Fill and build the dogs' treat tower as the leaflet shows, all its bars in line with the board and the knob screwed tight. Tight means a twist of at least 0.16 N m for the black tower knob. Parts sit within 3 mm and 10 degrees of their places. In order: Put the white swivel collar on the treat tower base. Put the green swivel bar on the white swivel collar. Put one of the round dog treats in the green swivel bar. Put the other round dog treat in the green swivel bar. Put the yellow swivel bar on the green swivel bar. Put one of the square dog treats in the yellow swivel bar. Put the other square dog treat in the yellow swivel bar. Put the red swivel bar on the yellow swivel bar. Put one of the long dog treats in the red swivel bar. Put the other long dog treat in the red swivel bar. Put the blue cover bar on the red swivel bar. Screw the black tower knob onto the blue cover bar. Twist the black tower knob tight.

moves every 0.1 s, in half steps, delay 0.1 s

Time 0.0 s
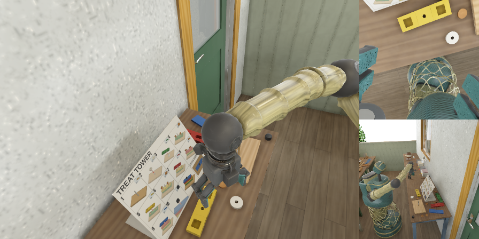C542 R518641332500600500588500548112e617600397

hold
R500498500
R500492500e500494500
R500486500e500486500
R499478498e500478500
R499472498e500470500
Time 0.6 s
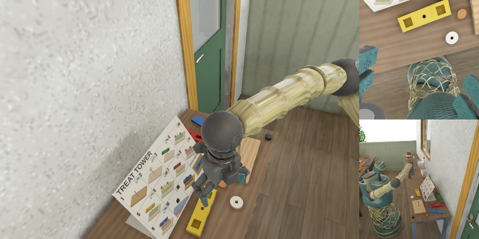C542 R518639332500600500588500548112e617599397

R500466500e500464500
R502460499e500460500
R502454499e500458500
R500448500e501454497
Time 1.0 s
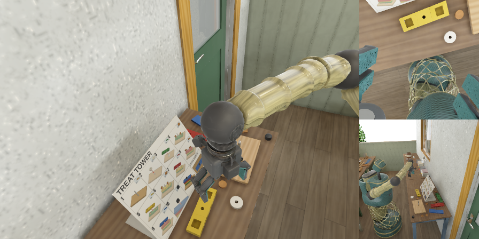C542 R518631332500600500588500548112e617589396

R500450500e501456497
R500456500e499458498
R500462500e498460501
R500458500e500458500
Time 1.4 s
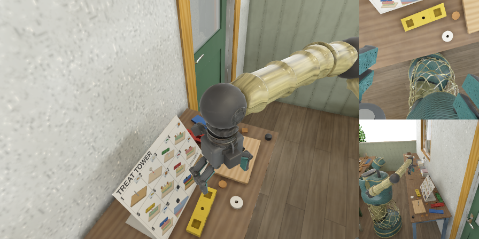C542 R518621332500600500588500548112e617580396

R499458498e500458500
R499458498e500458500
R500458500e500458500
R500460500e500458500
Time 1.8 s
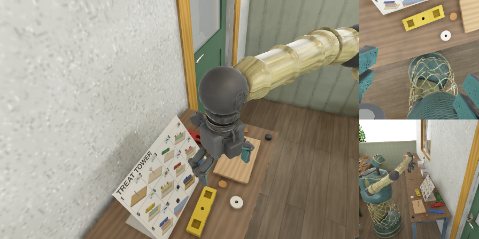C542 R518611332500600500588500548112e617571396

R500458500e500458500
R500458500e500460500
R500460500e500460500
R500462500e500460500
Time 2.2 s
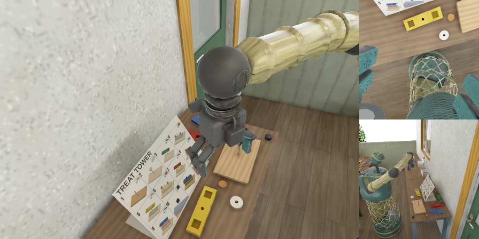C542 R518603332500600500588500548112e617562396

R500458500e500458500
R499456498e500458500
R499458498e500458500
R500460500e500460500
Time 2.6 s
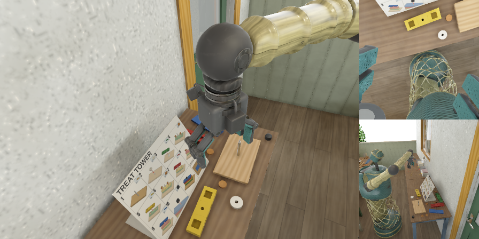C542 R517594332500600500588500548112e617553396

R500460500e500460500
R500460500e500460500
R502458499e500458500
R502460499e500460500
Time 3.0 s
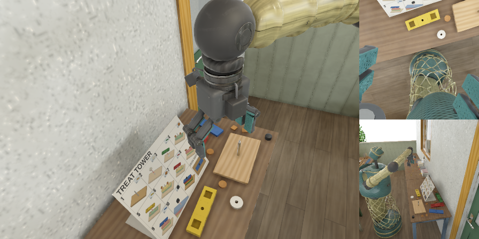C542 R517585332500600500588500548112e618544396

R500460500e500460500
R500462500e498460501
R499456498e500458500
R499458498e500458500
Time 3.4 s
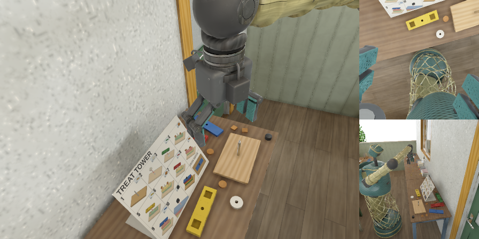C542 R518576332500600500588500548112e617535396

R500460500e500458500
R500458500e500458500
R500456500e500458500
R500458500e500458500
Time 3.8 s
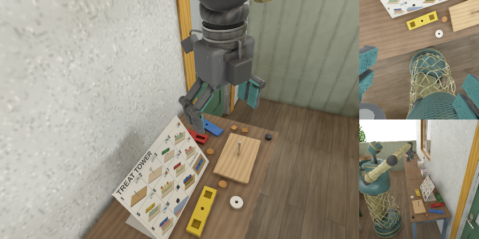C542 R518567332500600500588500548112e617526396

R500458500e500458500
R500458500e500458500
R499460498e500460500
R499460498e500460500
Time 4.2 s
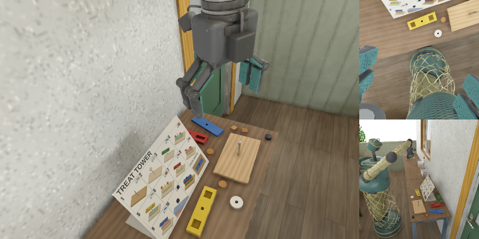C542 R518558332500600500588500548112e617517396

R500460500e500460500
R500464500e501462502
R502470499e499464503
R500476500e499470503
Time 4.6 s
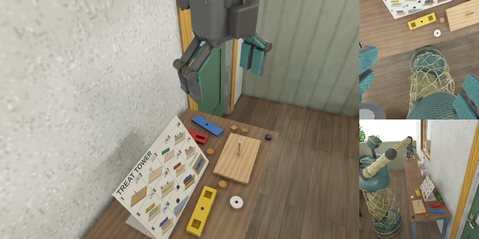C542 R517551332500600500588500548112e617511396

R500484500e499482503
R500492500e500492500
hold
hold
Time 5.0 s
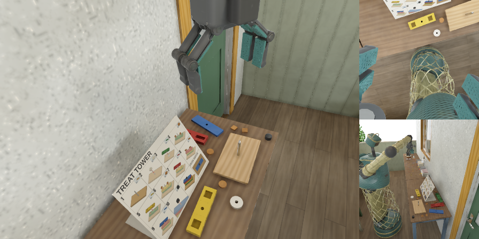C542 R518547332500600500588500548112e617507397

hold
B501500501
B505500509
B514500523
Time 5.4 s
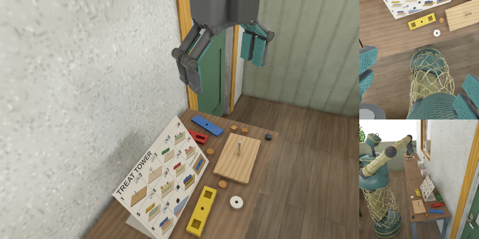C542 R517547331500600500587500549112e616507397

R496502500 B525501540
B534502554
R489504504 B539502562
R495500498 B542502566
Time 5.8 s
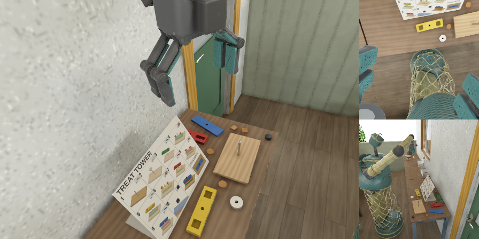C542 R503547326500600500580500559112e597506402

B543503569
B541503566
R497500499 B537502557
B530501544
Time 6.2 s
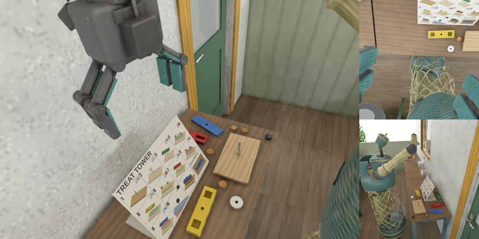C542 R482548311500600500566499575112e553506407

B520501531
R510496498 B509500515
R508496499
hold
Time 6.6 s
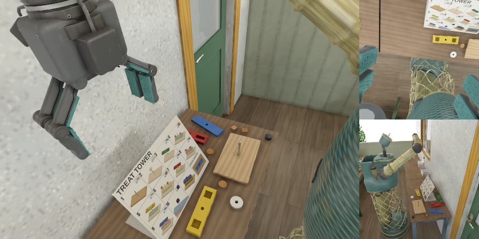C542 R477547308500600501562499579112e543506407

R503498501
hold
hold
hold
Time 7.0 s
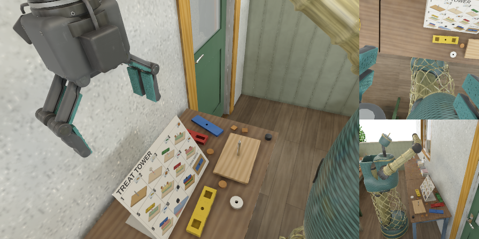C542 R477547308500600500562500579112e543506407

hold
hold
hold
R506516504500502500461
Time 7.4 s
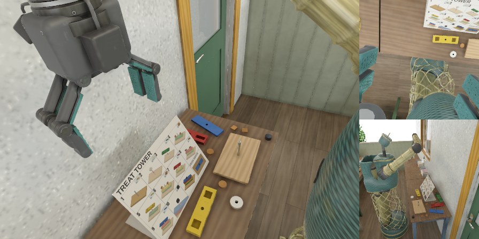C542 R477547308500600500562500579112e543506407

R515536511
R526562522500504500500
R533582530500506500500
R536596533500510500500
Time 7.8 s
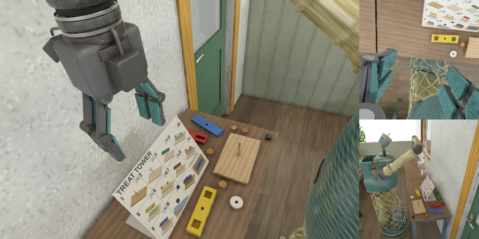C542 R481557311500600501563500577072e544509411

R538598533500512500500
R540600532499514498500
R541598534499514498500
R539598535500514500500
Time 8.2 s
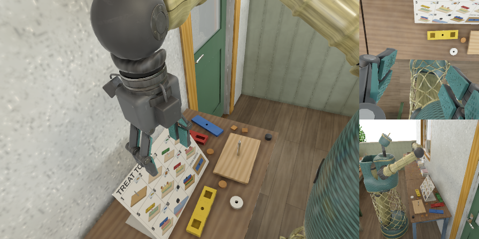C542 R491581319500600500571500570073e548518425

R537598535500516500500
R538598533500516500500
R538600533500514500500
R541600534500514500500
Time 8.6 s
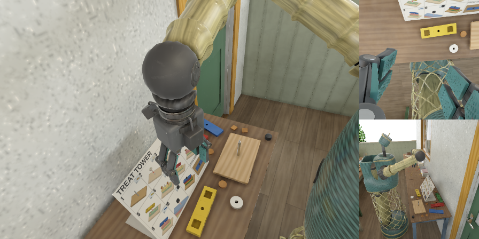C542 R498600326500600500578500563073e551523431

R539598535499514498500
R539598535500516500500
R538598533500516500500
R540598532502514499500
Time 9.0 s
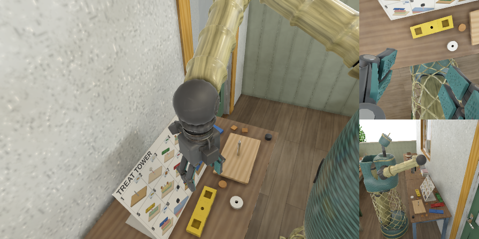C542 R508625334500600500585500552073e554533440

R540598532502514499500e502552529
R539598535500514500500e507552529
R539600535500516500500e507554529
R539598535500516500500
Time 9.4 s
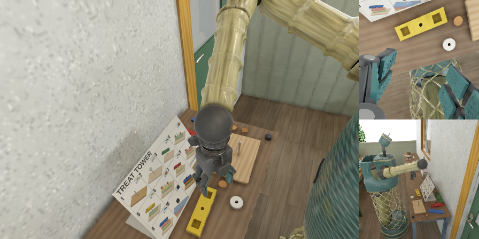C542 R516646341500600500591500542073e555544446

R541600534500514500500
R538598533500514500500
R538598533500514500500e512568527
R539598535500514500500e514572525
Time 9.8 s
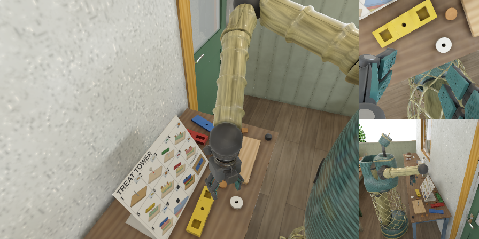C542 R524665347500600500594500534073e556553450

R539598535502512499500e517576528
R541600534502510499500
R538598533500508500500
R535586530501506502500
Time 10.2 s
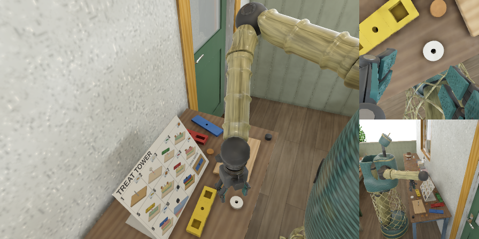C542 R533687355501600500597499526073e560570456

R531576527
R522556517500502500500e518544513
R512534510
R507514506
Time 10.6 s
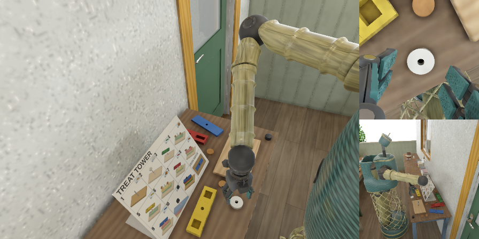C542 R538702360500600500597500523073e565582459

R503504501
hold
hold
R499512498500500500496
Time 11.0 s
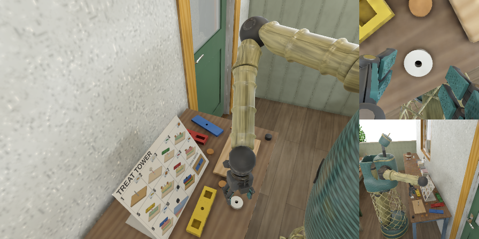C542 R539703360500600500597500523073e565583460

R499526498
R499540498e496536495
R500546500e498542494
R500540500
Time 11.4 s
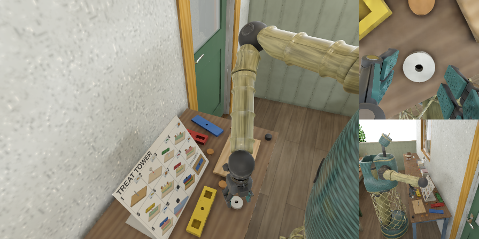C542 R539709360501600500597499523069e565588459

R500526500
R499510498
R499502498
hold
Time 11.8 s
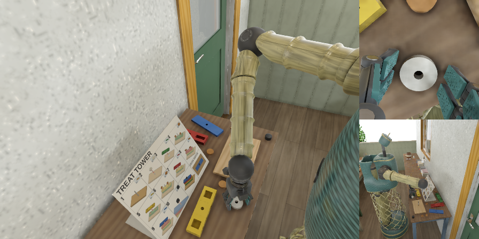C542 R539714360500600500597500523069e564593459

R500500500500500500476
hold
hold
hold
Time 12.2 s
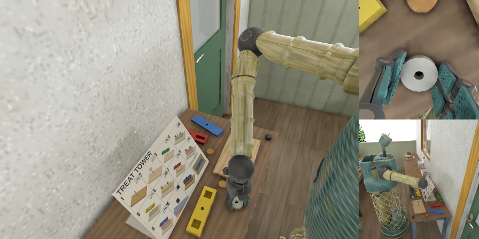C542 R539714360500600500597500523049e564593459

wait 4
R499482498
R501462502
R504438516500502500500e523450515
R508422533502506499500
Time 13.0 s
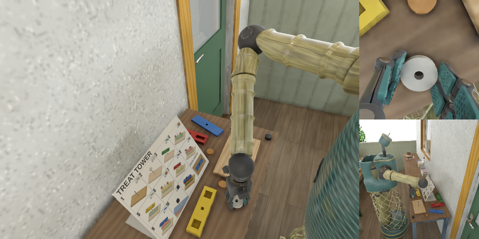C542 R539709360500600500597500523049e566586460

R515420556500514500500
R519430574500522500500e601434547
R522444586499530498500e618448547
R525452593501536497500e628454546
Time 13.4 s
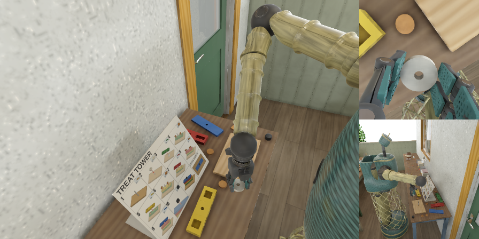C542 R542693373500600500599500510049e587572470

R524460598502538499500
R525460600502540499500
R524462598500540500500
R524464598502538499500e634480516
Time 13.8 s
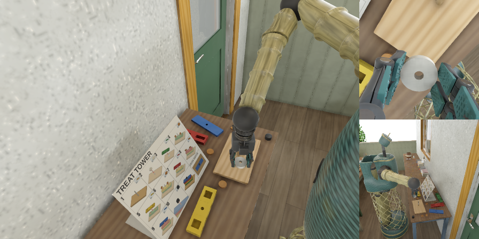C542 R547685392500600500599500485049e609566475

R524466598502534499500e629490507
R524470598502530499500e620492500
R521478588502522499500e601496496
R518488576501514497500
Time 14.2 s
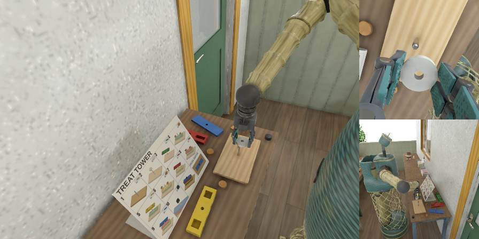C542 R552678413500600500592500460049e638563476

R512502553
R506512528
R502512510
hold
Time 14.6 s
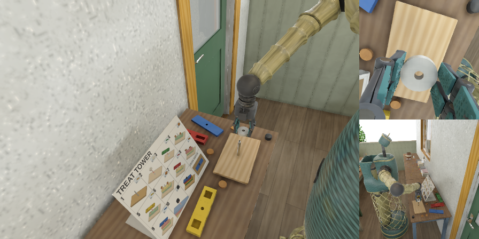C542 R556678425501600500589499455049e649564475

hold
R499498498
hold
hold
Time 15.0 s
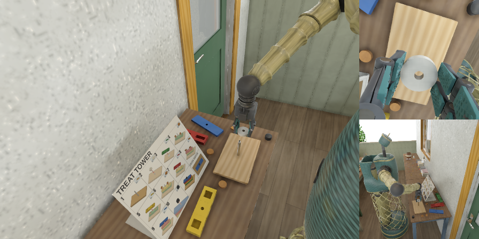C542 R556678425501600500589499455049e649564475

hold
R497498497
hold
hold
hold
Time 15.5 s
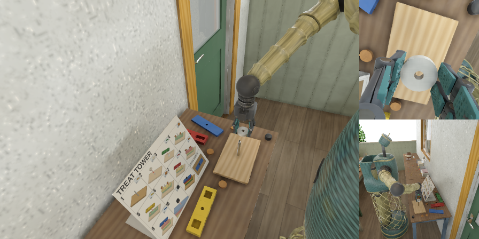C542 R555678425501600500589499455049e648564475

R493508488
R484516476
R480520471
R480520471
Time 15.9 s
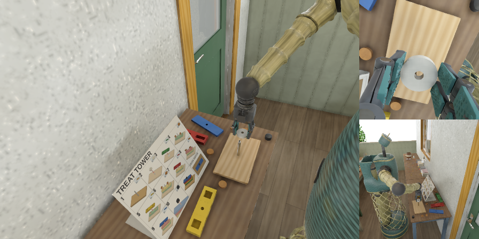C542 R553680422501600500589499455049e641564476

R488518479
R493516488
R498516494
R499518498501498502500
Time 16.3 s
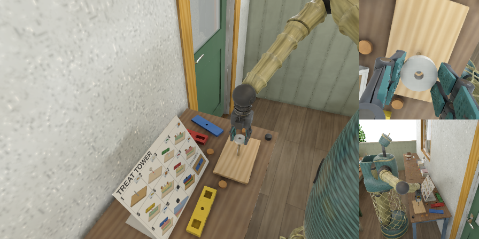C542 R551684418501600500589499455049e635565477

R498518501
R500522500e494514502
R500534500e491520504
R500548500e482528503
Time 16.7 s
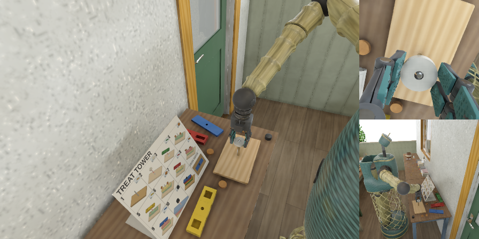C542 R551689418500600500590500456049e634568477

R499558498e475530503
R499562498e475532503
R500562500e477534502
R499554498e477532500
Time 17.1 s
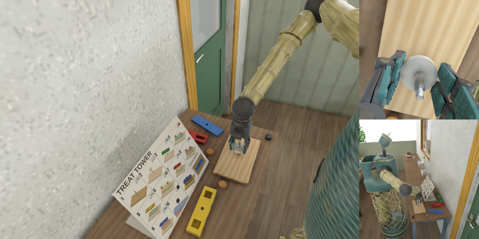C542 R551702418500600500590500456049e628575478

R500540500e485526499
R500524500500500500514
R499512498
R499502498
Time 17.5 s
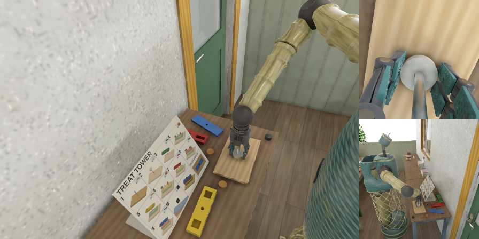C542 R551710418501600500590500456063e625579478

hold
hold
hold
R500482500500500500508
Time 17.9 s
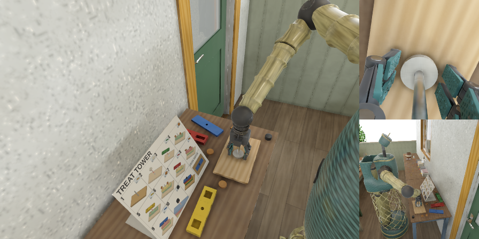C542 R551710418500600500590500456063e625579478

R499460498
R499432498
R500410500e540454498
R493396505e544450496
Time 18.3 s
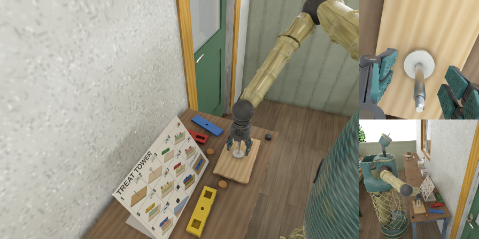C542 R551696419500600500590500456071e631571477

R483400511
R456422531
R429448548497500499500
R414472560e461482498
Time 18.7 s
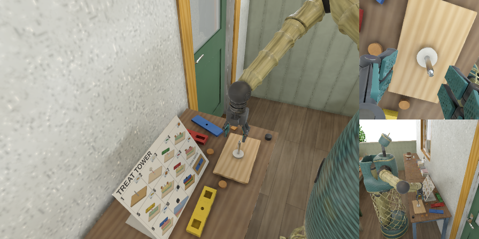C542 R544680423500600500590500456071e635563476

R411486564498500501500e454494498
R411494566497500503500e452500497
R411496566497500503500e454502498
R413498563497500503500
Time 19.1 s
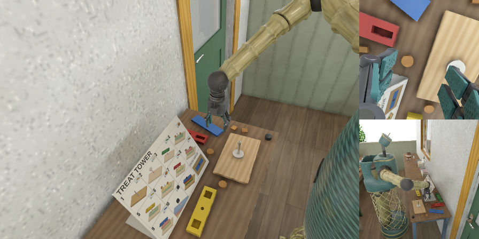C542 R525678437500600497590499456071e625561476

R408500563497500503500
R407500559497500503500
R405500553497498503500
R401500544497498503500
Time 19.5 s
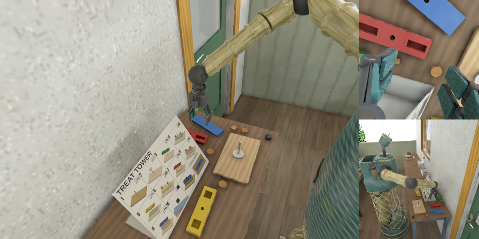C542 R503677452498600493590499456071e609563474

R397500533497500503500
R394500514497500503500
R393500494497500503500
R401500465497500503500
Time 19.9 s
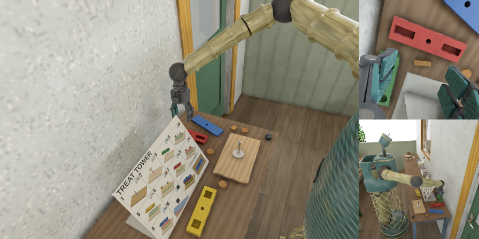C542 R481678456497599490590498456071e591567470

R409502440498500505500
R422510425498500505500
R433520419497500503500
R441542424
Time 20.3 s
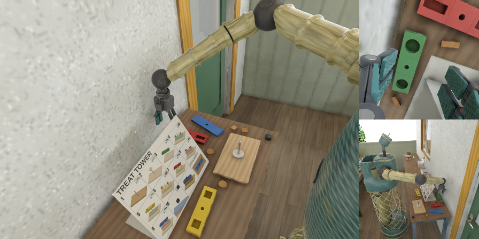C542 R463680442495599487590499457071e574571464

R450564436499500503500
R466580455
R482578475499500503500
R494558489
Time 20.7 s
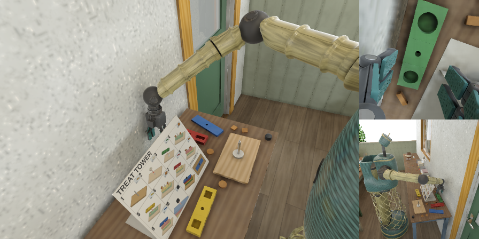C542 R455695432494599486590499457071e563581458

R501538497
R500516500500500500500
hold
R499500498
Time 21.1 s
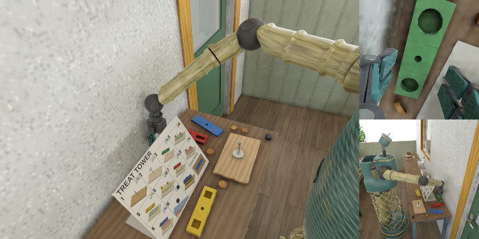C542 R454700432494599486590499457071e562584458

R502500499
hold
hold
hold
R500498500
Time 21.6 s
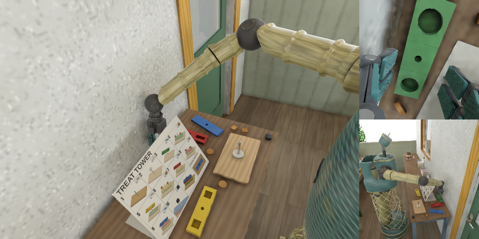C542 R455700432494599486590499457071e562584458

hold
hold
R502500499
hold
R498508501500500500496
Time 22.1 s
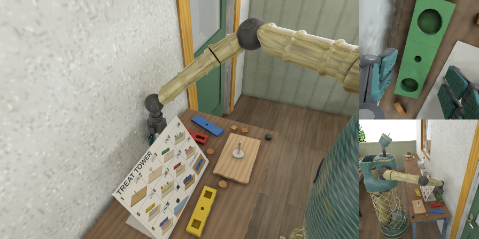C542 R455700432494599486590499457071e562584458

R496524501
R496544500
R496560500
R498560501
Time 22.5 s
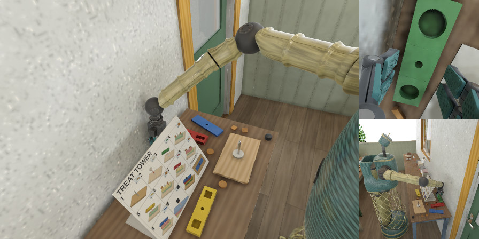C542 R454708432494599486590499457067e560590456

R500542500
R500524500
R499508498
hold
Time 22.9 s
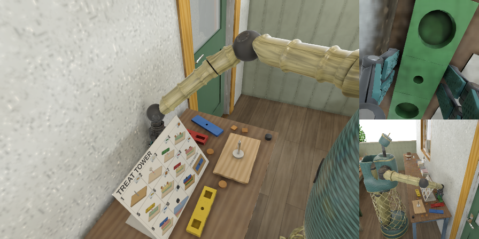C542 R454715432494599486590499457067e559594455

hold
R500500500500500500482
hold
hold
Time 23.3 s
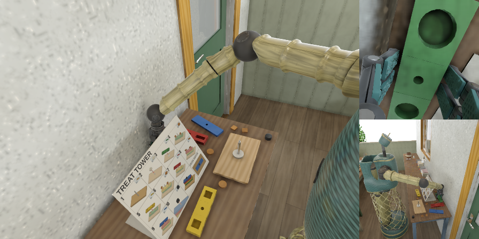C542 R454715432494599486590499457063e559594455

hold
hold
R499498498500500500493
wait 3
R502480499
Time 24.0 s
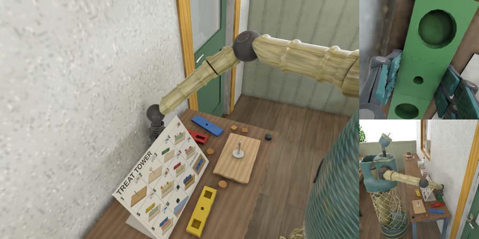C542 R454715432494599486590499457056e559594455

R503460501
R509434514
R520422531
R537434552
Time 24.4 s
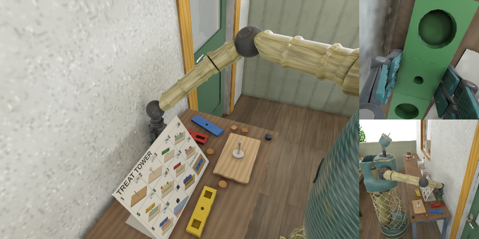C542 R455705434494599486590500457056e563586459

R552458570
R562480579
R568488577
R577486563
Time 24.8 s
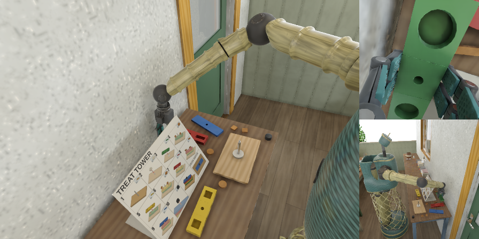C542 R467697449494599486590500457056e578582466

R583476550
R590468534
R595464524
R594462511
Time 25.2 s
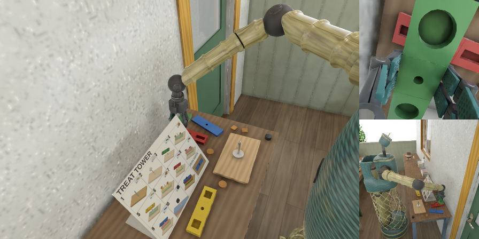C542 R483693458493599486590500457056e592578472

R596460498
R592462484
R593466474
R591472459
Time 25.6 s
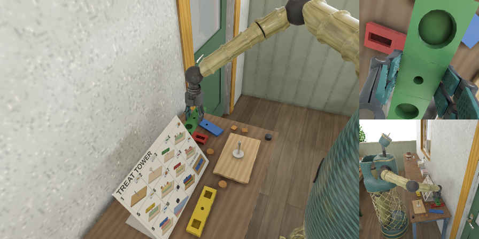C542 R506684458493599486590500457056e618570477

R588476450
R584480440
R580482434e573496500
R576488429
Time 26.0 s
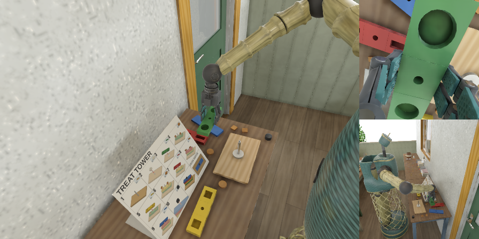C542 R522680449493599486590500457056e631567477

R572490426
R572492424499502498500
R572496424
R565504428
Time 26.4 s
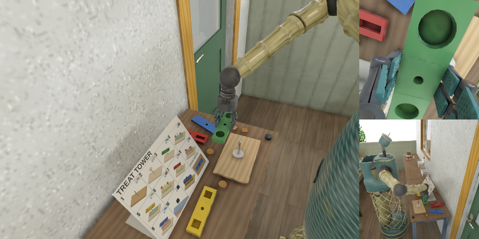C542 R540677431493599486590500456056e647567476

R558512438e533518498
R538518458
R521520477
R507514491
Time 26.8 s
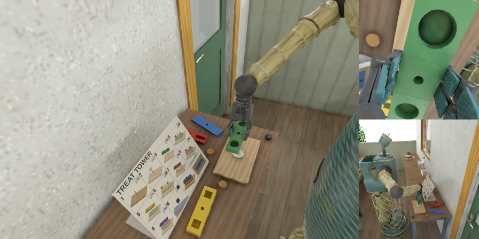C542 R551680420494599486590500456056e651570476

hold
hold
hold
R499504498
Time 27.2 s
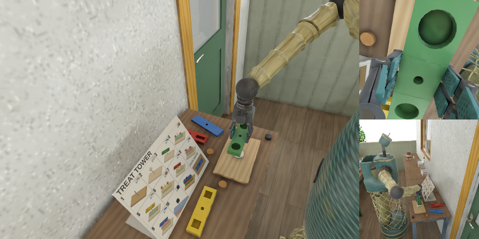C542 R551682419494599486590499456056e651570476

R499512498
R499516498
R499518498
R499518498
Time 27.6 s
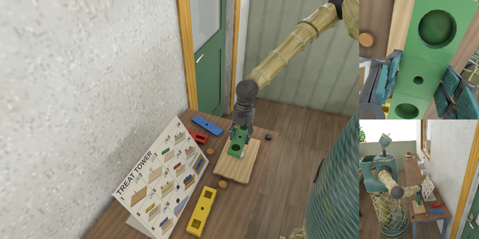C542 R551684419494599486590499456056e649571476

R499518498
R500526500
R500536500
R500550500
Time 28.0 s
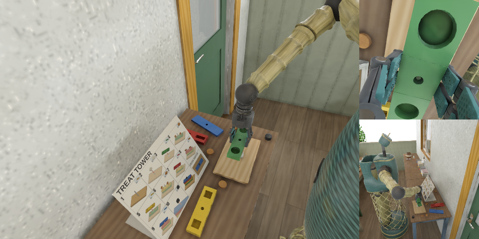C542 R551690419494599486590499456056e646573477

R500560500
R500560500
R500552500501500502500e484528502
R502536499e492522501
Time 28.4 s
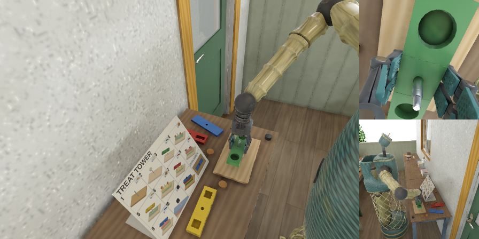C542 R551702419494599486590499456056e641579477

R502522499500500500512e494516500
R500510500e494504500
Re500504500
hold
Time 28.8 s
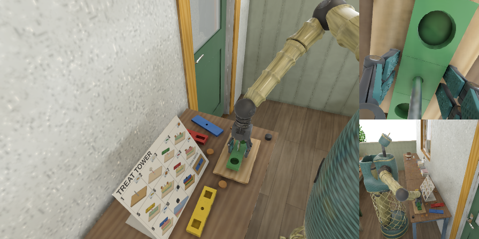C542 R551707419494599486590499456068e640581477

hold
hold
R499500498
hold
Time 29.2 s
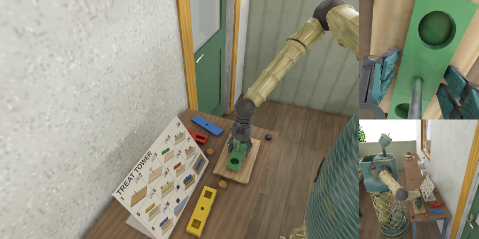C542 R551707419494599486590499456068e640581477

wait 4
R499500498
hold
hold
hold
R499482498
R499460498500500500492
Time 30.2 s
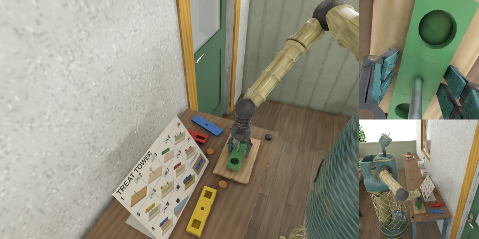C542 R551707419494599486590499456068e640580477

R499432498
R497412497
R491404486
R482416468502500499500
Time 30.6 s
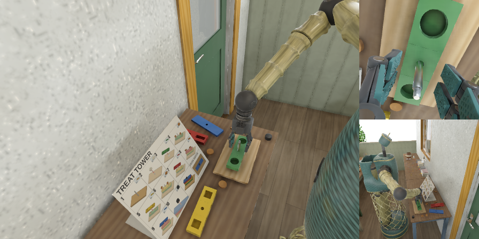C542 R551691419493599486590500456060e646572477

R463456441504500499500e437482503
R448500419505500496500e377498504
R443530412510500492500e342508500
R443540412512500493500
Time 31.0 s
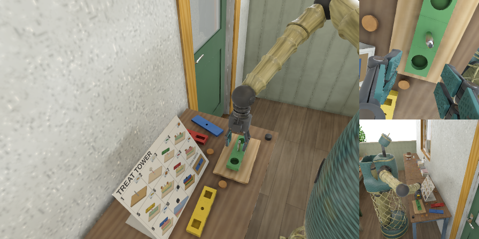C542 R544684408494599488590500456060e633570477

R448546413513500495500
R452548418511500496500
R458550428507500497500e377544468
R464548443506500498500e406544471
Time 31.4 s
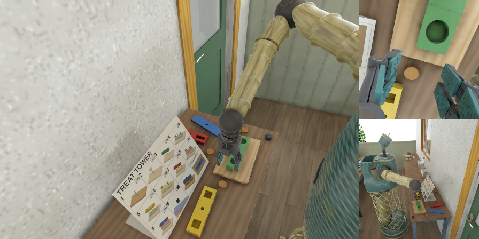C542 R532695388500600498590499456060e590577471

R478538465e443536479
R491528482
R500516494
hold
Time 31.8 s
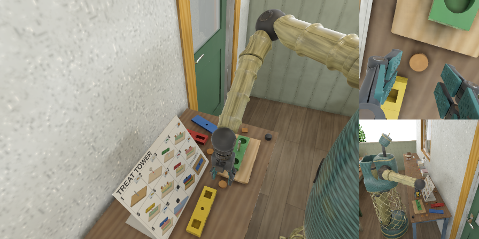C542 R527703381501600500590499455060e582583468

hold
hold
R500514500500500500492
R500528500
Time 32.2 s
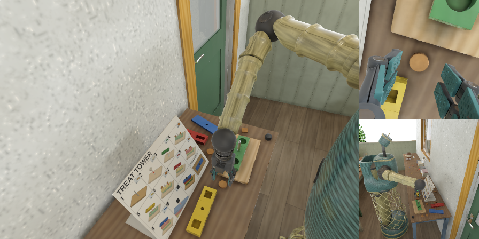C542 R527703381500600500590500456060e582583468

R500542500
R499548498
R499540498
R500524500e502524499
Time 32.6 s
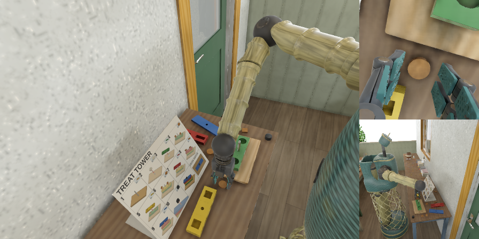C542 R527712381501600500590499456052e579589467

R500510500e504516500
Re503504501
hold
R499500498500500500478
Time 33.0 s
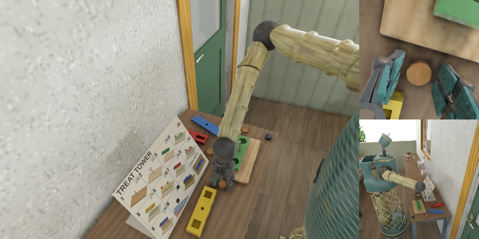C542 R527714381500600500590500456052e580591467

hold
R500500500
hold
hold
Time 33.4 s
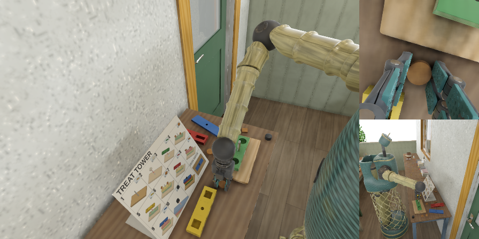C542 R527714381500600500590500456032e580591467

hold
R500484500
R500466500
R504440505
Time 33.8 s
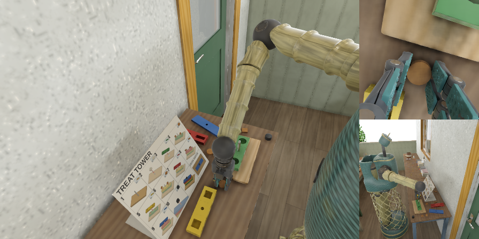C542 R527711381500600500590500456032e581588467

R509420514
R521414526e555436522
R531418542e578442526
R541428557
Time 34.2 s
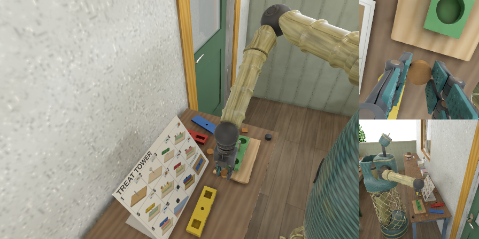C542 R530696385500600500590500455032e587578470

R546444566
R548480565
R544518560
R531550542e547526512
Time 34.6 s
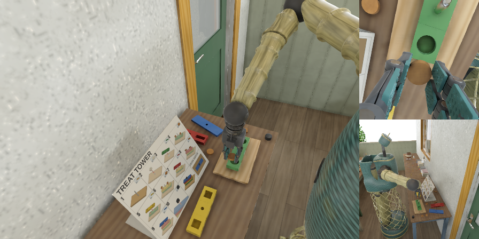C542 R540687399500600500590500456032e608569475

R515562522e510538505
R505552507e492532501
R498532501
R499514498
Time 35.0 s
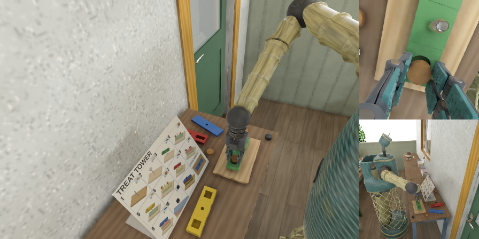C542 R543699403501600500590499456032e613576476

hold
hold
hold
R499502498
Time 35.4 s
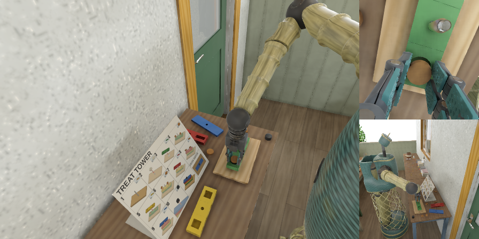C542 R543700403500600500590499455032e613576476

R501504497
R502506499
R500508500
R500510500
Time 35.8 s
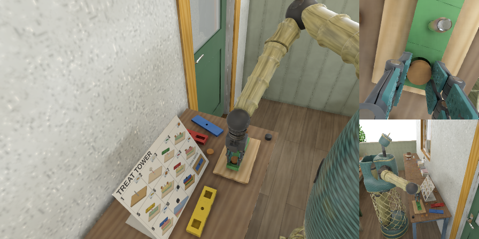C542 R544701403501600500590499455032e612577476

R499510498500500500514
R499506498
hold
hold
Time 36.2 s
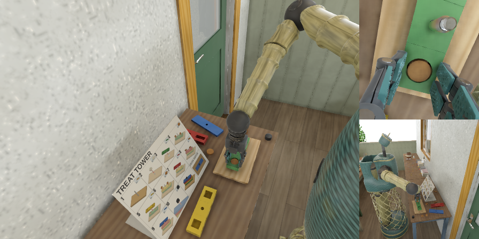C542 R544702403501600500590499455046e612578476

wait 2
R500482500500500500514
R500462500
R499434498e524464502
R496418501e530454501
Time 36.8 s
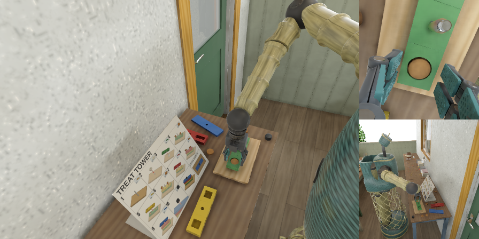C542 R544699403500600500590500455060e613575476

R476428522e521454499
R452454544e506464498
R435496559e484488497
R429530566e469512497
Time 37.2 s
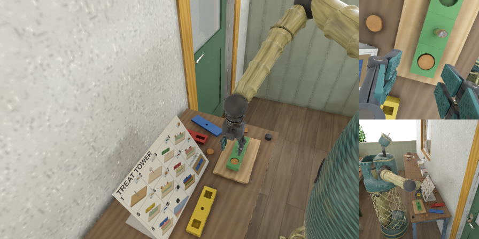C542 R537684410500600500590500455060e616566476

R430548565
R435554561
R446554550
R457552540
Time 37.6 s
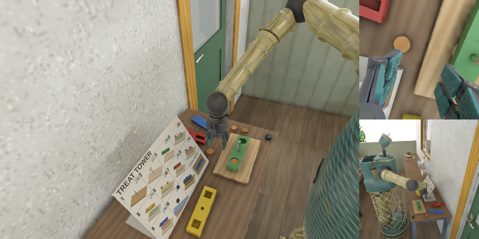C542 R523694423501600499590499455060e607571475

R473542525
R487530511
R497514503
R500504500
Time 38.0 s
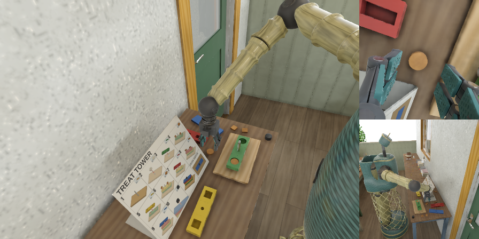C542 R518703428501600500590499455060e603575475

hold
hold
R500514500500500500492
R500528500
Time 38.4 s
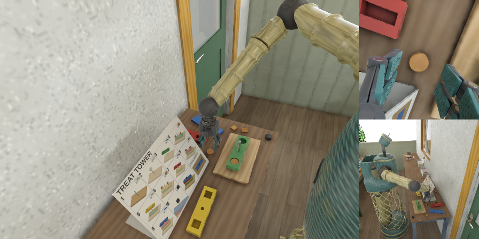C542 R518704428501600500590499455060e603575475

R499542498
R499546498e491534499
R499540498e491526499
R500526500e494518500
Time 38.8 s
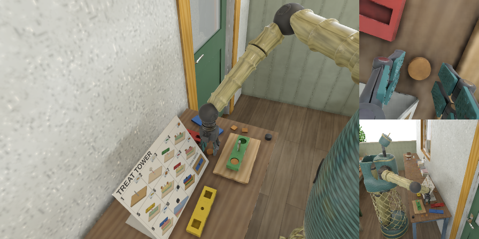C542 R518713428501600500590499455052e600581474

R500510500e498508501
R501504497e500502500
hold
R499498498500500500478
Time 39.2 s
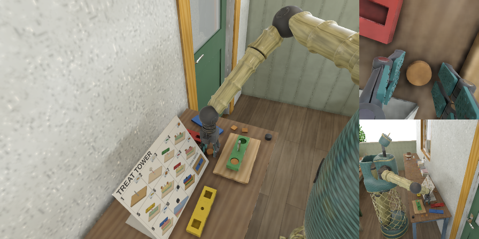C542 R518714428501600500590499456052e600582474

hold
hold
R500500500
hold
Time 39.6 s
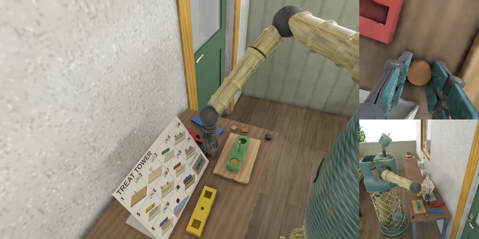C542 R518714428501600500590499456032e600582474

hold
R499486498
R502466499
R509440501
R522424502
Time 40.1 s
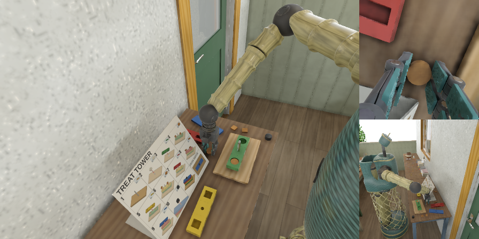C542 R518710428501600500590499456032e603578475

R543418505e568458511
R562424506500500500500
R576438510
R585446511
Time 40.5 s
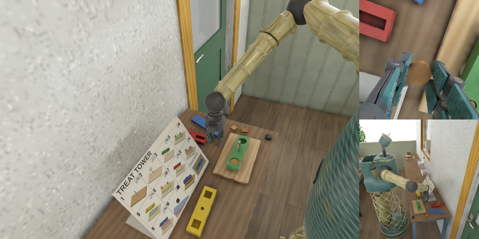C542 R528693429500600500590500455032e620569477

R592458510
R594472511
R592502512
R581532510
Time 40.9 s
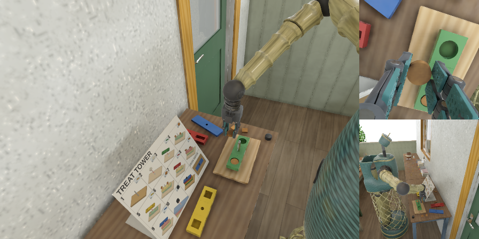C542 R548685432500600500590500456032e644567476

R556554507e540532498
R527562503e505532502
R509550501
R504532499
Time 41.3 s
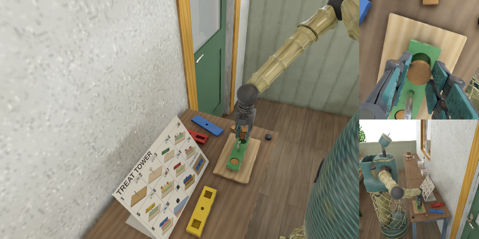C542 R558695433500600500590500455032e649572476

R501512497
hold
R500500500
hold
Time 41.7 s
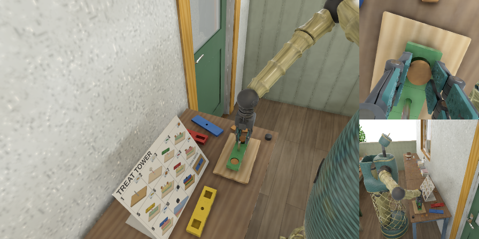C542 R558699433500600500590500455032e648574476

hold
hold
R499500498
R497504497
R497508499
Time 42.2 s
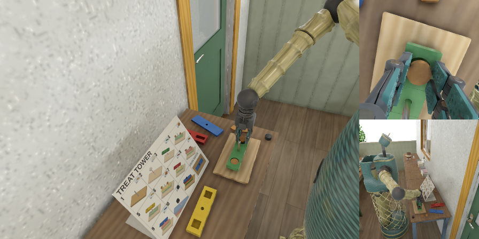C542 R558700433500600500590500455032e647574477

R499510498
R499510498
R499510498500500500514
hold
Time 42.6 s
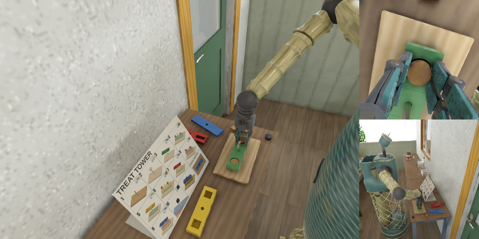C542 R558702433500600500589499455032e646575477

hold
hold
hold
hold
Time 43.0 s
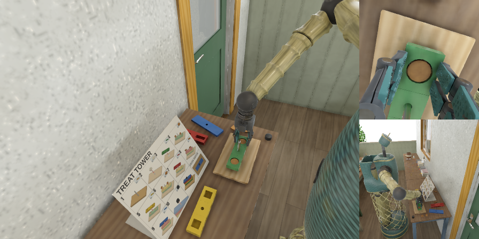C542 R558702433500600500589499455046e646575477

R500482500500500500532
R500462500
R499436498
R497418493e534472494
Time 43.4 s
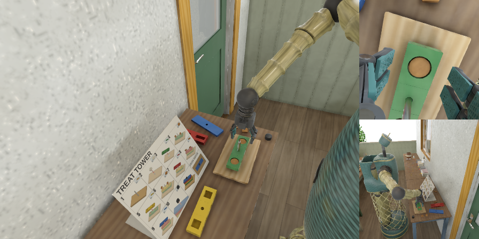C542 R558695433500600500590500455078e649572476

R482420470e503472497
R462436446e458474503
R446466426
R440492414
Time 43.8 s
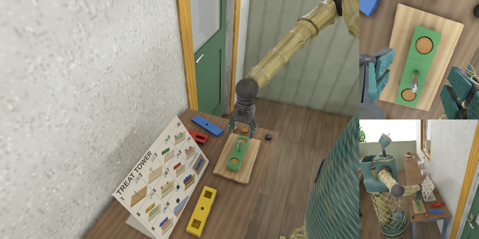C542 R551681423500600500589500455078e642566476

R441510411500498500500
R440514409e370506496
R441518411e374518490
R439518412e373520482
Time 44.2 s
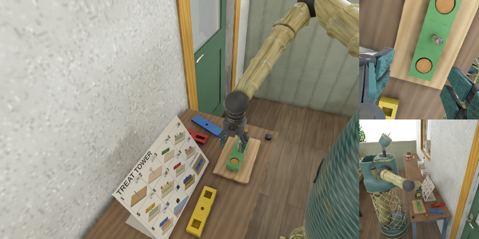C542 R539684404501600500590500456078e614567476

R439520412498498501500e378518478
R441520411e380520471
R441518411e384526465
R441518413e388528459
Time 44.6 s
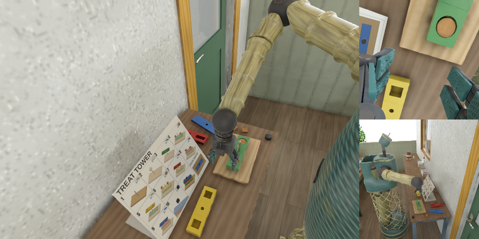C542 R525688386501600500590499457078e587571470

R443520411501498502500e391530456
R441520411e396530452
R441522413498498501500e403534447
R443526417e411534446
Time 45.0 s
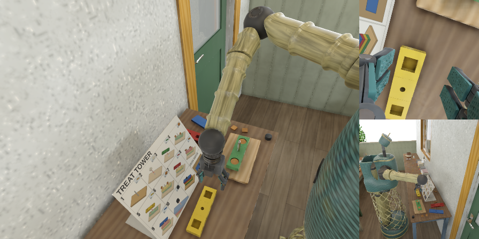C542 R514692369501600501591500458078e569576462

R451530427e423536448
R460530440e441536456
R474526461
R490526480
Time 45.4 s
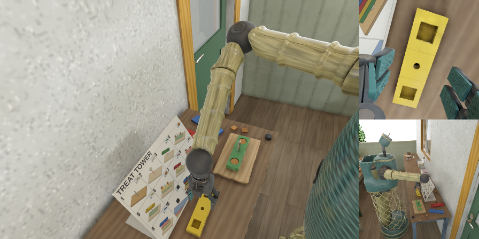C542 R504699354501600500591499458078e550585449

R496514495
hold
hold
R500498500
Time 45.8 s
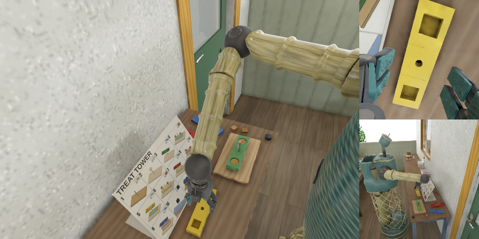C542 R503701353500600500591499458078e549586448

hold
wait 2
R501500502
hold
R500500500
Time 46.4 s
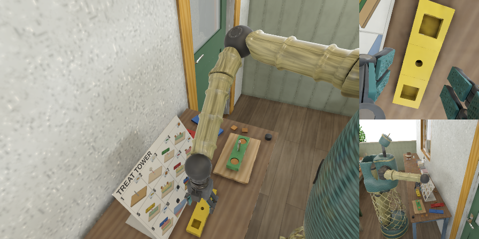C542 R503701353500600500591499458078e549586449

hold
hold
R500514500500500500496
R500532500
R499550498
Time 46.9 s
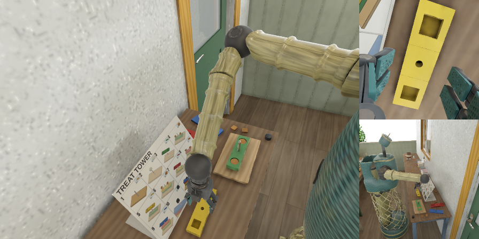C542 R503703353500600500591499458074e549588448

R499556498
R500546500
R502530499
R500514500
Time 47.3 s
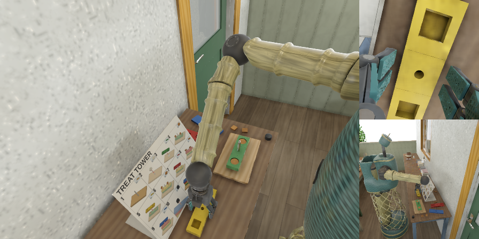C542 R503714353501600500591499458074e547594447

hold
hold
R500498500500500500475
hold
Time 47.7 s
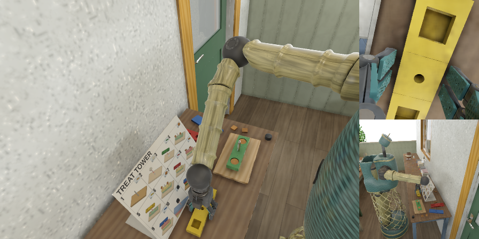C542 R503715353500600500591499458074e547595446

hold
hold
hold
R500500500500500500493
hold
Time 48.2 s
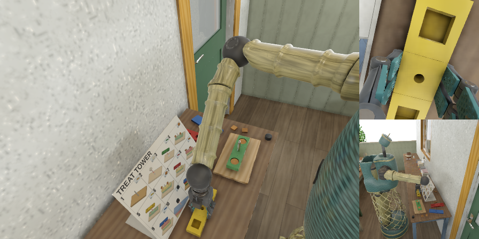C542 R503715353500600500591499458056e547595447

hold
R500482500e503492501
R501460502e511478511
R504434518e520454520
R508418538e535438531
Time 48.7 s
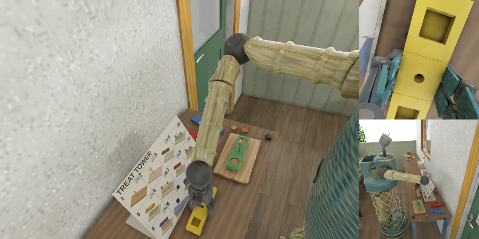C542 R504707355500600500591500458056e550589449

R513422563e556434547
R519436585e576440553
R522452598e590452558
R526464603502502499500
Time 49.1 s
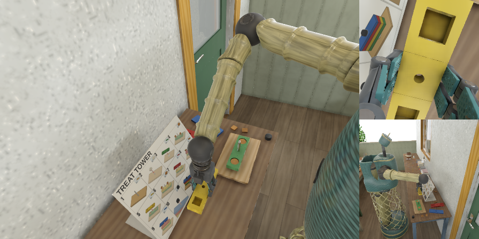C542 R508693372500600499591500458056e566577460

R531470604
R541474598
R552472593500502500500e610474542
R566470589e617478537
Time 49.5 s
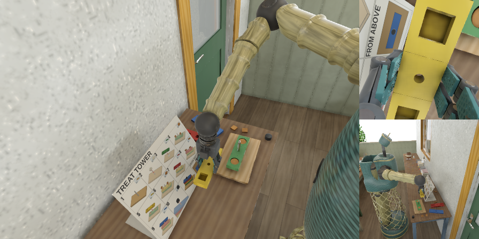C542 R515688390500600500590500457056e582571467

R577470580e621480531
R582472570e623480526
R587476561501502497500e628486522
R590478556
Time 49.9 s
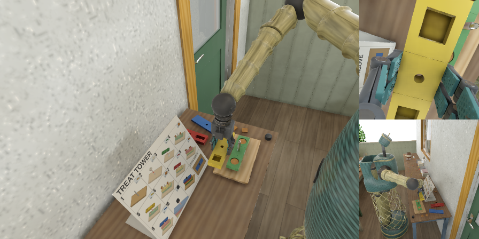C542 R534681409500600499590500456056e616566476

R587486550
R576496544
R550508530
R525516514
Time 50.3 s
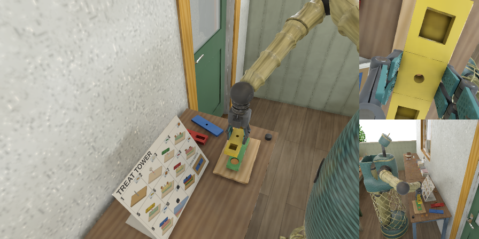C542 R550680418500600499590500456056e638566477

R506512504
hold
hold
R502498499
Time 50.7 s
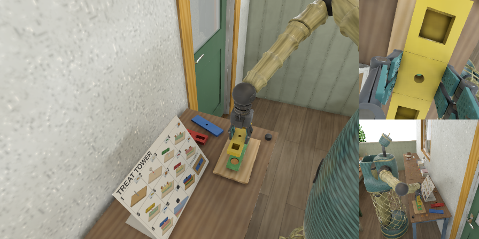C542 R551682419501600500590499456056e639567477

hold
R499506498
R499514496
R501518497
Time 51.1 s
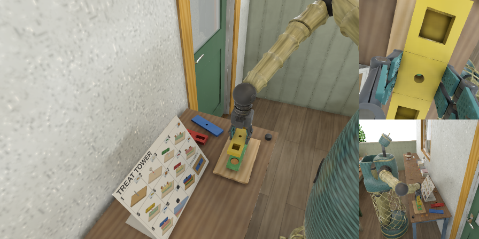C542 R551683418501600500590499456056e638567477

R499518498
R499516498e496514501
R499518498
R500530500
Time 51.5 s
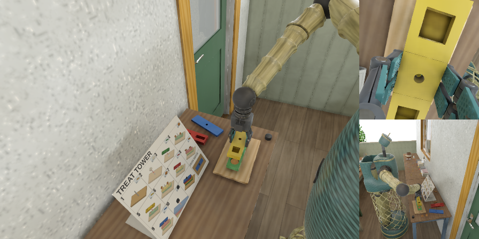C542 R551687418501600500590499456056e637569477

R500544500
R500552500
R500552500
R500540500
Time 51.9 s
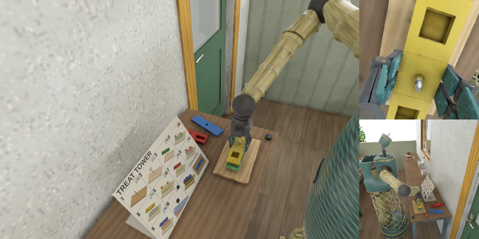C542 R551698418501600499590499456056e632574478

R502526499501500502512
R500512500
hold
R499498498
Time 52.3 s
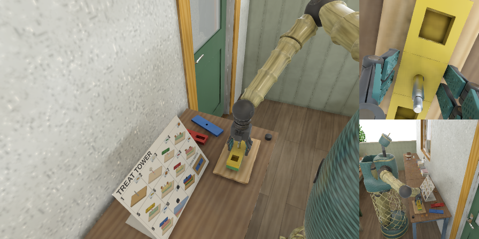C542 R551702418500600500590500456068e631576478

hold
hold
hold
R500484500e508496499
R500464500500500500492e519486499
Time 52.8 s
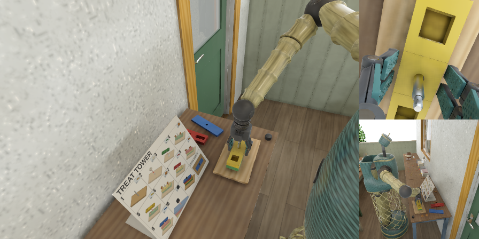C542 R551701418500600500590500456068e632576478

R499438498e525472497
R501422502e535466495
R511428530501498497500
R525450559499496498500
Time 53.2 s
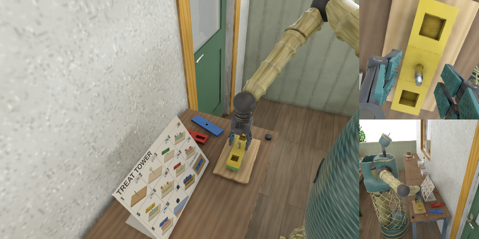C542 R551688419500600500590500456060e640569477

R530486580500492500500
R536516589500486500500
R535532592500480500500
R534538590502476499500e558520491
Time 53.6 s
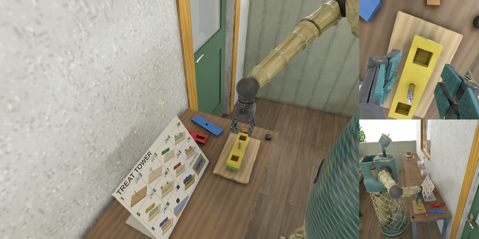C542 R558686437500600499593500463060e658570474

R533542586502476499500e544520492
R532544580502480499500e536520493
R527546571502486499500
R521544556502492499500
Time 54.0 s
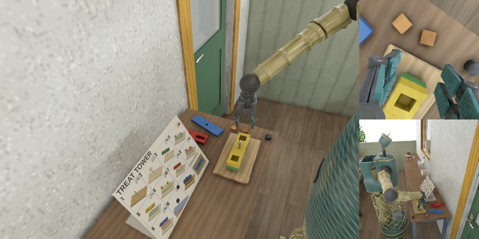C542 R565694453500600499598500478060e665573473

R513534534
R506524515
R501512504
hold
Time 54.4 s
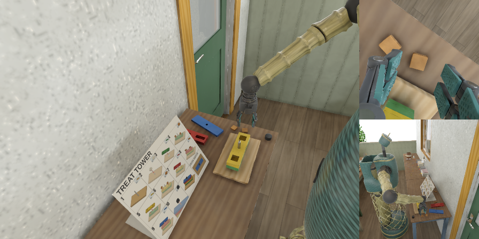C542 R568703462500600500598499481060e665575473

hold
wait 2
R499500496
hold
hold
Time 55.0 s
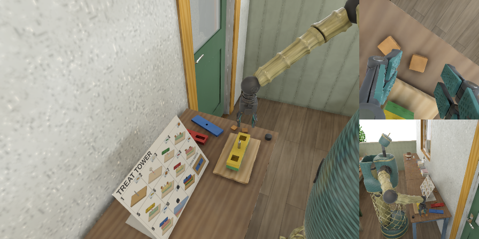C542 R568703461500600500598500481060e665575473

R499498498
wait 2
R497512499500500500480
R497526499
R499540498
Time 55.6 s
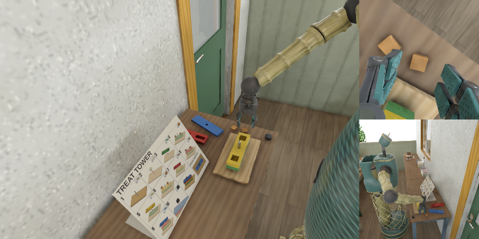C542 R568704461500600500598500481059e664575473

R499546498
R499538498
R499524498
R499510498
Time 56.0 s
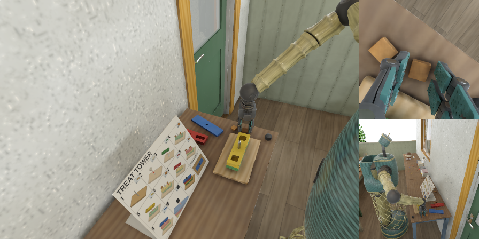C542 R568713461501600500598499481040e658578475

hold
hold
R499500498500500500485
hold
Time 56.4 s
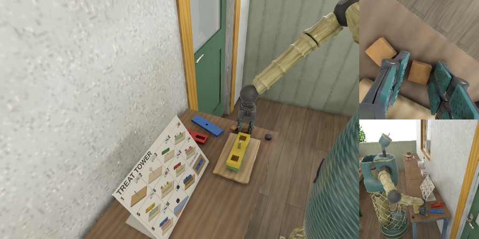C542 R568714461500600500598500481040e658578475

hold
hold
hold
hold
R500484500
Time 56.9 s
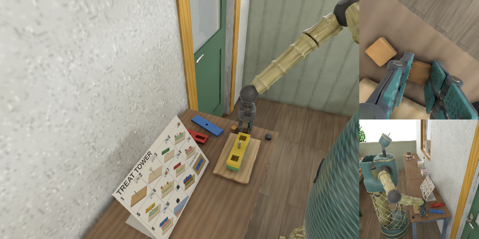C542 R568714461500600500598500481028e658578475

R499466498
R496442491
R496424482500502500500e537482490
R489418466500508500500e535486491
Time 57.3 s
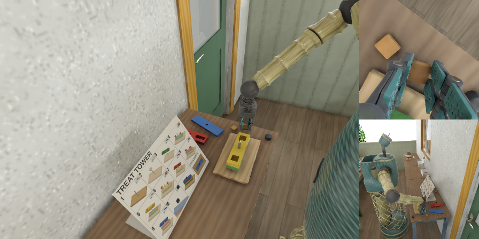C542 R567705460500600500598500481028e661576474

R483420449500514500500
R478430436499520498500
R472440427499526498500
R471462419500524500500
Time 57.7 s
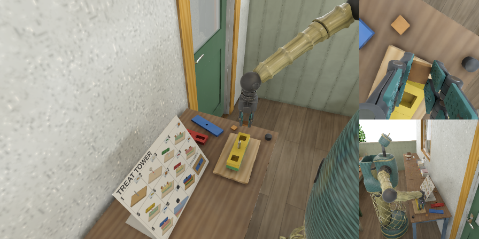C542 R563688447500600500594500467028e664571473

R473484416500520500500
R478518436500514500500
R487544464498508501500
R494544485498504501500e472518506
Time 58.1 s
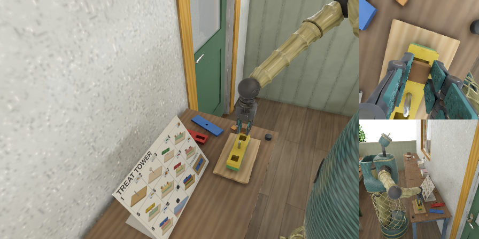C542 R558690433500600501590500457028e652570476

R500528496e488516502
R501514497e496508501
R499504498e500506500
hold
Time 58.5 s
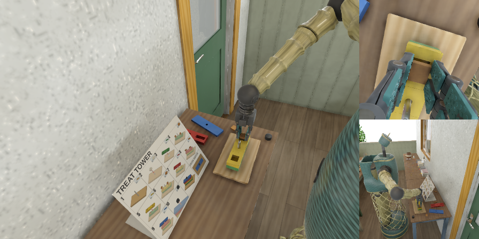C542 R558694433500600500590500456028e650573476

hold
hold
hold
hold
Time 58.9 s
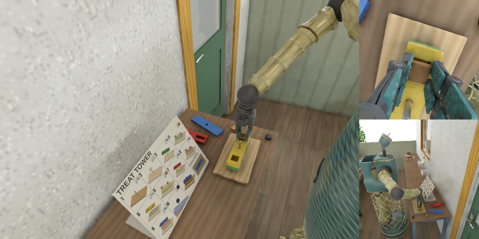C542 R558694433500600500590500456028e650573476

R502500499
hold
hold
hold
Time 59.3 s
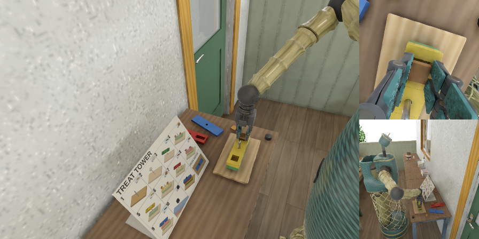C542 R558694433500600500590500456028e651573476

R497500499
R497502499
R499506498
R499510498
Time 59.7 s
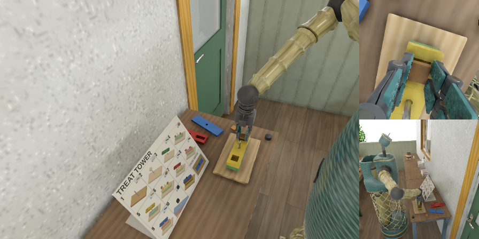C542 R558695433500600500590500456028e650573476

R499510498
R499508498500500500513
hold
hold
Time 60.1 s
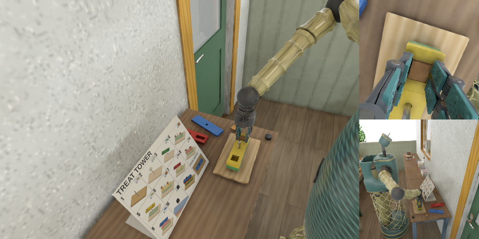C542 R558697433500600500590500456041e649574476

R500500500
hold
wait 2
R499484498500500500519
R499468498
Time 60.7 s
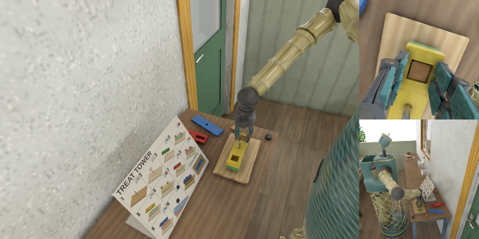C542 R558697433500600500590500456041e650573476

R499444503
R499430513
R494452545500506500500
R492488574499512498500
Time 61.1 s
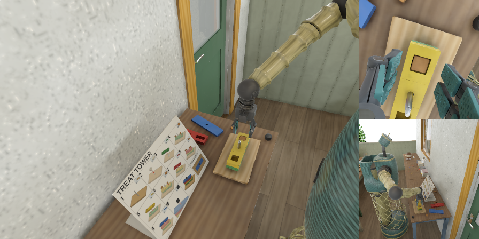C542 R558685435500600500590500456060e656569475

R488520588499524498500e508510499
R488538588500532500500e503518501
R491548585500534500500e493520503
R492550576502530499500
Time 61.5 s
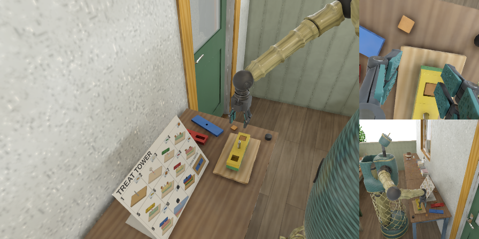C542 R556690454500600499580499440060e657572475

R490550564503524501500
R492548548503514501500
R496538529
R499524513
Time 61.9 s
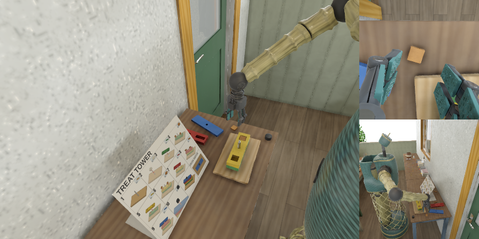C542 R554699466501600499570499429060e653574476

R501512502
hold
R499500498500502500500
hold
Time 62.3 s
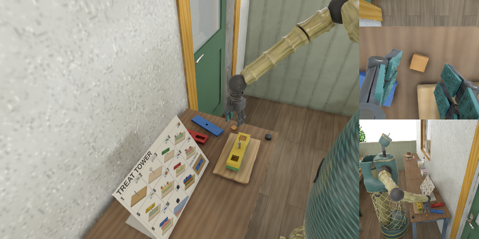C542 R554703468500600500570500428060e652575476

R499498498500500500500
hold
hold
hold
hold
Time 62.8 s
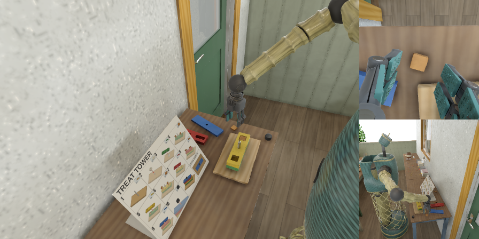C542 R554703467500600500570500428060e652575476

hold
R499512498500500500487
R499526498
R499540498
R497546499
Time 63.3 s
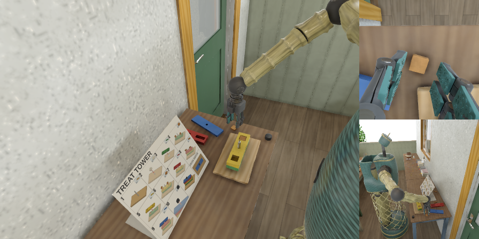C542 R554708467500600500570500428047e649577476

R499540498
R500524500
hold
R499500498
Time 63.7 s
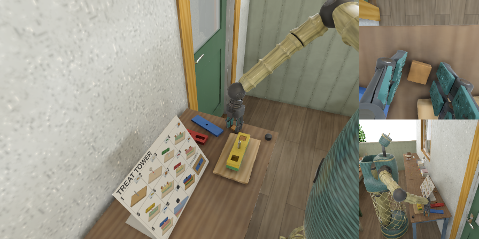C542 R554714467500600500570499428047e646579477

R499498498500500500478
hold
hold
hold
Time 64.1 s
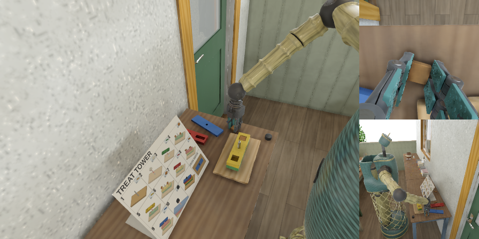C542 R554714467500600499570499428028e646579477

hold
hold
R499484498
R497464497e518494497
R491438488
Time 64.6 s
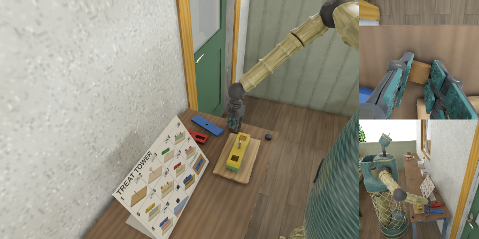C542 R554712467500600500570500428028e648578477

R484422476
R467422457500496500500
R453436439499492498500
R442452426499488498500
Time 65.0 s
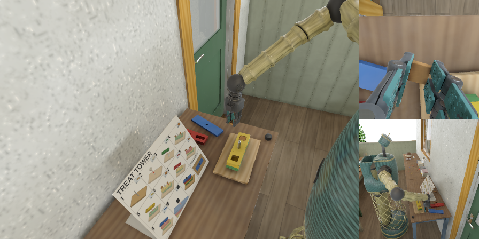C542 R549697461500600500571500429028e647572476

R442466419500486500500e430484503
R452472411500484500500e437488503
R462470405500482500500
R478472402500480500500
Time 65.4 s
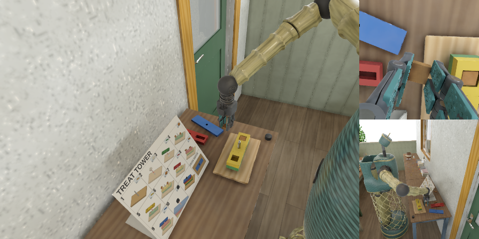C542 R539690446501600500577500436028e636569477

R493472398498480501500
R509472400498482501500
R523476402498484501500e478492498
R530494403500486500500e472502500
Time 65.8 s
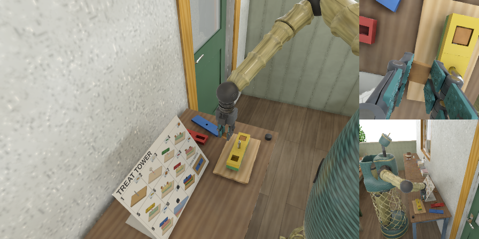C542 R537684424500600500585500448028e626565477

R530514410499490498500e461514500
R523538431499494498500e457526499
R514556458498496501500e466536500
R506550483498498501500e479530501
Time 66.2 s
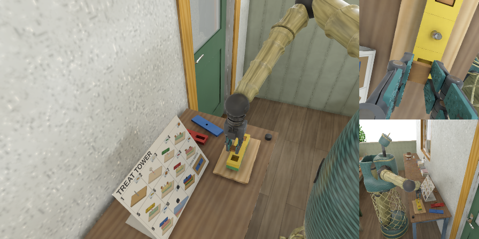C542 R543688405501600501589500455028e616570476

R502532495e487524499
R501516497
hold
hold
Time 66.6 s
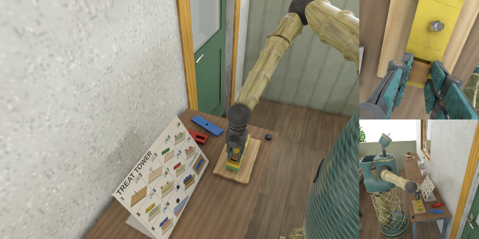C542 R543694403500600500590500456028e615573476

hold
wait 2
R500500500
R499500503
hold
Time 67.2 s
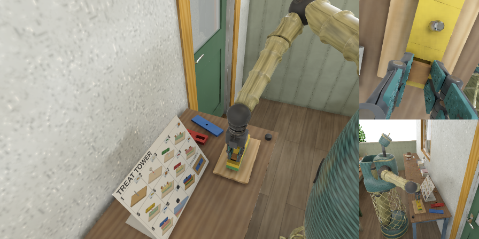C542 R543694403500600500590500456028e615573476

R500500500
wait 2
R499502498
R501504497
R502506499
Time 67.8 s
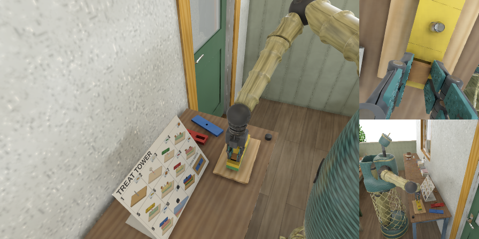C542 R543694404500600500590500456028e615573476

R500508500
R500510500
R499510498500500500513
R499506498
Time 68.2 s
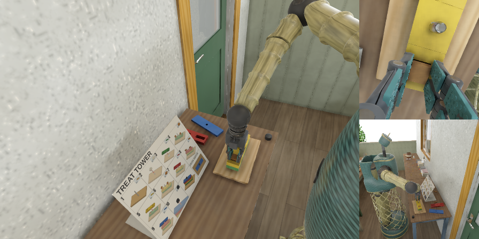C542 R544696404500600500590500456028e614574476

hold
hold
hold
hold
R500484500500500500537
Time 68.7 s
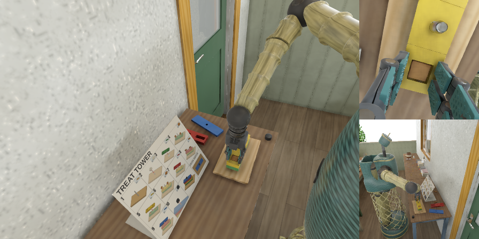C542 R543697404500600500590500456041e614574476

R500464500
R499440503500496500500
R493428509500492500500e525456497
R482442526500480500500e525458499
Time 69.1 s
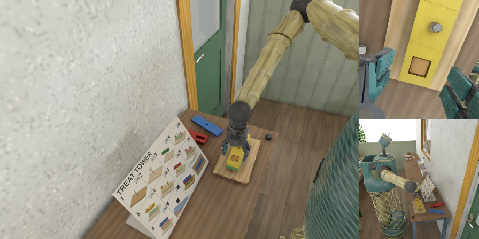C542 R543688404500600500591500457078e618567476

R472464545500466500500e518470497
R464486558501460497500e508480499
R464500563502462499500e501490497
R461508562500462500500
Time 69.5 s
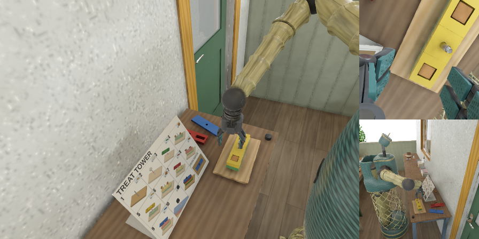C542 R537681414501600500598499481078e620562476

R462512559500460500500
R462516559500460500500
R460518558503460501500
R455516556503460501500
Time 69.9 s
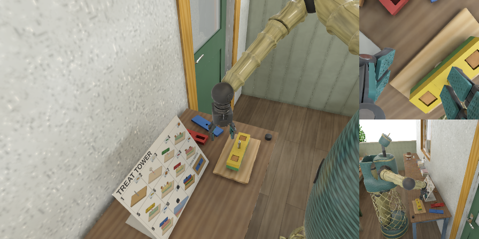C542 R529684428501600499600499510078e618562475

R451514553500460500500
R453516550500462500500e471514498
R449516547501462502500e471516498
R449516545501462502500e469514497
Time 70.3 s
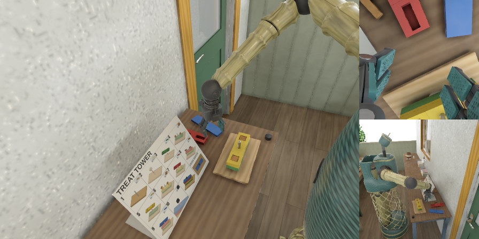C542 R520687438501600500594499535078e613563475

R446516544503460501500
R443516541503460501500
R442516539500460500500
R443518536500462500500
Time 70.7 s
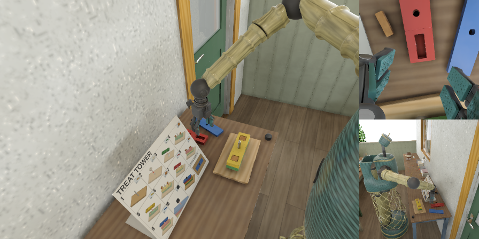C542 R507692449500600500577500564078e602567474

R443522536501462502500
R445526536501460502500
R453532533503462501500
R469530520503478501500
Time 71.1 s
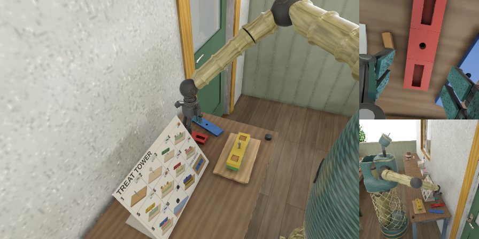C542 R497696456500600499558500582078e595571472

R484524508
R494514502
hold
hold
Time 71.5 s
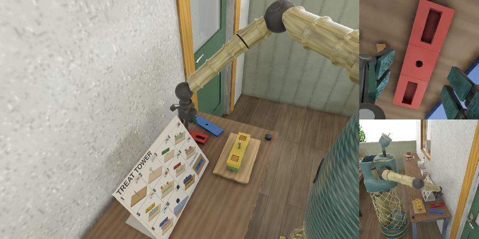C542 R492702459500600500550500587078e590575471

hold
hold
R499514498500500500496
R499532498
R500550500
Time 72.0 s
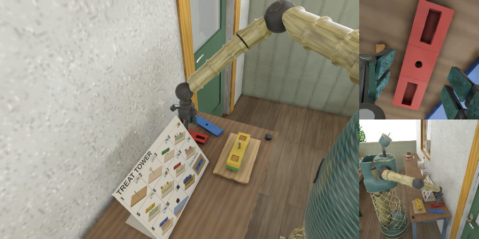C542 R492704459500600500550500587074e589577471

R500554500
R501546497
R501528497
R502514499
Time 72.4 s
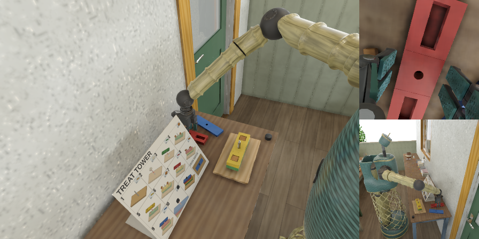C542 R492714459500600500550500587074e586583470

hold
hold
R500500500500500500475
hold
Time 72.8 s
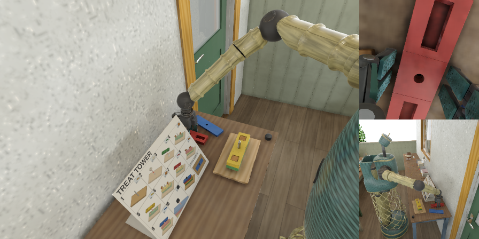C542 R492715459500600500550500587071e586583470

hold
hold
hold
R499498498
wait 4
R500482500
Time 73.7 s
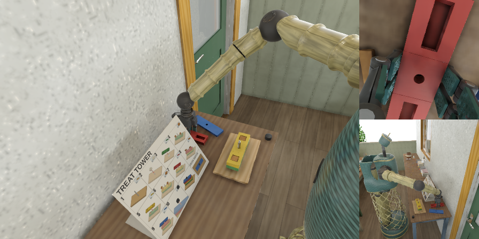C542 R492715459500600500550500587056e586583470

R502464499
R506446493500506500500
R516438485500516500500
R526440479500526500500
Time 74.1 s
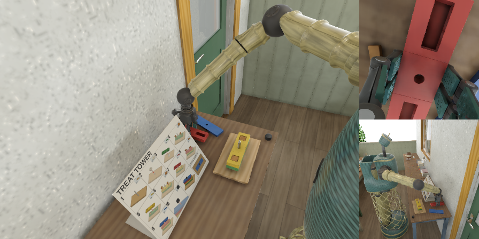C542 R494705458500600501554500584056e590576471

R536448476499534498500
R543456471499540498500e545470511
R546462468500540500500e542476510
R549468465498538501500
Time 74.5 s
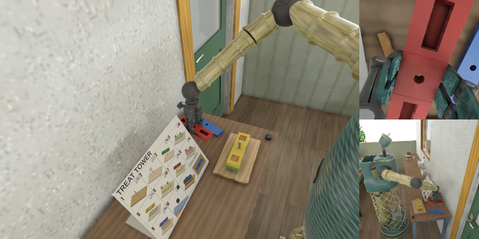C542 R503696452500600501575499566056e599569473

R550470464497540499500
R552476463499540498500
R550478464499540498500
R552478463499538498500
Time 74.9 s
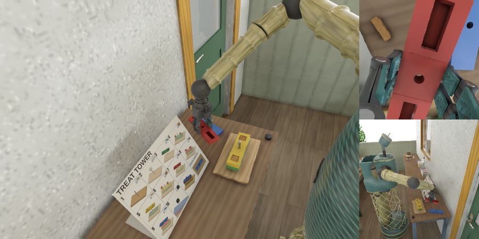C542 R513690444500600500591500541056e608564474

R552478463499538498500
R554482462500538500500
R552480463500540500500
R552480463497540499500e544496505
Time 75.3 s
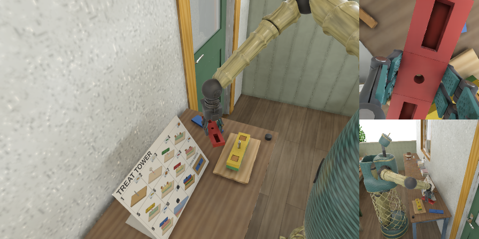C542 R525686436500600501599500512056e617561475

R552480463497538499500e549500505
R554482462500538500500
R554482462500540500500
R553484461499540498500
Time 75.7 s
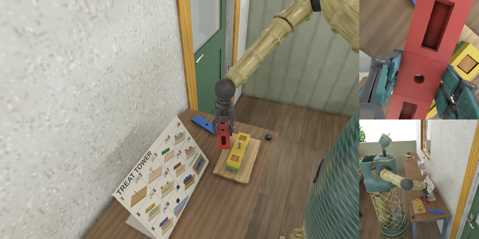C542 R537682429500600500599500483056e627561476

R553486461499538498500
R554490462499534498500
R551498466500530500500e539512502
R537506473500518500500e524518502
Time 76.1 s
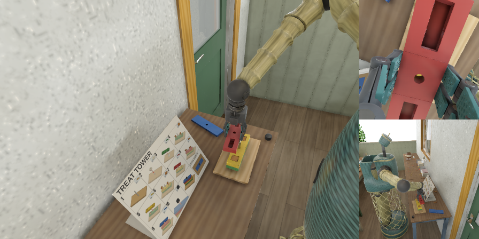C542 R548680421500600500591500458056e636562476

R521512483
R506510493
hold
hold
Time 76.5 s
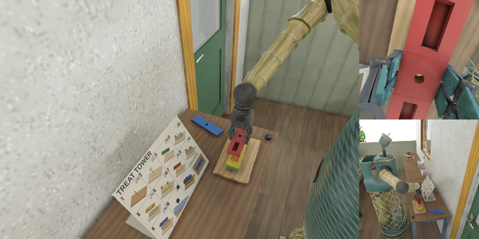C542 R551682419500600500590500456056e637564476

hold
R501506497
R501514497
R501518497
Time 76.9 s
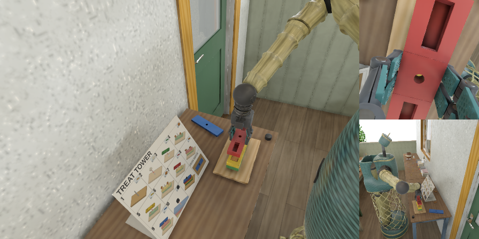C542 R551684418500600500590500456056e636564476

R499518498
R499520498
R500522500
R500532500
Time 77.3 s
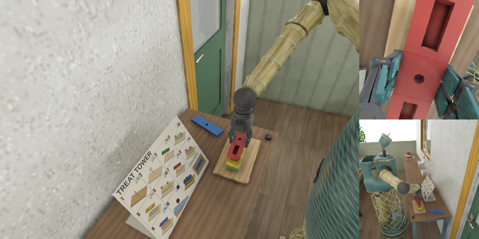C542 R551688418500600500590500456056e634566477

R500542500
R499538498
R499526498500500500512
R500512500
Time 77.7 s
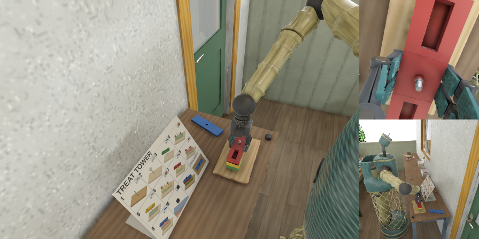C542 R551696418501600500590499456062e630570477

hold
hold
hold
R499500498
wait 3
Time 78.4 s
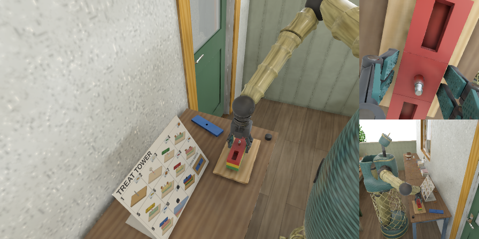C542 R551697418500600500590500456068e630570477

R500480500e513494499
R498460501500500500492e521484499
R488438509e522472496
R475428518
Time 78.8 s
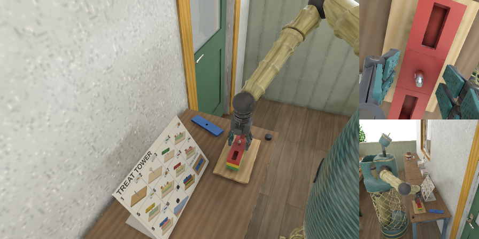C542 R550689419500600500590500456060e633567477

R450448538
R429478557
R422502564
R420512566e451504499
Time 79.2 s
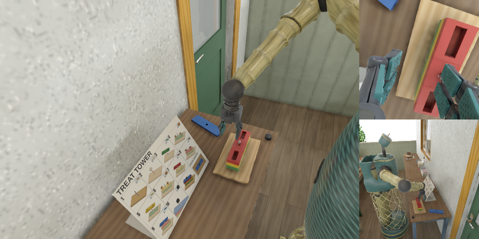C542 R537683430501600500590499456060e628561476

R422518566e451512499
R423522563
R422522564
R421522562
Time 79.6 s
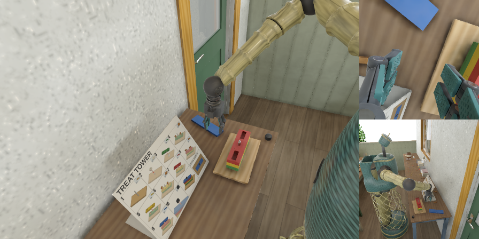C542 R520687444501600499590499456060e616564476

R421522562
R422522559
R420520560
R416520555e436532488
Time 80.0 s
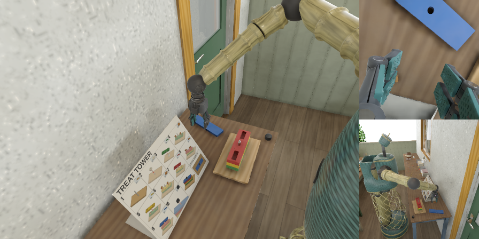C542 R503692458501600499590499456060e602568474

R411516547e432534485
R411514531
R412510495
R417506455
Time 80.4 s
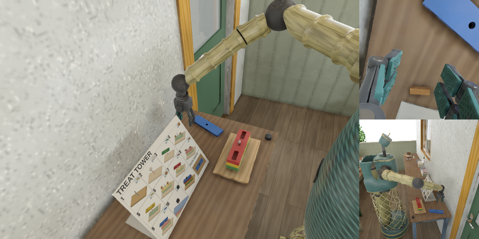C542 R486694465501600499590499456060e591573471

R424504428
R431502419
R438502416501494502500
R441502413499486503500
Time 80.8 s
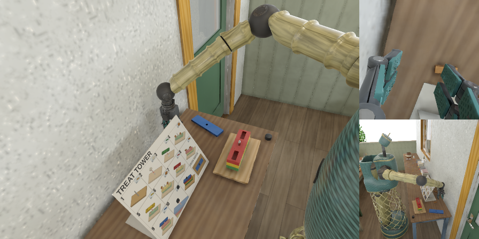C542 R469695448501600500590499457060e571576463

R443504412498476501500
R445502412498468501500
R445502412496464501500
R447502411496462501500
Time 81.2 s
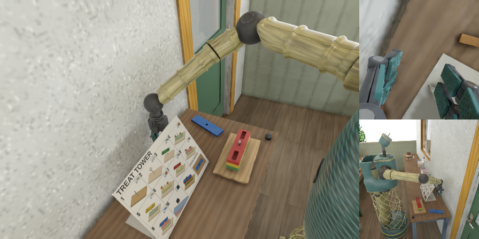C542 R456696429500600498598499478060e558579455

R449504410496460501500
R447504411496460501500
R444504410498464501500
R447508411498468501500
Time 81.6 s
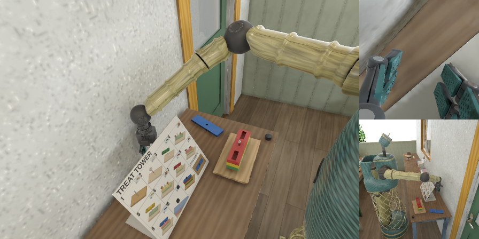C542 R446697413501600496600499504060e549582448

R452514418498476501500
R457520431498484501500
R472524453
R486522475
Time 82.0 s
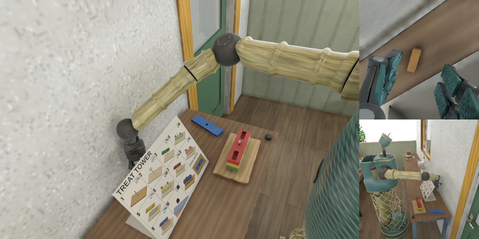C542 R436701396502600495598499520060e535588436

R495512493
hold
hold
hold
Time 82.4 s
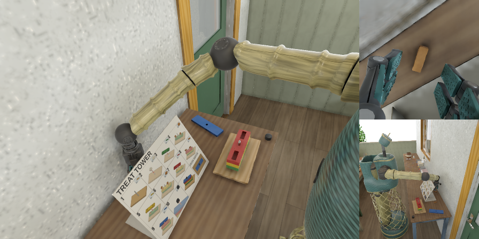C542 R435703395501600495598500520060e535590435

R499512498500500500475
R500528500
R502544499
R500548500
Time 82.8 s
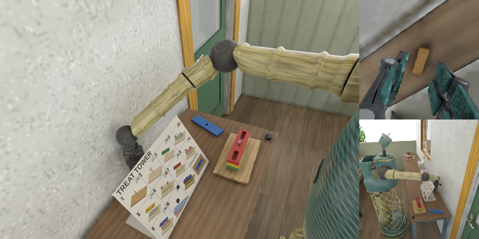C542 R435708395502600495598499520035e534593434

R501540497
R501526497
R500510500
hold
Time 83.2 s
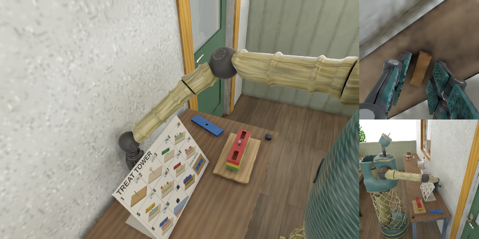C542 R435714394502600495598500520035e533597432

hold
R500500500500500500478
hold
hold
hold
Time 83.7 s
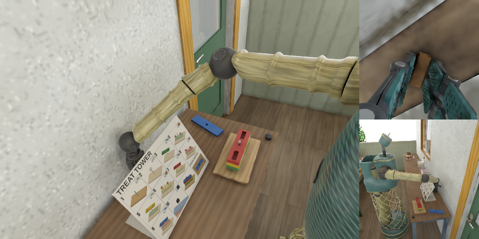C542 R435714395501600495598500520016e533597432

hold
hold
R500482500
R503460503
R512440519500502500500
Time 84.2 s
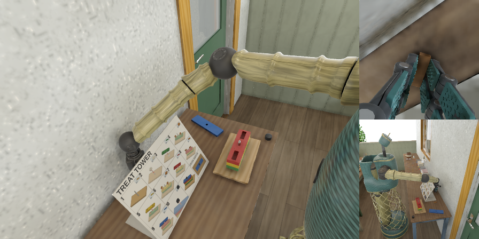C542 R435713394501600495598500520016e534597433

R526432539500504500500
R539448562500506500500
R549470578499510498500
R554488586499516498500
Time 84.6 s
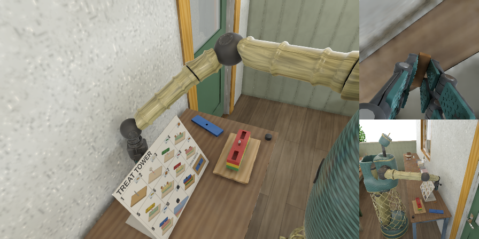C542 R442700405501600495599500516016e544586444

R554500586499522498500
R554506586500526500500
R554506586500528500500
R556506586500530500500
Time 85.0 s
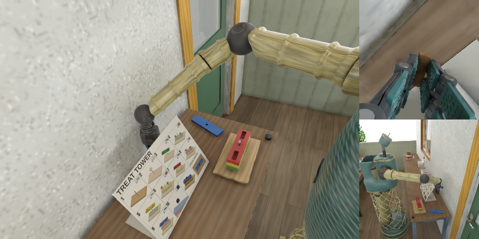C542 R453700423500600495600500499016e557584455

R555508584499530498500
R557508583500530500500
R558506581500530500500
R562504579502528499500
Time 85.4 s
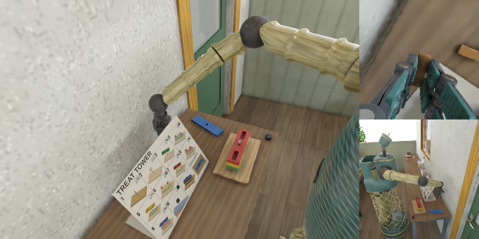C542 R464702439499600495598500479016e567583461

R568502577501526497500
R573498569500522500500
R579494556500516500500
R587486527500510500500
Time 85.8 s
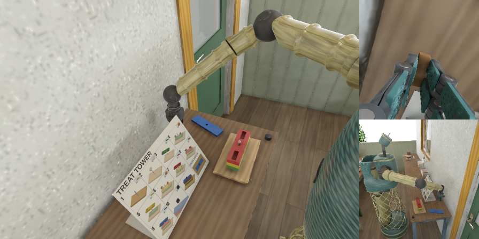C542 R481702457498600495591500459016e586580470

R590478496499506498500
R585472466
R579470444
R573470434
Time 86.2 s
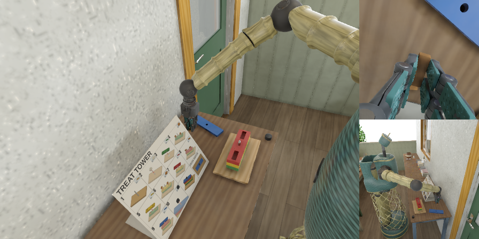C542 R500697455498600495590500456016e602573474

R569472429
R566472426
R565472422
R562472421
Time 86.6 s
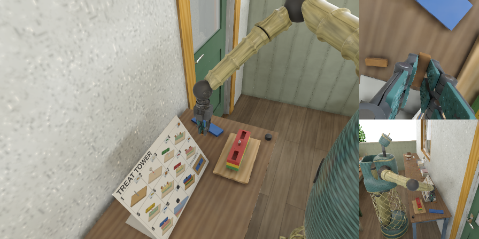C542 R513692442498600495590500456016e610568475

R559474420e531486503
R559474420e529490502
R559476420e524490502
R559480420e520490503
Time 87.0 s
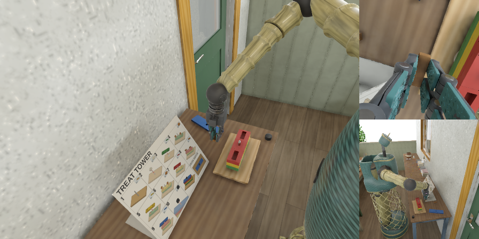C542 R528686423498600495590500456016e619564476

R559486420e511500500
R555504426
R547520437
R528528462
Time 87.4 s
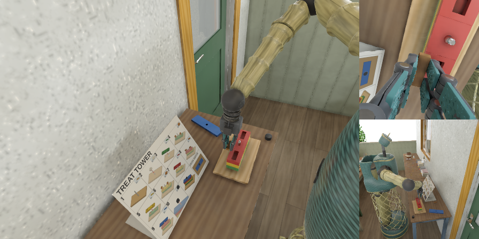C542 R539684408498600495590500456016e620564476

R511528485
R502518495
hold
hold
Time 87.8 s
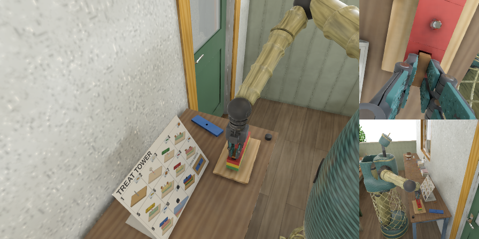C542 R543689403499600495590499456016e618567476

hold
R499500498
R501502497
R501506497
R501508497
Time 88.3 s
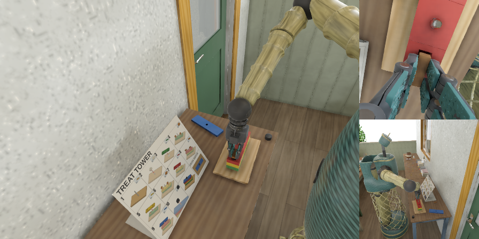C542 R543690403498600495590499456016e617568476

R500510500
R500508500501500502513
hold
hold
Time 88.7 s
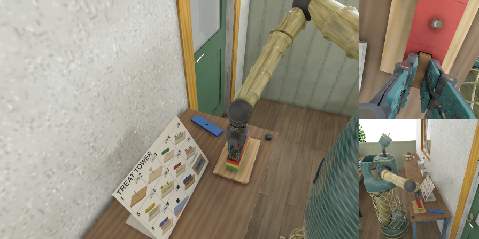C542 R543691403498600495590500456017e617569476

hold
hold
hold
R500482500500500500531
R500464504499502498500
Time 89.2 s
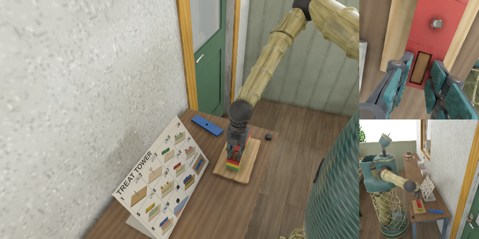C542 R543691403498600495590500456030e618568476

R495452532503510497500e532474501
R490452564506520498500
R487470590507530495500
R486492604509536495500
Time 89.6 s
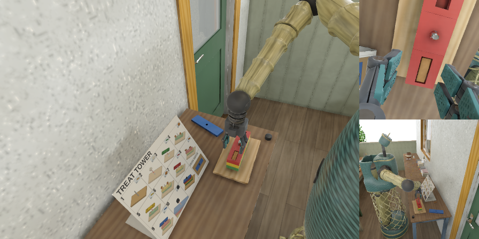C542 R542681412499600498585500447060e627563476

R483508609508538493500
R483516607508538493500
R483518607508538493500e507510502
R482520605508538493500
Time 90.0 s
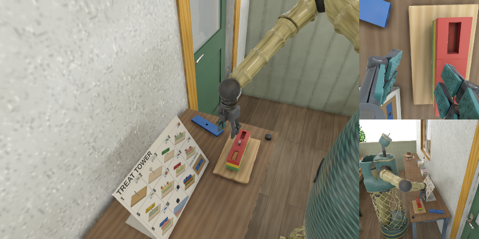C542 R539683436504600502566499425060e630563476

R478522605507538491500
R467522600507536491500
R447524586507538491500
R429524567505538492500
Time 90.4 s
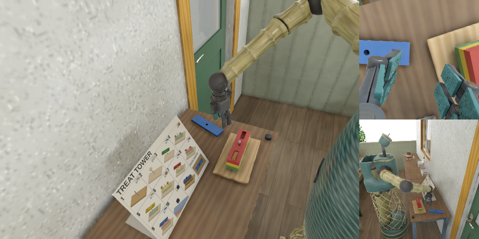C542 R535688456511599504546499411060e626564476

R411522531505538492500
R403520492505538490500e384520482
R402516456505536490500e382526476
R406512437503536490500e386522470
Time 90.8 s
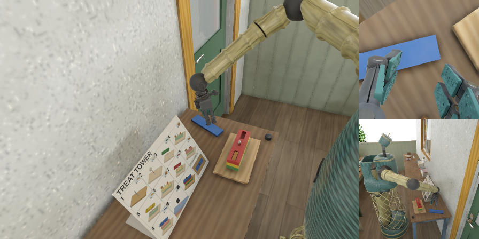C542 R515693463521598502515499401060e598570473

R412510431501538491500
R416514431501538491500
R425520438499536492500
R436524449499530492500
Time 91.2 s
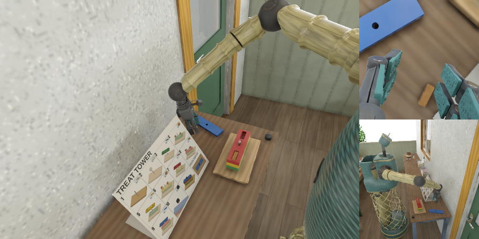C542 R496696449528596496486500401060e576575465

R460524468499518496500
R480522482
R493512494
R499504498
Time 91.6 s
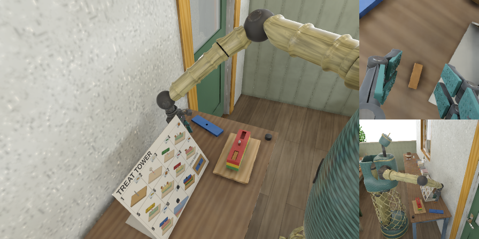C542 R488701443530595492475499403060e569579462

hold
hold
R500512500500500500475
R502528499
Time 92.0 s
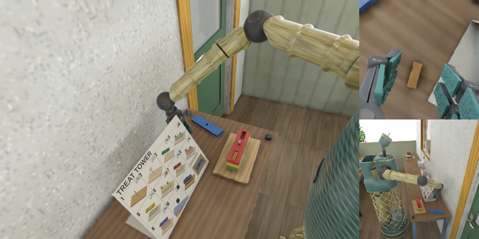C542 R488702443530595492475499403060e569580462

R502546499
R500550500
R500542500
R502528499
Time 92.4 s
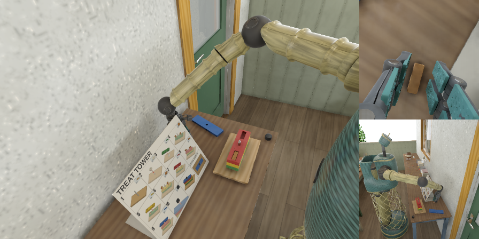C542 R488711443530595492475499403035e567586461

hold
R499502498
R499500498500500500478
hold
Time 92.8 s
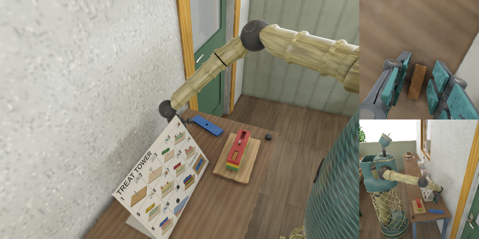C542 R488713443530595492475499403035e566587460

hold
hold
hold
hold
R500480500
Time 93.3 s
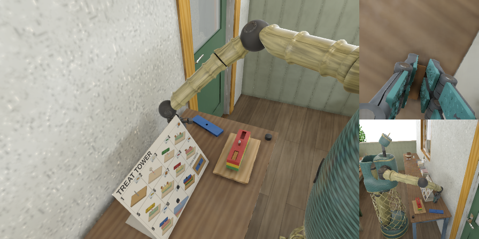C542 R488714443530595492475499403016e566587460

R501460502
R506436515500498500500
R515426533502492499500
R526444557500480500500
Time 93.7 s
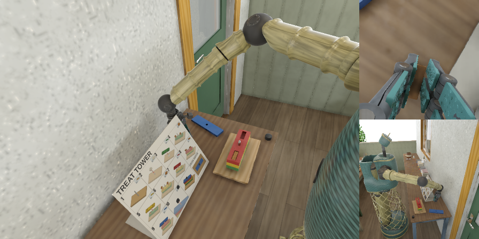C542 R489704445530595492477499403016e569582462

R535474575500468500500
R549494580500462500500
R562496568500460500500
R576488542502460499500
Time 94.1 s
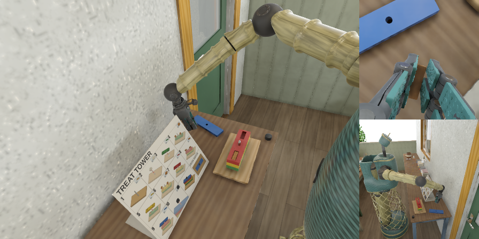C542 R498699460531595499500499400016e578576466

R587478521502460499500
R591472498502460499500
R591468485499460498500e581464521
R586468474499460498500e582468518
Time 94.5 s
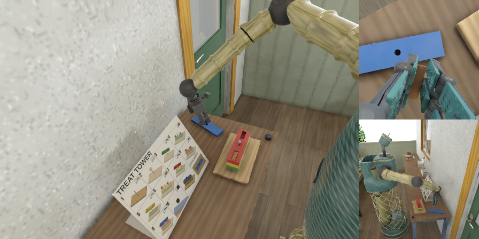C542 R519693463529595510534500406016e598567473

R584470468499462498500
R581470461499462498500
R579468455501462497500
R575470450502462499500
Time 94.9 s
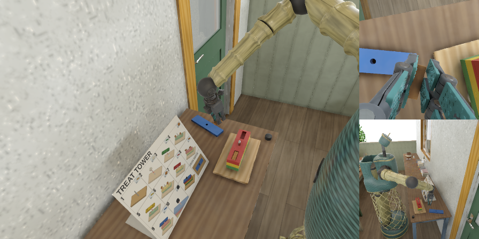C542 R535687456525595517557500418016e611562475

R573472445499462498500
R571478439499462498500e556486502
R566486437499460498500e548494501
R559506441499460498500e530502501
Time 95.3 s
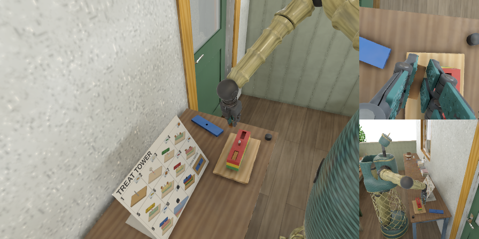C542 R552682442518595525581500441016e627556475

R548524452499464498500e514510503
R529534470499478498500e497516503
R510530488e488514502
R503520497e492512501
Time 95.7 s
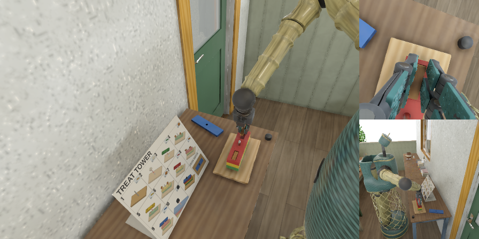C542 R559688435514595528590500456016e627559476

R500506500500500500500
hold
hold
R499498498
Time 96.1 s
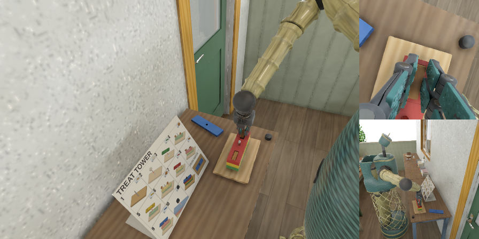C542 R559688435514595528590500456016e627560476

hold
R499498498
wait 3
R499500498
R499502498500498500500
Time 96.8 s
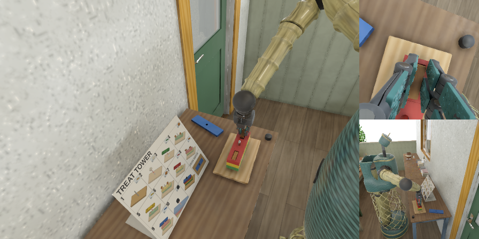C542 R559688435514595528590500456016e627559476

R499506498
R499508498
R499508498
R500506500500500500513
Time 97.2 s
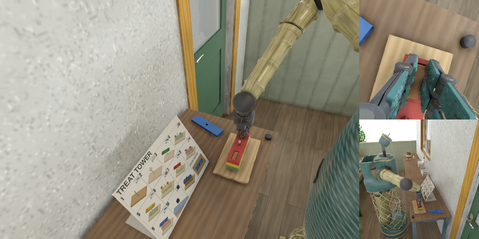C542 R559690435514595528590500457016e626560476

hold
hold
hold
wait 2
R501482497500500500540
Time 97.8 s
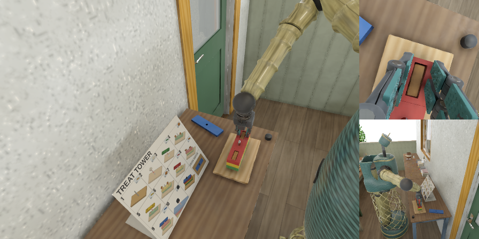C542 R559690435514595528590500457029e626560476

R498466501500500500540
R485458512498492501540
R471460526496482501533
R460476536494472502500e523484498
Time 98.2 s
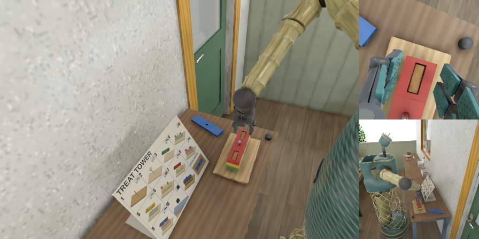C542 R558684436513595527591500459069e629557475

R454494543493466503500
R454508547490462502500
R453514546490462502500
R452516544490462502500
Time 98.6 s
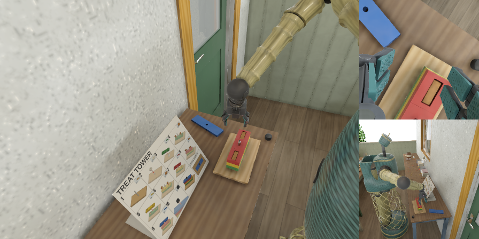C542 R549682445505597524598499482078e632554475

R454518543490462502500
R454520543492462501500e488510502
R456522542492462501500
R454522543491462499500
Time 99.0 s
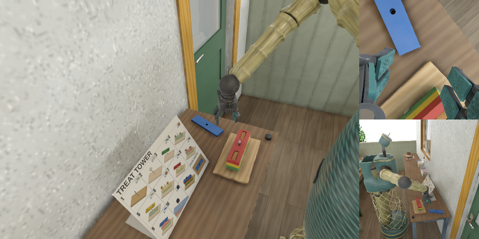C542 R539686455499599517599499510078e629555475

R456522542490462497500
R454522543490462497500
R456524542490462497500
R458526542492462497500
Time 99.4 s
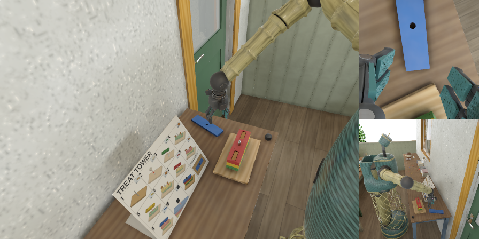C542 R528692465497600507591499541078e620559475

R460528541492462497500
R461532538494464496500
R465534532494468496500
R474530523497480499500
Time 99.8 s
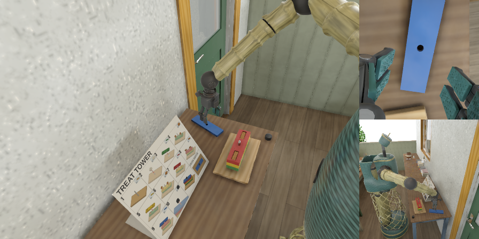C542 R521698473499600502579500562078e614563475

R488524513500494500500
R495512504
hold
hold
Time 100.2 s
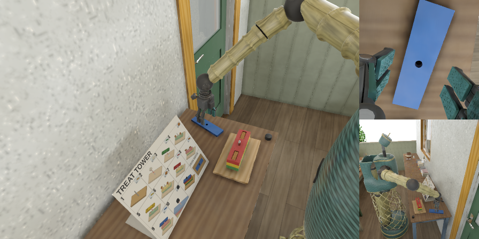C542 R517703477500600500573500568078e609568475

hold
R502512499500500500496
R502528499
R501544497
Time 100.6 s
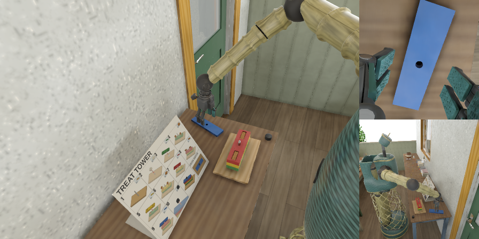C542 R517704477500600500573500568077e609569475

R499548498
R500540500
R500524500
R499512498
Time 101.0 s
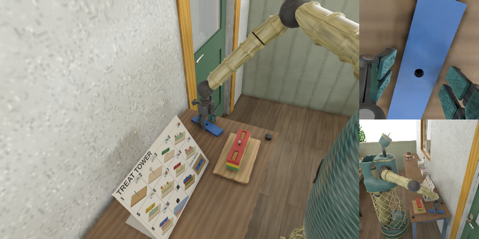C542 R517714477500600500573500568074e605574475

R499502498
hold
R500498500500500500475
hold
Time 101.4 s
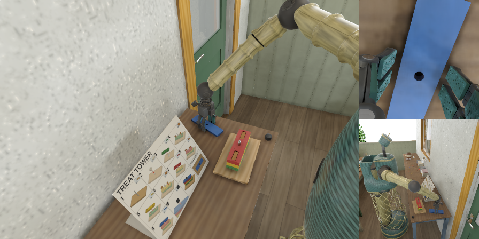C542 R517715477500600500573500568074e605575475

hold
hold
hold
hold
R499482498502500499493
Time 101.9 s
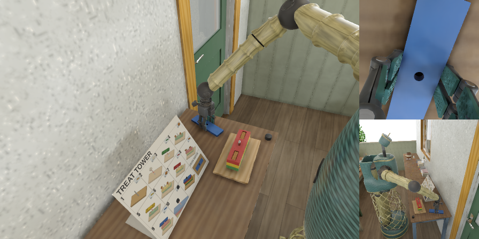C542 R517715477500600500573500568055e605575475

R500464496502502499504
R502442489500508500500
R507430478498514501500
R508428465500526500500
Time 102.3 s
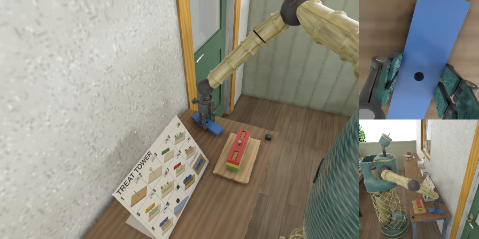C542 R518709476500600501575499566056e607571475

R513438450500534500500
R516450436500538500500
R520462428499540498500
R523470425499540498500e512476498
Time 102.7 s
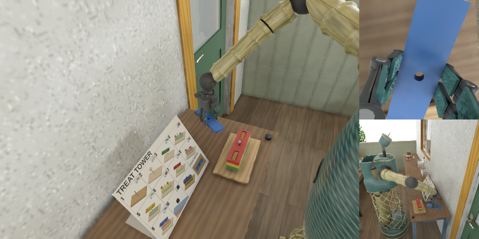C542 R521694464500600501590500544056e613559474

R526474426497538499500
R530474427498538501500
R533476428498540501500
R538476430499540498500
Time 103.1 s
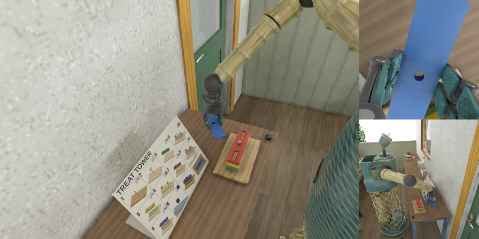C542 R526689450500600500598500520056e616555474

R543474432499540498500
R544474436500538500500
R549476439498538501500
R555478441497540499500e539496502
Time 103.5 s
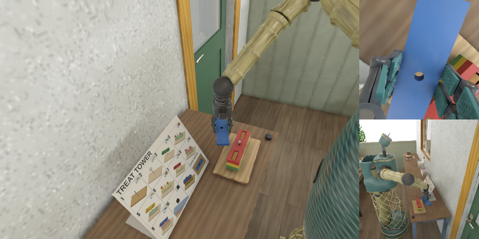C542 R536683434500600501599500487056e622550473

R555480443499540498500e537502503
R554488445499536498500
R547496450499528498500
R532508466500516500500
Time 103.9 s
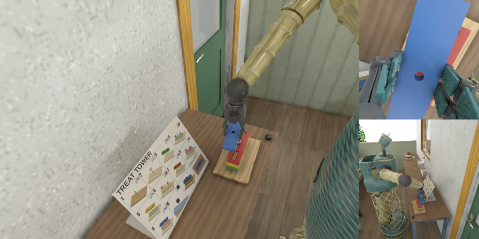C542 R548680422500600500592500460056e629551474

R516516481
hold
hold
hold
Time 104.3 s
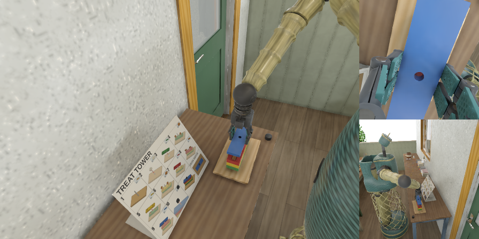C542 R551682419500600500590500456056e629552474

hold
R501506497
R501512497
R501516497
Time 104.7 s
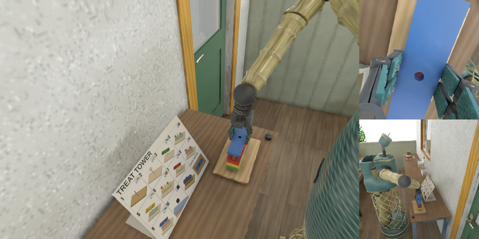C542 R551683418500600500590500456056e628553474

R500516500
R500516500
R499514498
R499518498
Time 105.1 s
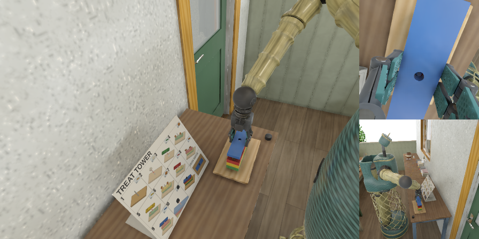C542 R551687418500600500590500456056e626555475

R500520500
R500518500
R499514498500500500512
R499508498
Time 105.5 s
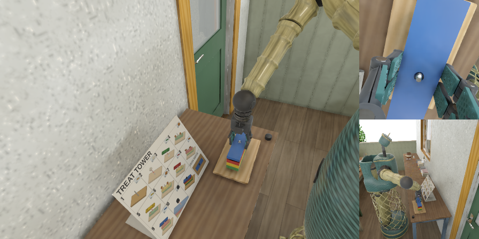C542 R551691418500600500590500456056e624557475

hold
hold
hold
hold
hold
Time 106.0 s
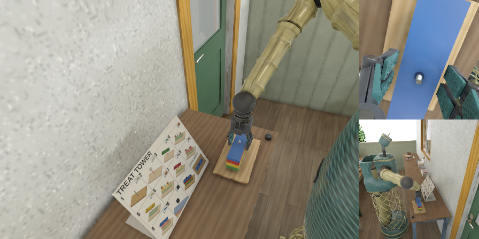C542 R551692418500600500590500456068e624557475

R500484500
R506466498500500500492e527486498
R527450498500496500500
R552448497500490500500
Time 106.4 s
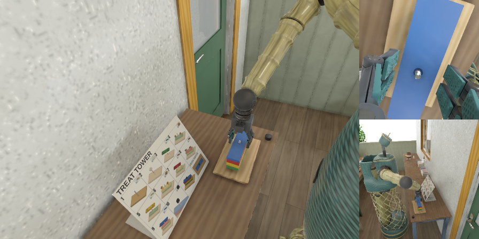C542 R553685418500600500590500457060e630554475

R580472497500478500500
R596504500500468500500
R600524511499462498500e612526492
R597532525501460497500e619532487
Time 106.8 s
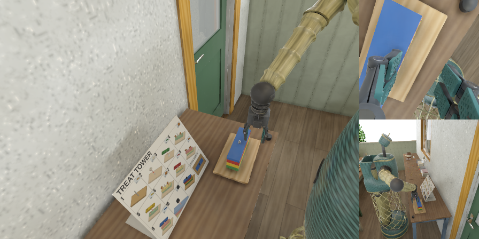C542 R572684419500600500597500477060e654556473

R586536547501460497500e621532480
R573534564502460499500
R558532579502460499500
R546534587501462497500
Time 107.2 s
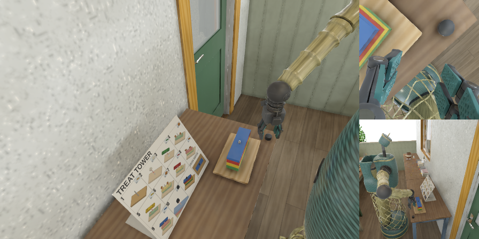C542 R588691431499600500600501506060e679563467

R535538581501468497500
R525540565501478497500e517512494
R516536543502488499500e506508500
R507526519e495504504
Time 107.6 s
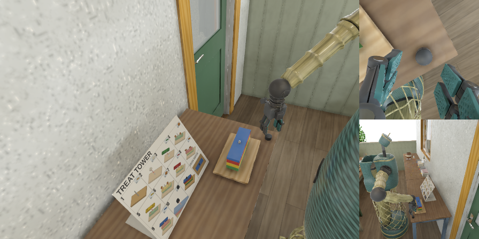C542 R594699445500600499597500524060e685565465

R504514505502500499500e489502504
Re494500502
R498498501
hold
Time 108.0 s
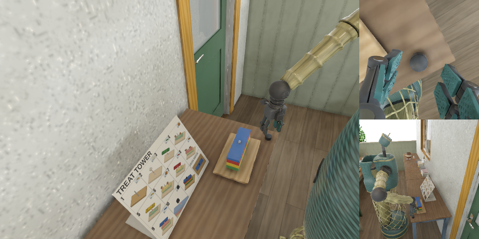C542 R595701446500600500597500524060e684565465

hold
hold
R499514498500500500491
R499530498
R499546498
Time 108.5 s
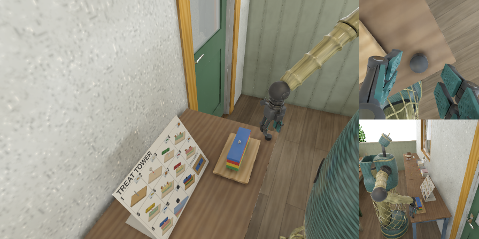C542 R595704446500600500597500524050e681566467

R497554499e456516519
R500544500e464518513
R501528497e479512508
R501512497e493506503
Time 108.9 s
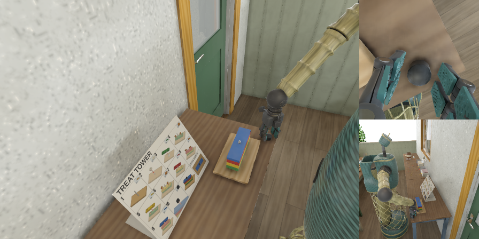C542 R594713446501600500597499524051e674568470

R499502498e500504500
hold
R500498500500500500476
hold
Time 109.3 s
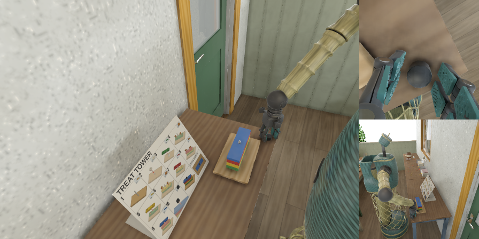C542 R595714446500600500597500524051e673568470

hold
hold
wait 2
R499484498
R499466498e532494488
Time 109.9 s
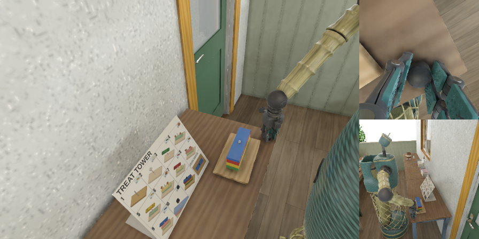C542 R595714446500600500597500524031e674568470

R497446499e558504478
R497434497500498500500e567508473
R492426495500496500500e557502474
R484420491501492497500e544494481
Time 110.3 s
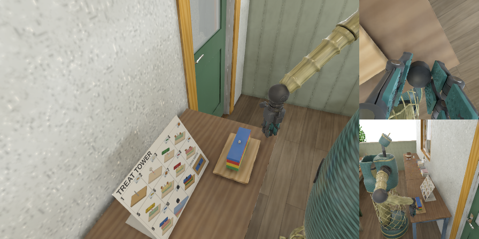C542 R594702446499600500597501525031e688569464

R476416488501488497500e517478489
R462414480499480498500e484454502
R447418473499474498500
R430436467500468500500
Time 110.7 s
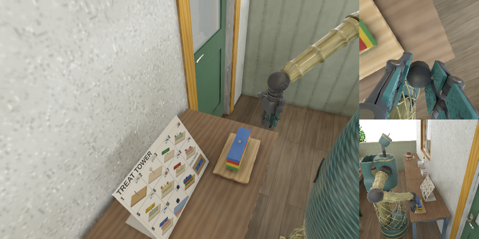C542 R588684442500600500593500536031e685560464

R416456459500466500500
R408476454500466500500
R405490453498468501500e350450521
R405500453498472501500e358470515
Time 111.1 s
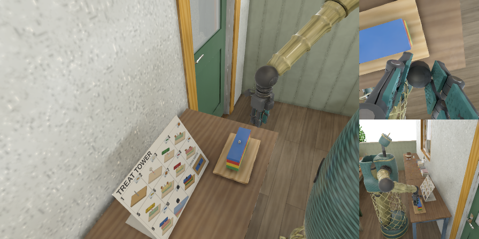C542 R570676434501600501582498557031e654544470

R407506452499478503500
R417514456499486503500
R432520466499492503500
R455522478
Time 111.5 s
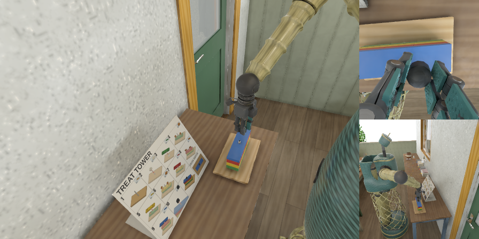C542 R553677426501600501573499568031e632541471

R479518489
R494512496
hold
R498500501
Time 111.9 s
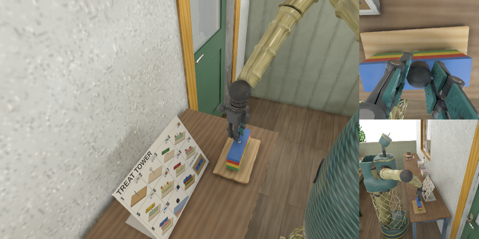C542 R547681423500600500572500569031e622543471

hold
hold
hold
hold
R501500502
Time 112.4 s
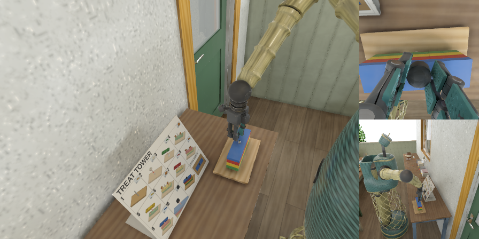C542 R547681423500600500572500569031e622543471

hold
hold
hold
R505500492
R510500488
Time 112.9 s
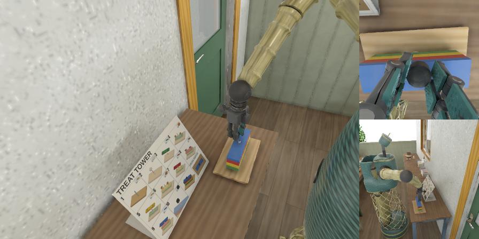C542 R547681423500600500572500569031e622543471

R514502482
R516504481
R513504484
R508504488
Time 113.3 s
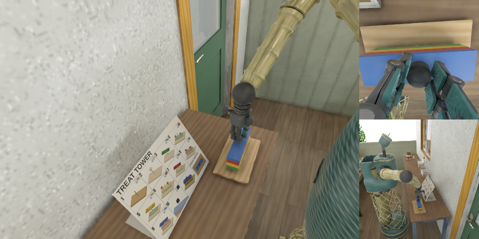C542 R550682419500600500572500569031e623543472

R504506494
R501508497
R499510498e497512503
R499510498
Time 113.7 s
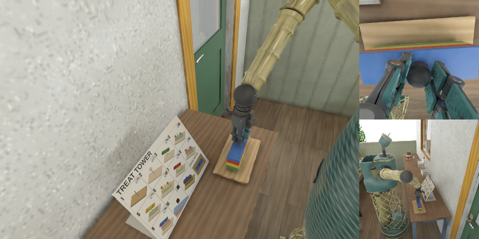C542 R551683418500600500572500569031e622544472

R500506500
R500502500
hold
hold
R499502498
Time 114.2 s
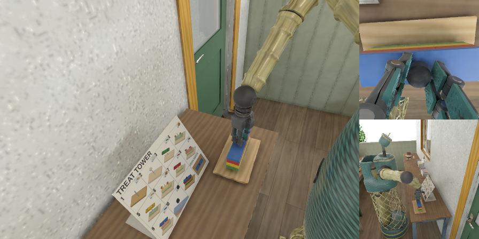C542 R551685418500600500572500569031e622546472

R500504500
R502504499
R502502499499506498500
R500504500499542498500
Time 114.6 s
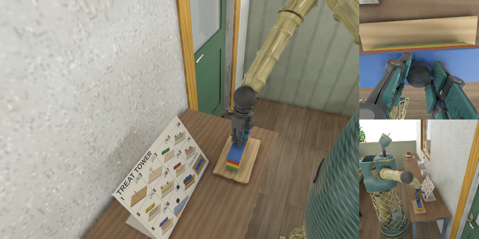C542 R551685418500600500574500568031e621546472

R502504499500582500500e521528509
R502502499500602500500
R502502499500604500500e525536510
R500502500500604500500
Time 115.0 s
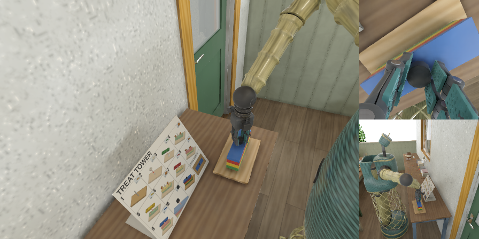C542 R551685418500600500599500517031e624550474

R500502500500604500500
R500502500500606500500e524532508
R500502500498606501500
R500502500498606501500
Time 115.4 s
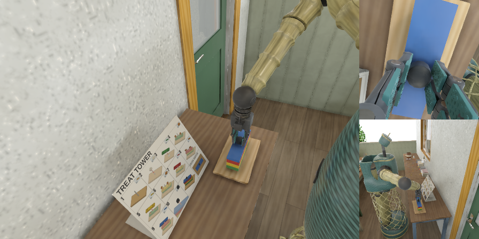C542 R551685418500600500576500435031e631558476

R500502500500604500500
R500502500500604500500e521530505
R500502500500604500500
R500502500500604500500
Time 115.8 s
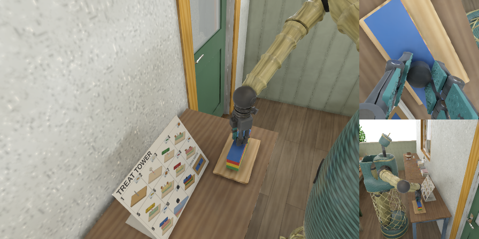C542 R551685418500600500509500400031e635564476

R500500500500604500500
R500500500500606500500e520530503
R500500500498604501500
R501500502498604501500
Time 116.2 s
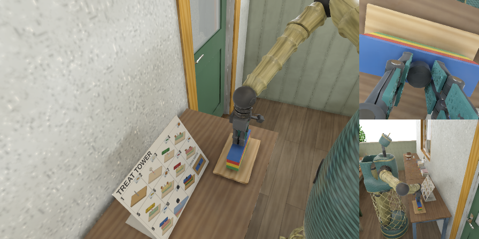C542 R551685418500600500437500422031e638569477

R501500502500604500500
R501500502500604500500
R501500502500604500500e515524501
R501500502500602500500
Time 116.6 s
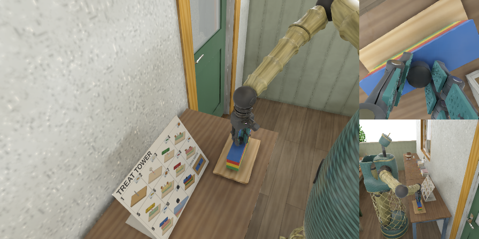C542 R551686418500600499402500479031e640572477

R501500502500600500500
R501500502500584500500
R501500502500560500500
R501500502502532499500
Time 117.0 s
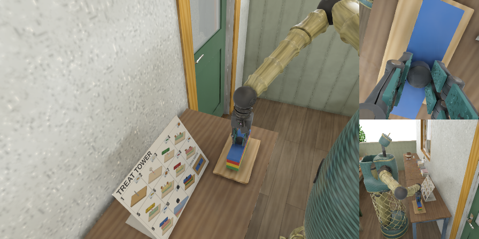C542 R551686418499600500410500544031e642575477

R501500502502510499500
hold
R503500501500500500500
R503500501500500500515
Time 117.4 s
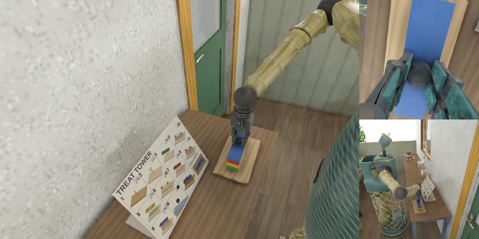C542 R551686418499600500415500552031e642576477

hold
hold
hold
R497498499500492500500
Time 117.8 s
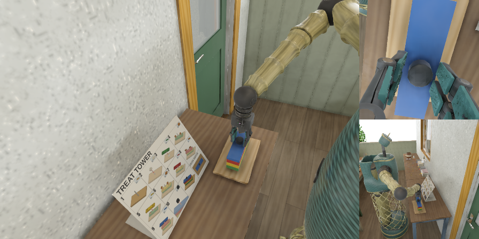C542 R551686419500600500415500552046e643576477

R497498499500454500500e496494500
R499500498500416500500
R500500500502398499500
R500498500502394499500e489484500
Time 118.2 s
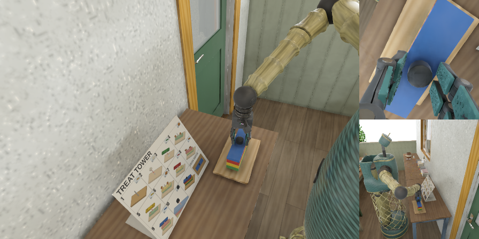C542 R551686419500600500400500504046e641573477

R499498498500392500500
R499500498500392500500
R499500498500394500500
R499498498500394500500e489482498
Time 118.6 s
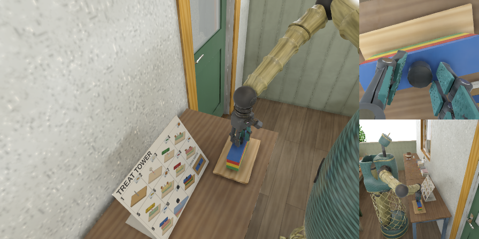C542 R551686418500600500428500431046e638569477

R499498498500394500500
R500500500500394500500
R500500500500394500500
R499500498500394500500e484478497
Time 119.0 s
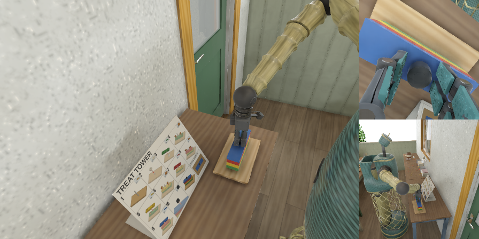C542 R551686418500600499489499401046e636566477

R499498498502394499500
R500498500502394499500e481476496
R498498501500394500500
R499500498500394500500
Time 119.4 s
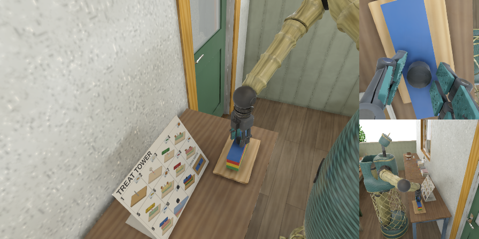C542 R551686418500600500570500429046e632559476

R499498498500392500500e481476494
R499500498502392499500
R500500500500394500500
R499500498500394500500
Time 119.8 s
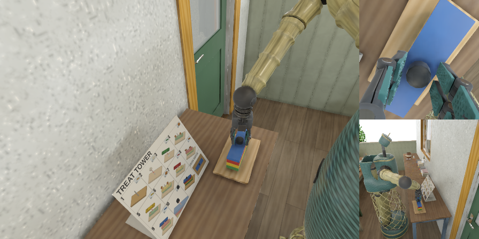C542 R551686418500600500600500501046e627553474

R499498498500394500500e472472489
R499498498502392499500
R500498500502394499500e472470489
R500500500502394499500
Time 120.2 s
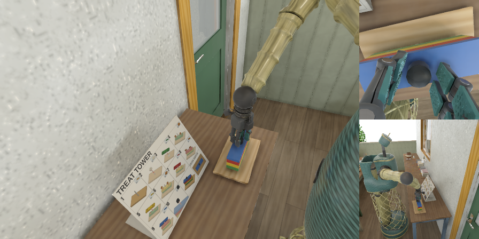C542 R551685418500600500576500565046e622548473

R499500498500394500500e469468486
R499498498500394500500
R500500500502394499500e466466483
R500498500502398499500
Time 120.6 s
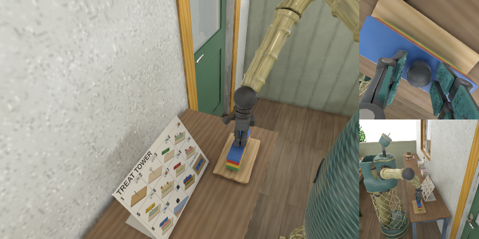C542 R551686419499600501497499600046e614539469

R499500498499416498500e468472484
R499498498500440500500
R500500500500468500500
R500500500
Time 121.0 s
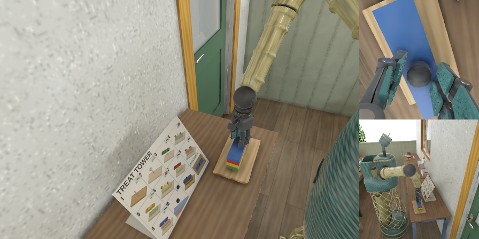C542 R551686418499600500452500588046e609534466

hold
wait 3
R499500498
hold
hold
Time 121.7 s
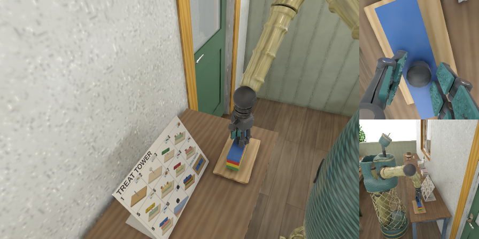C542 R551686418500600500452500588046e609534466

hold
R499498498500500500481
hold
hold
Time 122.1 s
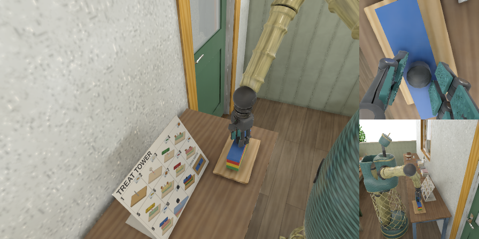C542 R551685418500600500452500588034e609534466

hold
R500500500500522500500
R500500500500564500495e527526515
R502500499500596500500
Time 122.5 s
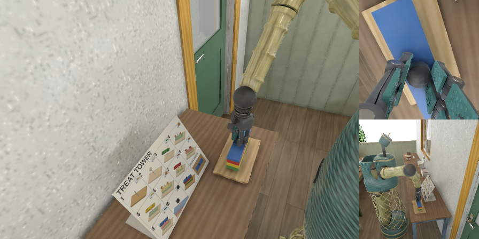C542 R551685418500600500472500596031e611536468

R502500499500608500500e538540520
R501500497500606500500
R501500497498606501500e536538516
R501500497498608501500
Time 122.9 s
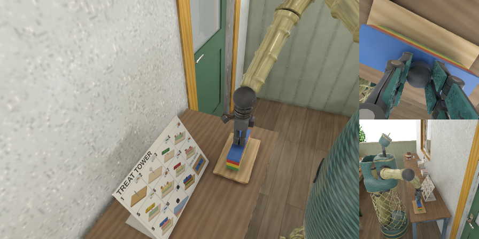C542 R551685418500600501540499592031e616542470

R501500497498606501500e533538513
R501500497498606501500
R501500497498606501500e532536511
R501500497498606501500
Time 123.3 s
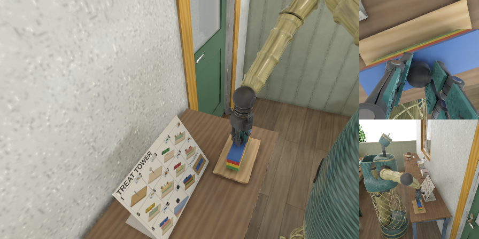C542 R551686418501600501593499536031e623549473

R501500497498606501500e529536508
R501500497500606500500
R499500498500608500500
R499500498500608500500e522530507
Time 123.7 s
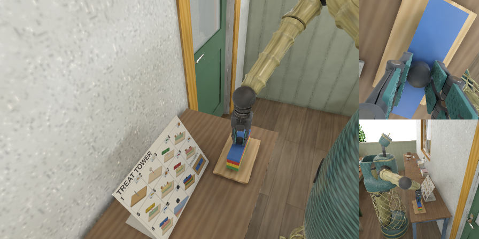C542 R551686418501600500586499450031e629557475

R499500498501606502500
R499500498499608503500
R499500498499606503500e525530503
R499500498500606500500
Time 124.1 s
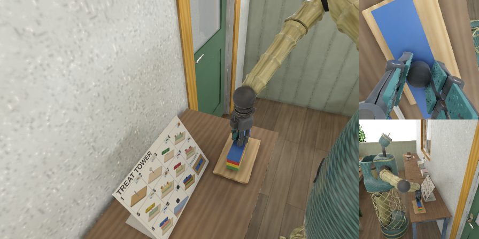C542 R551686418500600500534499406031e633562476

R499500498500606500500
R499500498500606500500e516526503
R499500498500606500500
R500500500500606500500
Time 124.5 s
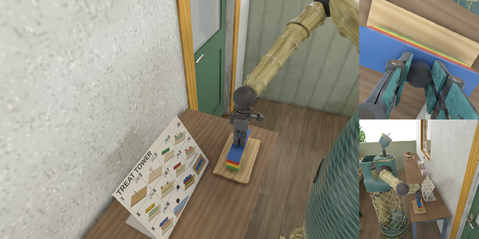C542 R551686418500600500448500414031e638568477

R500500500500606500500
R500500500500606500500e515526501
R500500500500606500500
R500500500500606500500
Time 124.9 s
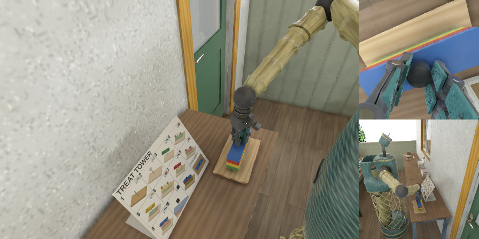C542 R551686418500600500406500467031e640572477

R500502500500606500500
R500500500500594500500
R500500500500576500500e511518500
R500500500500548500500
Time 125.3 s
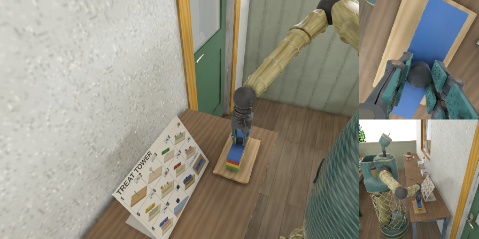C542 R551686418500600500410500544031e642576477

hold
R500500500500504500500
hold
hold
R500500500500500500515
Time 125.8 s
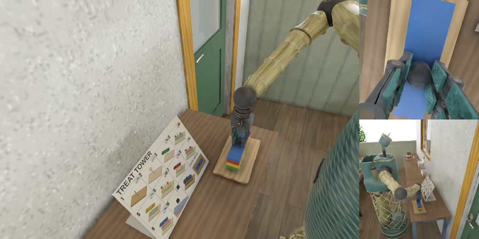C542 R551686418500600500415500552030e643577477

hold
hold
R502500499
R502500499500476500500
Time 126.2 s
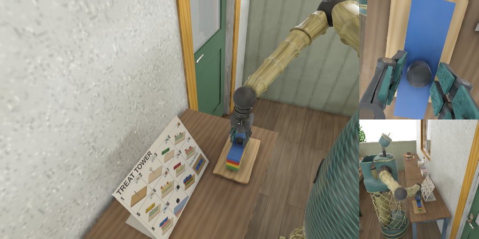C542 R551686418500600500415500552046e643577477

R499500498500436500500
R497500499500406500500
R497498499500396500500
R499498498501396502500e493486498
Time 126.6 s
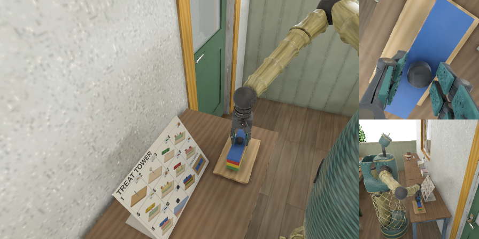C542 R551686418500600499400500504046e641573477

R501500497501396502500
R500500500502396499500
R500498500502398499500
R497498499500396500500e489484498
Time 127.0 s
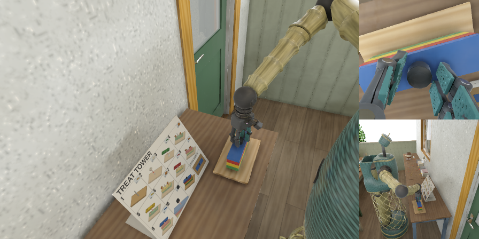C542 R551686418500600500420500441046e639571477

R499500498500396500500
R500500500500396500500
R500498500500396500500
R499498498500396500500e481476496
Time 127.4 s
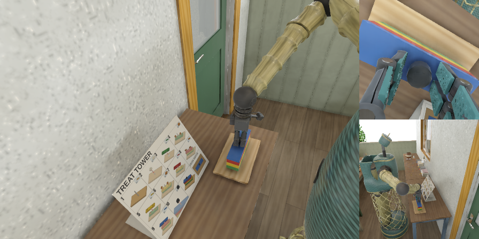C542 R551686418500600499494499400046e635564476

R499498498502396499500
R499500498502396499500e480478497
R499500498500398500500
R499500498500396500500
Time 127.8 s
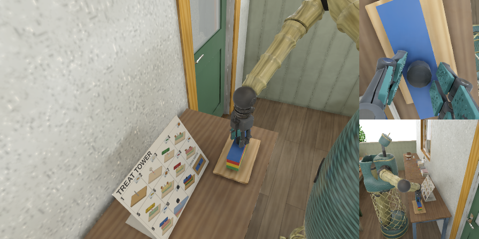C542 R551686418500600500566500425046e631560476

R498498501500396500500e481474494
R500500500502396499500
R499500498502396499500
R499498498502398499500e476472492
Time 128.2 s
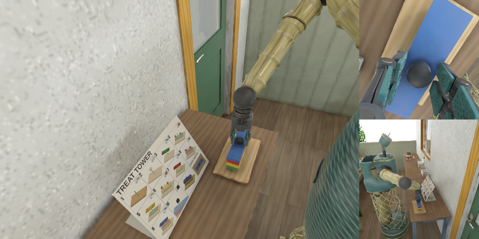C542 R551686418500600500599500483046e628555475

R499498498500396500500
R500498500500396500500
R500500500500396500500e472468489
R499500498502398499500
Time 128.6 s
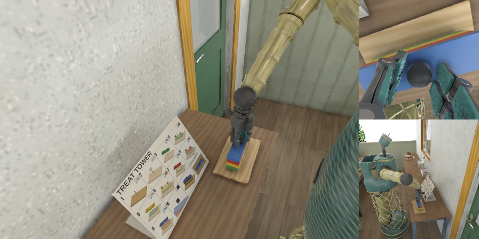C542 R551686418500600500576500564046e621547472

R499500498502398499500e470468488
R499498498502406499500
R502498499499428498500e476478488
R500498500500456500500
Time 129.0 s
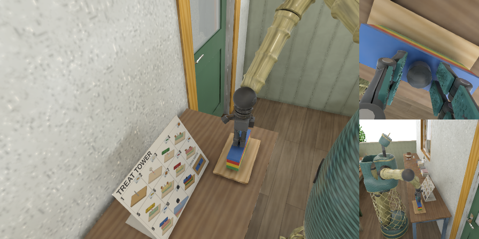C542 R551686418500600501516500599046e615540470

R500500500500482500500
R499500498
hold
R499500498500500500500
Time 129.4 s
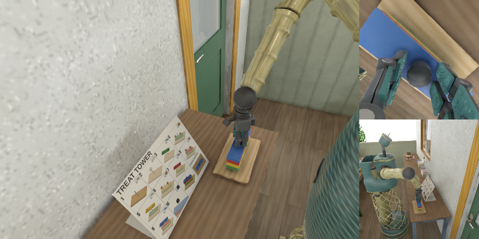C542 R551686418500600500502500600046e614539469

R499500498500500500481
hold
hold
hold
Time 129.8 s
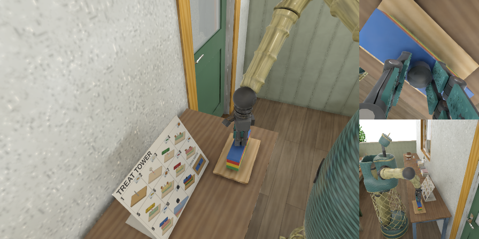C542 R551686418500600500502500600031e614540469

R499500498500522500500
R499500498500564500500e521524511
R499500498500594500500
R500500500500604500500e534536517
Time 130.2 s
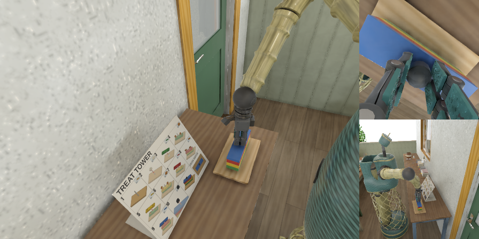C542 R551686418500600500532500595031e618543471

R499500498500604500500
R499500498500604500500
R499500498498604501500e532534511
R499500498498604501500
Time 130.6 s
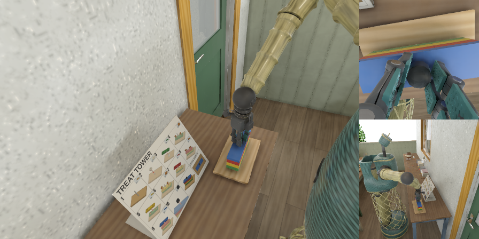C542 R551686418501600501589499545031e624551474

R499500498500604500500e530536510
R499500498500604500500
R499500498501606502500
R499500498500606500500
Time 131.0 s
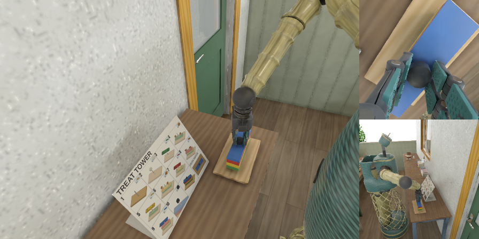C542 R551686418501600500595499470031e629557475

R499500498498604501500e524528506
R499500498499604503500
R499500498501602502500e521528505
R499500498500604500500
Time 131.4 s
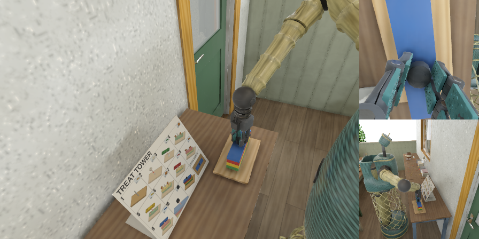C542 R551686418500600500547500411031e633563476

R499500498500604500500
R499500498500604500500e519524504
R500500500500604500500
R500500500500606500500
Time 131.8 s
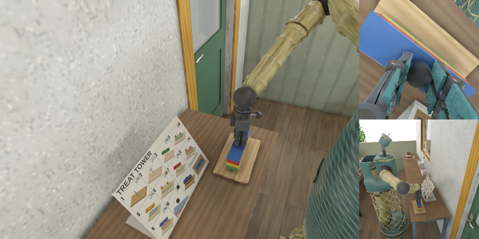C542 R551686418500600500472500404031e637568477

R500500500500604500500e520524503
R500500500500604500500
R500500500500604500500
R500500500500604500500
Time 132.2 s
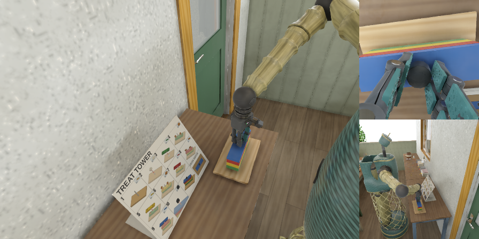C542 R551686418500600500418500443031e639572477

R500500500500604500500e518522502
R500500500500604500500
R500500500500592500500
R500500500500572500500
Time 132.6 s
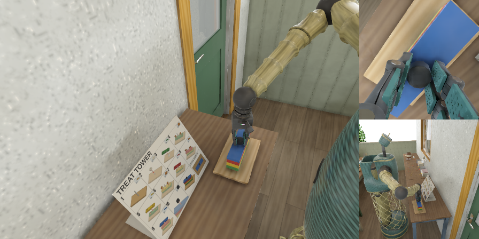C542 R551686418500600500403500526031e642576477

R500500500500546500500
hold
hold
hold
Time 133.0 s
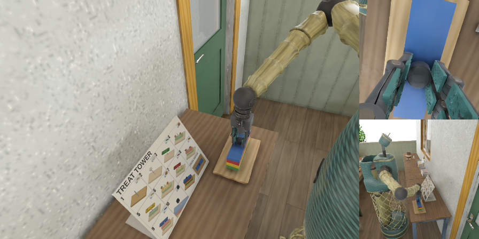C542 R551686418500600500414500552031e642577477

R500500500500500500515
hold
hold
hold
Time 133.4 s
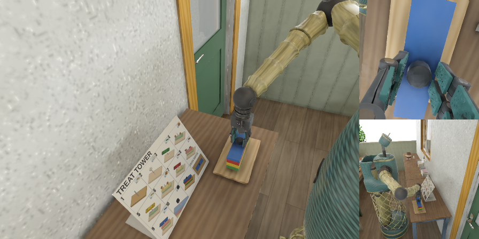C542 R551686418500600500415500552046e642577477

R499498498500476500500
R499498498500436500500e498492501
R499500498501408502500
R500500500501398502500
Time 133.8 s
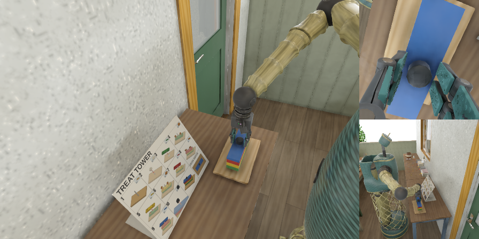C542 R551686418500600500403500523046e642576477

R500500500502396499500
R499498498502396499500e489484500
R499498498500396500500
R502500499500396500500
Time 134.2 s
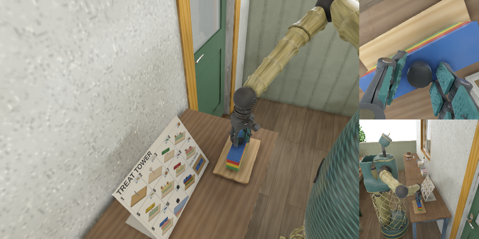C542 R551686418499600500410500457046e640572477

R500500500500396500500
R497498499500396500500e484480497
R497498499502394499500
R501500497502394499500
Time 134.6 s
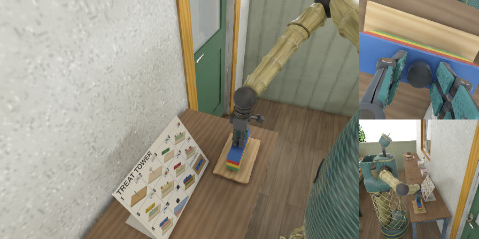C542 R551686418500600499474499403046e636567477

R501500497500396500500e484478497
R499498498500398500500
R500500500500396500500
R498500501502396499500e481478496
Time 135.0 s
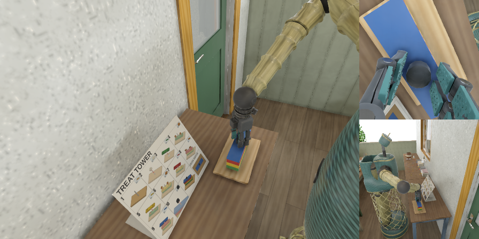C542 R551686418500600500541500409046e633563476

R499498498502396499500
R499498498500396500500
R500498500499396498500e476470494
R499500498502396499500
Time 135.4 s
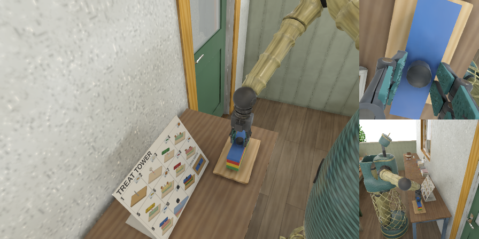C542 R551686418500600500593500463046e629557475

R497500499502396499500
R499500498500396500500e475472490
R500498500500396500500
R502500499500396500500e474470488
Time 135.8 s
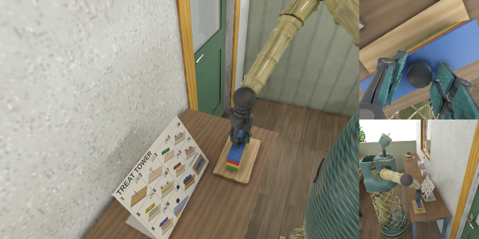C542 R551686418500600500588500548046e622549473

R500498500502396499500
R497498499502396499500e470468488
R497498499500408500500
R501500497500430500500
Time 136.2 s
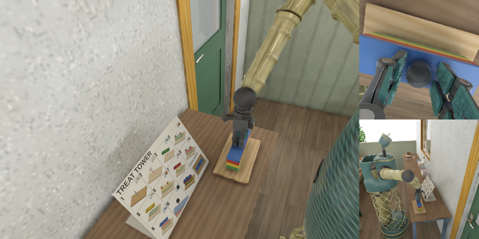C542 R551686418500600500530500596046e616542471

R500500500500454500500
hold
hold
hold
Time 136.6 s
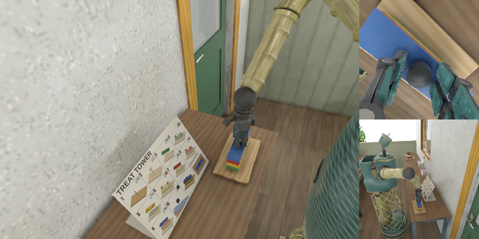C542 R551686418500600500502500600046e614540469

R501498497500500500481
hold
R499500498
hold
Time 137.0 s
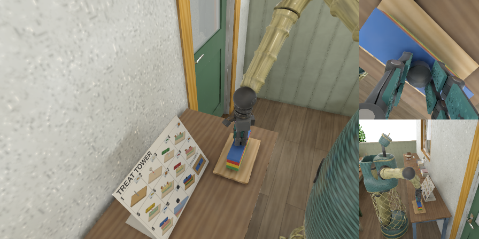C542 R551686418500600500502500600031e614539469

R499500498500508500500
R499500498500542500495e516520509
R499500498500582500500
R499500498500602500500e532538516
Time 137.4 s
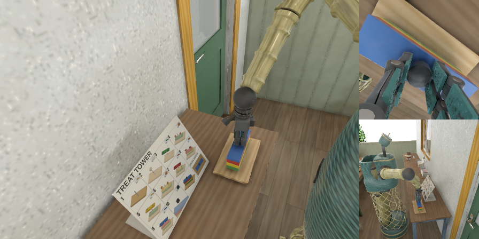C542 R551686418500600500532500595031e617543471

R499500498500604500500
R499500498500604500500
R499500498500604500500e530536512
R500500500498604501500
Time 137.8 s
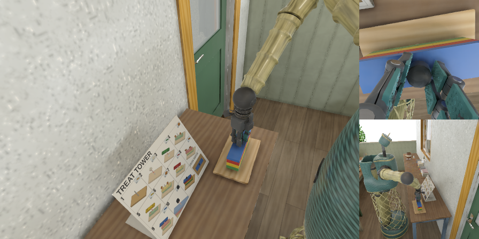C542 R551686418500600501589499545031e623550474

R500500500498604501500
R500500500500602500500e522530509
R499500498500602500500
R500500500500604500500
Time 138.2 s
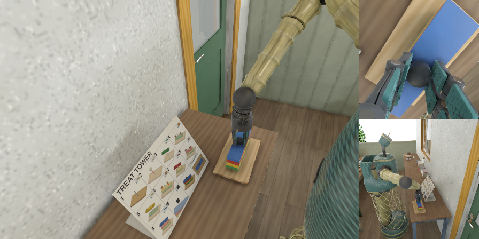C542 R551686418501600500595499470031e628557475

R500502500500604500500e524532506
R500502500500606500500
R500502500501604502500
R500502500500604500500
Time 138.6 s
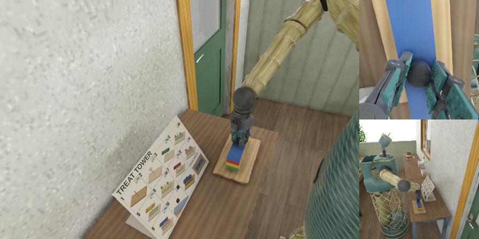C542 R551686418501600500555500416031e632561476

R500502500498604501500e520526503
R500502500500604500500
R500502500500602500500e519528504
R500502500500604500500
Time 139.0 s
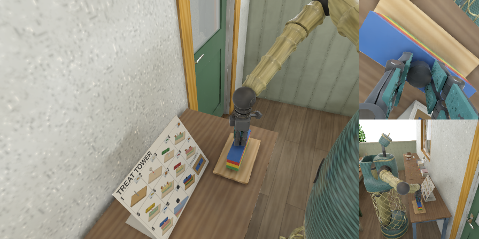C542 R551686418500600500472500404031e636568477

R500502500500606500500
R500502500500604500500
R500502500500604500500e518526502
R500502500500604500500
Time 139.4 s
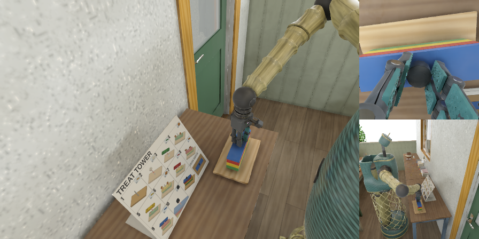C542 R551686418500600500412500452031e639572477

R500502500501604502500
R500502500500604500500
R500502500500600500500
R500502500501582502500e515520501
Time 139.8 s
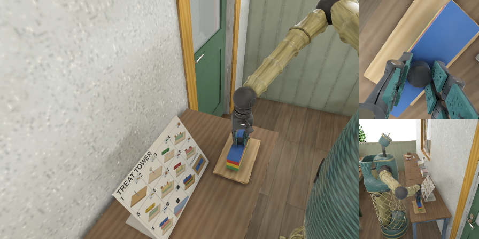C542 R551686418500600500403500526031e642576477

R500502500500560500500
R500502500500532500500
hold
hold
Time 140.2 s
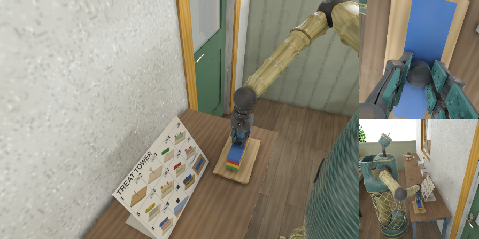C542 R551686418500600500415500552031e643578477

R500500500500500500514
hold
hold
hold
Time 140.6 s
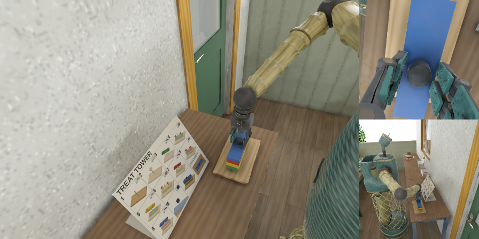C542 R551686418500600500415500552045e643578477

R501500497500492500500
R499500498500456500500
R499500498500418500500
R500500500500400500500
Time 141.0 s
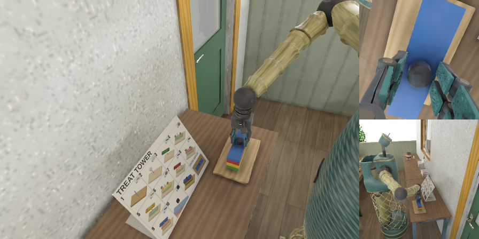C542 R551687418500600500403500523045e642576477

R499498498500398500500e491486499
R499498498500396500500
R499500498500396500500
R500500500500396500500
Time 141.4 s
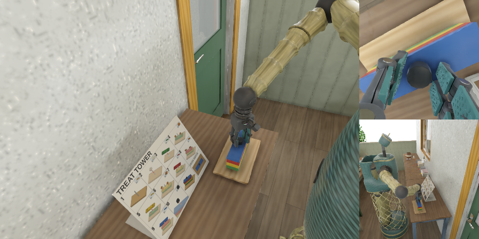C542 R551687418500600499414500448045e639572477

R498498501502396499500
R499498498501396502500e489482498
R499500498500398500500
R500500500500396500500
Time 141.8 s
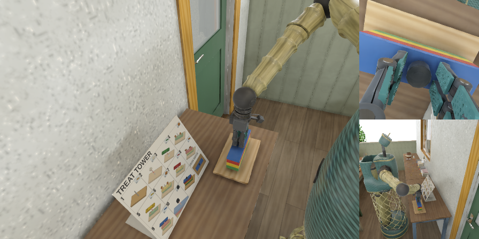C542 R551687418500600500474500403045e636567477

R500500500500396500500e486480497
R499500498500396500500
R499498498502396499500
R499498498502398499500e480476497
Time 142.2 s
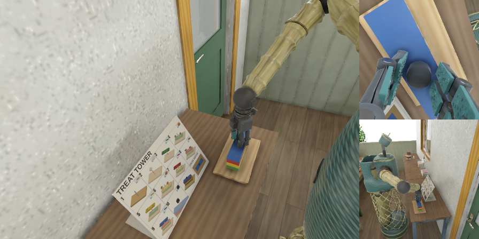C542 R551687418500600500550500413045e632562476

R499498498500396500500
R500500500500396500500
R500500500500396500500e478472493
R499500498500396500500
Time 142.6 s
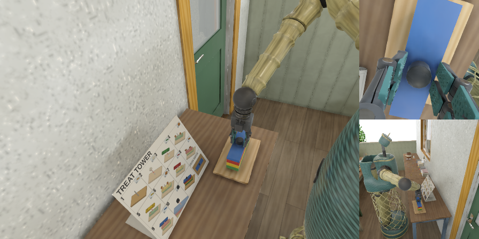C542 R551687418500600500593500464045e629558476

R499498498502396499500e476470494
R500498500502396499500
R499500498500396500500e473470491
R497500499500396500500
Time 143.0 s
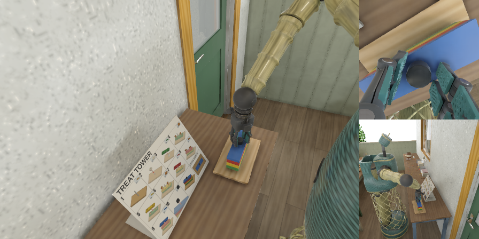C542 R551687418500600500588500548045e623550474

R500498500502396499500e472470487
R500498500502396499500
R499500498500400500500e469468486
R497498499500418500500
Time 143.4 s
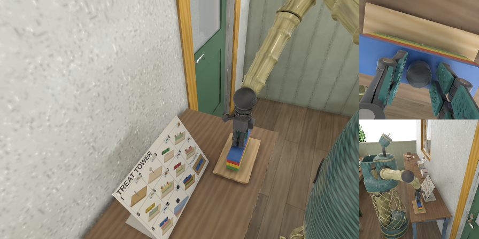C542 R551687418499600500530500595045e617543471

R499500498502440499500e480482493
R500500500502468499500
hold
hold
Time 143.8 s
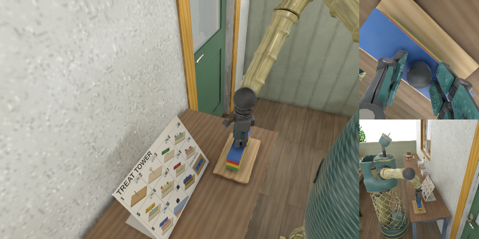C542 R551687418500600501502499600045e614540470

hold
R499498498500500500481
hold
hold
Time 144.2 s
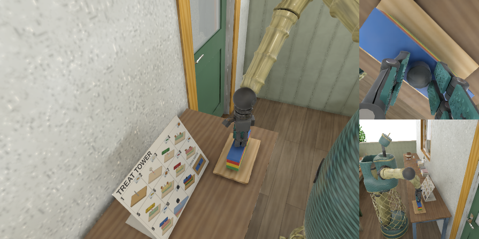C542 R551686418500600501502499600031e614540470

hold
R499500498500508500500
R499500498500544500500
R500500500500584500500e529530515
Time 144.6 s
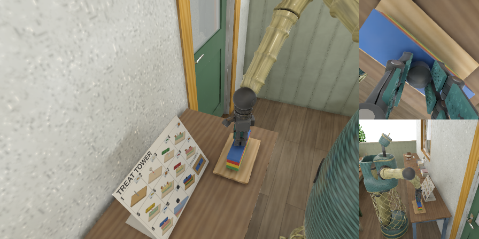C542 R551687418500600501516499599030e615541470

R502500499498604501500
R502500499498608501500
R501500497498606501500e532536511
R499500498498606501500
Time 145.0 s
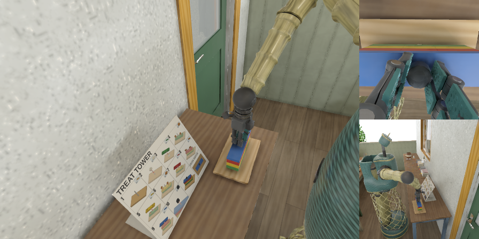C542 R551687418500600501581499559030e622549473

R499500498498608501500e532538511
R499500498498608501500
R499500498498606501500
R499500498500606500500e524530508
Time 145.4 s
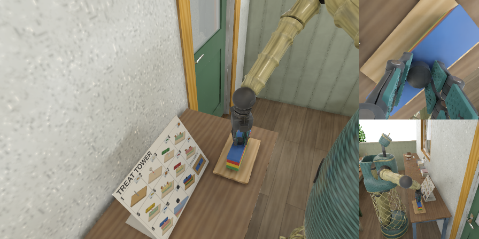C542 R551687418501600500600499493030e626554475

R499500498500606500500
R499500498501608502500e526530507
R499500498501608502500
R499500498500608500500
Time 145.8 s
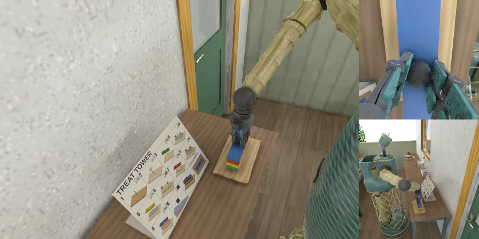C542 R551687418501600500565500424030e631560476

R499500498500606500500e521528505
R499500498501608502500
R500500500501608502500
R500500500500608500500
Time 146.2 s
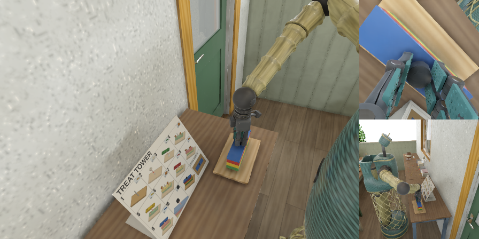C542 R551687418500600500491500400030e635566477

R500500500500608500500e520530501
R500500500500606500500
R500500500501606502500
R500500500500604500500
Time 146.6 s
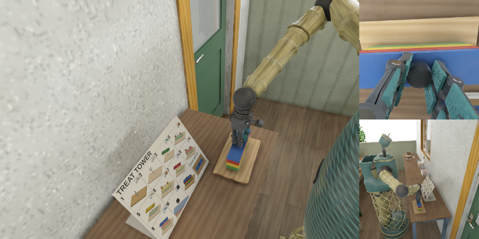C542 R551687418500600500417500445030e639572477

R500500500500590500500
R500500500500572500500e513518501
R500500500500556500500
R500500500500544500500
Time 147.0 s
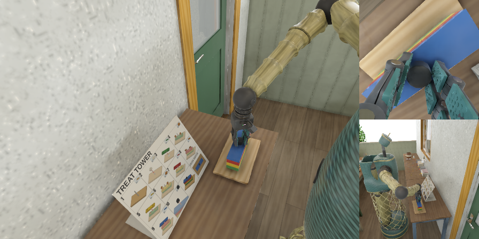C542 R551687418500600500400500492031e641575477

R500500500500524500500
R500500500500510500500
hold
hold
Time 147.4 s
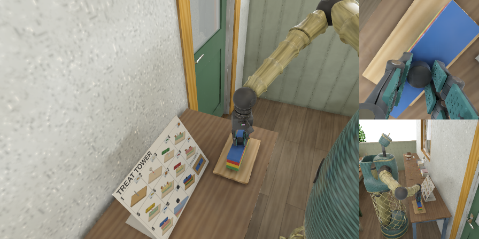C542 R551687418500600500400500507030e642576477

R500500500500502500517
hold
hold
hold
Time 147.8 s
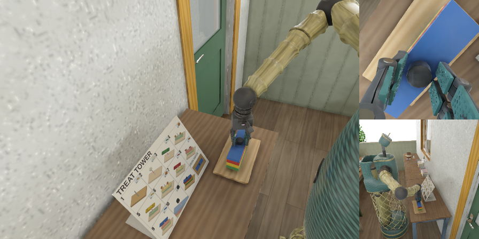C542 R551687418500600500400500508047e642576477

R499496498500500500532
R501482497
R501464497
R499436498
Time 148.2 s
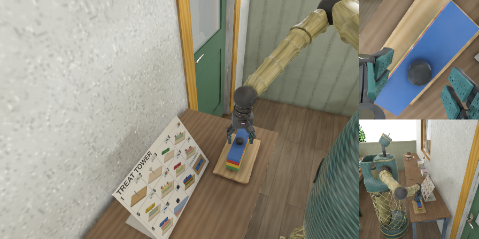C542 R551683418500600500400500508079e643574477

R499414498
R497410499
R499422498
R500444500e518484496
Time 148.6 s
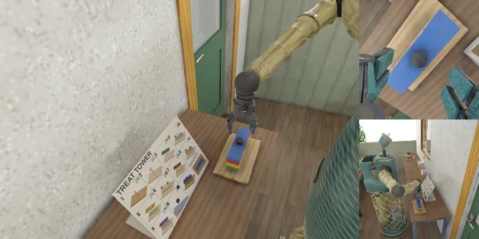C542 R551665418499600500400499508079e649567476

R500464500
R499484498
hold
hold
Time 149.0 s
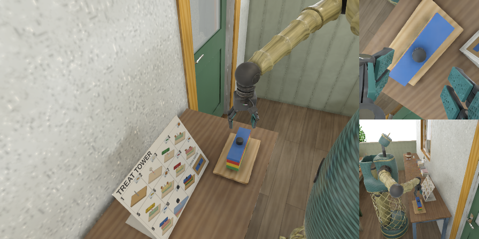C542 R551661418500600500400500508079e650566475

hold
hold
hold
hold
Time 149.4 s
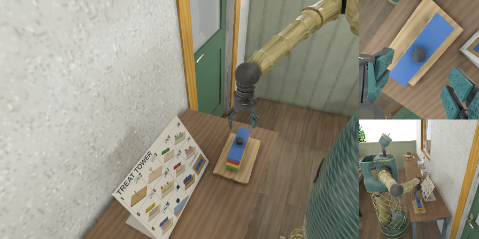C542 R551661418500600500400500508079e650566475

hold
hold
hold
hold
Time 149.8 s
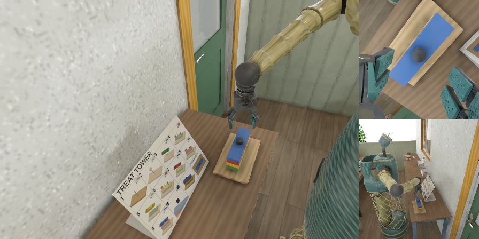C542 R551661418500600500400500508079e650566475

done
